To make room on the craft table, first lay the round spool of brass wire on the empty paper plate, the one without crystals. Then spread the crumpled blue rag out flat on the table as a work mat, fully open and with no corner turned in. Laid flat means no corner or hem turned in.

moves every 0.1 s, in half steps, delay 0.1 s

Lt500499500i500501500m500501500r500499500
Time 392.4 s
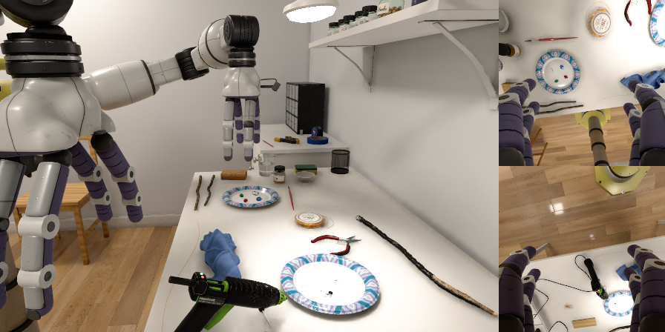C516 R437557356500600500512500599202t529383735i529616735m471616735r471384735e335488299 L494553501500600500489500401201t529617735i529383735m471383735r471617735e440488603

L502502498500502500500t500488500i500512500m500512500r500488500
L509506495500504500500
L524514490498512498500t500490500i500511500m500511500r500489500
L542524483499522494500t500494500i500511500m500511500r500489500
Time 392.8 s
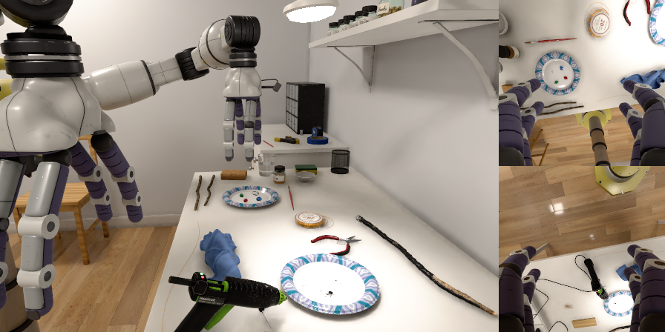C516 R437557356500600500512500599202t529383735i529616735m471616735r471384735e335488299 L496554500500600500486500401184t529605735i529395735m471395735r471605735e440488603

L559534478498530489500t500495500i500511500m500511500r500489500
L568540473494534487500t500494500i500511500m500511500r500489500
L572542472491538480500t500493500i500511500m500511500r500489500
L574540474488540474500t500492500i500511500m500511500r500489500e499524518
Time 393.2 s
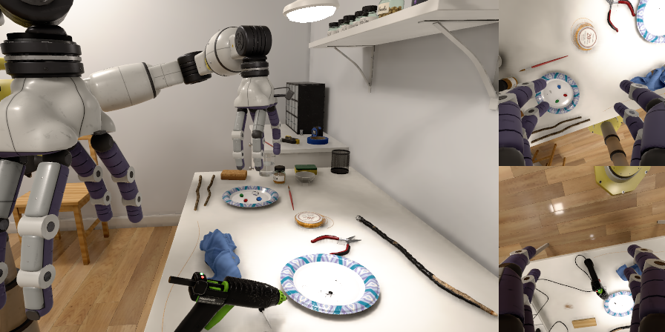C516 R437557356500600500512500599202t529383735i529616735m471616735r471384735e335488299 L511562494508600496459499409159t529596735i529411735m471411735r471590735e443494597

L571538476483538469500t500492500i500511500m500511500r500489500
L567536479478536466500t500492500i500511500m500511500r500489500
L560536484471534467500t500491500i500509500m500509500r500490500
L557532488469532466500t500491500i500504500m500504500r500495500
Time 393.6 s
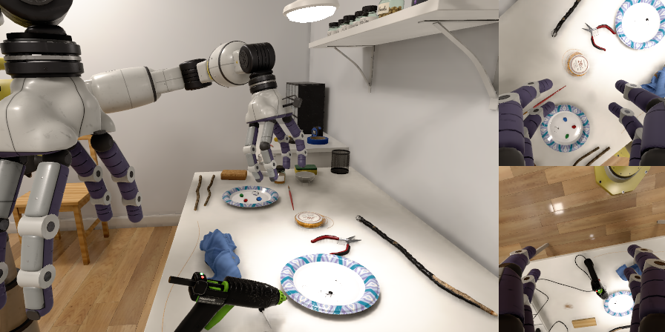C516 R437557356500600500512500599202t529383735i529616735m471616735r471384735e335488299 L526571488524594478435499424135t529585735i529424735m471424735r471576735e442502605

L550526492469528468500t500491500i500503500m500503500r500497500
L543522495471524471500t500501500i500501500m500501500r500499500
L531516497475518479500t500495500i500514500m500514500r500487500
L518510499482512487500i500501500m500501500r500499500
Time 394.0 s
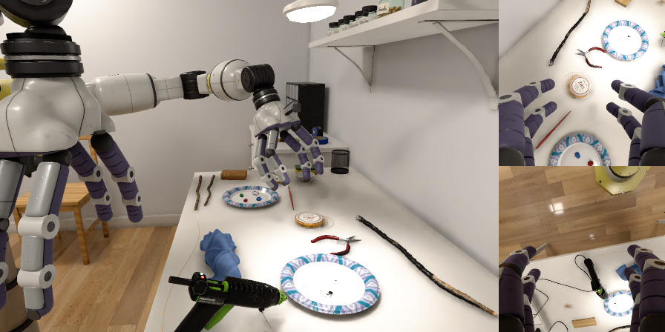C516 R437557356500600500512500599202t529383735i529616735m471616735r471384735e334488299 L535575486534584459423500437127t529579735i529427735m471427735r471573735e439510615

L508504499489504492500t500496500i500501500m500501500r500499500
L502500500t500498500i500494500m500494500r500506500
L500500500498500498500
L500500500
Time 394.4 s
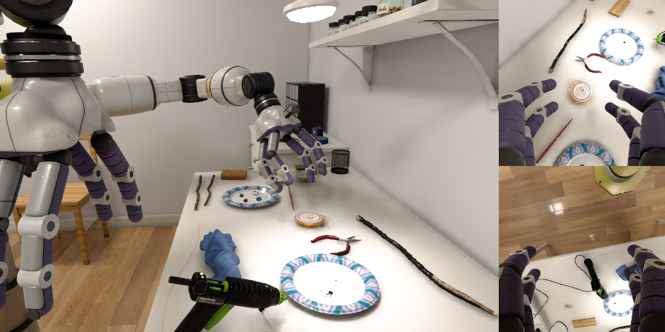C516 R437557356500600500512500599202t529383735i529616735m471616735r471384735e335488299 L537575485536580452420500439120t529574735i529428735m471428735r471572735e436514620

Li500501500m500501500r500499500
L500502498t500490500i500504500m500504500r500495500
L503506496
L508514491t500496500i500505500m500505500r500495500
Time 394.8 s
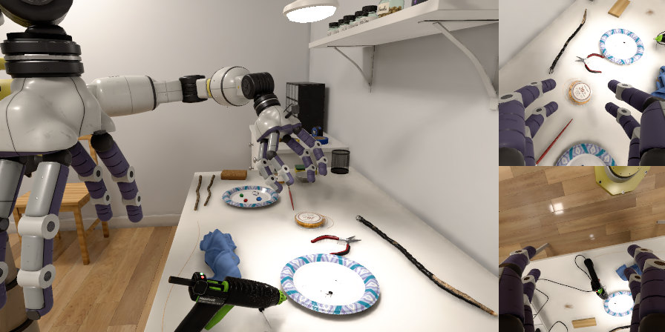C516 R437557356500600500512500599202t529383735i529616735m471616735r471384735e335488299 L537576485537580452420500440112t529567735i529430735m471430735r471569735e436514620

L513522484t500498500i500505500m500505500r500495500
L516532476i500505500m500505500
L521538473t500492499i500509499m500509499r500491499e515504470
L521542473t500499500i500502500m500502500r500498500e515506470
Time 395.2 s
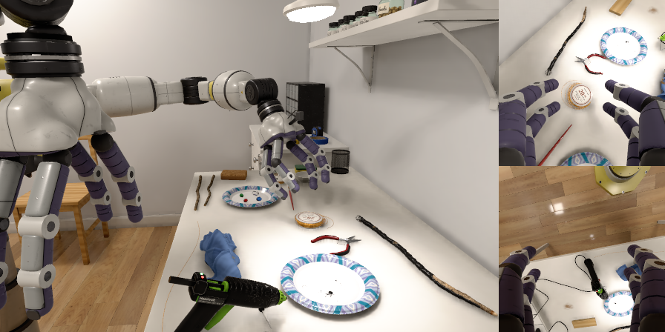C516 R437557356500600500512500599202t529383735i529616735m471616735r471384735e335488299 L541583480536580452420500440099t529562735i529437735m471437735r471563735e439516614

L521542473t500502500i500499500m500499500r500501500
L521540473
L518540477
L515536482
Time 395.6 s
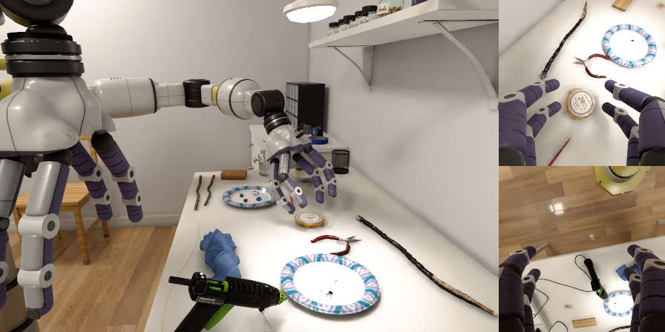C516 R437557356500600500512500599202t529383735i529616735m471616735r471384735e335488299 L545592474536580452420500440101t529563735i529437735m471437735r471563735e443519608

L510532490
L505526495
L500524498
L498522500
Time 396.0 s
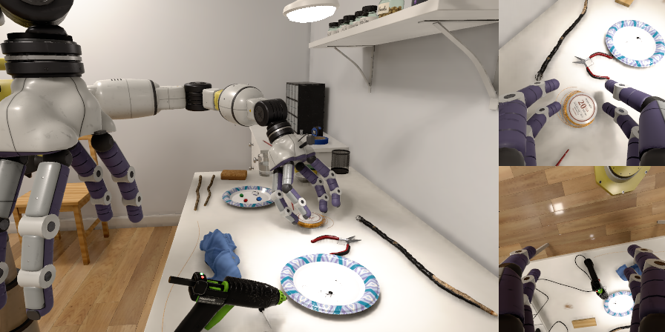C516 R437557356500600500512500599202t529383735i529616735m471616735r471384735e335488299 L547597473536580452420500440101t529563735i529437735m471437735r471563735e443522606

L500520500
L500514500
L500510500
Lr500501500
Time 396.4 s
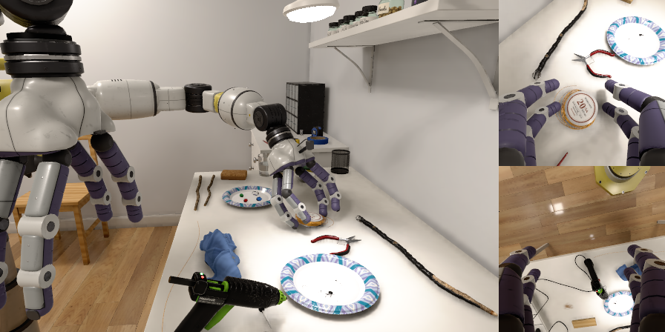C516 R437557356500600500512500599202t529383735i529616735m471616735r471384735e335488299 L547600473537580452420500440101t529564735i529437735m471436735r471563734e443523606

hold
hold
Lt500493500i500507500m500507500r500493500
Lt500488500i500512500m500512500r500488500
Lt500488500i500512500m500512500
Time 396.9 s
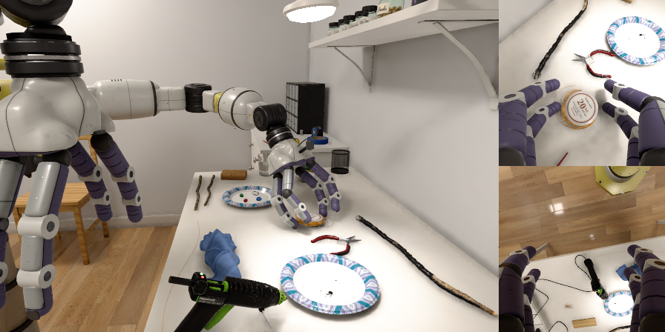C516 R437557356500600500512500599202t529383735i529616735m471616735r471384735e335488299 L547600473537580452420500440088t529557735i529443735m471441734r471559734e443523606

Lt500488500i500512500m500512500r500488500
Lt500495500i500505500m500512500r500501500
Lt500495500i500505500m500512500r500501500
Lt500498499i500503499m500502499r500496499
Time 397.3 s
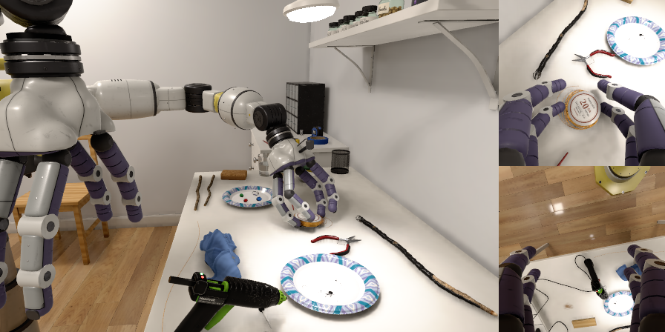C516 R437557356500600500512500599202t529383735i529616735m471616735r471384735e335488299 L547600473537580452420501440068t529546735i529452735m471449735r471557735e443523606

Lt500495499i500507499m500505499r500489499
Lt500494499i500508499m500507499r500487499
Lt500495499i500507499m500508499r500488499
Lt500496500i500505499m500510499r500487499
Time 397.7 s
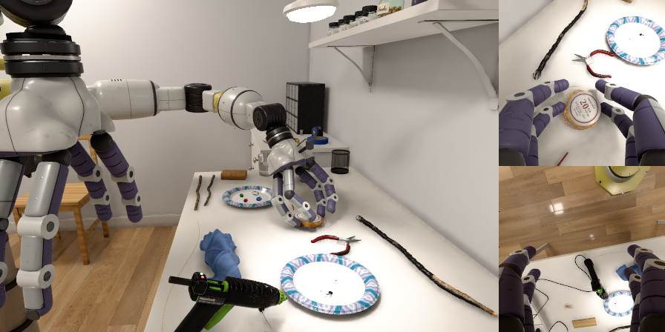C516 R437557356500600500512500599202t529383735i529616735m471616735r471384735e335488299 L547600473537580453420501440053t529540734i529461734m471448734r471555735e443523605

Lt500497499i500504499
Lm500511499r500487499
Lt500498500i500502500m500512499r500486499
Lr500486498
Li500501500
Lt500508501i500492501m500511499r500488499
Lt500508501m500513499r500486499
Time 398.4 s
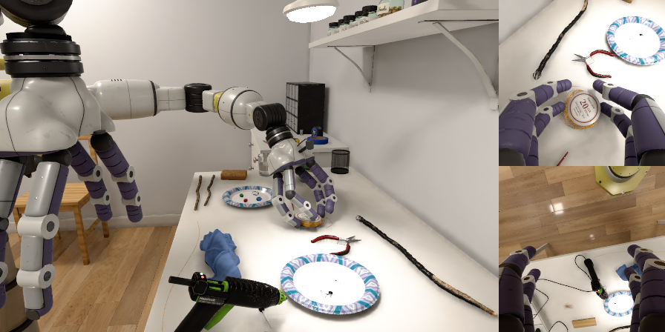C516 R437557356500600500512500599202t529383735i529616735m471616735r471384735e335488299 L547600473537580453420501439046t529536733i529465733m471447735r471554735e443523606

Li500493502m500514500r500484499
Li500497501m500516499r500482498
Lm500518498r500480497
Lm500520497r500478497
Lm500521497r500477497
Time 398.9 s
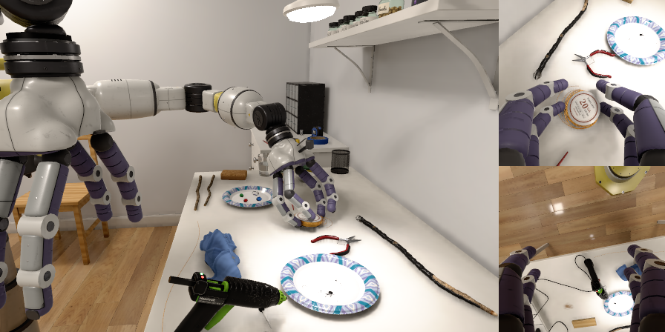C516 R437557356500600500512500599202t529383735i529616735m471616735r471384735e335488299 L547600473537580453420501439061t529544734i529456735m471447736r471553736e443523606

Lm500523496r500475496
L500510500m500525495r500474495
L500504500m500527495r500472494
L500494500m500528494r500471494
L500478500m500530493r500469493
L502464500m500533492r500469493
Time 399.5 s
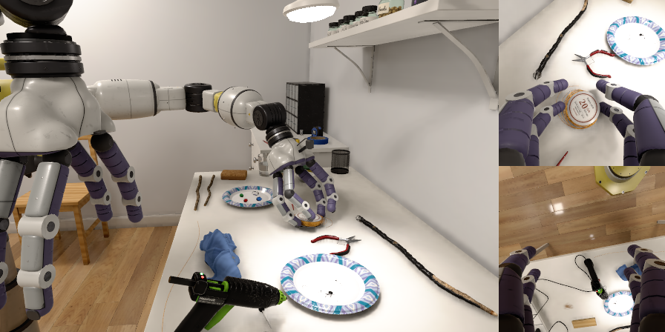C516 R437557356500600500512500599202t529383735i529616735m471616735r471384735e335488299 L547599473537580453420501439061t529544734i529456735m471446737r471551736e443523606

L500464500m500534491r500468492
L500478500m500536491r500467492
L500492500m500538490r500466491
Lm500538489r500466490
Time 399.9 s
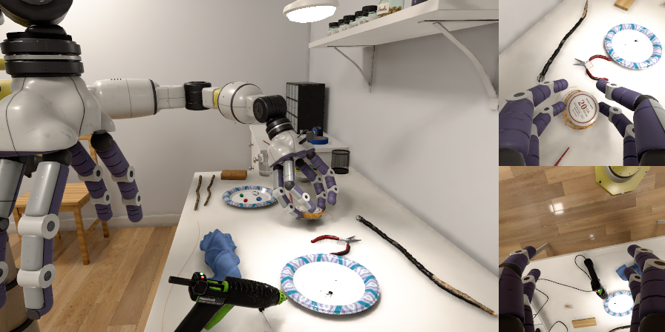C516 R437557356500600500512500599202t529383735i529616735m471616735r471384735e335488299 L547593473537580452420500440061t529544734i529456735m471447736r471550736e443521606

Lm500540488r500465490
Lm500541488r500463489
Lm500542487r500462489
Lm500544487r500461488
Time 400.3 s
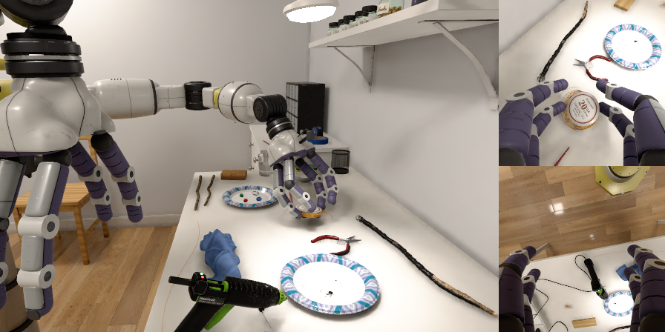C516 R437557356500600500512500599202t529383735i529616735m471616735r471384735e335488299 L547593473537580452420500440061t529544734i529456735m471448736r471551736e443521606

Lm500545486r500459488
Lm500546485r500458487
L500498500m500548484r500457486
L501496496m500549484r500456486
L499490492m500550483r500455485
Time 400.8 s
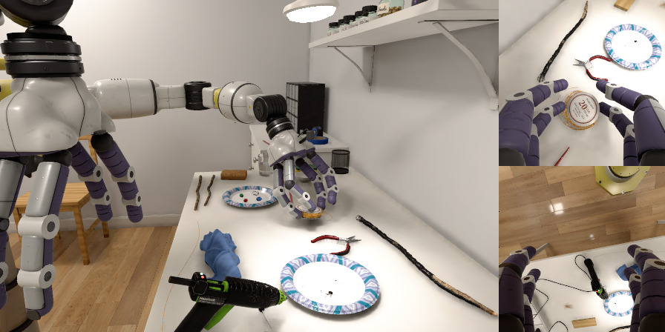C516 R437557356500600500512500599202t529383735i529616735m471616735r471384735e335488299 L547593473537580452420500440061t529544734i529456735m471448736r471551736e443521606

L498480477m500551482r500454484
L498466463m500552482r500452484e511480471
L497458445m500553481r500451483e513472458
L498456433m500554481r500450483
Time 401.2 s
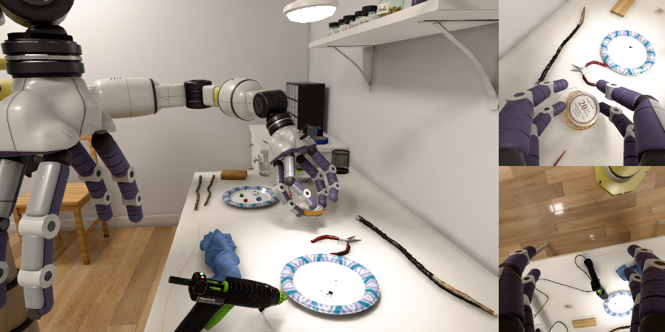C516 R437557356500600500512500599202t529383735i529616735m471616735r471384735e335488299 L547588467537580452420500440061t529544734i529456735m471448736r471551735e444519603

L495472422m500555481r500449482
L497482414
L496490404r500448482
L497494398r500447482
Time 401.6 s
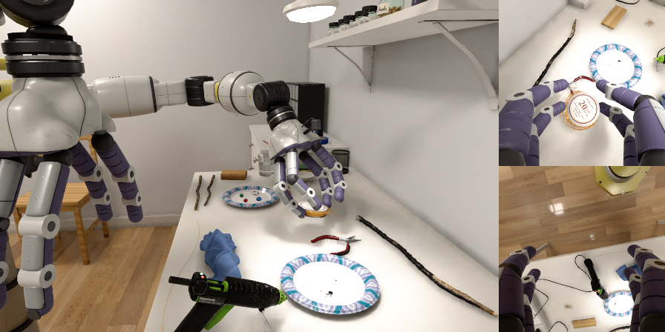C516 R437557356500600500512500599202t529383735i529616735m471616735r471384735e335488299 L546582449536580452420500440062t529544734i529456735m471448736r471551735e449515589

L496500394r500446481
L494502395e511496411
L495504400e507492414
L496506404
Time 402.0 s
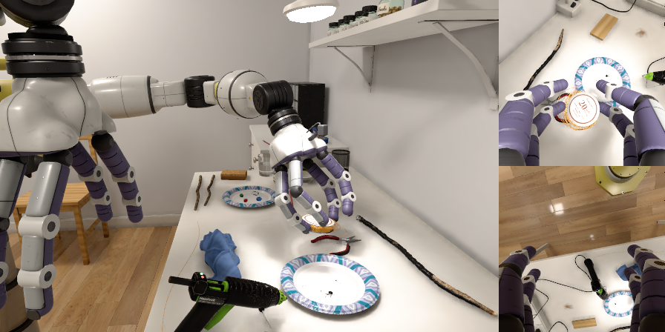C516 R437557356500600500512500599202t529383735i529616735m471616735r471384735e335488299 L545582427535580452420499440062t529544734i529456735m471448736r471551735e452515570

L497516412
L498528420
L498534431
L498532443
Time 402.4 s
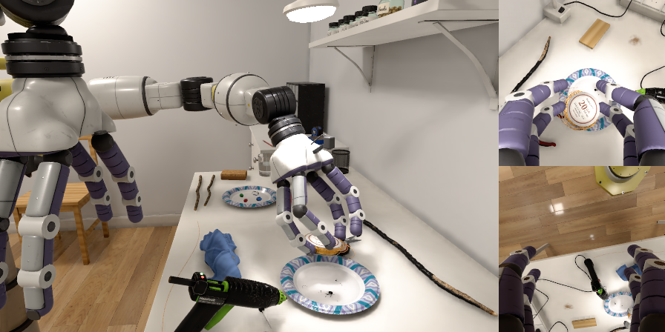C516 R437557356500600500512500599202t529383735i529616735m471616735r471384735e335488299 L544586408535581452420499440062t529544734i529456735m471448736r471551735e452516551

L499522461
L499512480
L501506494
hold
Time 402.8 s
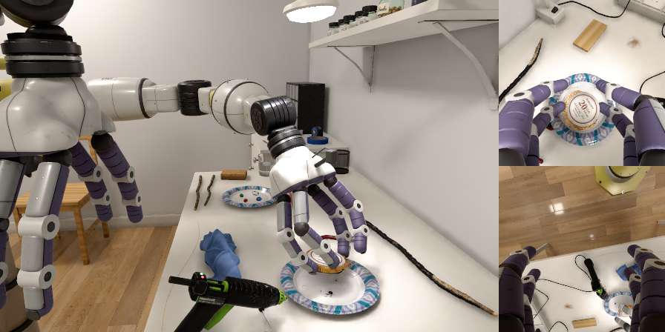C516 R437557356500600500512500599202t529383735i529616735m471616735r471384735e335488299 L544590401536580452420500439062t529544734i529456735m471448736r471551735e452518541

hold
hold
L500500500
L500502500
L500508498
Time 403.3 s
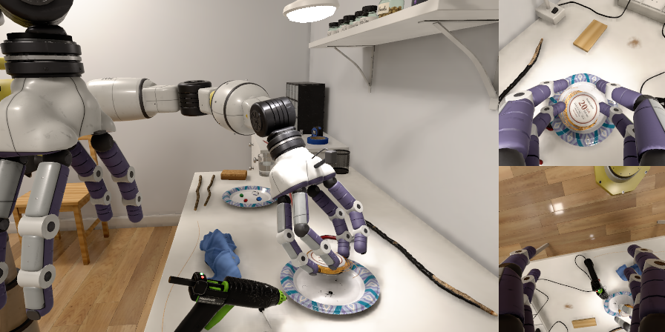C516 R437557356500600500512500599202t529383735i529616735m471616735r471384735e335488299 L544590401537580452420500439062t529544734i529456735m471448736r471551735e452519542

L503514496
L503518494
L503518494
L503520494
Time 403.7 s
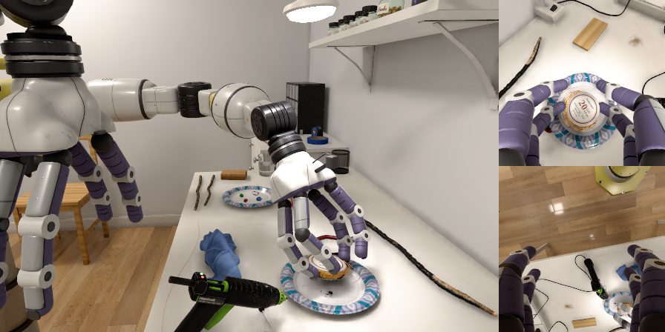C516 R437557356500600500512500599202t529383735i529616735m471616735r471384735e335488299 L544594400536580452420500440062t529544734i529456735m471448736r471551735e451521540

L505520495
L503520496
L503516496
L501508496
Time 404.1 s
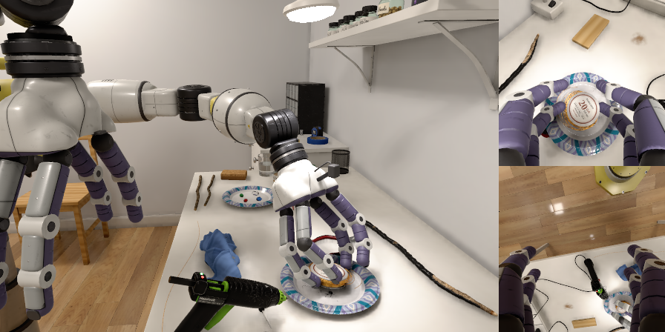C516 R437557356500600500512500599202t529383735i529616735m471616735r471384735e335488299 L545598399536580452420500440062t529544734i529456735m471448736r471551735e451523538

L500504498
hold
hold
hold
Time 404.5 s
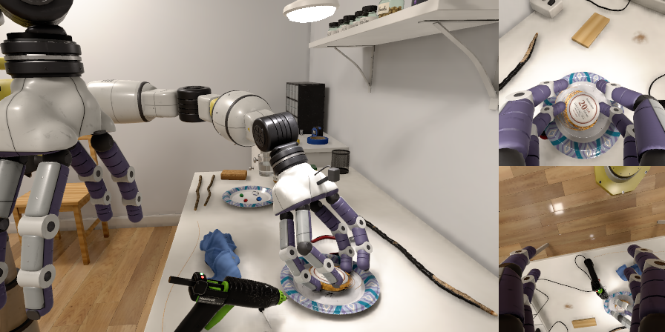C516 R437557356500600500512500599202t529383735i529616735m471616735r471384735e335488299 L545599398537580452420500440062t529544734i529456735m471448736r471551735e451523538

Lt500514500i500486500m500542485r500459486
Lt500519500i500481500m500536487r500466488
Lm500533488r500468489
Lm500531489r500471490
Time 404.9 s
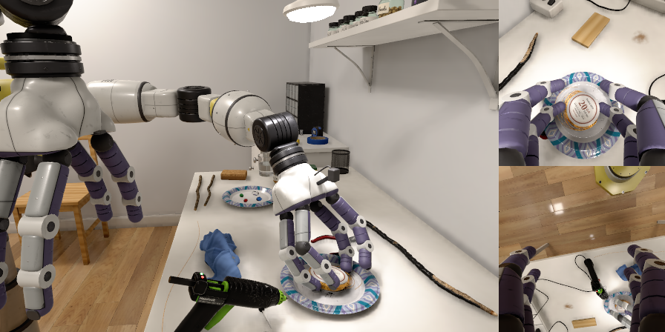C516 R437557356500600500512500599202t529383735i529616735m471616735r471384735e335488299 L545599398537580452420500440092t529559734i529442735m471448734r471551734e451524538

Lm500530491r500473491
Lm500528492r500475492
Lm500526493r500476494
Lm500524494r500478495
Lm500521495r500480496
Lm500519495r500482496
Lm500517496r500484497
Lm500516497r500486498
Lm500514498r500488499
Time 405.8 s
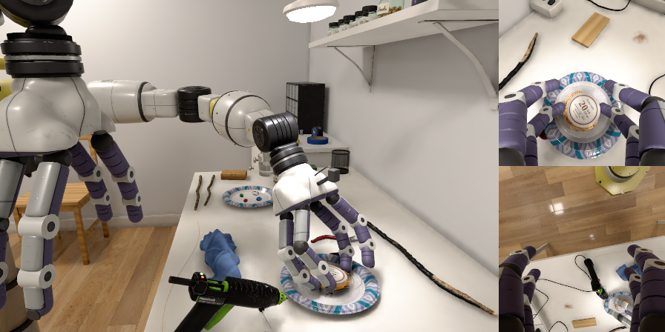C516 R437557356500600500512500599202t529383735i529616735m471616735r471384735e335488299 L545599398537580452420500440099t529562734i529438735m471448733r471552732e451524538

Lm500511498r500490499
Lm500509499r500491499
Lm500507499r500493499
Lm500505500r500495500
Lm500503500r500497500
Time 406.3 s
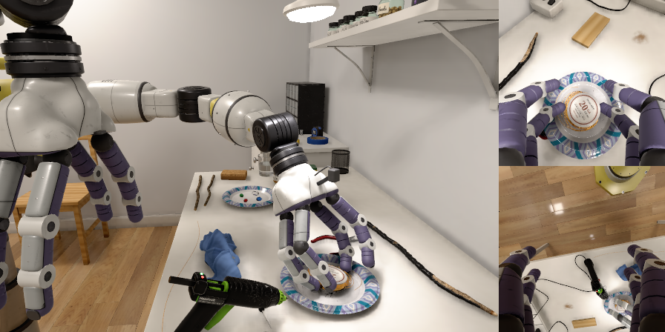C516 R437557356500600500512500599202t529383735i529616735m471616735r471384735e335488299 L545599398537580452420500440099t529562734i529438735m471448733r471553733e451524538

Lm500501500r500498500
Lm500499500r500500501
Lm500497501r500502501
Lm500496501r500503500
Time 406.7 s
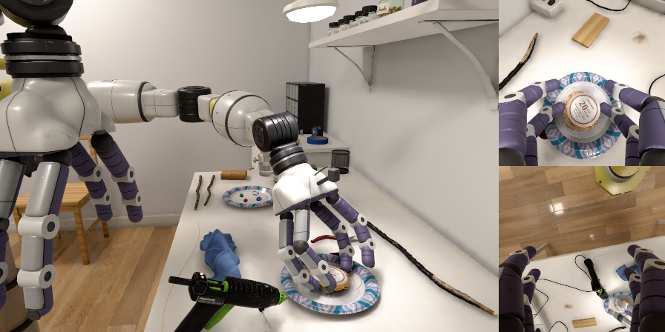C516 R437557356500600500512500599202t529383735i529616735m471616735r471384735e335488299 L545599398537580452420500440099t529562734i529438735m471447733r471555734e451524538

Lm500494501r500504500
Lm500493501r500506500
Lm500492501r500505500
Lm500492501r500504500
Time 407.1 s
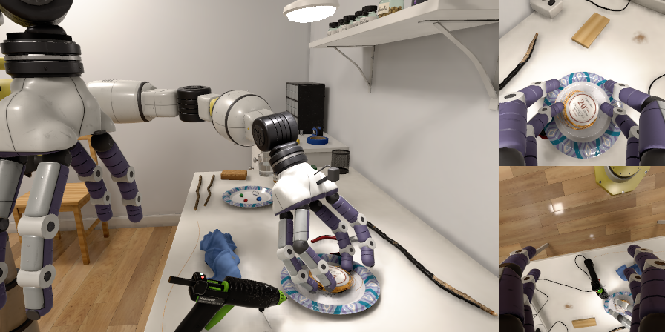C516 R437557356500600500512500599202t529383735i529616735m471616735r471384735e335488299 L545599398537580452420500439099t529562734i529438735m471442734r471561735e451523538

Lm500493500
Lm500493500
hold
hold
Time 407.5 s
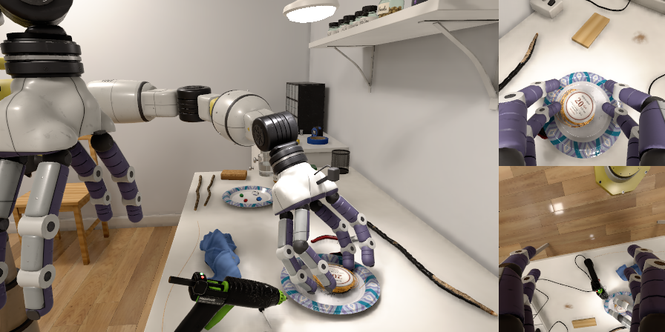C516 R437557356500600500512500599202t529383735i529616735m471616735r471384735e335488299 L545599398537580452420501440099t529563734i529438735m471437734r471562734e451523538

hold
Lm500498501
Rt500512500i500488500m500488500r500512500 L500500500t500497500i500504500m500503500r500496500
L500496500t500488499i500517498m500517499r500483498
Rt500510499i500489499m500489499r500511499 L502484500t500478497i500532494m500532495r500468494
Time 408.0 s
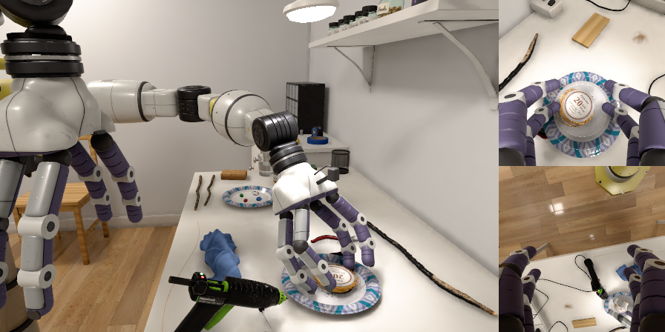C516 R437557356500600500512500599200t529387735i529613735m471613735r471387735e335488299 L545599398537580452420501439098t529562734i529438735m471435734r471562734e451523538

Rt500506499i500490499m500490499r500510499 L500466500t500476495i500534492m500536492r500466492
R500500502500494500500t500505500i500489500m500489500r500511500 L497452504t500509501i500486502m500492501r500511502
R501500504500486500500t500506500i500488500m500488500r500512500 L491448507500502502500m500490501r500514502
R507500507500474502500t500508500i500488500m500488500r500512500 L483454517500504502500t500517503m500489501r500516502
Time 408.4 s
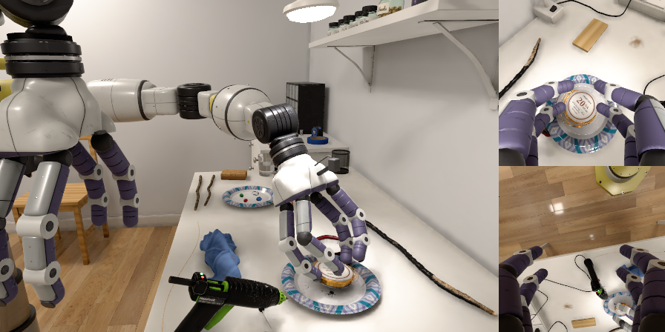C516 R437557356500600500508500600168t529401734i529595735m471595735r471405735e335489299 L545591399537580452420500440066t529549733i529457732m471448734r471551734e451519540

R510500510500460502500t500508500i500488500m500488500r500512500 L475462528500504500500m500496501r500506501
R512500514498448502500t500508500i500488500m500488500r500512500 L469472537500506500500r500499500
R514500515498440502500t500509500i500488500m500488500r500512500 L461476540500508502500m500502500
R515500517498436502500t500509500i500488500m500488500r500512500 L460478542502508502500
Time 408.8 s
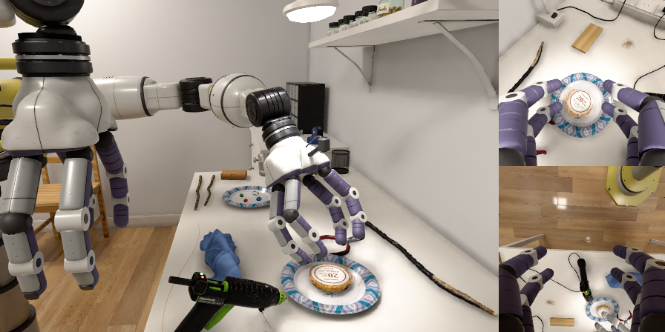C516 R439557358499600500481500598145t529410734i529581734m471581734r471419734e338490301 L540584404536579451419501442091t529559734i529442734m471440735r471561735e452516548

R515498519497434504500t500510500i500488500m500488500r500512500 L460480542502508502500
R513498519497438504500t500510500i500488500m500488500r500512500 L460482542501510504500r500499500e498486557
R517502521496438501500t500510500i500488500m500488500r500512500 L460482542501510504500
R519502522494438501500t500510500i500488500m500488500r500512500 L460482542499508504500
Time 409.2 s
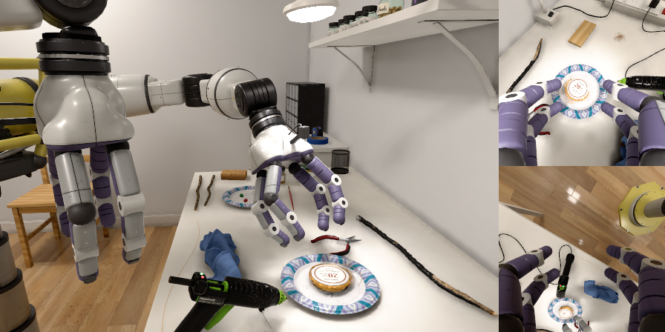C516 R442556362497600498432500573114t529425734i529564734m471564734r471436734e344491307 L530578414533580449415501447091t529559734i529442734m471441735r471559735e452511565

R520502526491436503500t500511500i500488500m500488500r500512500 L458486541501508504500
R521504530491436503500t500512500i500488500m500488500r500512500 L460488544502508502500
R523506530492438501500t500512500i500488500m500488500r500512500 L460488542502510502500
R521504528492438501500t500512500i500488500m500488500r500512500 L460486542501510504500
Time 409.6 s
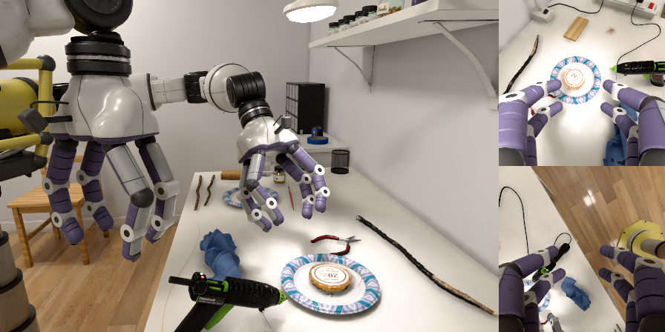C516 R447557367498600491405500531084t529439734i529549735m471549735r471451735e351491314 L521575423531580448413501451092t529559734i529442734m471441735r471559735e451510578

R521504530490438500500t500512500i500488500m500488500r500512500e520490528 L460486542501508504500
R521504532490436498500t500512500i500495500m500495500r500505500e513490520 L460486542502508502500
R518506536490436496500t500512500i500496500m500496500r500504500 L458488541502508502500
R516506535489438494500t500511500i500498500m500498500r500502500 L460490542502508502500
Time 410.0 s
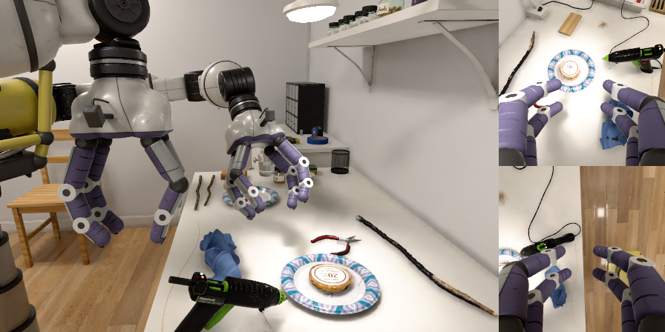C516 R452558374503599485402500482057t529455734i529538734m471538734r471462734e354490319 L512572432527580446410501456092t529559734i529442734m471441735r471559735e448510589

R516508537489438492500t500505499i500489498m500489498r500511498 L461494540501508504500e486492546
R515508541490436490500t500503500i500499500m500499500r500501500 L460494542501508504500
R513510541490436490500t500508498i500489497m500489497r500511497 L458492541502508502500
R513510541490438490500t500502501i500504501m500504501r500496501 L461490540502508502500
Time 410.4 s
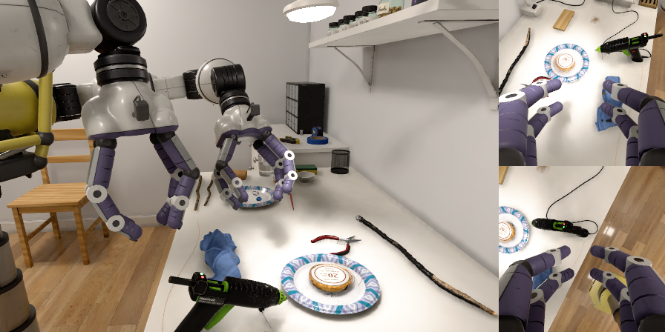C516 R455560381515597481418502443042t529463734i529531734m471531734r471469734e355490319 L504570440524580445408501460092t529559734i529442734m471441735r471559735e446509597

R513510541492438490500t500499501 L460492542504508503500
R510512538494438487500 L463494540503508505500
R506512536496438485500e473516459 L463498540501508504500
R504514535499438484500e468526452 L461498540502510502500
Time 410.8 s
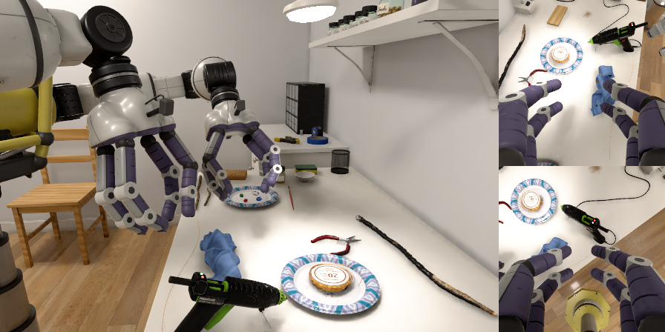C516 R459562390531594484453500412043t529465735i529534734m471534734r471466734e353492317 L496568448522581445407501464092t529559734i529442734m471441735r471559735e442509607

R504514537503436482500e461534444 L460498542502508502500
R500518535503436482500 L461500540504508503500
R502516533503438480500 L461498538502508502500
R502514533505442483500 L463498536502508502500
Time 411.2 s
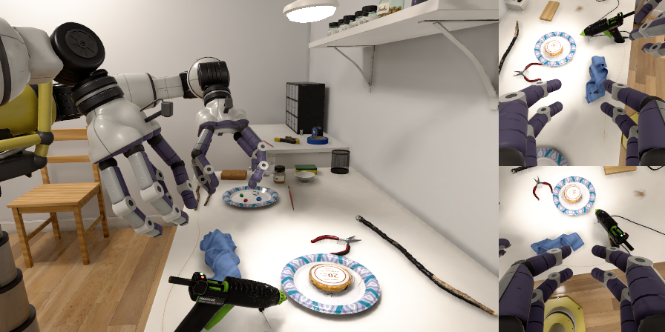C516 R460565399546589501500501400044t529465735i529535734m471535734r471465734e347498307 L487568457519581444405501470092t529559734i529442734m471441735r471559735e438509617

R503512529505450485500 L470498533502506502500
R502510521504462489500 L477500524503506505500
R502508511503478492500 L485502514
R501502504503490496500 L495502507502502502500
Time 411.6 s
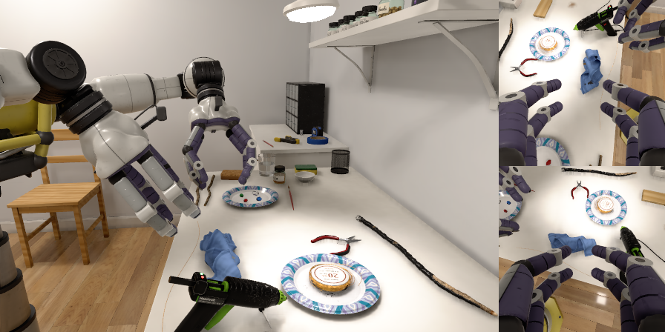C516 R461567406552583520537499407044t529465735i529535734m471535734r471465734e341507300 L480567464516581444403501474092t529559734i529442734m471441735r471559735e434510624

hold
R500500498502500500500
hold
hold
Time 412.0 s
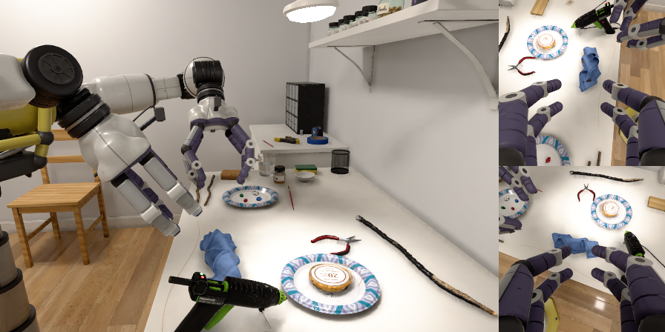C516 R461567407552582523542499409044t529465735i529535734m471535734r471465734e340508299 L479567465515582444403500475092t529559734i529442734m471441735r471559735e433510624

L499502494t500488500i500512500m500512500r500488500
L498506486498500500500
R500500500 L495516469t500488500i500512500m500512500r500488500e511500482
L494526454496500499500t500488500i500512500m500512500r500488500e518502469
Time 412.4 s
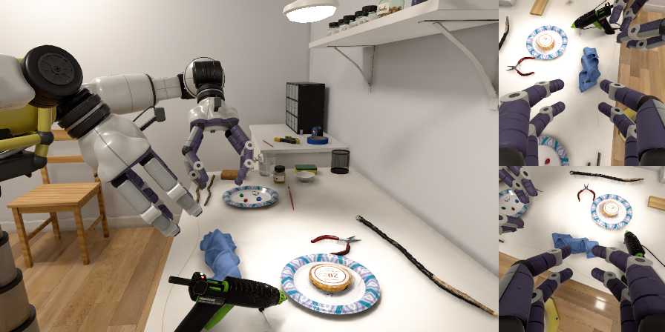C516 R461567407552582524541500409044t529465735i529535734m471535734r471465734e340508299 L479568464514582444403500475074t529549735i529450734m471449735r471551735e434511624

L490534439494500497500t500488500i500512500m500512500r500488500e521506463
L490540431494500497500t500494500i500506500m500506500r500494500
L488542427494500497500t500493498i500510497m500511497r500489497
L488542427492500499500t500497500i500504500m500505500r500495500
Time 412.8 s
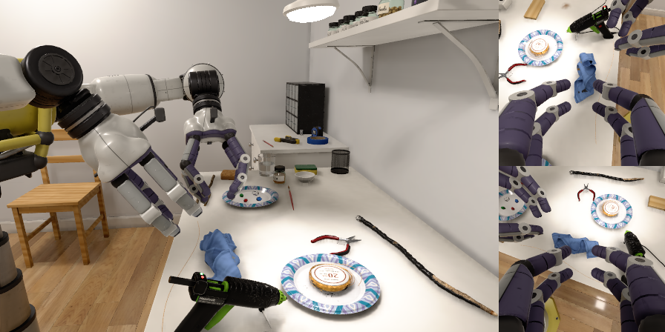C516 R461567407552582523541500409044t529465735i529535734m471535734r471465734e340508299 L477576449515580442403500475047t529536734i529463734m471462735r471537735e440513612

L489542433492500499500t500493498i500510497m500511497r500489497
L493540446494500497500t500484495i500523493m500523492r500477492
L494538462494500497500t500498500i500503500m500504500r500496500
L496534477t500507503i500491504m500490504r500510504
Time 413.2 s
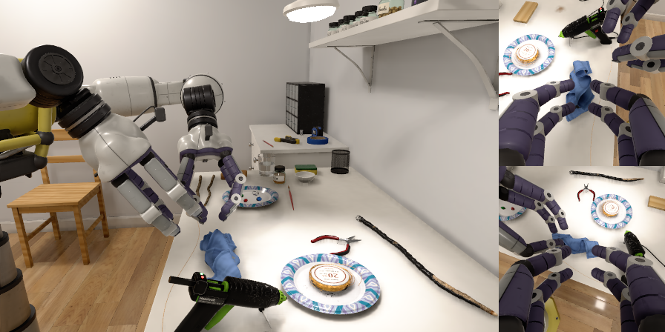C516 R461567407552582523541500409044t529465735i529535734m471535734r471465734e340508299 L475584436515578439403500475016t529522731i529481729m471482729r471518729e444518603

L499532492e502510498
Re500498500 L500532498
L498530502
L500520500
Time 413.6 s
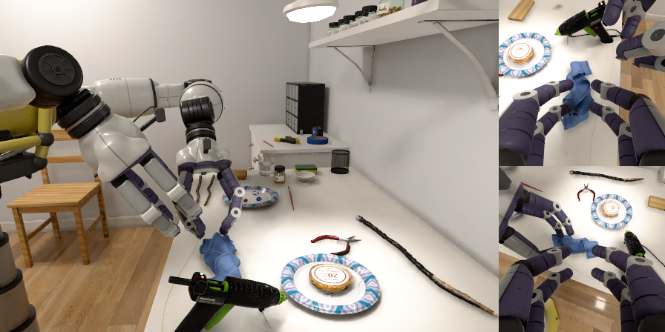C516 R461568407552582523541500409044t529465735i529535734m471535734r471465734e340509299 L475591434516577438403500475038t529532734i529468734m471468734r471532734e445519602

L500518502
L502510500
hold
hold
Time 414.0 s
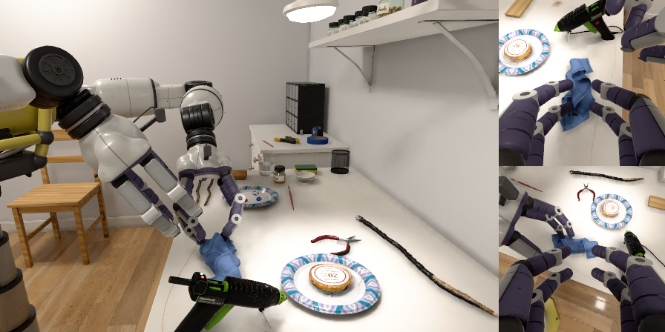C516 R461568407552582524541500409044t529465735i529535734m471535734r471465734e340508299 L475594434516577438403500475039t529533735i529468734m471467734r471532734e445520602

hold
hold
Lt500495500i500504500m500505500r500495500
hold
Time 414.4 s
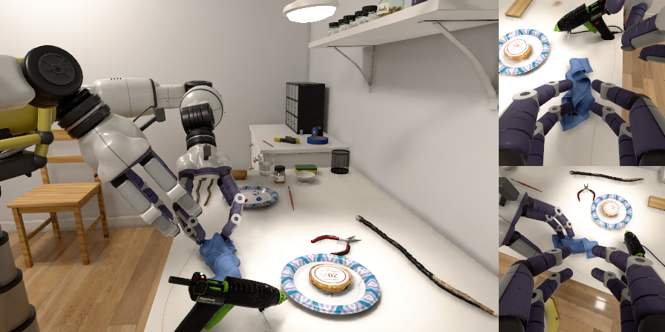C516 R461567407552582524541500409044t529465735i529535734m471535734r471465734e340508299 L475594434516577438403500475037t529531735i529469734m471468734r471532735e445520603

Lt500495500i500505500m500505500r500495500
Lt500495500i500504500m500505500r500495500
Lt500495500i500504500m500505500r500495500
Lt500495500i500504500m500505500r500495500
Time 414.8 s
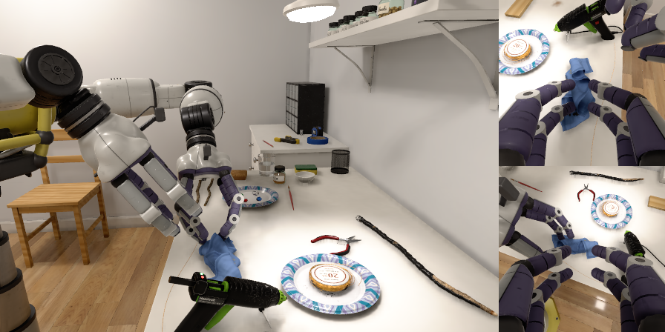C516 R461567407552582524541500409044t529465735i529535734m471535734r471465734e340508299 L475594434516577438403500475026t529525735i529474734m471474734r471526735e445520602

Lt500495500i500504500m500505500r500495500
Lt500495500i500504500m500505500r500495500
Lt500495500i500504500m500505500r500495500
Lt500495500i500504500m500505500r500495500
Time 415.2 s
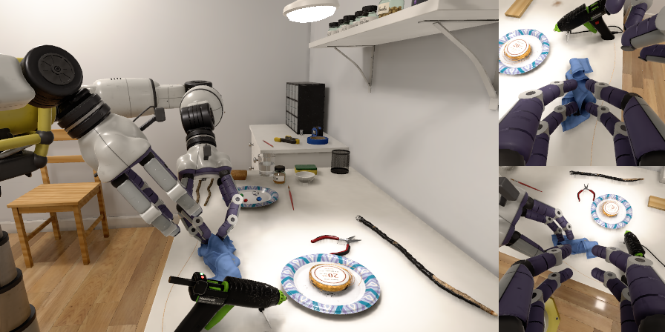C516 R461567407552582524541500409044t529465735i529535734m471535734r471465734e340508299 L475594434516577438403500475014t529518734i529478734m471480734r471520735e445520602

Lt500495500i500504500m500505500r500495500
Lt500495500i500505500m500505500r500495500
Lt500495500i500505500m500505500r500495500
Lt500495500i500505500m500505500r500495500
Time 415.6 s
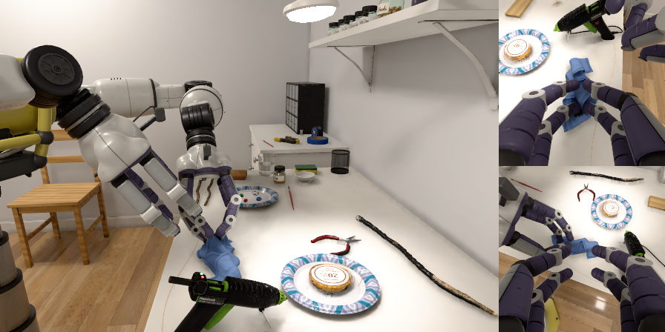C516 R461567407552582524541500409044t529465735i529535734m471535734r471465734e340508299 L475594434516577438403500475002t529512734i529484734m471486735r471514735e445520602

Lt500495500i500505500m500506500r500494500
Lt500495500i500505500m500507499r500493499
Li500506500m500503499r500497499
Li500507499m500503498
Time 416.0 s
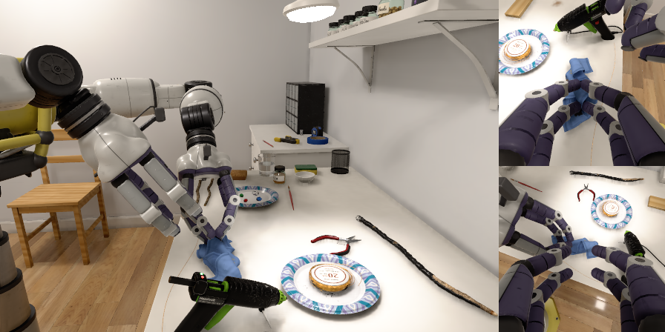C516 R461567407552582524541500409044t529465735i529535734m471535734r471465734e340508299 L475594434516577438403500475000t529508736i529486736m471487737r471513737e445520602

Li500509499
Lt500493497i500509496m500510496r500490496
Lt500484492i500521489m500523490r500478490
Lt500475487i500534481m500536482r500464482
Lt500470484i500542476m500544476r500456476
Lt500471484
Lt500471484r500457476
Lm500544476
hold
L500498500
L501484496
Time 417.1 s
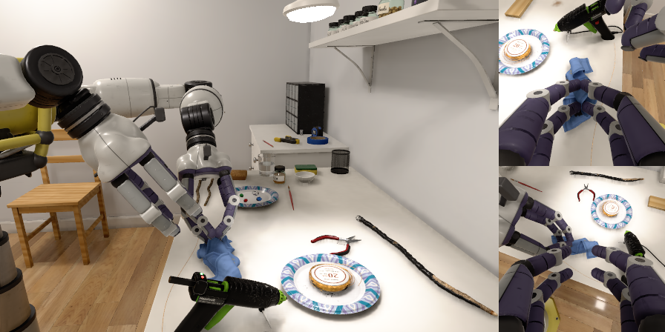C516 R461567407552582524541500409044t529465735i529535734m471535734r471465734e340508299 L475594434516577438403500475000t529506735i529488736m471487736r471512736e445520603

L501468492
L502456490
L502454488
L502460490
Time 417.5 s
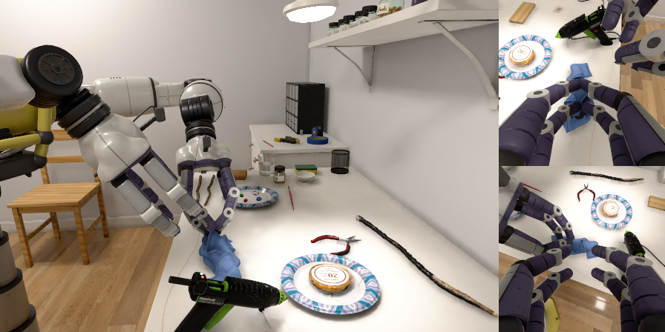C516 R461567407552582524541500409044t529465735i529535734m471535734r471465734e340508299 L475586432516576438403500475000t529506735i529488736m471487736r471512736e445517601

L501472492
L501484496
hold
L502500500
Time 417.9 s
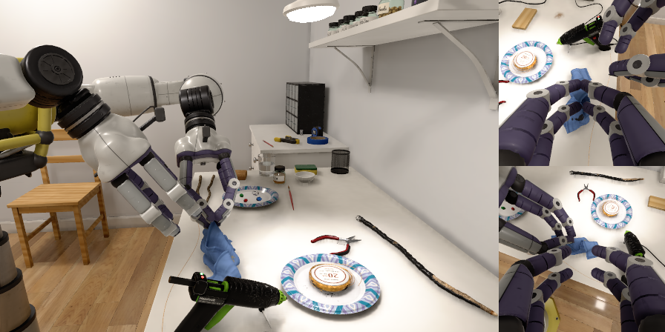C516 R461567407552582524541500409044t529465735i529535734m471535734r471465734e340508299 L475582431516577438403500475000t529506735i529488736m471487736r471512736e445515600

hold
hold
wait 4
L500496500
L500488500
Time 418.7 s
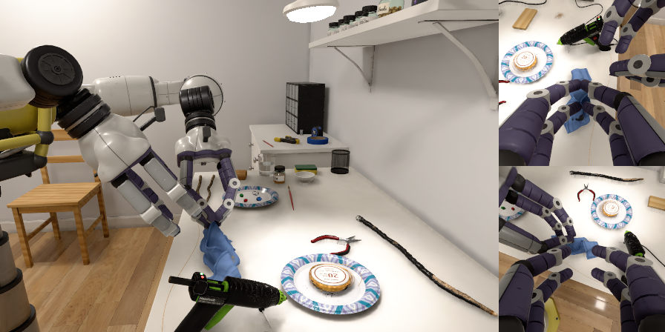C516 R461567407552582524541500409044t529465735i529535734m471535734r471465734e340508299 L476582431516577438403500475000t529506735i529488736m471487736r471512736e445515600

L500470498498498500500
L503450494
L506426491498496500500
L509410485498494500500
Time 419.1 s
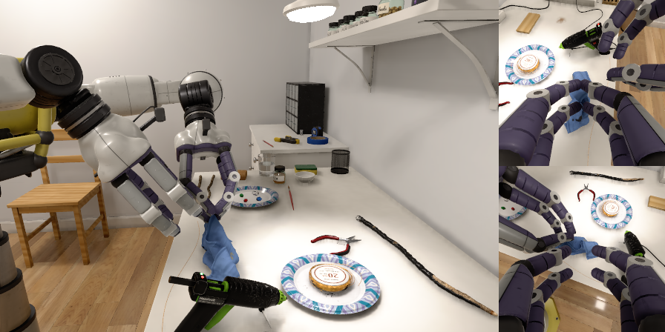C516 R461567407552582524541500409044t529465735i529535734m471535734r471465734e340508299 L476576430517576437403500474000t529506735i529488736m471487736r471512736e445514600

R500500502 L509396483498492500500e501450482
L511392484498490498500e499442480
R499500506500498498500 L510390492498484498500e496442485
R501498508 L510390502496476497500e493444491
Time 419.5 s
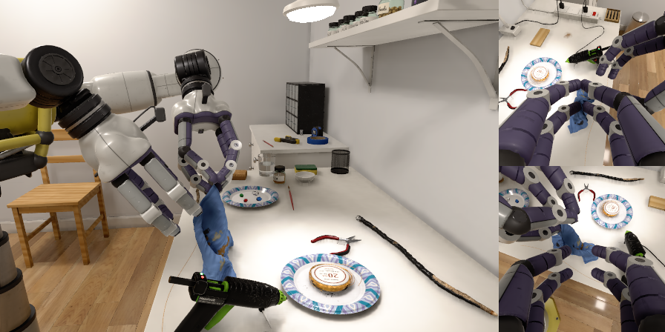C516 R461567407552582524541500409044t529465735i529535734m471535734r471465734e340508299 L478552427522574437406500467000t529506735i529488736m471487736r471512736e445501596

R500498510 L510392514496472497500e489438496
R500500514 L507396519496470497500
R501500520502498498500 L508402522498466498500
R501498527503498496500 L510412526498464498500
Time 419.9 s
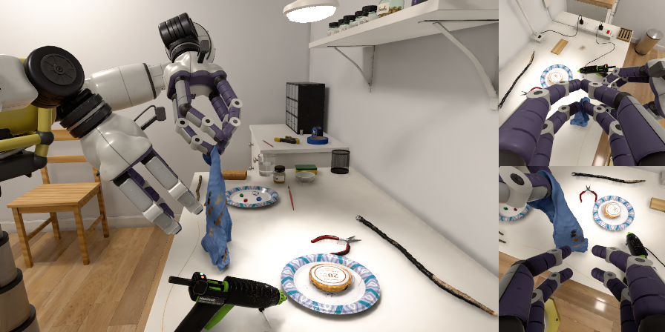C516 R461567410552582524542500409044t529465735i529535734m471535734r471465734e341508300 L481531430534572440413500450000t529506735i529488736m471488736r471512736e443491596

R502498535503498496500 L513426531498460498500
R500500547503498494500 L516436539500456498500e485438481
R499498551501498494500 L517448542500454498500e484438477
R501498551501498494500 L517454542500454498500
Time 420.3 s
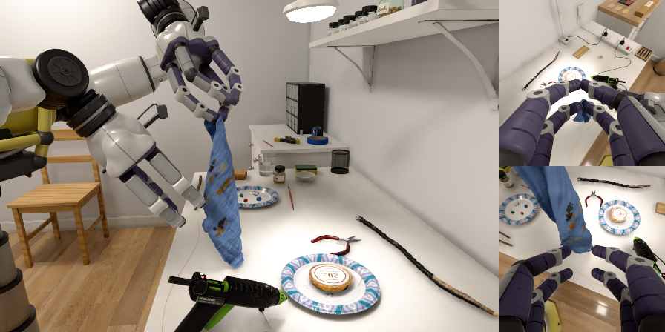C516 R462567419555579527544500410044t529465735i529535734m471535734r471465734e345509303 L485512439553571454435499424000t529506735i529488736m471488736r471512736e439476592

R502498557503498492500 L520464546502454498500
R503498563505500493500e524504525 L522472548502454498500
R501498575506498491500e529502531 L523482555502454498500
R500496579504498490500 L524494559504454499500
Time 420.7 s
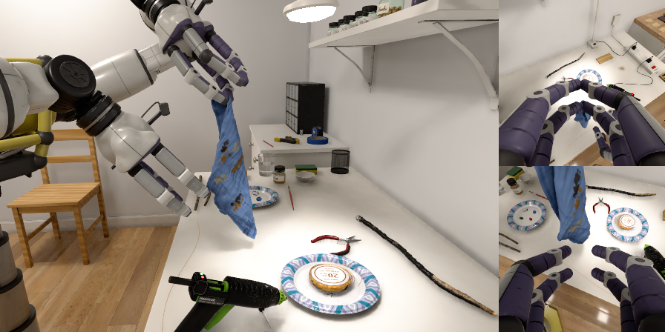C516 R462566430558577529544500410044t529465735i529535734m471535734r471465734e349510308 L489505448565571471460499408000t529506735i529488736m471488736r471512736e437469589

R501498575504498490500 L523500555502458500500
R502496561505498493500 L521502544502466500500
R501498543505498495500 L515502533504476499500
R500498524 L507502517504486499500
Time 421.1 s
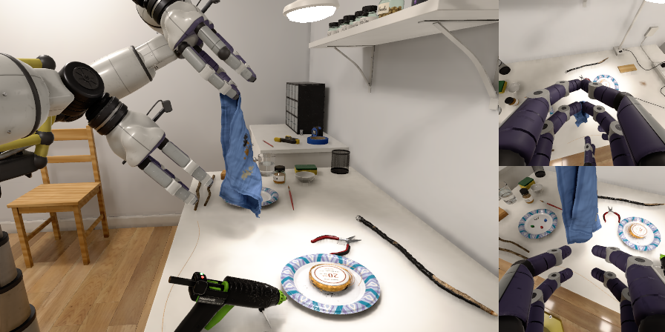C516 R463565447562572531545500411044t529465735i529535734m471535734r471465734e357511317 L494503462570571492491498400000t529506735i529488736m471488736r471512736e436464584

R501500508 L503504505
L502504500502498500500
hold
hold
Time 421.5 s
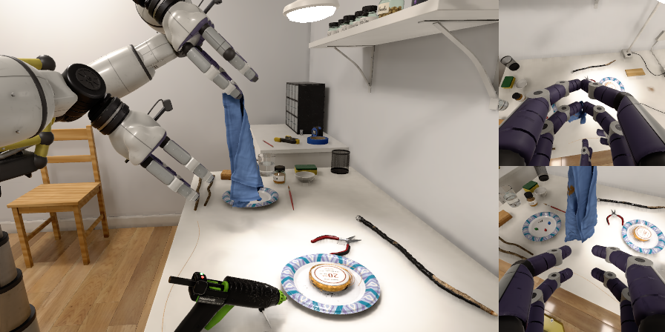C516 R463565449562571532545500411044t529465735i529535734m471535734r471465734e357511317 L495504463571571496495500400000t529506735i529488736m471488736r471512736e436464583

R500500500500500498500
R500500500
hold
hold
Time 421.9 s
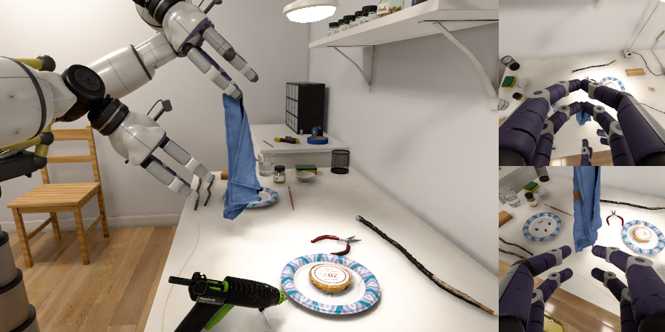C516 R463565449563571532545500411044t529465735i529535734m471535734r471465734e357512317 L495504463571571496495500400000t529506735i529488736m471488736r471512736e436464583

hold
hold
hold
hold
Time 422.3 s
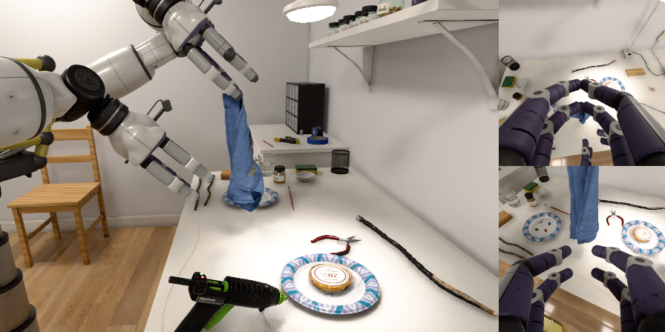C516 R463565449563571532545500411044t529465735i529535734m471535734r471465734e357512317 L495504463571571496495500400000t529506735i529488736m471488736r471512736e436464583

hold
hold
hold
hold
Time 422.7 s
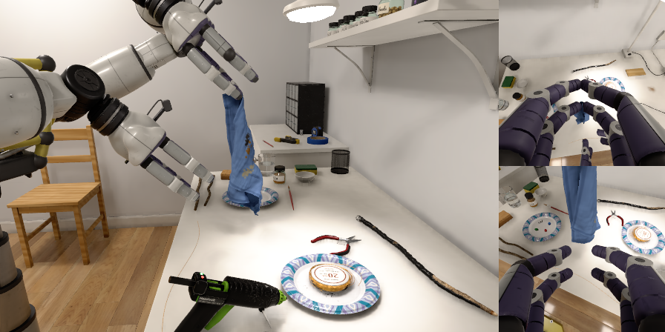C516 R463565449563571532545500411044t529465735i529535734m471535734r471465734e357512317 L495504463571571496495500400000t529506735i529488736m471488736r471512736e436464583

hold
hold
hold
hold
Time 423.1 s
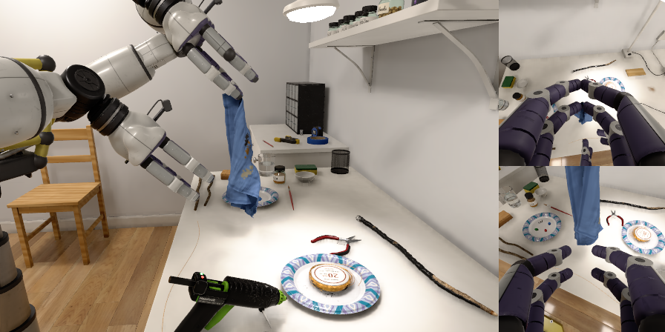C516 R463565449563571532545500411044t529465735i529535734m471535734r471465734e357512317 L495504463571571496495500400000t529506735i529488736m471488736r471512736e436464583

hold
hold
hold
hold
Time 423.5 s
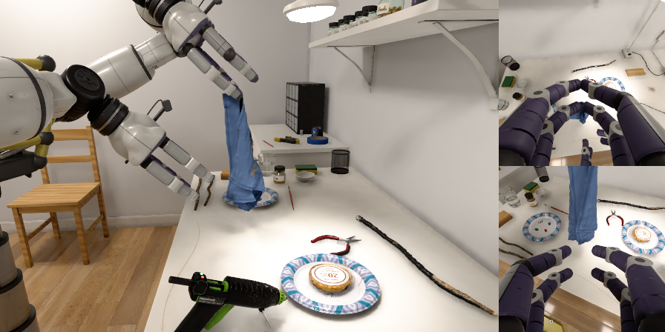C516 R463565449563571532545500411044t529465735i529535734m471535734r471465734e357512317 L495504463571571496495500400000t529506735i529488736m471488736r471512736e436464583

hold
hold
hold
hold
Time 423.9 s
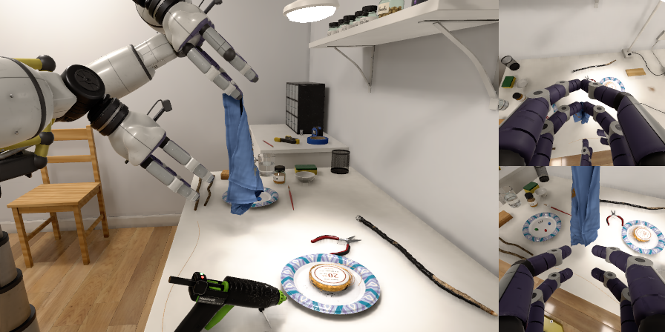C516 R463565449563571532545500411044t529465735i529535734m471535734r471465734e357512317 L495504463571571496495500400000t529506735i529488736m471488736r471512736e436464583

hold
hold
hold
hold
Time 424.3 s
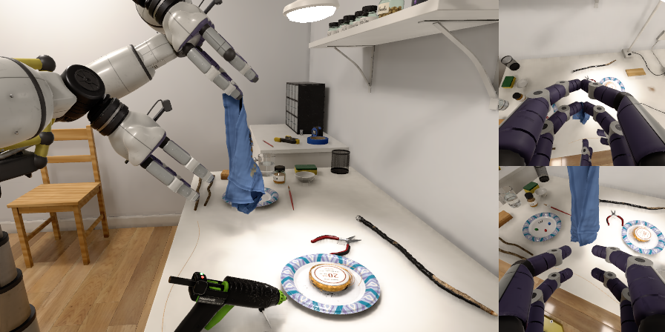C516 R463565449563571532545500411044t529465735i529535734m471535734r471465734e357512317 L495504463571571496495500400000t529506735i529488736m471488736r471512736e436464583

hold
hold
hold
hold
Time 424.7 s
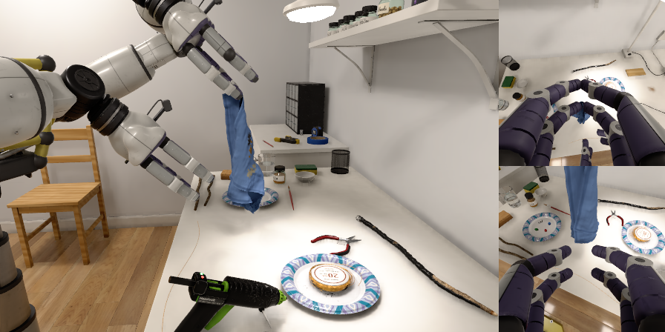C516 R463565449563571532545500411044t529465735i529535734m471535734r471465734e357512317 L495504463571571496495500400000t529506735i529488736m471488736r471512736e436464583

hold
hold
hold
hold
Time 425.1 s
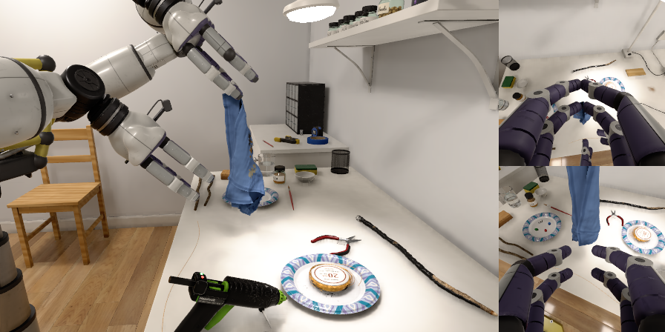C516 R463565449563571532545500411044t529465735i529535734m471535734r471465734e357512317 L495504463571571496495500400000t529506735i529488736m471488736r471512736e436464583

hold
hold
hold
hold
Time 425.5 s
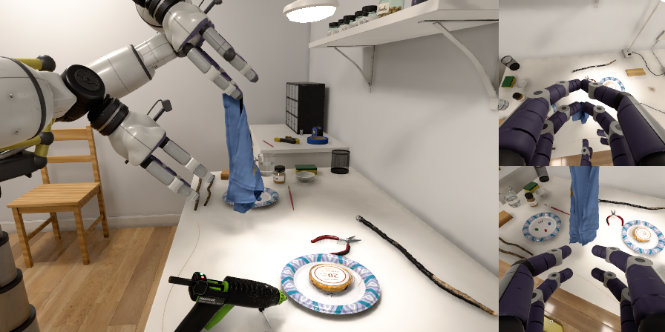C516 R463565449563571532545500411044t529465735i529535734m471535734r471465734e357512317 L495504463571571496495500400000t529506735i529488736m471488736r471512736e436464583

hold
hold
hold
hold
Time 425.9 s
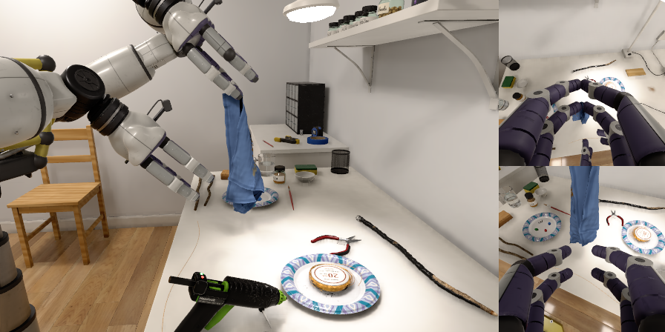C516 R463565449563571532545500411044t529465735i529535734m471535734r471465734e357512317 L495504463571571496495500400000t529506735i529488736m471488736r471512736e436464583

hold
hold
hold
hold
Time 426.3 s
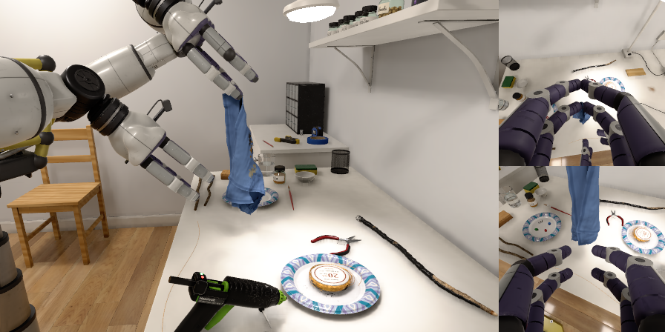C516 R463565449563571532545500411044t529465735i529535734m471535734r471465734e357512317 L495504463571571496495500400000t529506735i529488736m471488736r471512736e436464583

hold
hold
hold
hold
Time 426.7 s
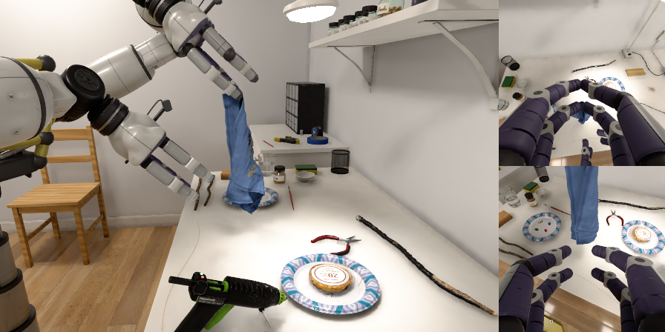C516 R463565449563571532545500411044t529465735i529535734m471535734r471465734e357512317 L495504463571571496495500400000t529506735i529488736m471488736r471512736e436464583

hold
hold
hold
hold
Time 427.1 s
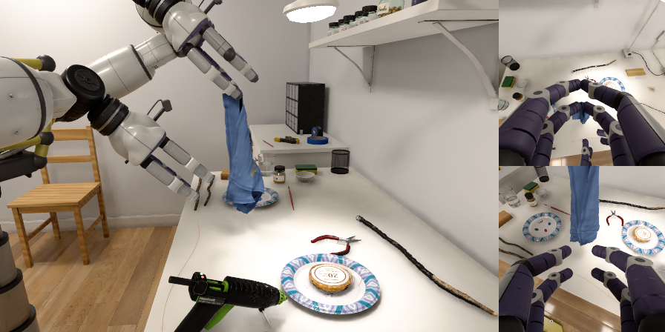C516 R463565449563571532545500411044t529465735i529535734m471535734r471465734e357512317 L495504463571571496495500400000t529506735i529488736m471488736r471512736e436464583

hold
hold
hold
hold
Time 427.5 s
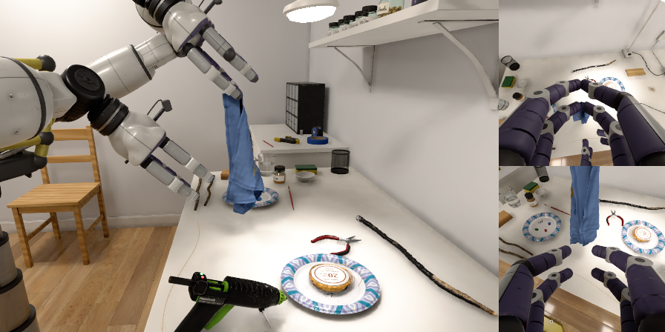C516 R463565449563571532545500411044t529465735i529535734m471535734r471465734e357512317 L495504463571571496495500400000t529506735i529488736m471488736r471512736e436464583

hold
hold
hold
hold
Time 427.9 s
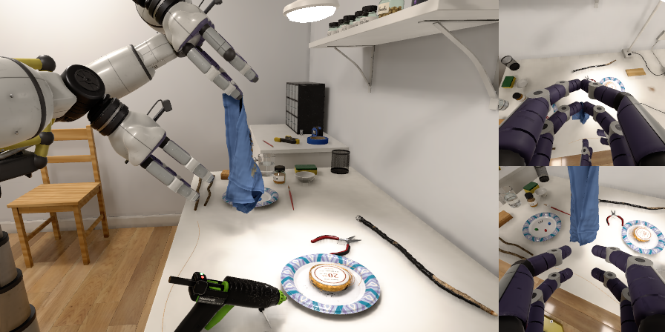C516 R463565449563571532545500411044t529465735i529535734m471535734r471465734e357512317 L495504463571571496495500400000t529506735i529488736m471488736r471512736e436464583

hold
hold
hold
hold
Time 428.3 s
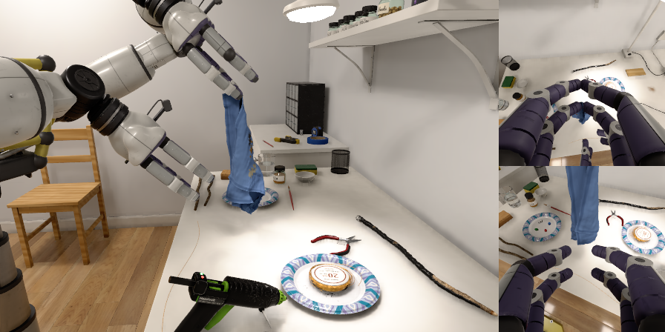C516 R463565449563571532545500411044t529465735i529535734m471535734r471465734e357512317 L495504463571571496495500400000t529506735i529488736m471488736r471512736e436464583

hold
hold
hold
hold
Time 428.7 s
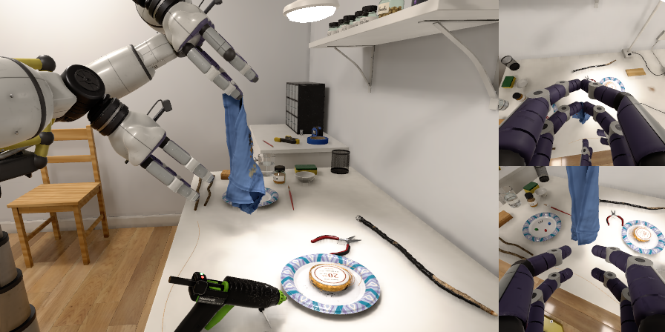C516 R463565449563571532545500411044t529465735i529535734m471535734r471465734e357512317 L495504463571571496495500400000t529506735i529488736m471488736r471512736e436464583

hold
hold
hold
hold
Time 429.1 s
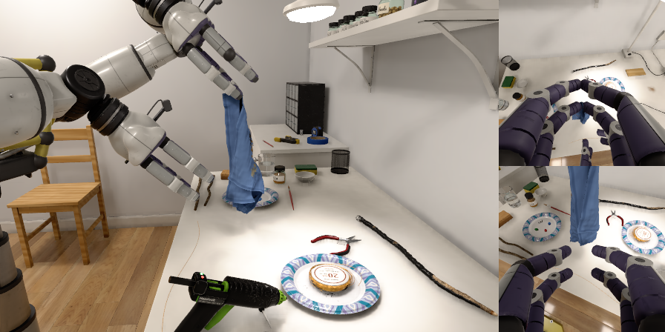C516 R463565449563571532545500411044t529465735i529535734m471535734r471465734e357512317 L495504463571571496495500400000t529506735i529488736m471488736r471512736e436464583

hold
hold
hold
hold
hold
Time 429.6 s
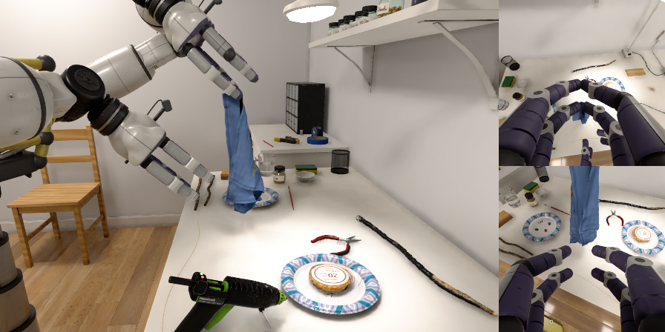C516 R463565449563571532545500411044t529465735i529535734m471535734r471465734e357512317 L495504463571571496495500400000t529506735i529488736m471488736r471512736e436464583

hold
hold
hold
hold
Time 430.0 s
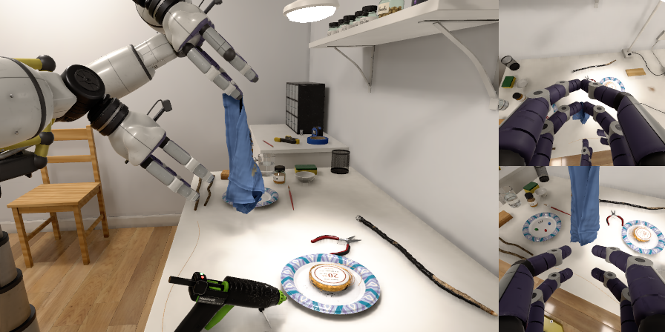C516 R463565449563571532545500411044t529465735i529535734m471535734r471465734e357512317 L495504463571571496495500400000t529506735i529488736m471488736r471512736e436464583

hold
hold
hold
hold
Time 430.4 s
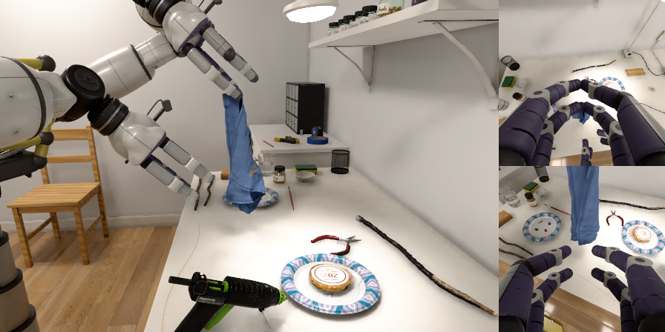C516 R463565449563571532545500411044t529465735i529535734m471535734r471465734e357512317 L495504463571571496495500400000t529506735i529488736m471488736r471512736e436464583

hold
hold
hold
hold
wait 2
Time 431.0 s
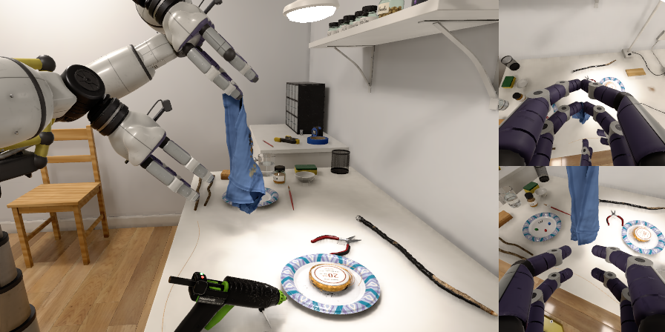C516 R463565449563571532545500411044t529465735i529535734m471535734r471465734e357512317 L495504463571571496495500400000t529506735i529488736m471488736r471512736e436464583

hold
hold
hold
hold
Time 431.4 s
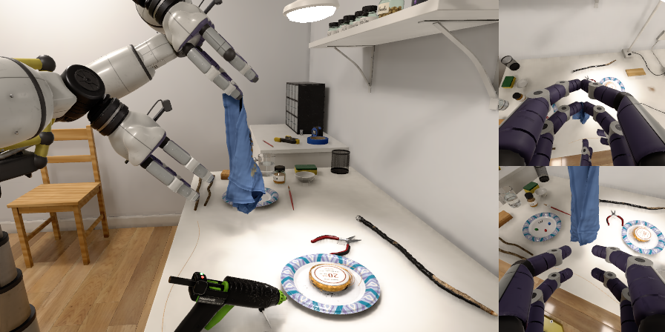C516 R463565449563571532545500411044t529465735i529535734m471535734r471465734e357512317 L495504463571571496495500400000t529506735i529488736m471488736r471512736e436464583

hold
hold
hold
hold
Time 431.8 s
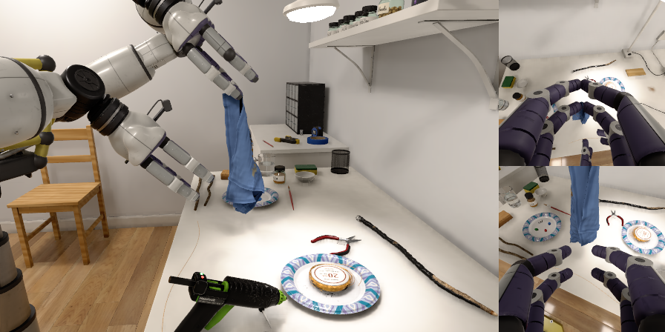C516 R463565449563571532545500411044t529465735i529535734m471535734r471465734e357512317 L495504463571571496495500400000t529506735i529488736m471488736r471512736e436464583

hold
hold
hold
hold
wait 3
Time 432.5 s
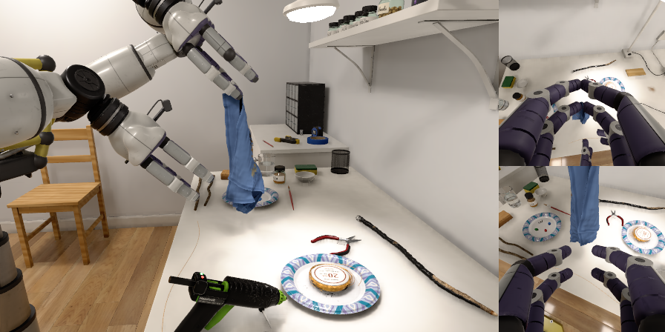C516 R463565449563571532545500411044t529465735i529535734m471535734r471465734e357512317 L495504463571571496495500400000t529506735i529488736m471488736r471512736e436464583

hold
hold
hold
hold
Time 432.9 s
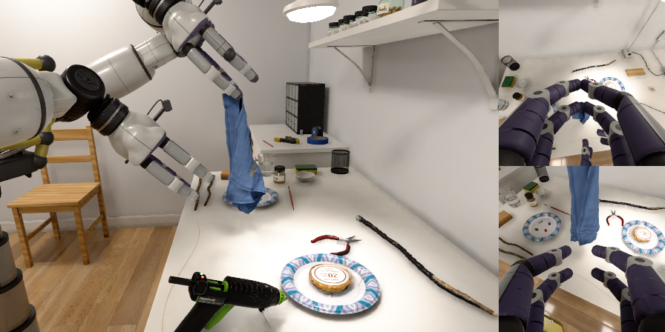C516 R463565449563571532545500411044t529465735i529535734m471535734r471465734e357512317 L495504463571571496495500400000t529506735i529488736m471488736r471512736e436464583

hold
hold
hold
hold
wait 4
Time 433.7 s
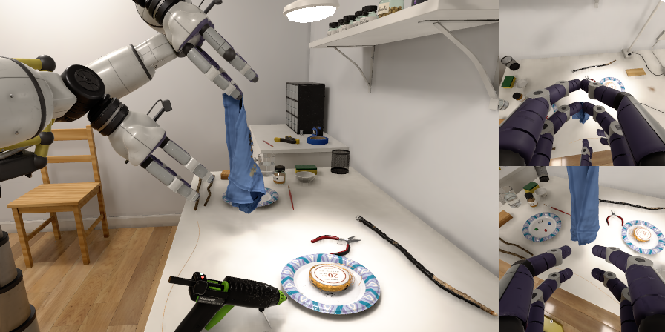C516 R463565449563571532545500411044t529465735i529535734m471535734r471465734e357512317 L495504463571571496495500400000t529506735i529488736m471488736r471512736e436464583

hold
hold
hold
hold
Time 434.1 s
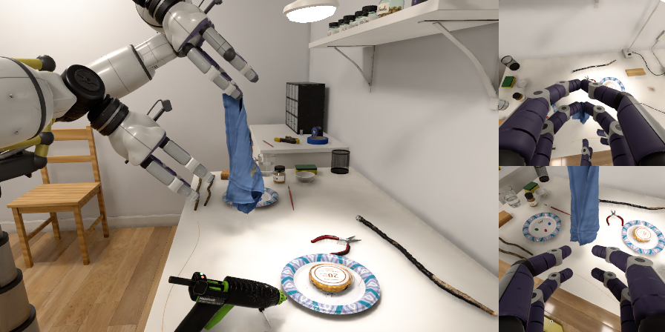C516 R463565449563571532545500411044t529465735i529535734m471535734r471465734e357512317 L495504463571571496495500400000t529506735i529488736m471488736r471512736e436464583

hold
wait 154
R500502502500502500500t500504500i500497500m500497500r500503500
R501506504500506500500t500505500i500495500m500495500r500505500
R502512511500516498500t500505500
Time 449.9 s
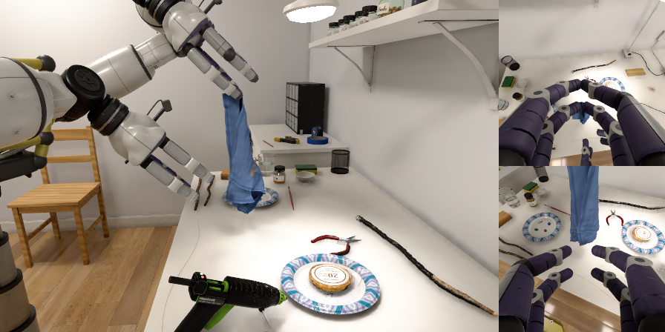C516 R463565449563571531544500410041t529467735i529533734m471533734r471467734e357512317 L495504463571571496495500400000t529506735i529488736m471488736r471512736e436464583

R505518517500524498500t500501500i500499500m500499500r500501500
R504526523499530496500t500507498i500490497m500490497r500510497 L500500502
R505530527499536496500t500501500i500499500m500499500r500501500
R505530529499538494500t500507498i500490497m500490497r500510497
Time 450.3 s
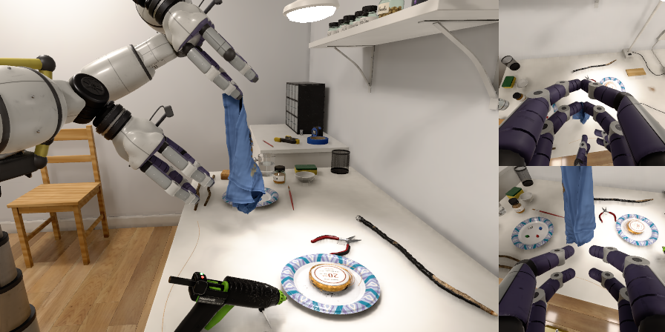C516 R464570452569569520527500404027t529473734i529526733m471526733r471474733e362513324 L495504463571571496495500400000t529506735i529488736m471488736r471512736e436464583

R507530530499540496500t500498501i500503502m500503502r500497502
R507530528499540496500
R507532528497540495500i500505502m500505502r500495502
R507532528497538493500
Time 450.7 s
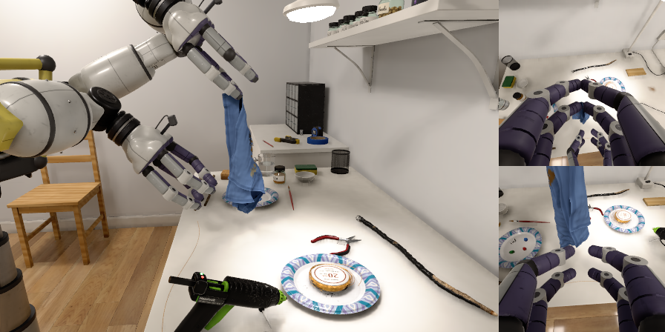C516 R466576457574567499498500400029t529472734i529528735m471527735r471473735e372517341 L495504463570571497495500400000t529506735i529488736m471488736r471512736e436464583

R509528528499536494500
R512526522499532496500
R518520513498526498500
R528512503498516498500
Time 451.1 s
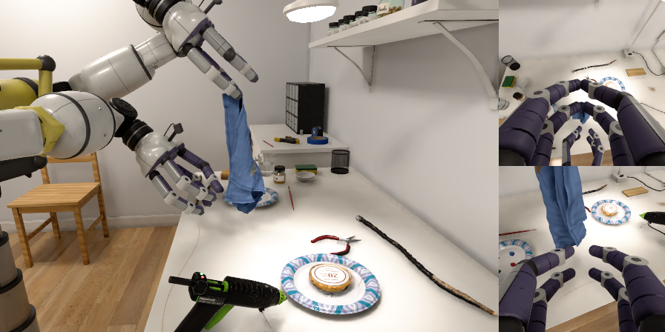C516 R470582461573565478471500404031t529472735i529528735m471528735r471472735e380521365 L495504464570571497495500400000t529506735i529488736m471488736r471512736e436464583

R534506494498508498500
R534504490
R530502491
R519500493
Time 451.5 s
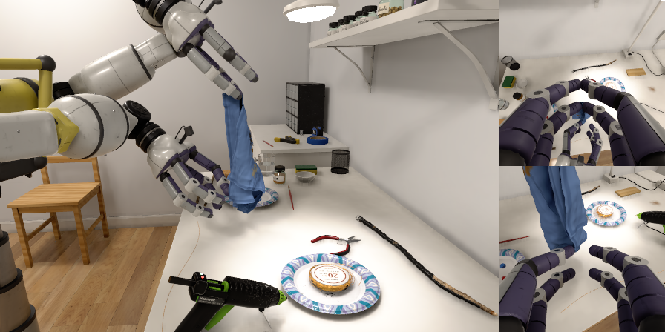C516 R477583459572565475467499405031t529472735i529528735m471528735r471472735e381521368 L495504463571571496495500400000t529506735i529488736m471488736r471512736e436464583

R511498496
hold
R502500500
hold
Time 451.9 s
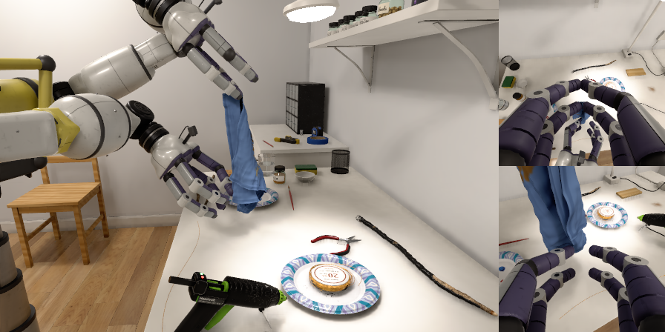C516 R478583459572564475468500405031t529472735i529528735m471528735r471472735e381521368 L495504463571571496495500400000t529506735i529488736m471488736r471512736e436464583

hold
hold
hold
hold
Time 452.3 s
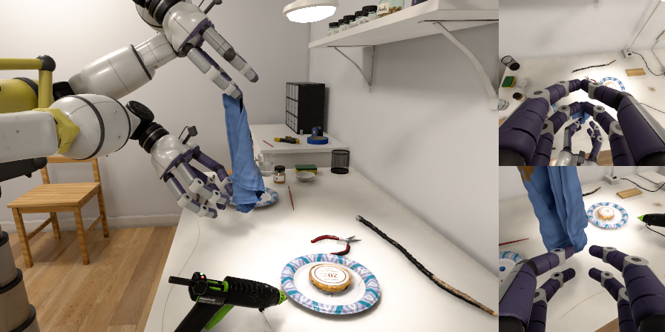C516 R478583459573564475468500405031t529472735i529528735m471528735r471472735e381521368 L495504463571571496495500400000t529506735i529488736m471488736r471512736e436464583

hold
hold
hold
hold
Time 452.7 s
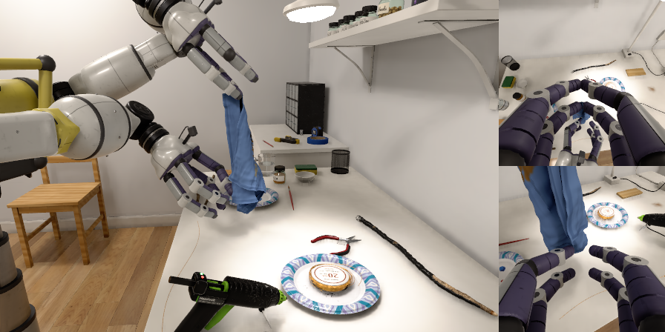C516 R478583459573564475468500405031t529472735i529528735m471528735r471472735e381521368 L495504463571571496495500400000t529506735i529488736m471488736r471512736e436464583

hold
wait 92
R500496500
R500490500
R500480500
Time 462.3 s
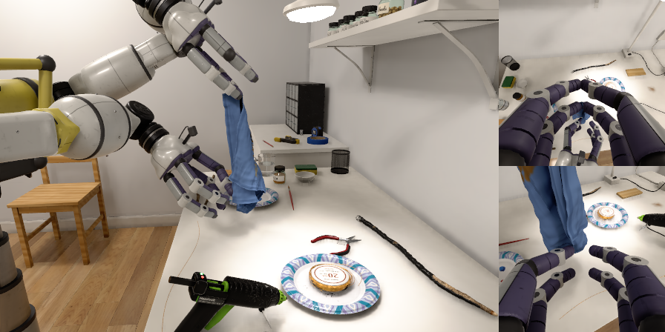C516 R478583459573564475468500405031t529472735i529528735m471528735r471472735e381521368 L495504463571571496495500400000t529506735i529488736m471488736r471512736e436464583

R500472498
R500468498
R502468500
R502468500
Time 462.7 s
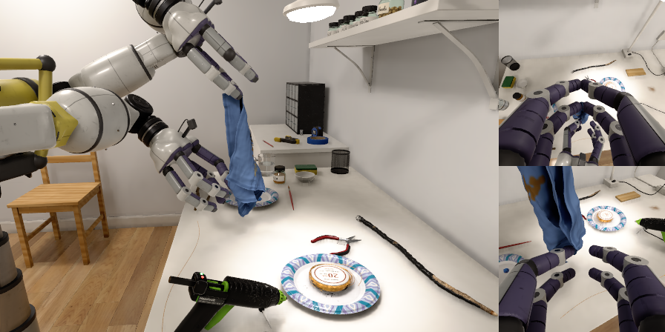C516 R478577459573564475468500405031t529472735i529528735m471528735r471472735e381518367 L495504463571571496495500400000t529506735i529488736m471488736r471512736e436464583

R500468500
R500468500
R500470500
R500480500
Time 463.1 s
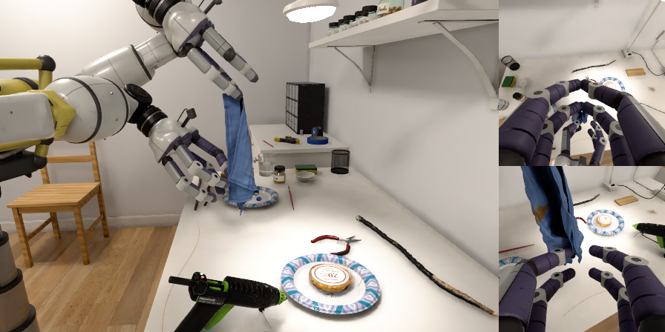C516 R478570459573564476468500405031t529472735i529528735m471528735r471472735e381514367 L495504463571571496495500400000t529506735i529488736m471488736r471512736e436464583

R500488500
R502494500
hold
hold
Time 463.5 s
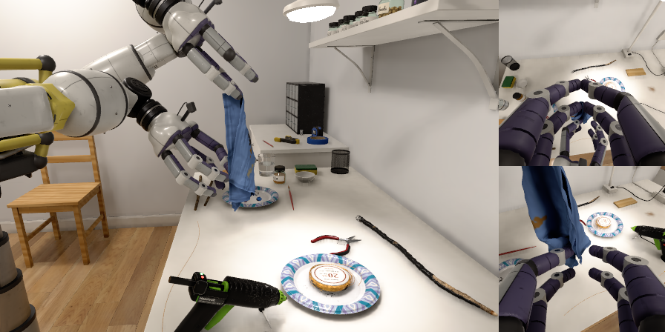C516 R478567459572564475468500405031t529472735i529528735m471528735r471472735e381512368 L495504463571571496495500400000t529506735i529488736m471488736r471512736e436464583

hold
hold
hold
hold
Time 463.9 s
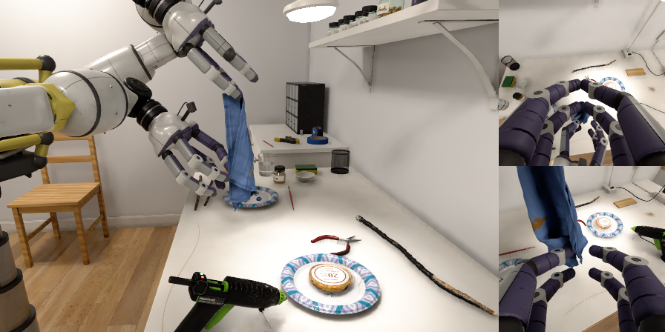C516 R478567459573564475468500405031t529472735i529528735m471528735r471472735e381512368 L495504463571571496495500400000t529506735i529488736m471488736r471512736e436464583

hold
hold
hold
hold
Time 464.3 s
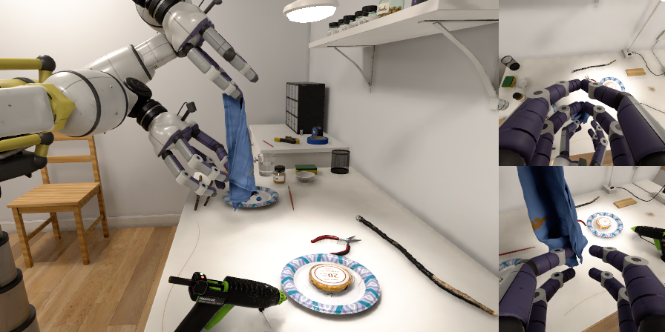C516 R478567459573564475468500405031t529472735i529528735m471528735r471472735e381512368 L495504463571571496495500400000t529506735i529488736m471488736r471512736e436464583

hold
hold
hold
hold
hold
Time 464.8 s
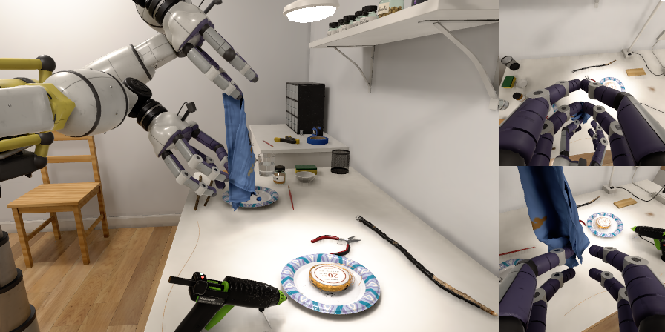C516 R478567459573564475468500405031t529472735i529528735m471528735r471472735e381512368 L495504463571571496495500400000t529506735i529488736m471488736r471512736e436464583

hold
hold
hold
hold
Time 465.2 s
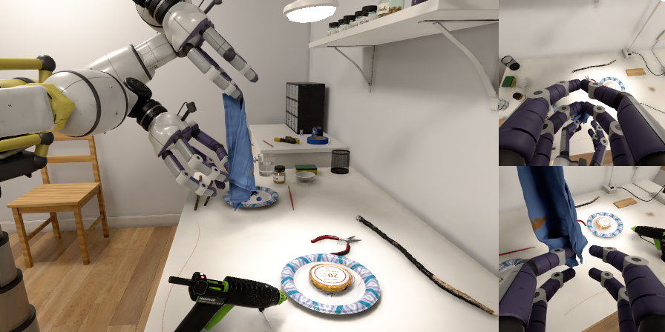C516 R478567459573564475468500405031t529472735i529528735m471528735r471472735e381512368 L495504463571571496495500400000t529506735i529488736m471488736r471512736e436464583

hold
hold
hold
hold
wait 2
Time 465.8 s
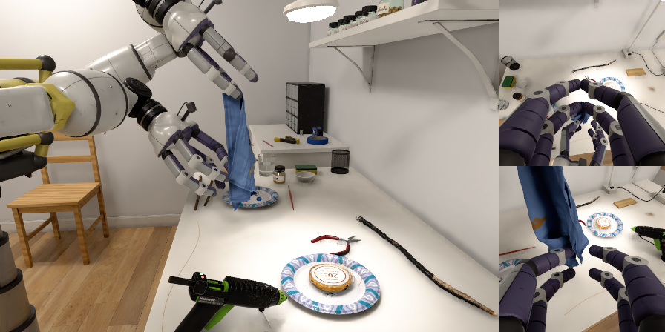C516 R478567459573564475468500405031t529472735i529528735m471528735r471472735e381512368 L495504463571571496495500400000t529506735i529488736m471488736r471512736e436464583

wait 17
R500504500
R502512502
R501524504
R501534506
R499540506
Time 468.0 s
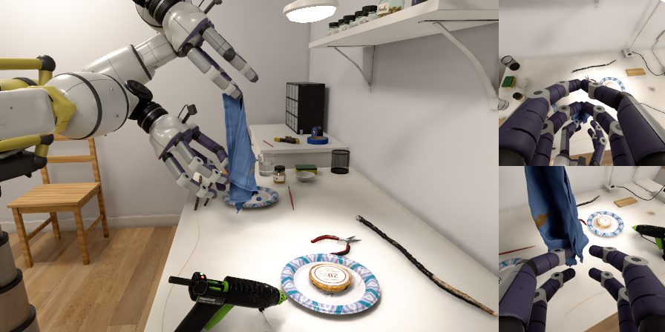C516 R479570459572564475468500405031t529472735i529528735m471528735r471472735e381514368 L495504463571571496495500400000t529506735i529488736m471488736r471512736e436464583

R499542504
R500538502
R500536500
R498528500
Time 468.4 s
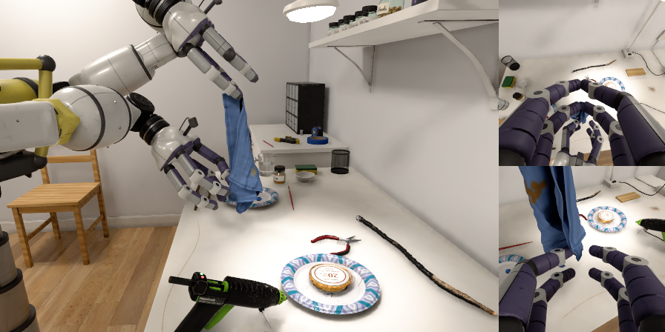C516 R479578460573564475468500405031t529472735i529528735m471528735r471472735e381518369 L495504463571571496495500400000t529506735i529488736m471488736r471512736e436464583

R498518500
hold
hold
R500500500
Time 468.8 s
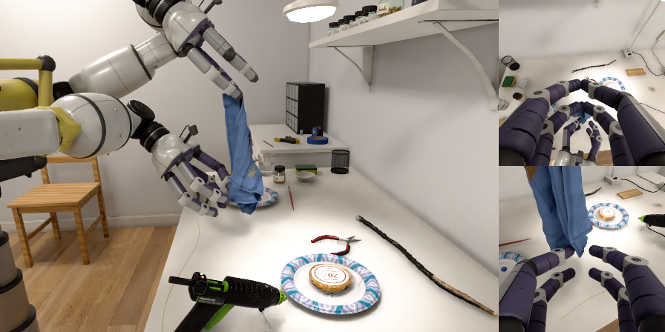C516 R478583460573564475468500405031t529472735i529528735m471528735r471472735e381520369 L495504463571571496495500400000t529506735i529488736m471488736r471512736e436464583

hold
hold
hold
hold
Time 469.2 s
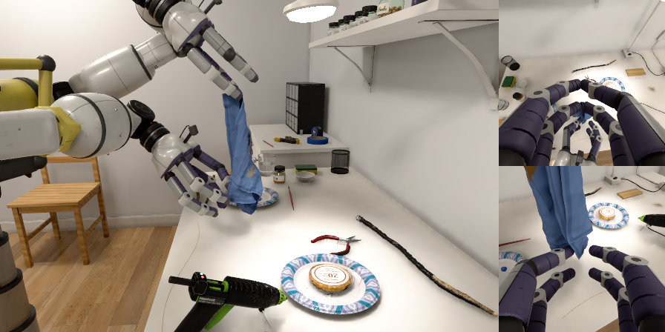C516 R478583460573564475468500405031t529472735i529528735m471528735r471472735e381520369 L495504463571571496495500400000t529506735i529488736m471488736r471512736e436464583

hold
hold
hold
hold
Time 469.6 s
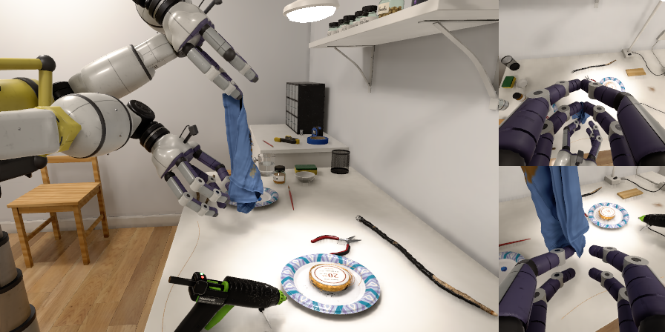C516 R478583460573564475468500405031t529472735i529528735m471528735r471472735e381520369 L495504463571571496495500400000t529506735i529488736m471488736r471512736e436464583

hold
hold
hold
hold
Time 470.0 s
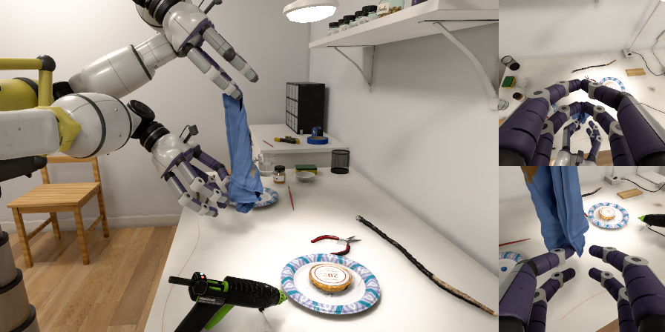C516 R478583460573564475468500405031t529472735i529528735m471528735r471472735e381520369 L495504463571571496495500400000t529506735i529488736m471488736r471512736e436464583

hold
hold
hold
hold
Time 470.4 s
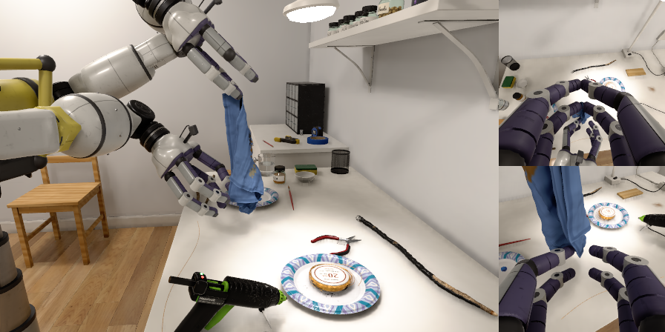C516 R478583460573564475468500405031t529472735i529528735m471528735r471472735e381520369 L495504463571571496495500400000t529506735i529488736m471488736r471512736e436464583

hold
hold
hold
hold
hold
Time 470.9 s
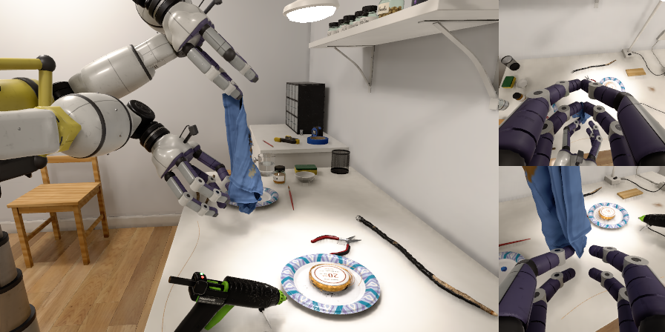C516 R478583460573564475468500405031t529472735i529528735m471528735r471472735e381520369 L495504463571571496495500400000t529506735i529488736m471488736r471512736e436464583

hold
hold
hold
hold
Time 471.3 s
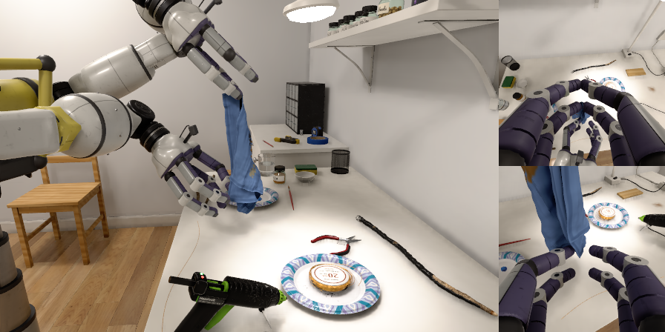C516 R478583460573564475468500405031t529472735i529528735m471528735r471472735e381520369 L495504463571571496495500400000t529506735i529488736m471488736r471512736e436464583

hold
hold
hold
hold
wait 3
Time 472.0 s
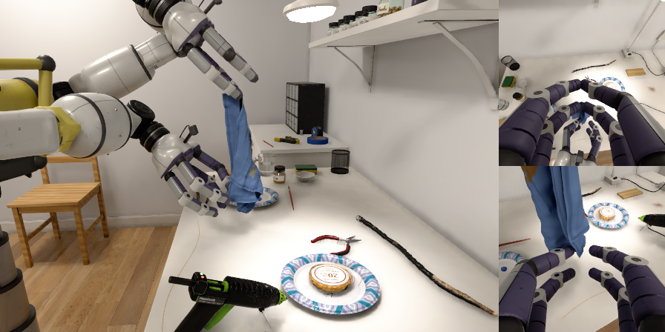C516 R478583460573564475468500405031t529472735i529528735m471528735r471472735e381520369 L495504463571571496495500400000t529506735i529488736m471488736r471512736e436464583

hold
hold
hold
hold
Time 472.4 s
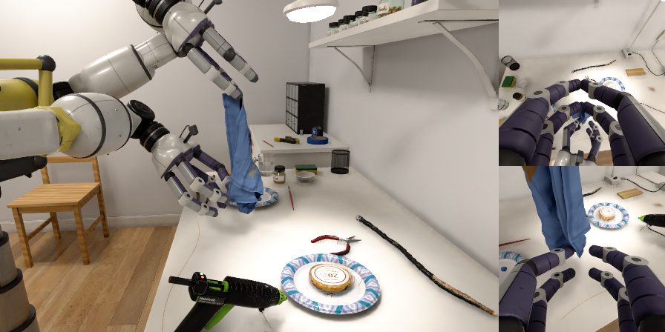C516 R478583460573564475468500405031t529472735i529528735m471528735r471472735e381520369 L495504463571571496495500400000t529506735i529488736m471488736r471512736e436464583

hold
hold
hold
hold
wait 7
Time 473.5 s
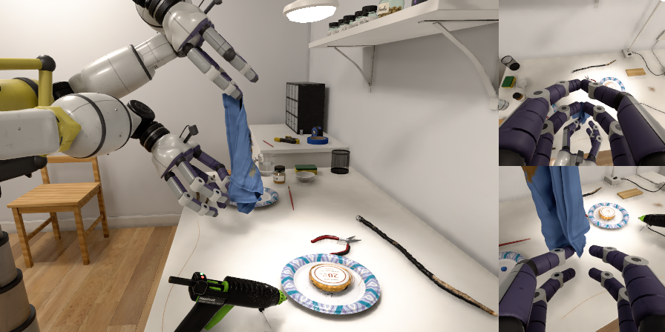C516 R478583460573564475468500405031t529472735i529528735m471528735r471472735e381520369 L495504463571571496495500400000t529506735i529488736m471488736r471512736e436464583

hold
hold
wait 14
Rt500505500i500494500m500494500r500505500
hold
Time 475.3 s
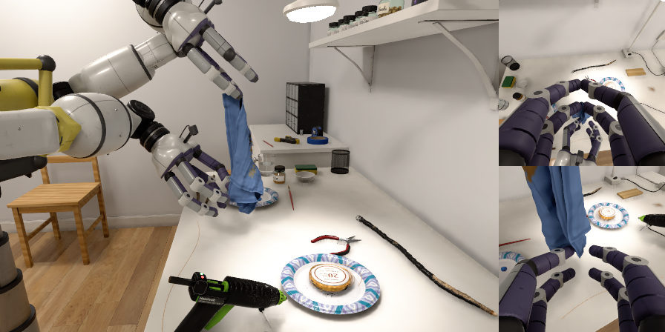C516 R478583460573564475468500405031t529472735i529528735m471528735r471472735e381520369 L495504463571571496495500400000t529506735i529488736m471488736r471512736e436464583

Rt500505500i500494500m500494500r500506500
Rt500505500i500494500m500494500r500506500
Rt500505500i500494500m500494500r500506500
Rt500505500i500494500m500494500r500506500
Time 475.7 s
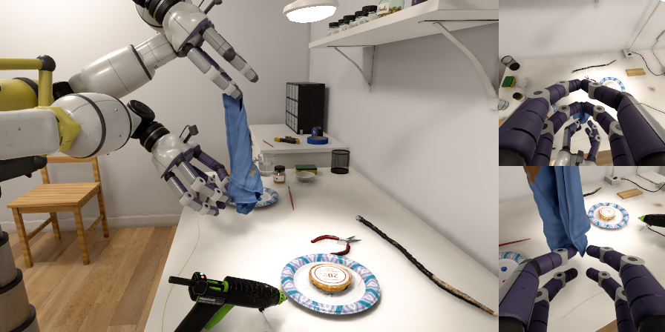C516 R478583460573564475468500405017t529478735i529521735m471521735r471478735e381520369 L495504463571571496495500400000t529506735i529488736m471488736r471512736e436464583

Rt500505500i500494500m500494500r500506500
Rt500505500i500494500m500494500r500506500
Rt500505500i500494500m500494500r500506500
Rt500505500i500494500m500494500r500506500
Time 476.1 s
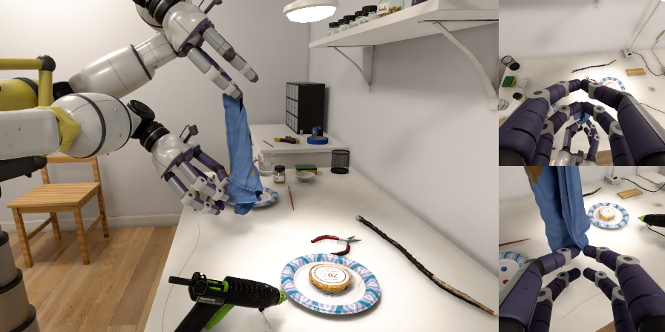C516 R478583460573564475468500405003t529485735i529514735m471514735r471486735e381520369 L495504463571571496495500400000t529506735i529488736m471488736r471512736e436464583

Rt500505500i500494500m500494500r500506500
Rt500507499i500493499m500493499r500507499
Rt500509497i500487495m500488495r500512495
Rt500520490i500471486m500472486r500527486
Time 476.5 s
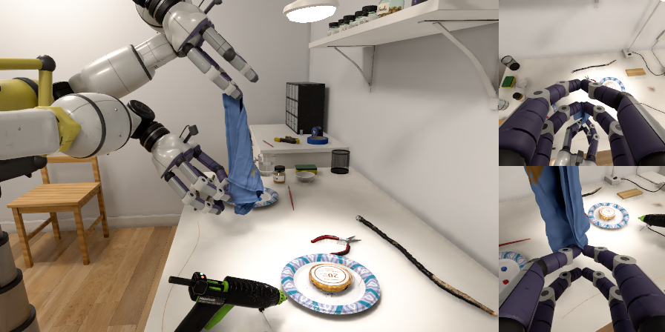C516 R478583460573564475468500405000t529488736i529512737m471509736r471490736e381520369 L495504463571571496495500400000t529506735i529488736m471488736r471512736e436464583

Rt500530484i500458476m500459477r500541477
Rt500532483i500455474m500457475r500543475
hold
hold
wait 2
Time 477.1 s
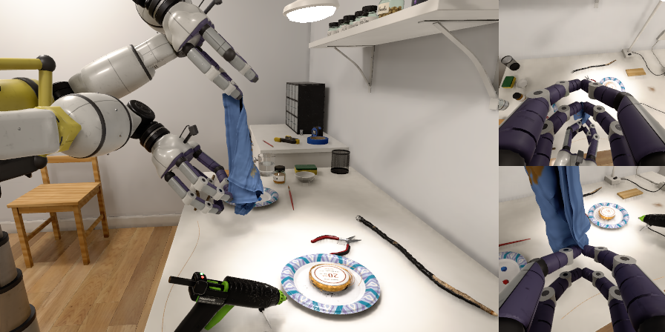C516 R478583460573564475468500405000t530488736i529512736m471509736r471490735e381520369 L495504463571571496495500400000t529506735i529488736m471488736r471512736e436464583

hold
hold
R496496501 L502500500500496502500
R487490504502500502500 L507498505499490504500
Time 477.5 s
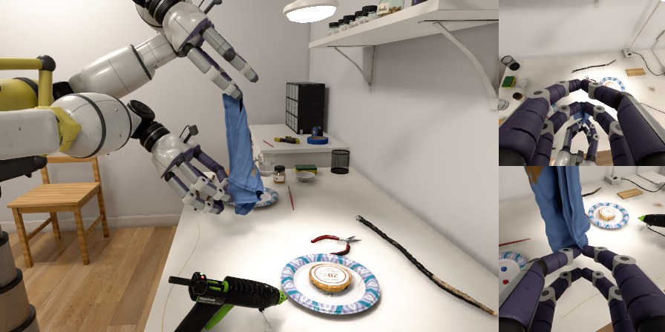C516 R478582460573564475468500405000t529488736i529511736m471509736r471490735e381520369 L495504464570571497496500400000t529506735i529488736m471488736r471512736e436464583

R472480507501496504500 L514498511498478510500e499486473
R458470511501494506500 L522498516497468516500
R445458513503494509500 L527498519497458520500e493470446
R438454516504492511500 L532498526496452522500m500543476e484456440
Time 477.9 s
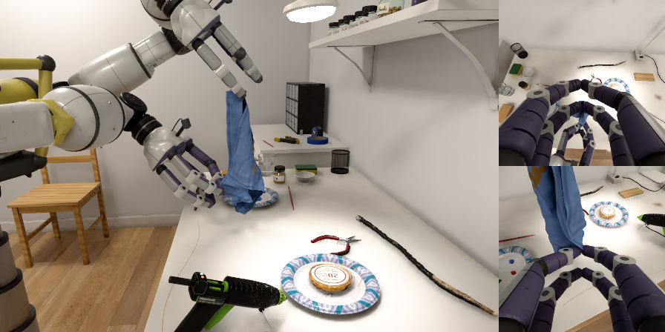C516 R471578462571567478471500404000t529488736i529511736m471509736r471490735e381518367 L498504467563577507513498401000t529506735i529488736m471488736r471512736e436462578

R440450516502492511500 L534496528494450521500e473444443
R446448519502492513500 L531496530492448521500e469442446
R458448519502492513500 L531498532489450518500e481464456
R464444520502492513500 L531500534485450518500e485476467
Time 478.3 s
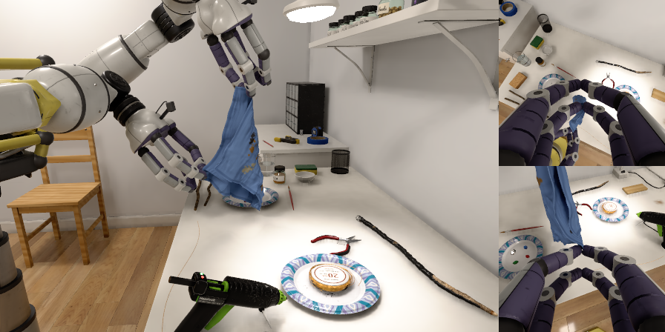C516 R459567466568572485478500402000t529488736i529511736m471509736r471490735e380513364 L504504474542587524550499413000t529506735i529488736m471488736r471511736e432451565

R468446521502492513500 L531506534485450516500e495492473
R470446521502492513500 L528504535485450514500
R476448520500492510500 L527512533483452513500
R482452521500492510500 L527522533482452511500
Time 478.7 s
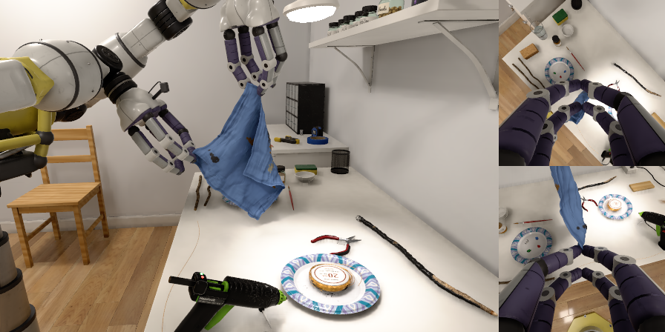C516 R451555471562578490484500401000t529488736i529511736m471509736r471490735e379507364 L510505481520595525579499439000t529506735i529488736m471488736r471511736e431450558

R488456522502492513500 L524528535481450507500
R490458521502492513500 L521532532479450506500
R492456523502492511500 L520536534477450506500
R492462523501492508500e496464511 L520540534477454504500
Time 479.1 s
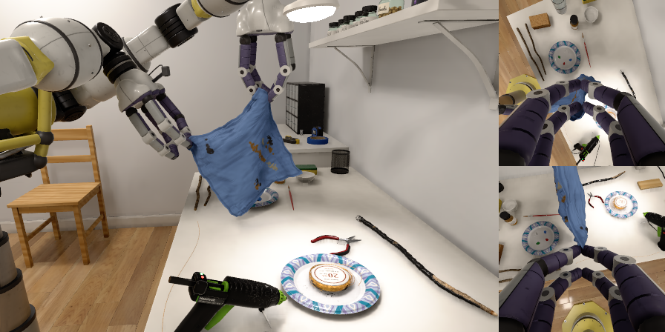C516 R448546476556583495491500400000t530488736i529510735m471509736r471490735e379501367 L514512488505599514596499474000t529506735i529488736m471488736r471511735e435457562

R494466521500492510500e492448511 L519550534481460505500
R496470524500490510500e494458513 L515558531485470504500
R499476526500490510500 L515572529489482502500
R502482525502490511500 L513582529494490501500e508532550
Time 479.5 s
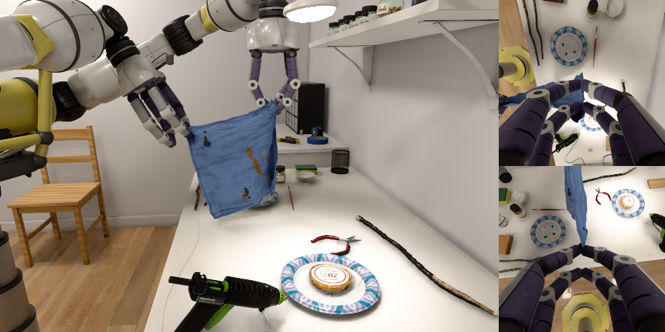C516 R447539481550587498498499400000t530487736i529509735m471509736r471490735e378493370 L518523494500600502600500501000t529506735i529488736m471488736r471511735e438463574

R502486523502492511500 L512580524
R501490516501494508500 L509564518498498500500
R500494512499496504500 L504542513
R501498508500496502500 L505524509
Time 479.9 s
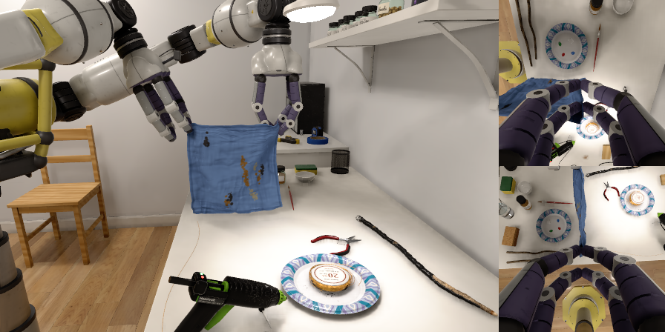C516 R447537486542591501504500400000t530488736i529509735m471509736r471490735e379491376 L520540499500600500600500505000t529506735i529488736m471488736r471511735e440471584

L502508502
R500500500502500498500
hold
hold
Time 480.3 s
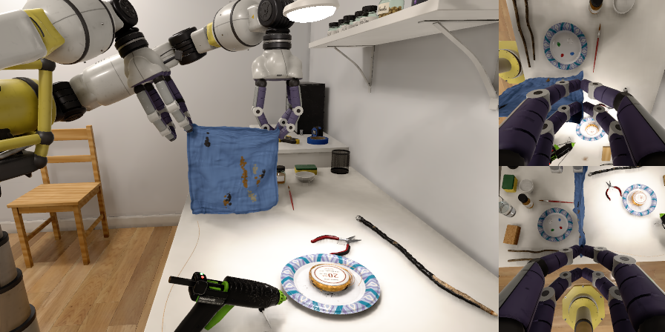C516 R447536487543590502505500400000t530488736i529509735m471509736r471490735e379492376 L520541499500600500600500505000t529506735i529488736m471488736r471511735e440472584

hold
hold
hold
hold
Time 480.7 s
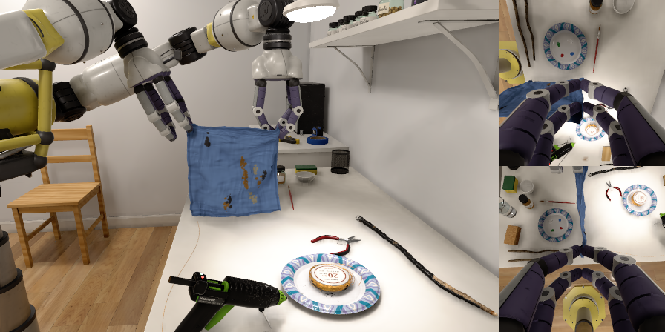C516 R447536487543590502504500400000t530488736i529509735m471509736r471490735e379492375 L520541499500600500600500505000t529506735i529488736m471488736r471511735e440472584

hold
hold
hold
hold
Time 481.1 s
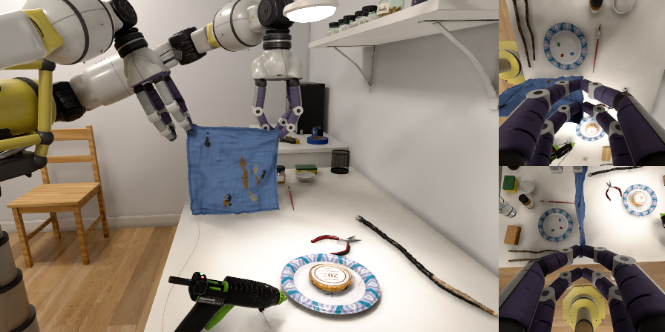C516 R447537487543590502505500400000t530488736i529509735m471509736r471490735e379492375 L520541499500600500600500505000t529506735i529488736m471488736r471511735e440472584

Ri500458476
hold
hold
hold
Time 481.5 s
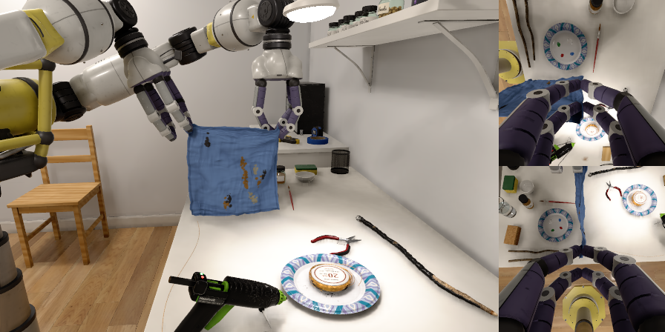C516 R447537487543590502504500400000t530488736i529509735m471509736r471490735e379492375 L520541499500600500600500505000t529506735i529488736m471488736r471511735e440472584

hold
hold
hold
hold
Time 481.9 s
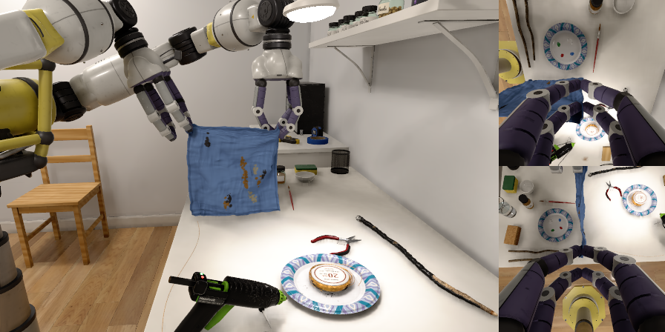C516 R447536487543590502504500400000t530488736i529509735m471509736r471490735e379492375 L520541499500600500600500505000t529506735i529488736m471488736r471511735e440472584

hold
hold
hold
hold
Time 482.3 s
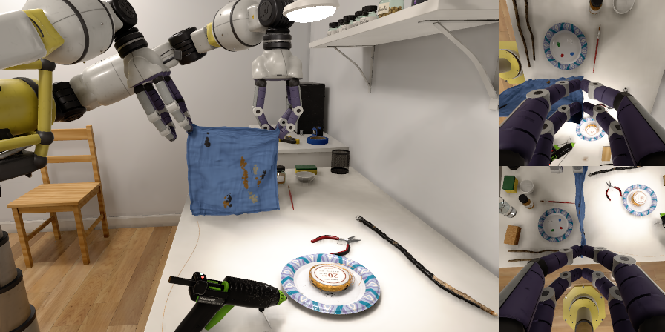C516 R447537487543590502504500400000t529488736i529509735m471509736r471490735e379492375 L520541499500600500600500505000t529506735i529488736m471488736r471511735e440472584

hold
hold
hold
hold
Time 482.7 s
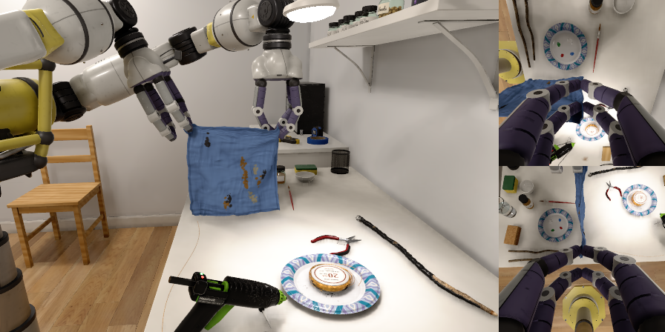C516 R447537487543590502504500400000t529488736i529509735m471509736r471490735e379492375 L520541499500600500600500505000t529506735i529488736m471488736r471511735e440472584

hold
hold
hold
hold
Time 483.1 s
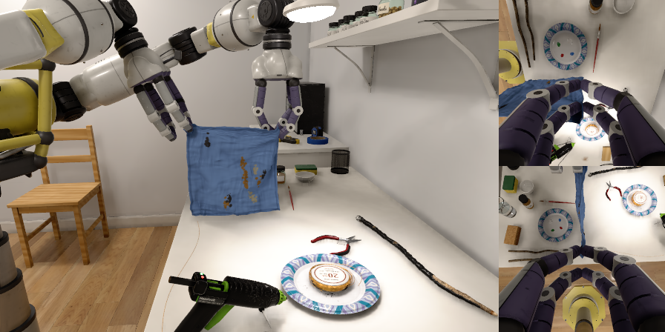C516 R447537487543590502504500400000t529488736i529509735m471509736r471490735e379492375 L520541499500600500600500505000t529506735i529488736m471488736r471511735e440472584

hold
hold
hold
hold
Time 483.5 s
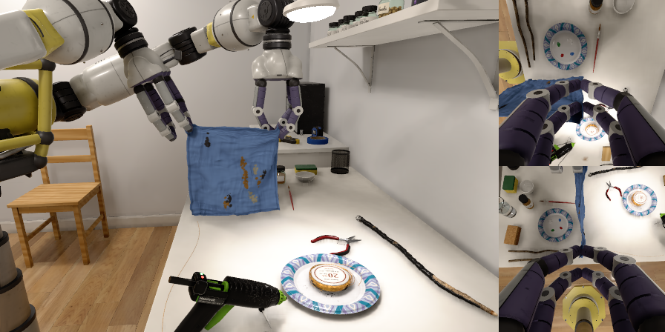C516 R447537487543590502504500400000t529488736i529509735m471509736r471490735e379492375 L520541499500600500600500505000t529506735i529488736m471488736r471511735e440472584

hold
hold
hold
hold
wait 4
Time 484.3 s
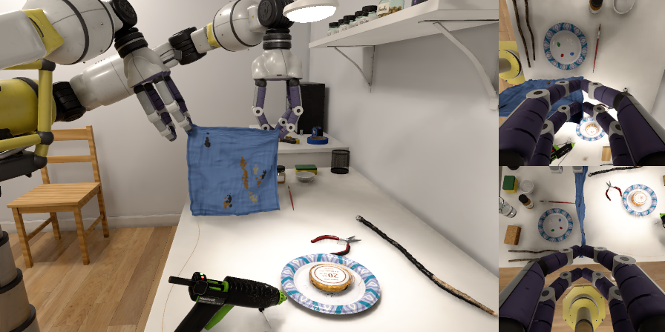C516 R447537487543590502504500400000t529488736i529509735m471509736r471490735e379492375 L520541499500600500600500505000t529506735i529488736m471488736r471511735e440472584

hold
hold
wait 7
R500500500500500502500
hold
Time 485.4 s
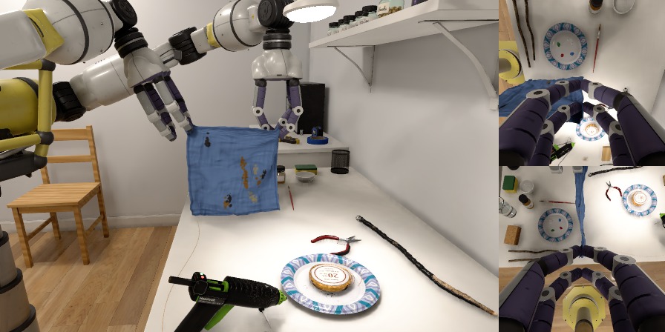C516 R447536487543590502504500400000t529488736i529509735m471509736r471490735e379492375 L520541499500600500600500505000t529506735i529488736m471488736r471511735e440472584

hold
hold
hold
hold
hold
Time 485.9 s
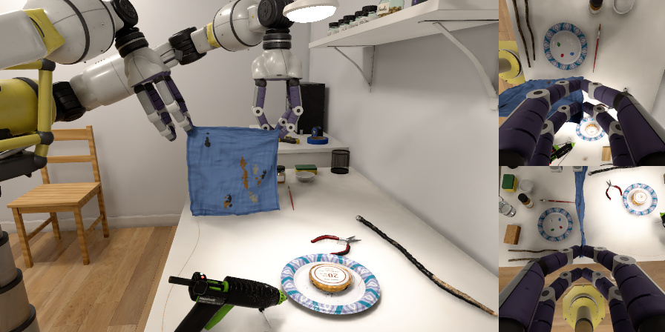C516 R446537487542591502504500400000t529488736i529509735m471509736r471490735e379492376 L520541499500600500600500505000t529506735i529488736m471488736r471511735e440472584

hold
hold
hold
hold
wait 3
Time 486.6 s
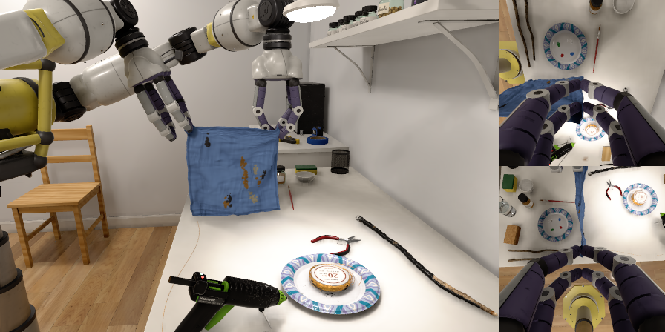C516 R446537487542591502504500400000t529488736i529509735m471509736r471490735e379492376 L520541499500600500600500505000t529506735i529488736m471488736r471511735e440472584

hold
hold
hold
hold
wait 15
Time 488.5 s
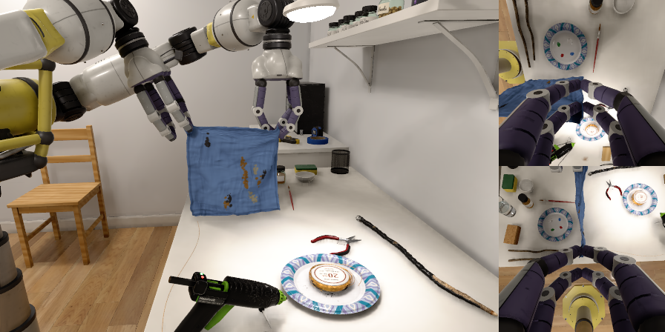C516 R446537487542591502504500400000t529488736i529509735m471509736r471490735e379492376 L520541499500600500600500505000t529506735i529488736m471488736r471511735e440472584

hold
hold
hold
hold
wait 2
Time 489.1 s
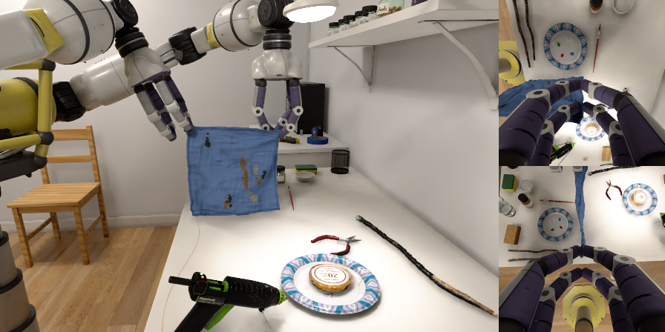C516 R446537487542591502504500400000t529488736i529509735m471509736r471490735e379492376 L520541499500600500600500505000t529506735i529488736m471488736r471511735e440472584

hold
hold
hold
hold
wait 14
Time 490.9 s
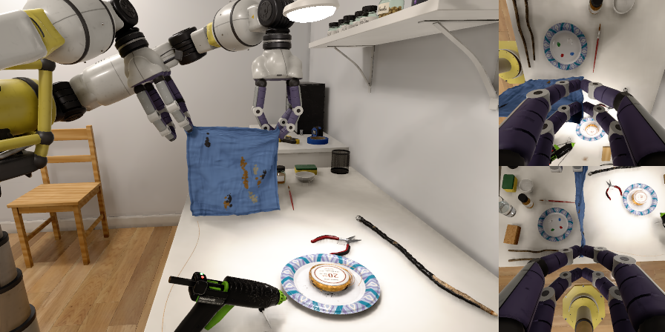C516 R446537487542591502504500400000t529488736i529509735m471509736r471490735e379492376 L520541499500600500600500505000t529506735i529488736m471488736r471511735e440472584

hold
hold
hold
hold
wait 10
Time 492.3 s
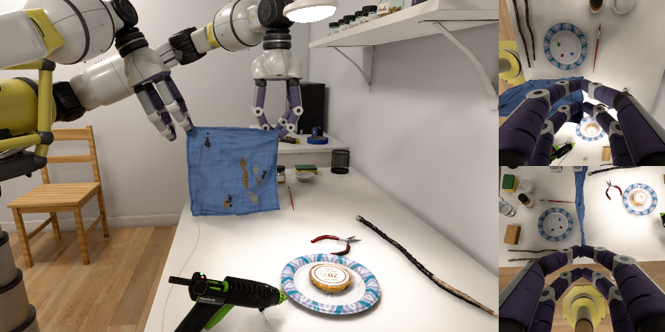C516 R446537487542591502504500400000t529488736i529509735m471509736r471490735e379492376 L520541499500600500600500505000t529506735i529488736m471488736r471511735e440472584

hold
hold
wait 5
L500502502
R500502502 L499502504
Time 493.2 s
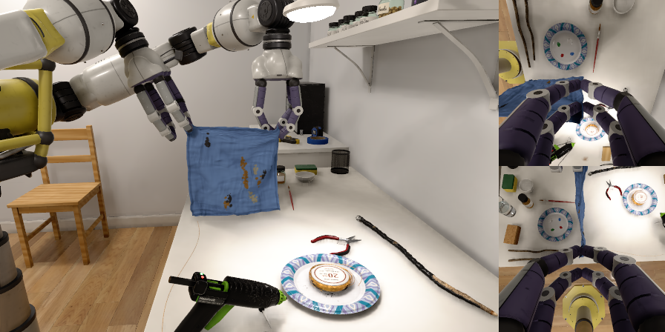C516 R446537487542591502504500400000t529488736i529509735m471509736r471490735e379492376 L520541499500600500600500505000t529506735i529488736m471488736r471511735e440472584

R501504506 L501506506502500500500
R502506511 L500508510
R502510513 L500512512502500500500
R501512516 L502512514504500501500
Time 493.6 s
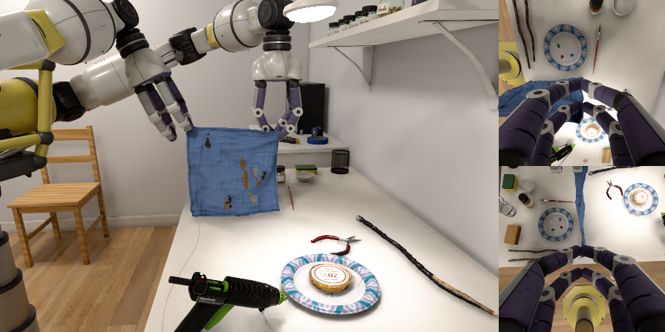C516 R447537488542591502504500400000t529488736i529509735m471509736r471490735e379492377 L520543501500600501600500505000t529506735i529488736m471488736r471511735e440472586

R501512516 L502512514
R503512517 L500514512504500501500
R502512513 L500516512
R504516503 L502518502502500498500
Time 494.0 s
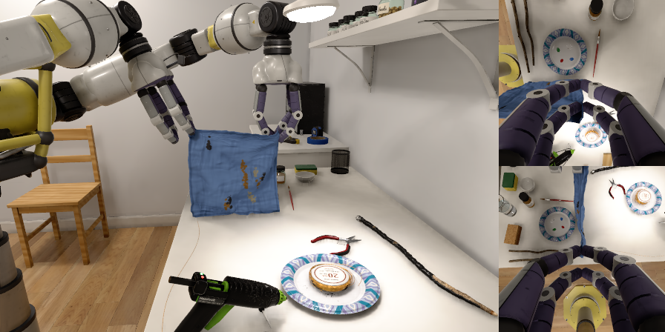C516 R447540492542591502504500400000t529488736i529509735m471509736r471490735e380493380 L520546504499600504600500504000t529506735i529488736m471488736r471511735e440473587

R505524485500500500500 L502526488502500498500
R504532468500500502500 L503534472502500500500
R505540450501498504500 L504542456
R507546438501498506500 L505546446
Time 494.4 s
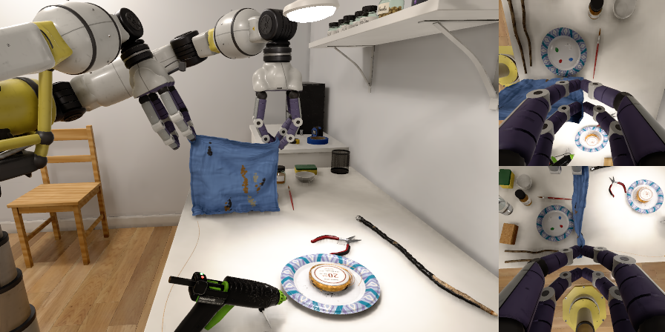C516 R448545489541591501504500400000t529488736i529509735m471509736r471490735e380495377 L521551502500600505600500504000t529506735i529488736m471488736r471511735e441475585

R508552432501500506500 L504550442
R507554434499500506500 L504554444e512512453
R505558436499498508500 L506556444e512516453
R505558434499498508500 L506556444
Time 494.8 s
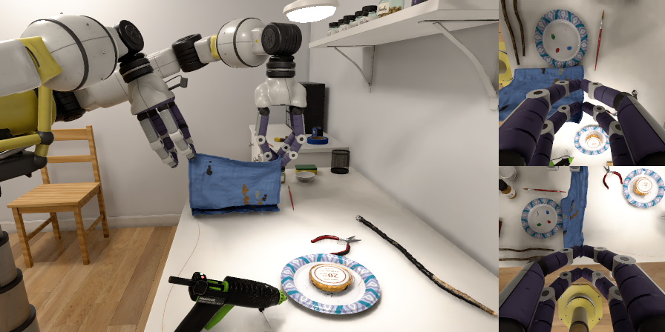C516 R449558473538593502505500400000t529488736i529509735m471509736r471490735e378505361 L522563489499600505600501504000t529506735i529488736m471488736r471511735e445480571

R506560432501498508500 L506556444
R507558434499498508500 L503556446
R505558436499498508500 L503554448
R506558440499498506500e486542453 L505554448
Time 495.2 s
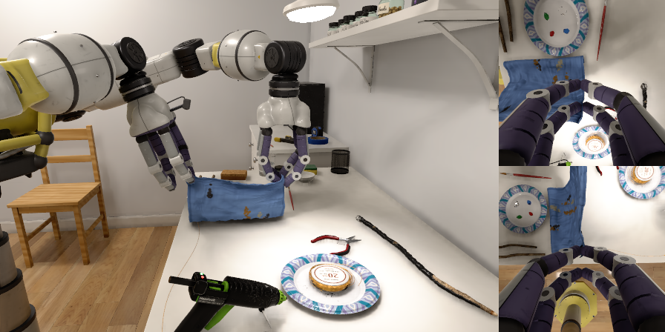C516 R450570459532595503507500400000t529488736i529509735m471509736r471490735e375513349 L523575476499600505600501505000t529506735i529488736m471488736r471511735e448486561

R506558440499498506500 L504554452500500498500
R505556446499498506500 L504548456
R505554450499498506500 L503548458
R505556448497498506500 L503548458
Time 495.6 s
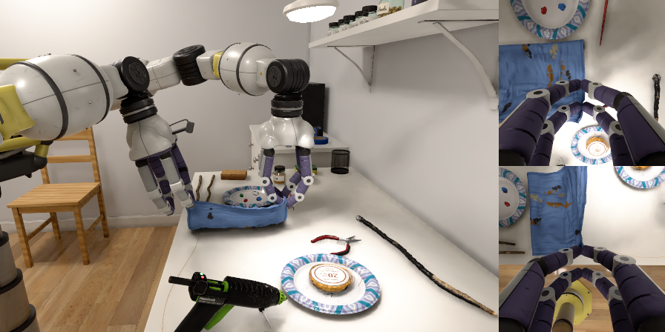C516 R451582448529596503509501400000t529488736i529509735m471509736r471490735e373520342 L524585467499600506600501504000t529506735i529488736m471488736r471511735e449491553

R505554448497498508500 L503548458
R504550452498496510500 L503542460
R506542454500496514500 L503536462
R506540454497498516500 L503532460
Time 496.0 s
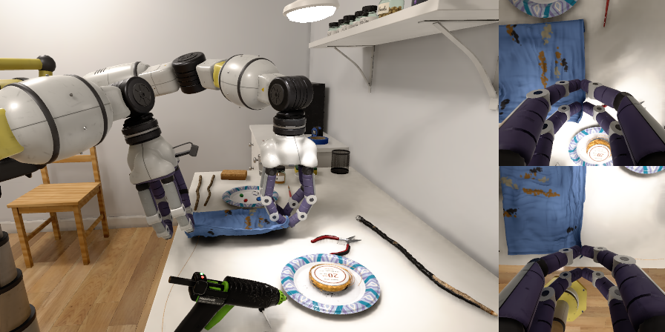C516 R452595436522598503512500401000t529488736i529509735m471509736r471490735e369527335 L524596457499600506600501505000t529506735i529488736m471488736r471511735e450499541

R507530461497500516500 L504528464
R506526465497500516500 L502522466
R505520472498498514500 L502516474
R504516478496498510500 L501512480
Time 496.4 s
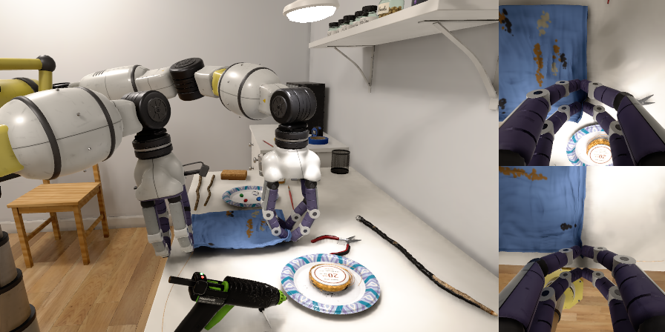C516 R453601428510599502513501401000t529488736i529509735m471509736r471490735e369529336 L525602450499600506600501505000t529506735i529488736m471488736r471511735e449503534

R502510486497500506500 L502504488
R501504494
L500500498
hold
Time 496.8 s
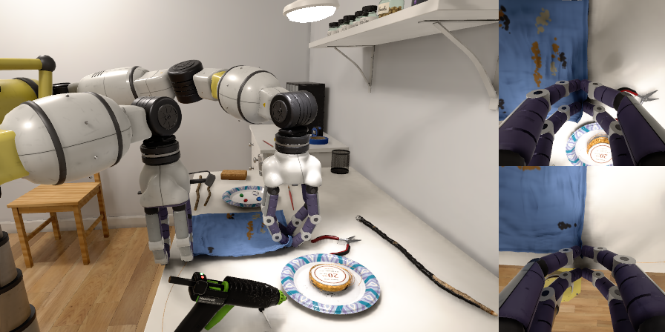C516 R453603424505600501514501401000t529488736i529509735m471509736r471490735e370529337 L525603447499600506600500504000t529506735i529488736m471488736r471511735e449504531

hold
hold
hold
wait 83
R500496502500500498500 L500496502
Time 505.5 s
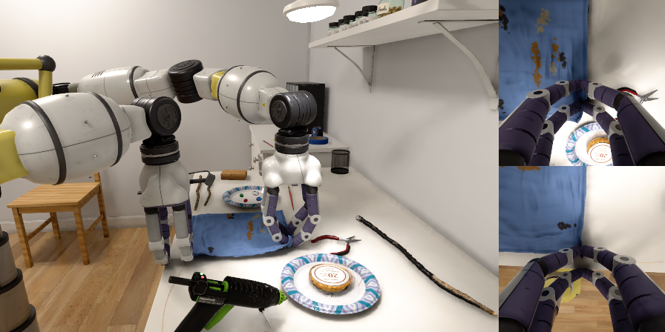C516 R453603424505600501514500401000t529488736i529509735m471509736r471490735e370529337 L525603447500600505600500504000t529506735i529488736m471488736r471511735e449504531

R497490506501500494500 L499490504
R494476513502502486500 L498478512
R492464523503502480500 L497466518
R490452533502502478500 L495454528
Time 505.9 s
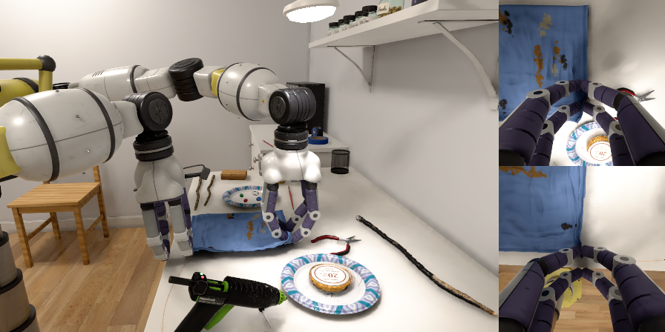C516 R453600426513599502512500401000t529488736i529509735m471509736r471490735e369528335 L525600449500600505600500504000t529506735i529488736m471488736r471511735e449502533

R490444543501502480500 L495448538
R491438551502504486500 L496444546e498458546
R492432557502504490500 L495440552
R495430562501504492500 L495438554
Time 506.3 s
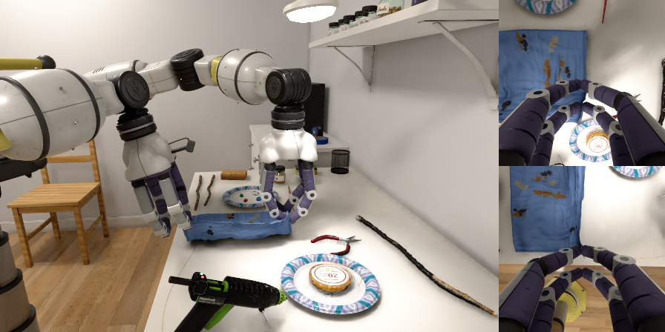C516 R451587436527596502510500400000t529488736i529509735m471509736r471490735e368523333 L524588457501600505600499504000t529506735i529488736m471488736r471511735e449495542

R495430566501504494500 L497438554
R495432566501504494500 L496438556
R495432564501502494500 L496438558
R493436564501502494500 L496440556
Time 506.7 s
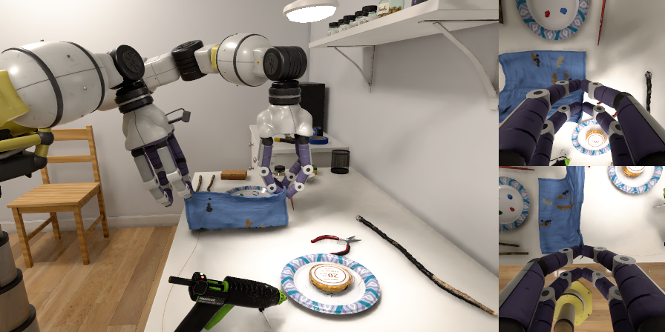C516 R450572450532595502507500400000t529488736i529509735m471509736r471490735e373514343 L523575469501600505600499504000t529506735i529488736m471488736r471511735e448486555

R495440566501502494500 L496444556
R494442568501502494500e517470556 L496446558
R494442568501500494500 L496446560
R493446566499500494500 L496446558
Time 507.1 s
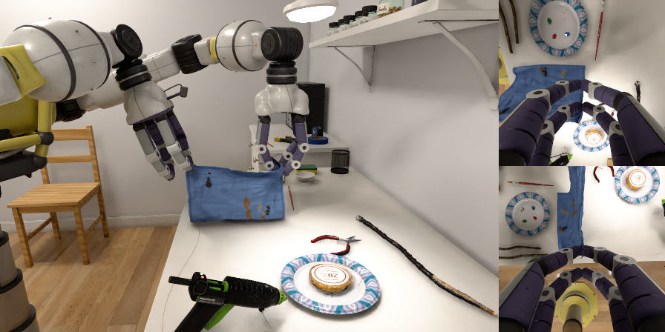C516 R449557466536593502505500400000t529487736i529509735m471509736r471490735e377505357 L522561483501600505600499504000t529506735i529488736m471488736r471511735e445479569

R495446566499500492500 L494448556
R495446566501500494500 L495448554
R494448560501500494500 L497452550
R495458550 L496460544
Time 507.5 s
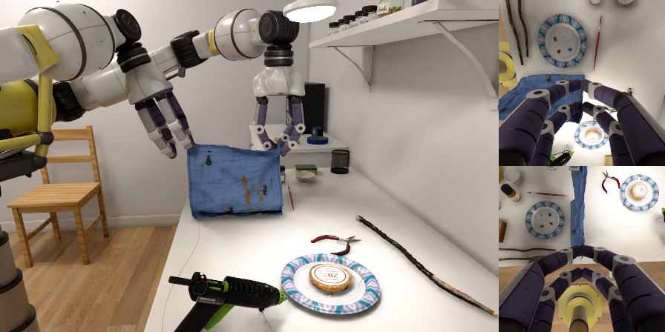C516 R448546479539592502505500400000t529488736i529509735m471509736r471490735e379498367 L521551494500600505600499504000t529506735i529488736m471488736r471511735e443476577

R497466542501500496500 L498466536e488482520
R498470536 L499470530
R498472532 L497472528
R499476530 L498476526
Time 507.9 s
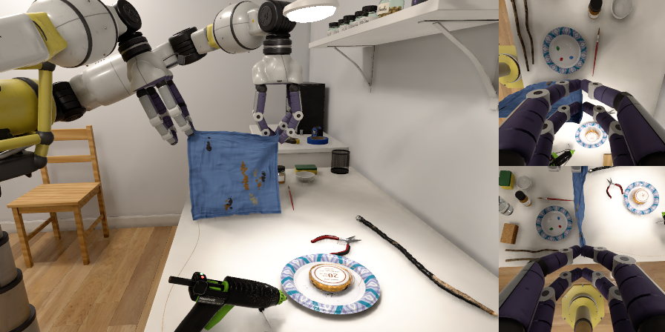C516 R447538488541591502505500400000t529487736i529509735m471509736r471490735e379491378 L520543502500600505600500504000t529506735i529488736m471488736r471511735e440472584

R497478530500500498500 L500478524
R498478526 L499480520
R499480520e493472515 L497482518
R500488514e491468507 L498488512
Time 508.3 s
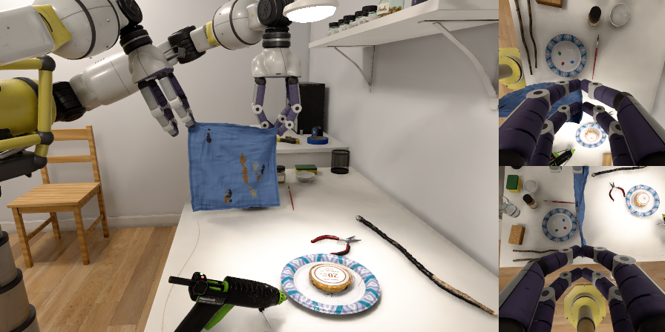C516 R447534494541591502505500400000t529487736i529509735m471509736r471490735e379488383 L520539506500600505600500504000t529506735i529488736m471488736r471511735e439471586

R499494508e492472501 L501494508
Re495486495
hold
hold
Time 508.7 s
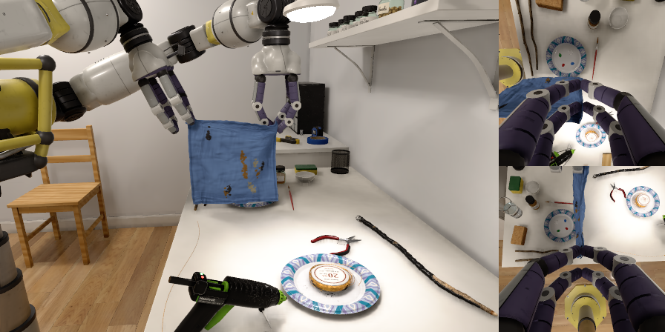C516 R447533495542591501505499400000t529488736i529509735m471509736r471490735e377483384 L520538508500600505600500504000t529506735i529488736m471488736r471511735e438470587

hold
R500498500
hold
hold
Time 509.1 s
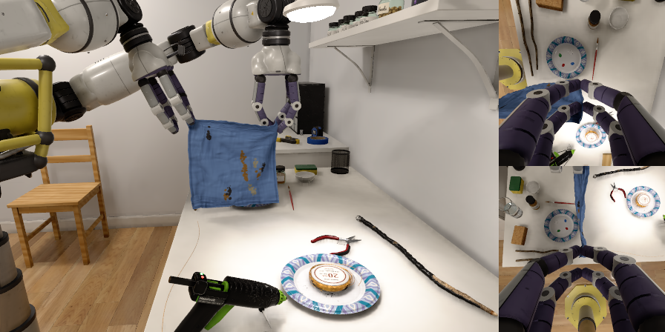C516 R447533495542591502505500400000t529487736i529509735m471509736r471490735e377483384 L520538508500600505600500504000t529506735i529488736m471488736r471511735e438470587

hold
hold
hold
hold
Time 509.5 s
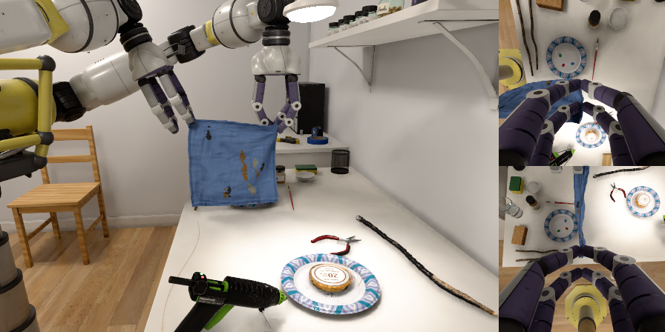C516 R447533495542591502505500400000t529487736i529509735m471509736r471490735e377483384 L520538508500600505600500504000t529506735i529488736m471488736r471511735e438470587

hold
hold
hold
hold
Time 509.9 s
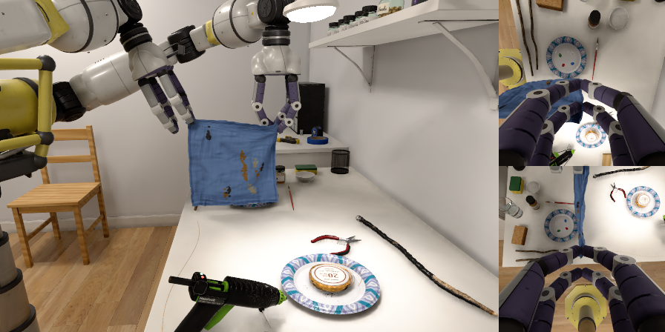C516 R447533495542591502505500400000t529487736i529509735m471509736r471490735e377483384 L520538508500600505600500504000t529506735i529488736m471488736r471511735e438470587

hold
hold
hold
hold
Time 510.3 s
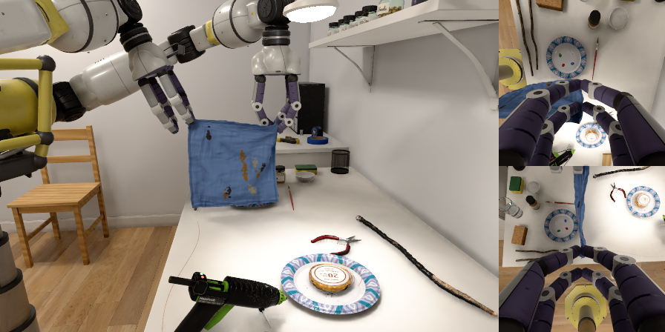C516 R447533495542591502505500400000t529487736i529509735m471509736r471490735e377483384 L520538508500600505600500504000t529506735i529488736m471488736r471511735e438470587

hold
hold
hold
hold
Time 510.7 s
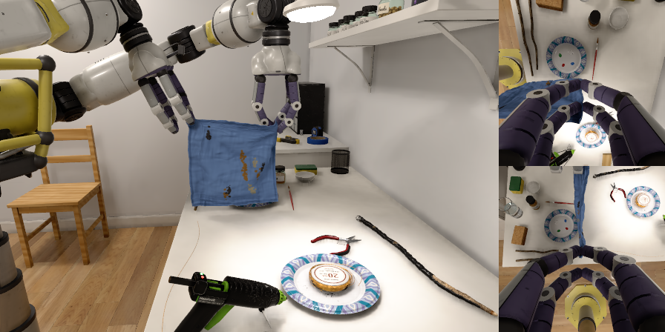C516 R447533495542591502505500400000t529487736i529509735m471509736r471490735e377483384 L520538508500600505600500504000t529506735i529488736m471488736r471511735e438470587

hold
hold
hold
hold
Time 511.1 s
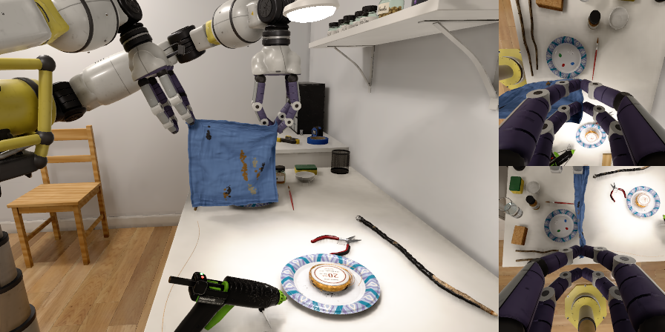C516 R447533495542591502505500400000t529487736i529509735m471509736r471490735e377483384 L520538508500600505600500504000t529506735i529488736m471488736r471511735e438470587

hold
hold
hold
hold
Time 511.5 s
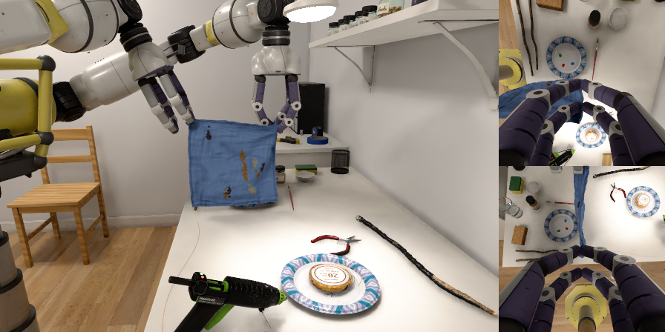C516 R447533495542591502505500400000t529487736i529509735m471509736r471490735e377483384 L520538508500600505600500504000t529506735i529488736m471488736r471511735e438470587

hold
hold
hold
hold
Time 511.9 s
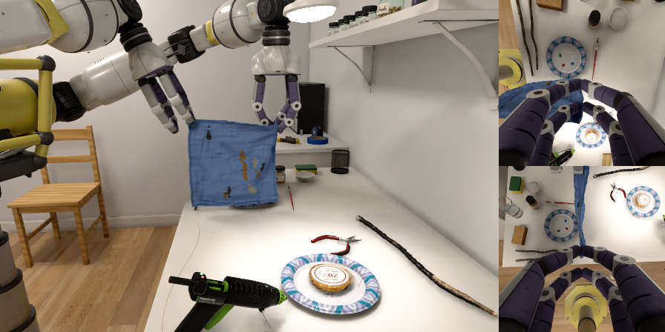C516 R447533495542591502505500400000t529487736i529509735m471509736r471490735e377483384 L520538508500600505600500504000t529506735i529488736m471488736r471511735e438470587

hold
hold
hold
hold
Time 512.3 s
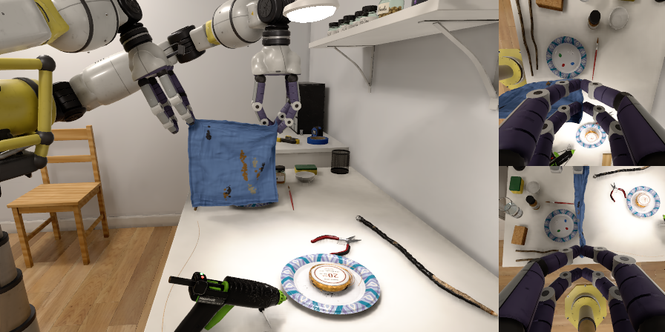C516 R447533495542591502505500400000t529487736i529509735m471509736r471490735e377483384 L520538508500600505600500504000t529506735i529488736m471488736r471511735e438470587

hold
hold
hold
hold
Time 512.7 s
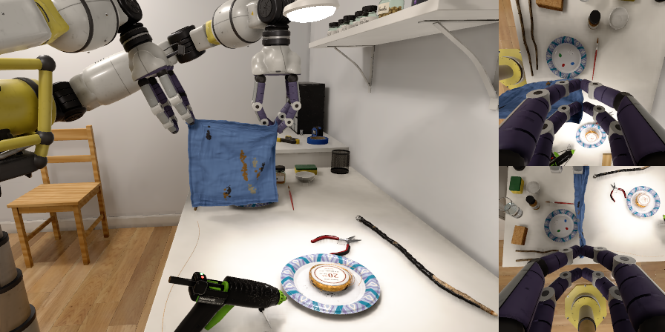C516 R447533495542591502505500400000t529487736i529509735m471509736r471490735e377483384 L520538508500600505600500504000t529506735i529488736m471488736r471511735e438470587

hold
hold
hold
hold
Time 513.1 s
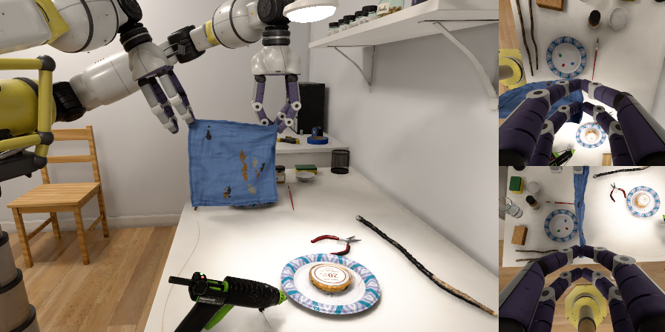C516 R447533495542591502505500400000t529487736i529509735m471509736r471490735e377483384 L520538508500600505600500504000t529506735i529488736m471488736r471511735e438470587

hold
hold
hold
hold
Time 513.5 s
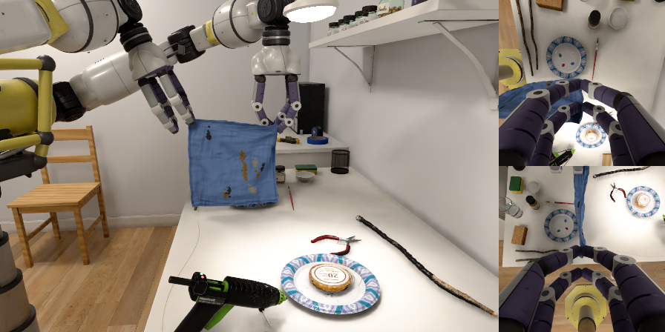C516 R447533495542591502505500400000t529488736i529509735m471509736r471490735e377483384 L520538508500600505600500504000t529506735i529488736m471488736r471511735e438470587

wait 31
R501504496 L501502496
R501508492 L499508492
R501518482 L501518484
R503528472 L502528476
R505538460 L504536466
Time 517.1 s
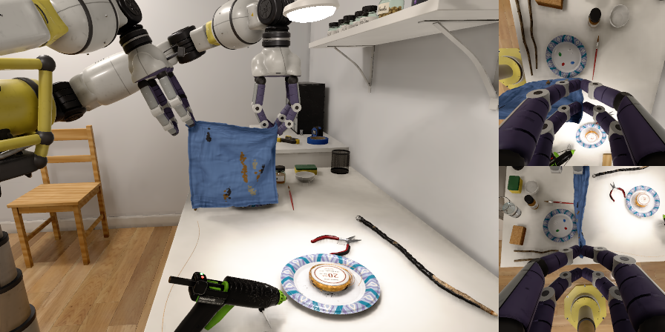C516 R447535492542591502505500400000t529488736i529509735m471509736r471490735e378485380 L520541505500600505600500505000t529506735i529488736m471488736r471511735e439471585

R504544452 L503542458
R503548446501500504500 L502548452
R506550442 L505552450
R506554440499500506500 L505552448e510514465
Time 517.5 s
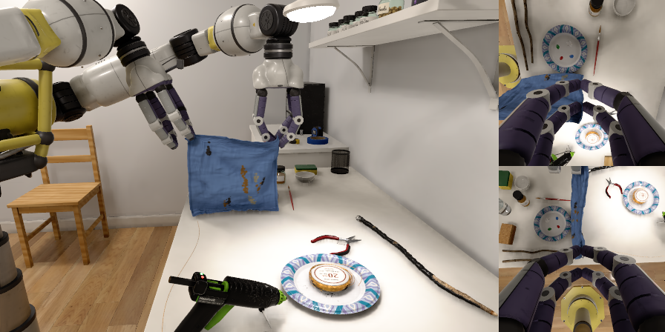C516 R448544483542591502505500400000t529488736i529509735m471509736r471490735e378489371 L520549497499600506600500505000t529506735i529488736m471488736r471511735e442474580

R504556440499500508500 L503554446
R505558436499498508500 L503556446
R507560434499498508500 L506560444
R507562434501498508500 L506560442
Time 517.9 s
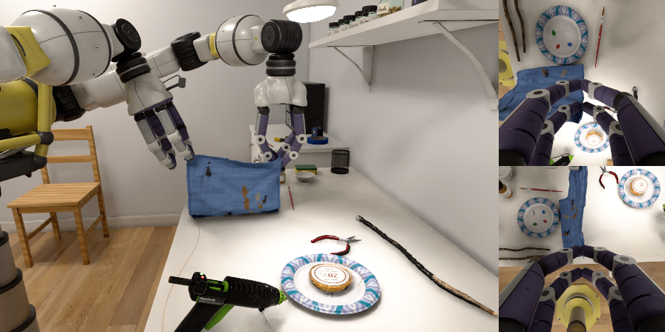C516 R449558468537593502506500400000t529488736i529509735m471509736r471490735e376499356 L522562484499600506600501505000t529506735i529488736m471488736r471511735e446480567

R505560434501498508500 L504558442
R505560436499498508500 L504556444
R507558438499498506500 L505558448
R506560442499498506500 L504556452
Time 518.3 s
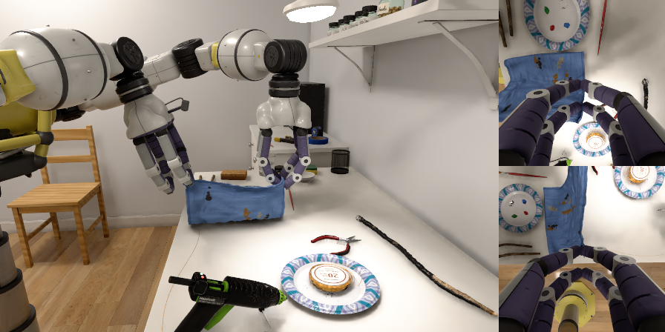C516 R450571454532595503508500400000t529488736i529509735m471509736r471490735e373508345 L522575472499600506600501504000t529506735i529488736m471488736r471511735e448487556

R504558444499498506500 L504552454
R503558448499498508500 L503550458
R505556450499498508500 L503550458
R507558450499496508500 L504552456
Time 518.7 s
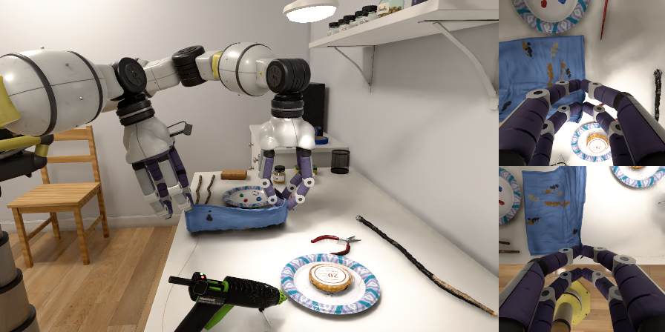C516 R451584442528596503509500400000t529487736i529509735m471509736r471490735e370515337 L523587462499600506600501505000t529506735i529488736m471488736r471511735e449494547

R507554450499496508500 L503548458
R506548452498498510500 L503544460
R506544456498498514500 L503538462e499520461
R507538463497498518500 L504534466e496514465
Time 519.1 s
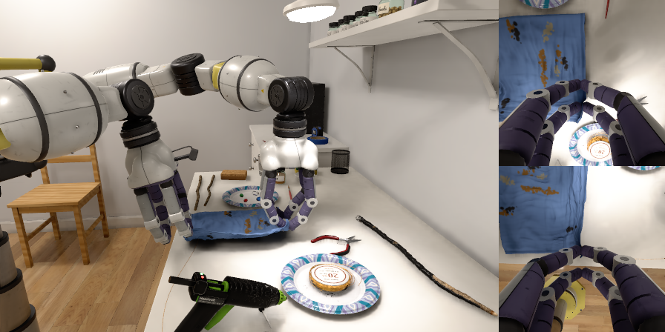C516 R452594433522598503512500401000t529488736i529509735m471509736r471490735e368520333 L524596454499600506600501504000t529506735i529488736m471488736r471511735e449499539

R506534465497498520500 L503526470
R505524472497498516500 L502520476
R504518478498500512500 L501514480
R504510489497500506500 L500506486
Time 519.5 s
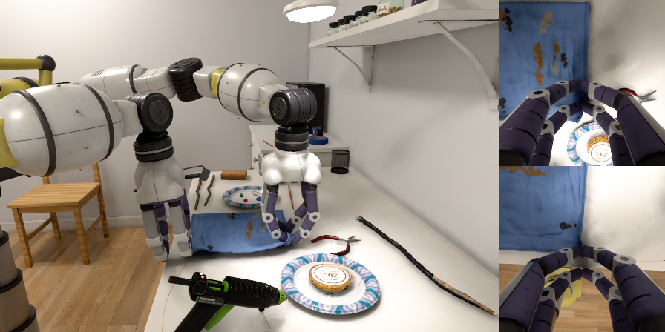C516 R452602425508600502514501401000t529488736i529509735m471509736r471490735e369523334 L525602448499600506600501505000t529506735i529488736m471488736r471511735e449503531

R501504494498500502500 L501500494
hold
L500500500
hold
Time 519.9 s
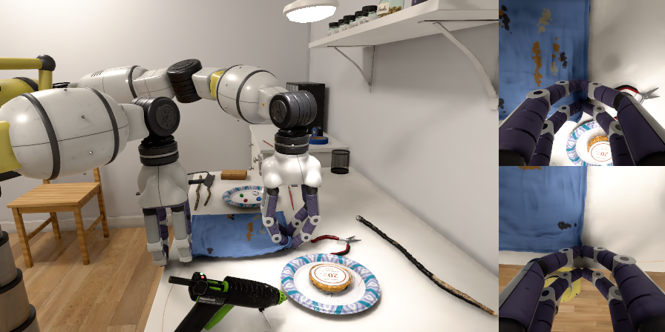C516 R453603423505600501514500401000t529488736i529509735m471509736r471490735e369524335 L525603446500600505600500504000t529506735i529488736m471488736r471511735e448504530

R500500500
hold
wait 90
R499494504500498498500 L500496502
R499488508501496494500 L501488508
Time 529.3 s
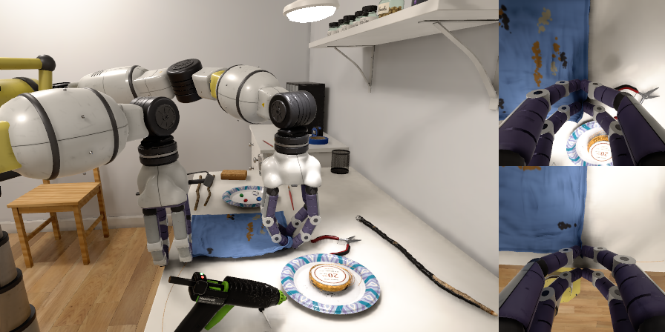C516 R453603423505600501514500401000t529488736i529509735m471509736r471490735e369524335 L525603446500600505600500504000t529506735i529488736m471488736r471511735e448503530

R495472517502494488500 L499474518
R494458525503492482500 L497462528
R494444535503490480500 L496452536
R492440543503490484500 L496446544
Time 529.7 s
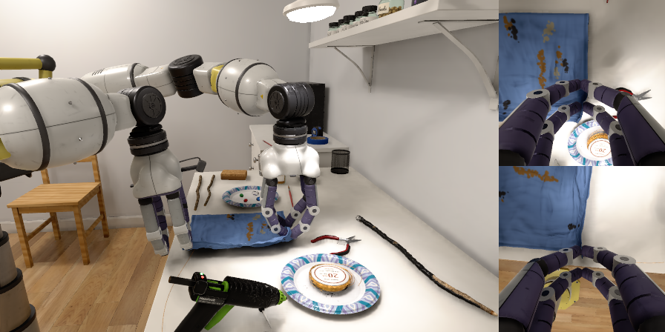C516 R452596428516599503519500402000t529488736i529509735m471509736r471490735e368521332 L524597450500600505600499504000t529506735i529488736m471488736r471511735e449500534

R495434554504490489500 L497440550
R496428560503490492500 L496438556
R493426562503490494500 L496434560
R493428562503492494500 L496436558
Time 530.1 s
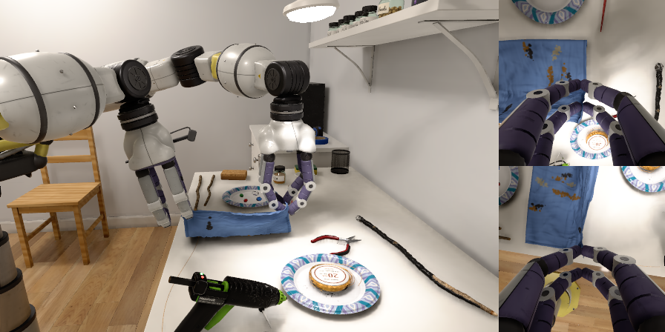C516 R451581440524597506526500403000t529488736i529509735m471509736r471490735e369514334 L523584461501600505600499504000t529506735i529488736m471488736r471511735e449492547

R495430564503492494500 L496436558
R495434562501492494500 L494438558
R495434564503492494500 L496440558
R495438564503494494500 L494442558e489468543
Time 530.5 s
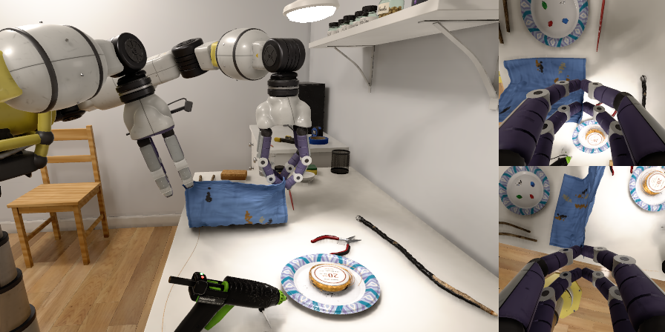C516 R450566453528595509532500405000t529488736i529509735m471509736r471490735e372506342 L522570474501600505600499504000t529506735i529488736m471488736r471511735e447484560

R495442562503494494500 L495444554
R495442562503494494500 L496444558
R495442564503494494500 L496444558
R495442566503492494500 L496444558
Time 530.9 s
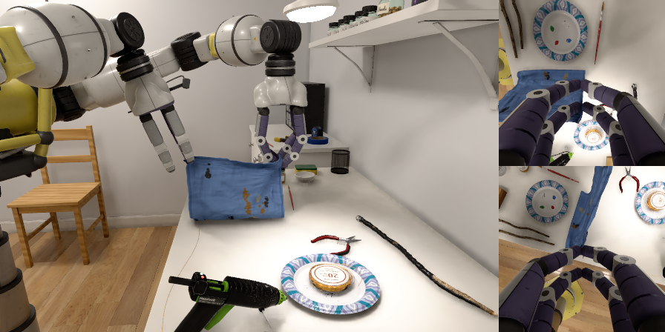C516 R449551469532594513536500407000t529488736i529509735m471509736r471490735e375497354 L521556488501600505600499504000t529506735i529488736m471488736r471511735e444477573

R495444562501494494500 L496448556
R494450560501496496500e508476548 L497454554
R494462556503496496500 L498464548
R497472552 L496472544
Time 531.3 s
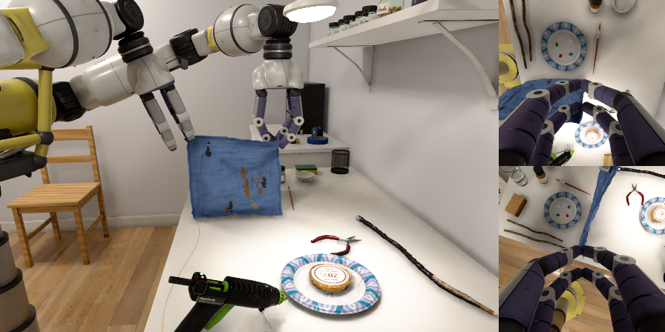C516 R448541481533593514539500408000t529488736i529509735m471509736r471490735e376492362 L520547498500600505600499504000t529506735i529488736m471488736r471511735e441474580

R498478548 L497476542
R495480550 L497480542
R496482544 L497486540e489490527
R497488542 L497488538
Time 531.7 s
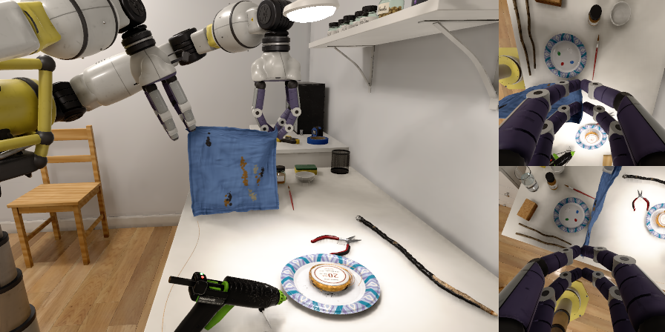C516 R447536492534593515540500408000t529488736i529509735m471509736r471490735e377489372 L520542507500600505600500504000t529506735i529488736m471488736r471511735e439472587

R498496536 L498494534
R496504532 L496504532
R498508524 L498510526
R499510518 L499512518
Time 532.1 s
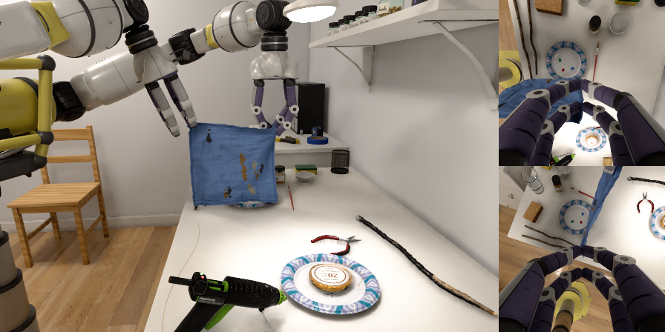C516 R447536500534593515540500408000t529488736i529509735m471509736r471490735e378487380 L519542515500600505600500504000t529506735i529488736m471488736r471511735e437472595

R499514506 L499516506
R500520498 L501520496
R502522490 L502522490
R501520484 L500518486
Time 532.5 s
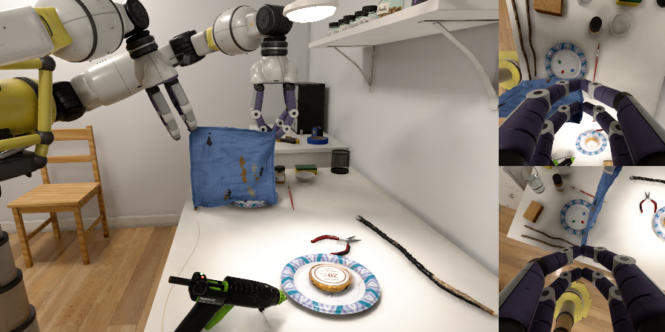C516 R447539500534593515540500408000t529488736i529509735m471509736r471490735e379488380 L519545516500600505600500504000t529506735i529488736m471488736r471511735e437473596

R501516480 L501514482
R502512478500500502500 L502510476
R502506476 L502508474
R503504472 L502506474
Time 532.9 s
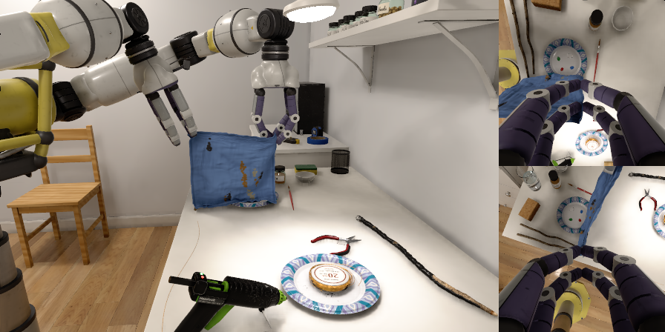C516 R447543496534593515540500408000t529488736i529509735m471509736r471490735e379491376 L519548511500600505600500504000t529506735i529488736m471488736r471511735e439474593

R503504470 L503504472
R501504470 L501504470
R501504470 L501504472
R503502470 L503502472
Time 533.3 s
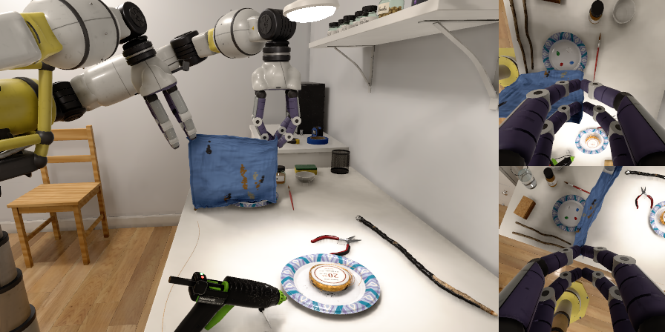C516 R448544489534593515540500408000t529488736i529509735m471509736r471490735e378492369 L520549505500600506600500505000t529506735i529488736m471488736r471511735e440475587

R503502472 L503502472
R502502474498500502500 L502502476
R501502482 L501502484
R501502492 L499502492
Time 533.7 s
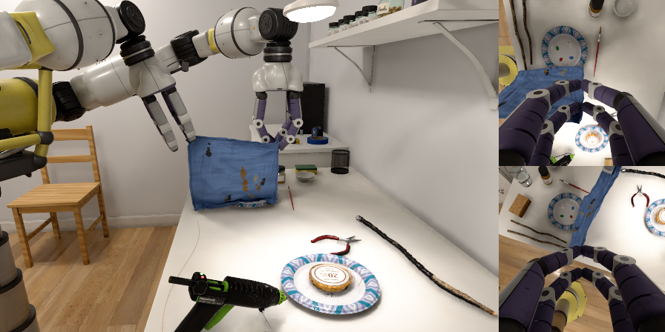C516 R448544484534593515540500408000t529488736i529509735m471509736r471490735e377493365 L520550500500600506600500505000t529506735i529488736m471488736r471511735e441475583

R501500496
L500500500
hold
hold
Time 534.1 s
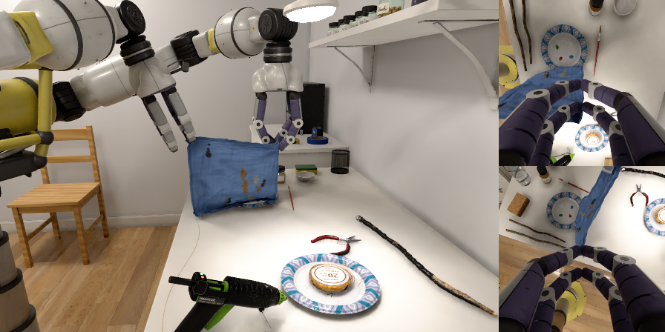C516 R448544483533593514540500408000t529488736i529509735m471509736r471490735e377493365 L520550499500600505600500504000t529506735i529488736m471488736r471511735e442475582

hold
hold
hold
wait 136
R500498498 L502496498500502500500
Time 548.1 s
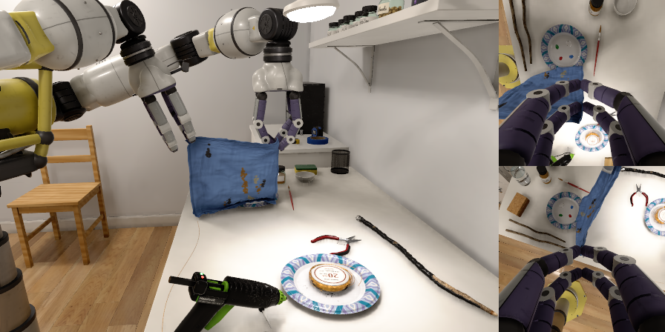C516 R448544483533593514540500408000t529488736i529509735m471509736r471490735e377492365 L520550499500600505600500504000t529506735i529488736m471488736r471511735e441475582

R501492496 L503490494500506500500e497490491
R499482492502502500500 L504480490502516500500
R500472490 L505470485502524498500
R501464484500502498500 L506462479504532499500
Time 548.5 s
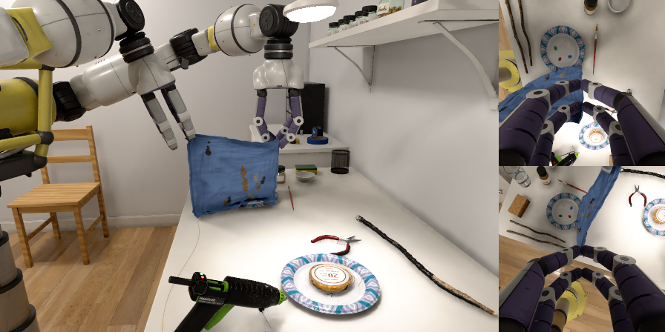C516 R448541482533593515539500408000t529488736i529509735m471509736r471490735e377492364 L521547498500600506600500496000t529506735i529488736m471488736r471511735e441473580

R501464480 L509460473504540499500
R501468472500504500500 L510466463505548497500
R502478468500506500500 L510478457505552495500
R505488462500506500500 L511486449507560493500
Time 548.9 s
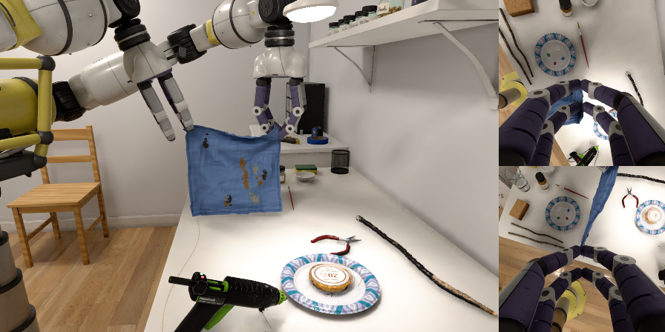C516 R448534477534593514537500407000t529488736i529509735m471509736r471490735e375488361 L523539491503600508593500464000t529506735i529488736m471488736r471511736e442471573

R503494458500506500500e493506472 L510490443505562493500
R502496456500508500500 L510494441505564493500e498494467
R503496458500508500500 L512496443505566493500
R504496456500508500500 L512494443503566492500
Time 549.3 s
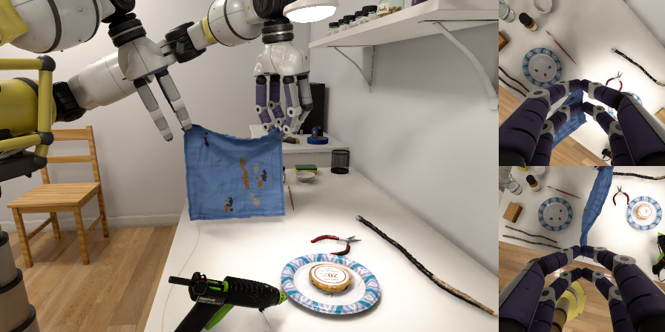C516 R449533468536593512532500405000t529488736i529509735m471509736r471490735e373488355 L526537480511599509566499425000t529506735i529488736m471488736r471511736e442470564

R504496456500508502500 L510496441503566492500
R504498454498508502500 L510498443503564492500
R504498456498508500500 L508496443501564492500
R502500456498506500500 L504496444497566491500
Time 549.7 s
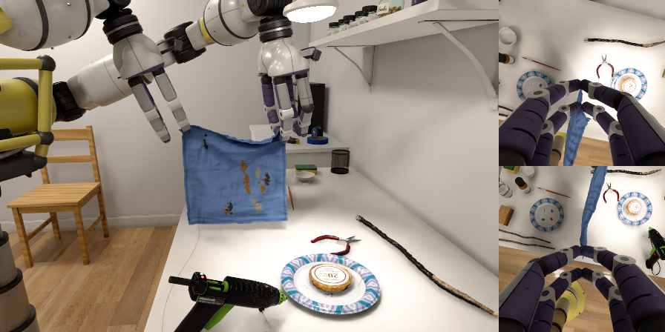C516 R450532457536593510526500403000t529488736i529509735m471509736r471490735e370488347 L528536465520598503516500401000t529506735i529488736m471488736r471511736e443472556

R504500456500506502500 L499498445495566491500
R504502454500506502500 L497502447495566491500e505512515
R504502454500504500500 L497504447495564493500e504512513
R504502454498504500500 L495500444493566493500
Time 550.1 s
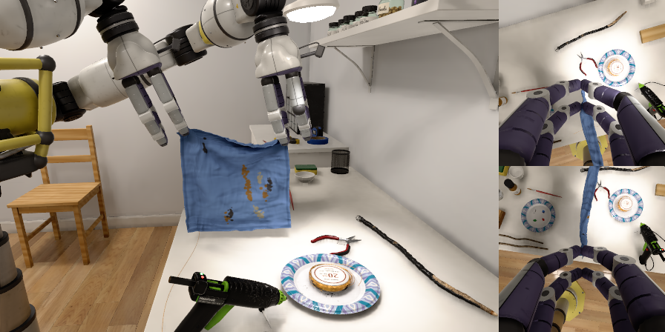C516 R451532447536593509522500402000t529488736i529509735m471509736r471490735e367489340 L528536452524597491466499406000t529506735i529488736m471488736r471511736e444474557

R504502454498506500500 L497500445493566493500
R504504456500506502500 L499502447493566495500r500457476
R504504454500504502500 L499504445493564495500
R504504456500504500500 L499504447493560493500
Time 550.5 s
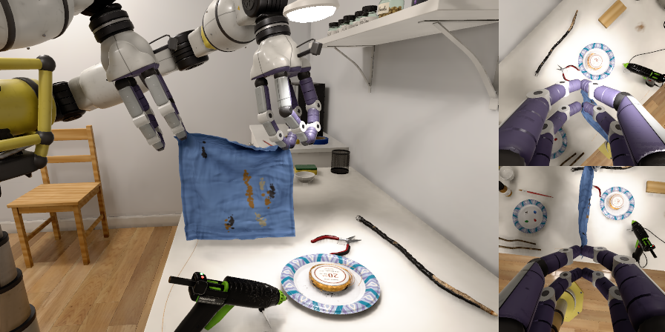C516 R451533438536593507519500402000t529487736i529509735m471509736r471490735e365490335 L528536441521595478429499430000t529506735i529488736m471488736r471511736e445478556

R503506460500504500500 L498506453493552493500
R502508464 L499506459493542495500
R504512464 L498512463492534497500
R504514468 L498514467492530497500
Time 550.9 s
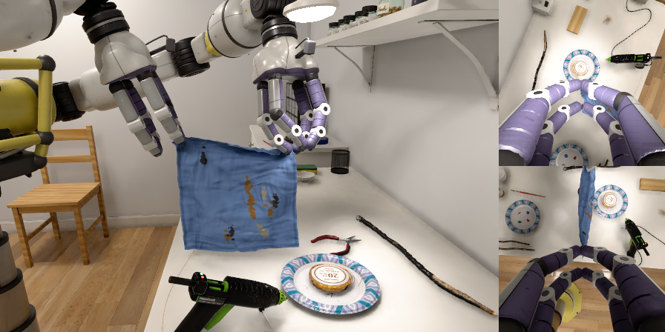C516 R452534429537593507517500401000t529487736i529509735m471509736r471490735e362492329 L527537431514593467408500461000t529506735i529488736m471488736r471511736e447484552

R502516476 L498516477492524497500
R500520490 L499518492494518499500
R499524506 L499524504496510499500
R498530522 L499530518496504499500
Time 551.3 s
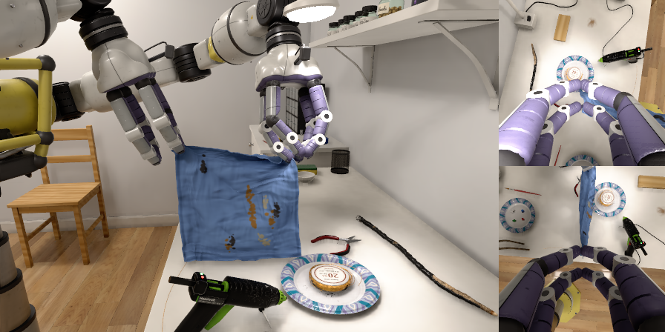C516 R452539426537593507517501401000t529487736i529509735m471509736r471490735e360495325 L526542427509592461403500477000t529506735i529488736m471488736r471511736e449490551

R496534536 L497534530498502500500e504514547
R496540546498502502500 L497540542
R497546552 L496544546
R496550560500498502500 L497550554
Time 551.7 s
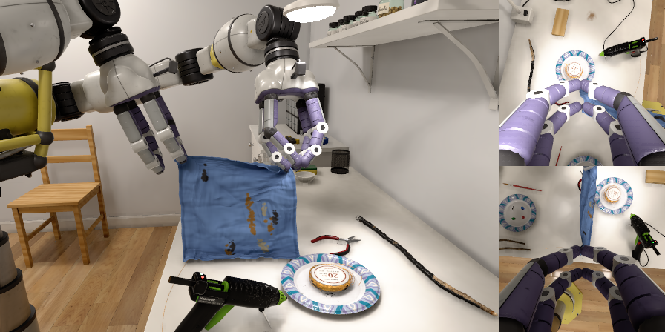C516 R452546433536593506516500401000t529487736i529509734m471509736r471490735e363497329 L526549433510591461402501478000t529506735i529488736m471488736r471511736e449492559

R495552562501496504500 L496552556
R495554562503494505500 L496552556
R497558562505492507500 L496558558
R495560562505492507500 L494560558
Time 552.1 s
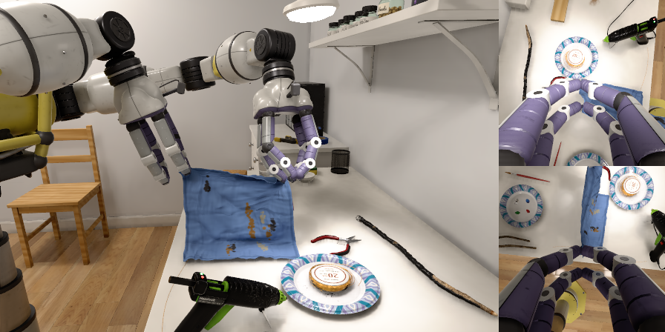C516 R450560449532594508520502402000t529487736i529509735m471509736r471490735e370504339 L525562447510591461402501478000t529506735i529488736m471488736r471511736e450500576

R495560562505492507500 L494558558
R495562562505492507500 L494560558e492522556
R498560559505492507500 L497558554
R496560556505494507500 L497554552
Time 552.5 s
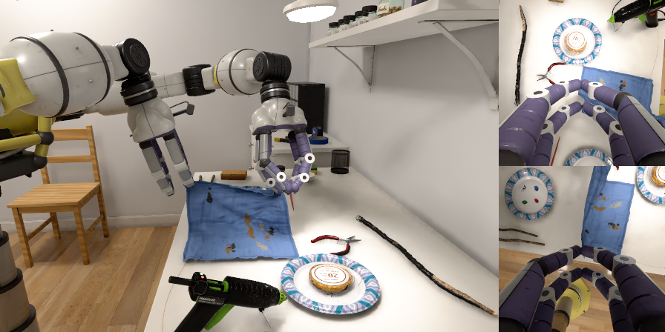C516 R450572461526596512525505403000t529488736i529509735m471509736r471490735e374509346 L524574458509591460402501478000t529506735i529488736m471488736r471511736e448504586

R497558554505496505500 L497552550
R497558552505496505500 L496552546
R497556550505498505500 L496550544
R495554550505498507500 L494548544
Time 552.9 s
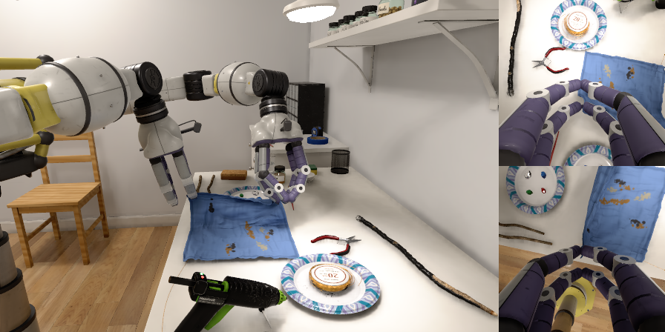C516 R449584473520597516528510404000t529488736i529509735m471509736r471490735e377517355 L523585468509591460402500478000t529506735i529488736m471488736r471511736e446510596

R498554548505498507500 L498546544
R498552544503500509500 L497544540
R499546542500500512500 L497542538
R499536540498500514500 L498534536
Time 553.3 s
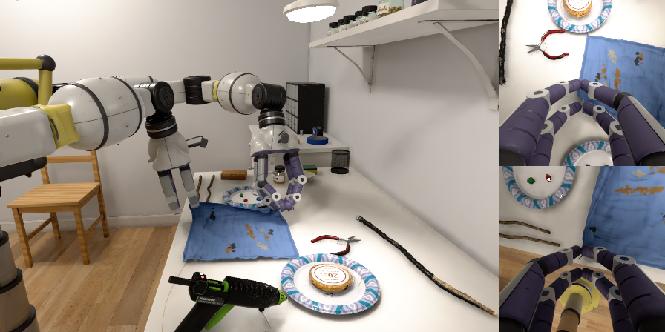C516 R448596483513598517527513405000t529488736i529509735m471509736r471490735e380524364 L522595477509591460402500478000t529506735i529488736m471488736r471511736e444515604

R500530536498500514500 L496526532
R501524527496500510500 L498518526e490502521
R501518520497500506500 L499512518e494498513
R500510512499500504500 L498506510
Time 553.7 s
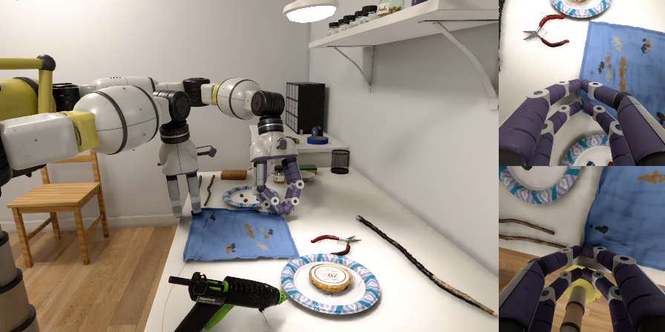C516 R447602490503599515526514404000t529488736i529509735m471509736r471490735e382528376 L522600483509591460402500478000t529506735i529488736m471488736r471511736e442517609

R499506506 L499506506
hold
hold
hold
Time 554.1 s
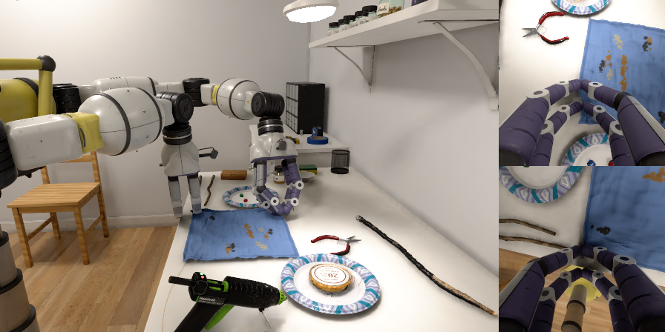C516 R447603491501599515526514404000t529488736i529509735m471509736r471490735e383528379 L522601484509591460402500478000t529506735i529488736m471488736r471511736e441517610

hold
hold
R500500500
hold
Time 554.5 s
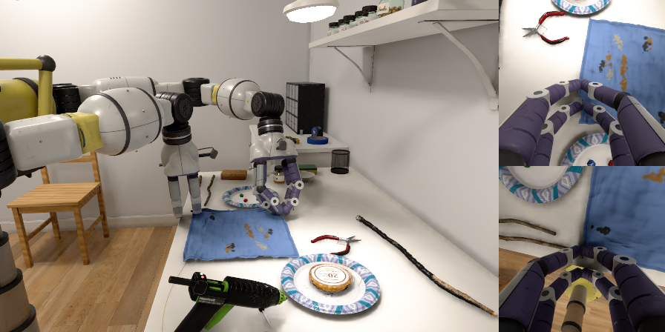C516 R447603491502599515526514405000t529488736i529509735m471509736r471490735e383528379 L522601484509591460402500478000t529506735i529488736m471488736r471511736e441517610

hold
hold
hold
L500500502
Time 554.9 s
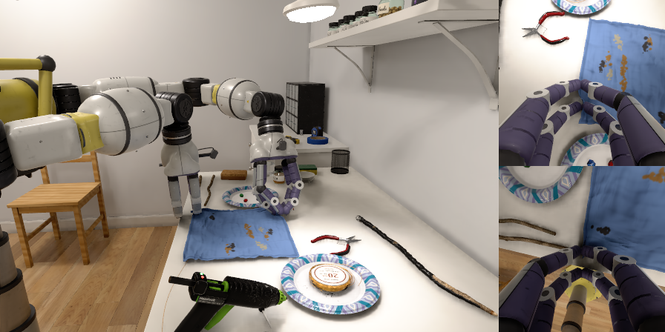C516 R447603491502599515526514405000t529488736i529509735m471509736r471490735e383529379 L522601484509591460402500478000t529506735i529488736m471488736r471511736e441517610

hold
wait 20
Rt501528485i500463480m500463479r500537479 Lt500475486i500537479m500539479r500462479
Rt501512492i500483490m500483489r500517489 Lt500492493i500518489m500519489r500482489
Rt501494497i500507498m500507497r500494497 Lt500511498i500496497m500496497r500505497
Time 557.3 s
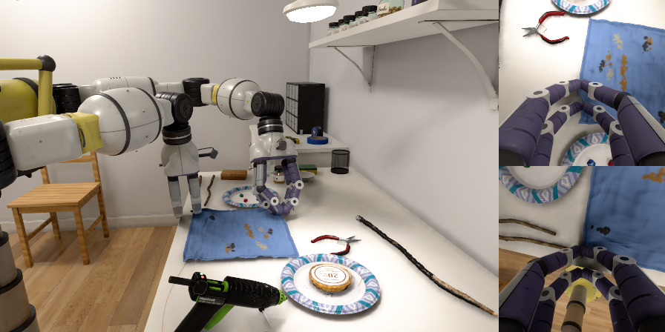C516 R447603491502599515526514404000t529486736i529508734m471509735r471490735e383528379 L522601485509591460402500478000t529507734i529488735m471488736r471512735e441517610

Rt501489499i500516501m500516500r500485500 Lt500517500i500487500m500488499r500513499
Rt500489500i500518502 Lm500486501r500514501
Ri500512502
Rt500498500i500504500m500503500 Lm500497500r500503500
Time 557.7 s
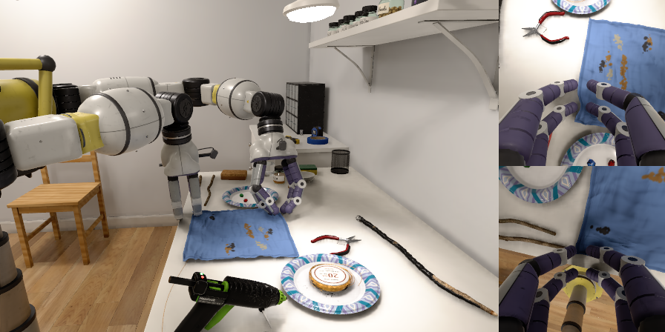C516 R447603491502599515526514404025t529474735i529525735m471524735r471476735e383528379 L522601485509591460402500478022t529524734i529476735m471475735r471525734e441517610

Rt500501500r500499500
Ri500499500 Lm500501500r500499500
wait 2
R500496500t500488500i500512500m500512500r500488500 L500494500t500513500i500487500m500488500r500512500
R500488500t500487500i500513500m500513500r500487500 L500488500m500487500r500513500
R500472500 L500472500t500510500m500490500
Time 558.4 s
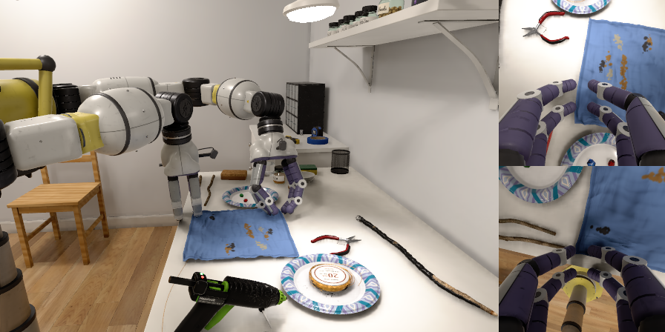C516 R447603491502599515526514404030t529472735i529528735m471527734r471473735e383528379 L522600485509591460402500478029t529528734i529473735m471472735r471527734e441517610

R500458498i500504500 L500458500i500496500
R498446487498498498500 L497446506
R495440473497496493500 L494440511498500500500
R490440450494494489500 L490442523
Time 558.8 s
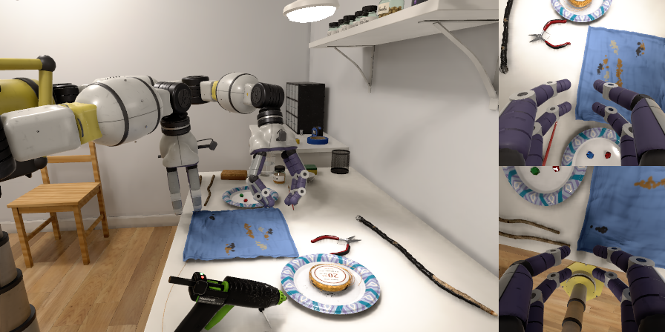C516 R447595490502599515527514405049t529463735i529538735m471537734r471463735e383524378 L521592485509591460402500478049t529538734i529463735m471463735r471538734e441514611

R490444431493490484500 L487446530498500500500e482478531
R488448415493488483500 L485450538496500501500
R488454407493486484500 L483454540496502501500
R495464400494486487500e471486408 L483462542496502501500
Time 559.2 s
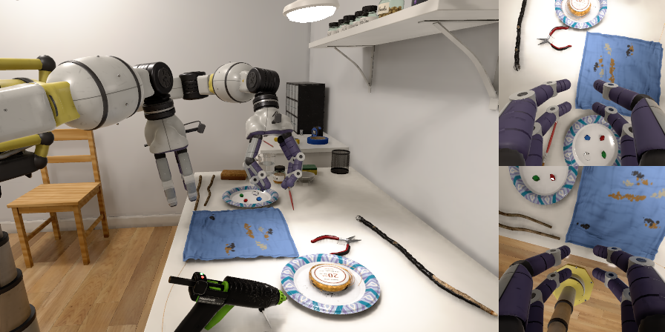C516 R445582476514598511534506406050t529462735i529538735m471537734r471463735e380515363 L519580491510590458403501478049t529538734i529463735m471463735r471538734e437510618

R502472397498486489500 L479472541
R509482392501486494500 L477480541498500502500
R513486391503486494500 L477482539498500502500
R513490389505488495500 L477482541498500502500
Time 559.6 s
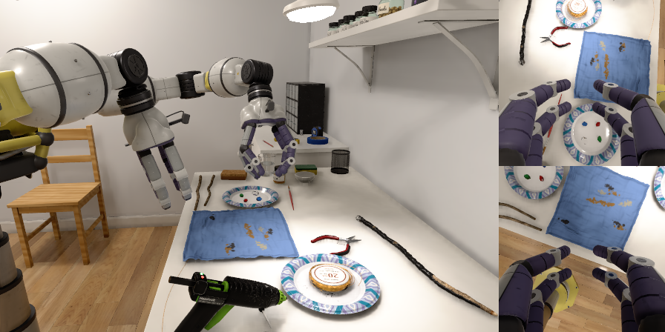C516 R446575451524596512546500411050t529462735i529538735m471537734r471463735e369514335 L514573501511589456403501478049t529538734i529462735m471463735r471538734e429510630

R515490391505488495500 L477484539498502502500e471496540
R515488389505488495500 L477486541498502502500
R513486389505488493500 L477484541496500501500
R513490393505488493500 L477486539
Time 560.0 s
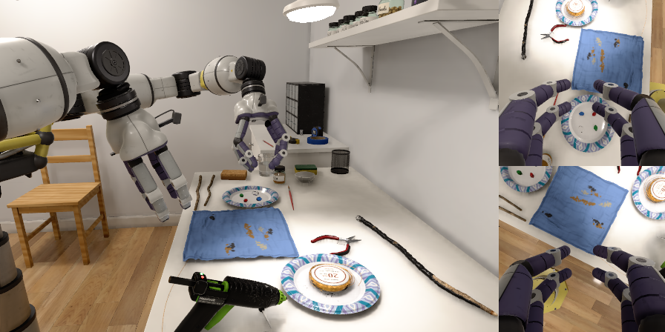C516 R449572431528594519553501415050t529462735i529538735m471537734r471463735e360517320 L509569509511588454402501478049t529538734i529462735m471463735r471538734e424510637

R514488395503488492500 L477486539498502502500
R512490407503488494500 L480486533498502502500
R510492420503492494500 L485490530
R507496448501496496500 L491494519
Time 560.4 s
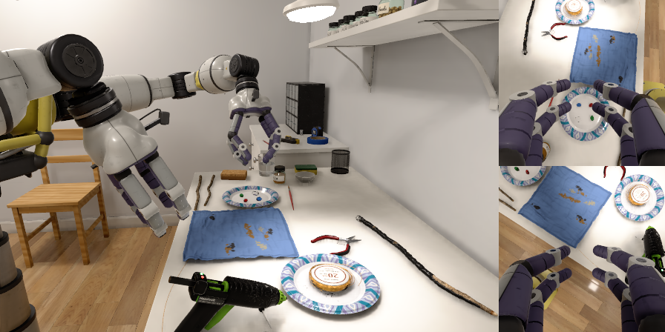C516 R452570406531591526563501422050t529462735i529538735m471537734r471463735e344522302 L504566517512587451402501478049t529538734i529462735m471463735r471538734e416512646

R505496472498498498500 L494496509500500502500
R504498490
R500500498 L500500502
hold
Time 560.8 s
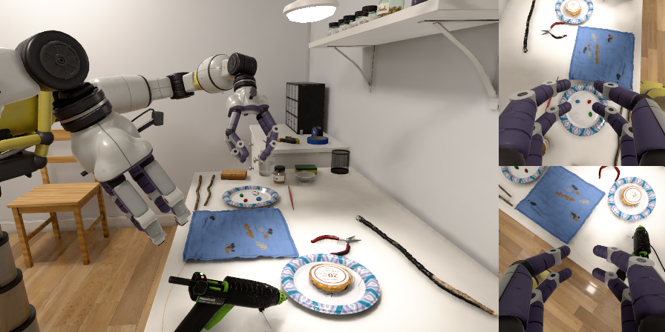C516 R453569401532591527564500423050t529462735i529538735m471537735r471463735e342522300 L503565519512586451402500478049t529538734i529462735m471463735r471538734e415512647

hold
hold
hold
hold
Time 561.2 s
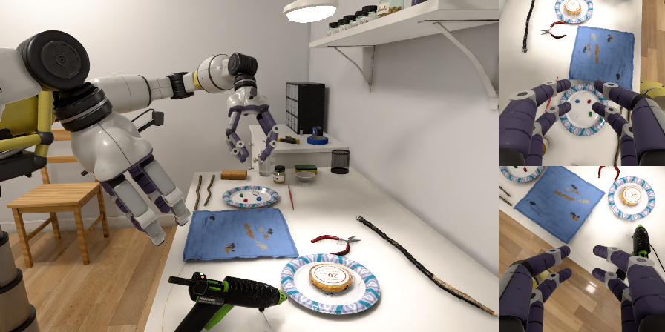C516 R453569401532591527564500423050t529462735i529538735m471537735r471463735e342522300 L503565519511587451402500478049t529538734i529462735m471463735r471538734e416512647

hold
hold
hold
hold
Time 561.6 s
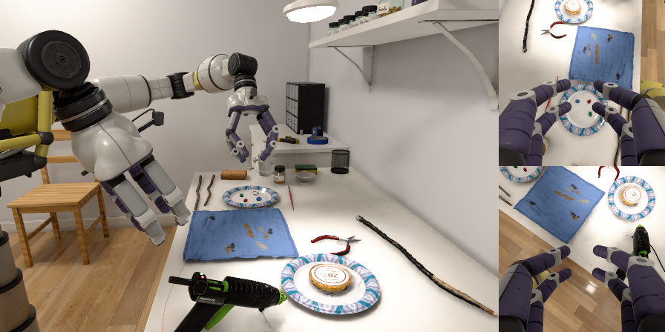C516 R453569401532591527564500423050t529462735i529538735m471537735r471463735e342522300 L503565519511587451402500478049t529538734i529462735m471463735r471538734e416512647

hold
hold
hold
hold
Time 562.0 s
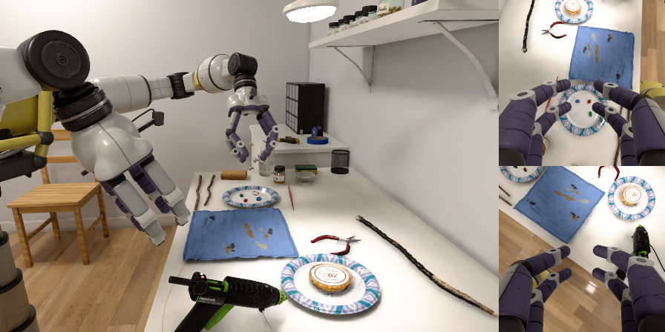C516 R453569401532591527564500423050t529462735i529538735m471537735r471463735e342522300 L503565519511587451402500478049t529538734i529462735m471463735r471538734e416512647

done
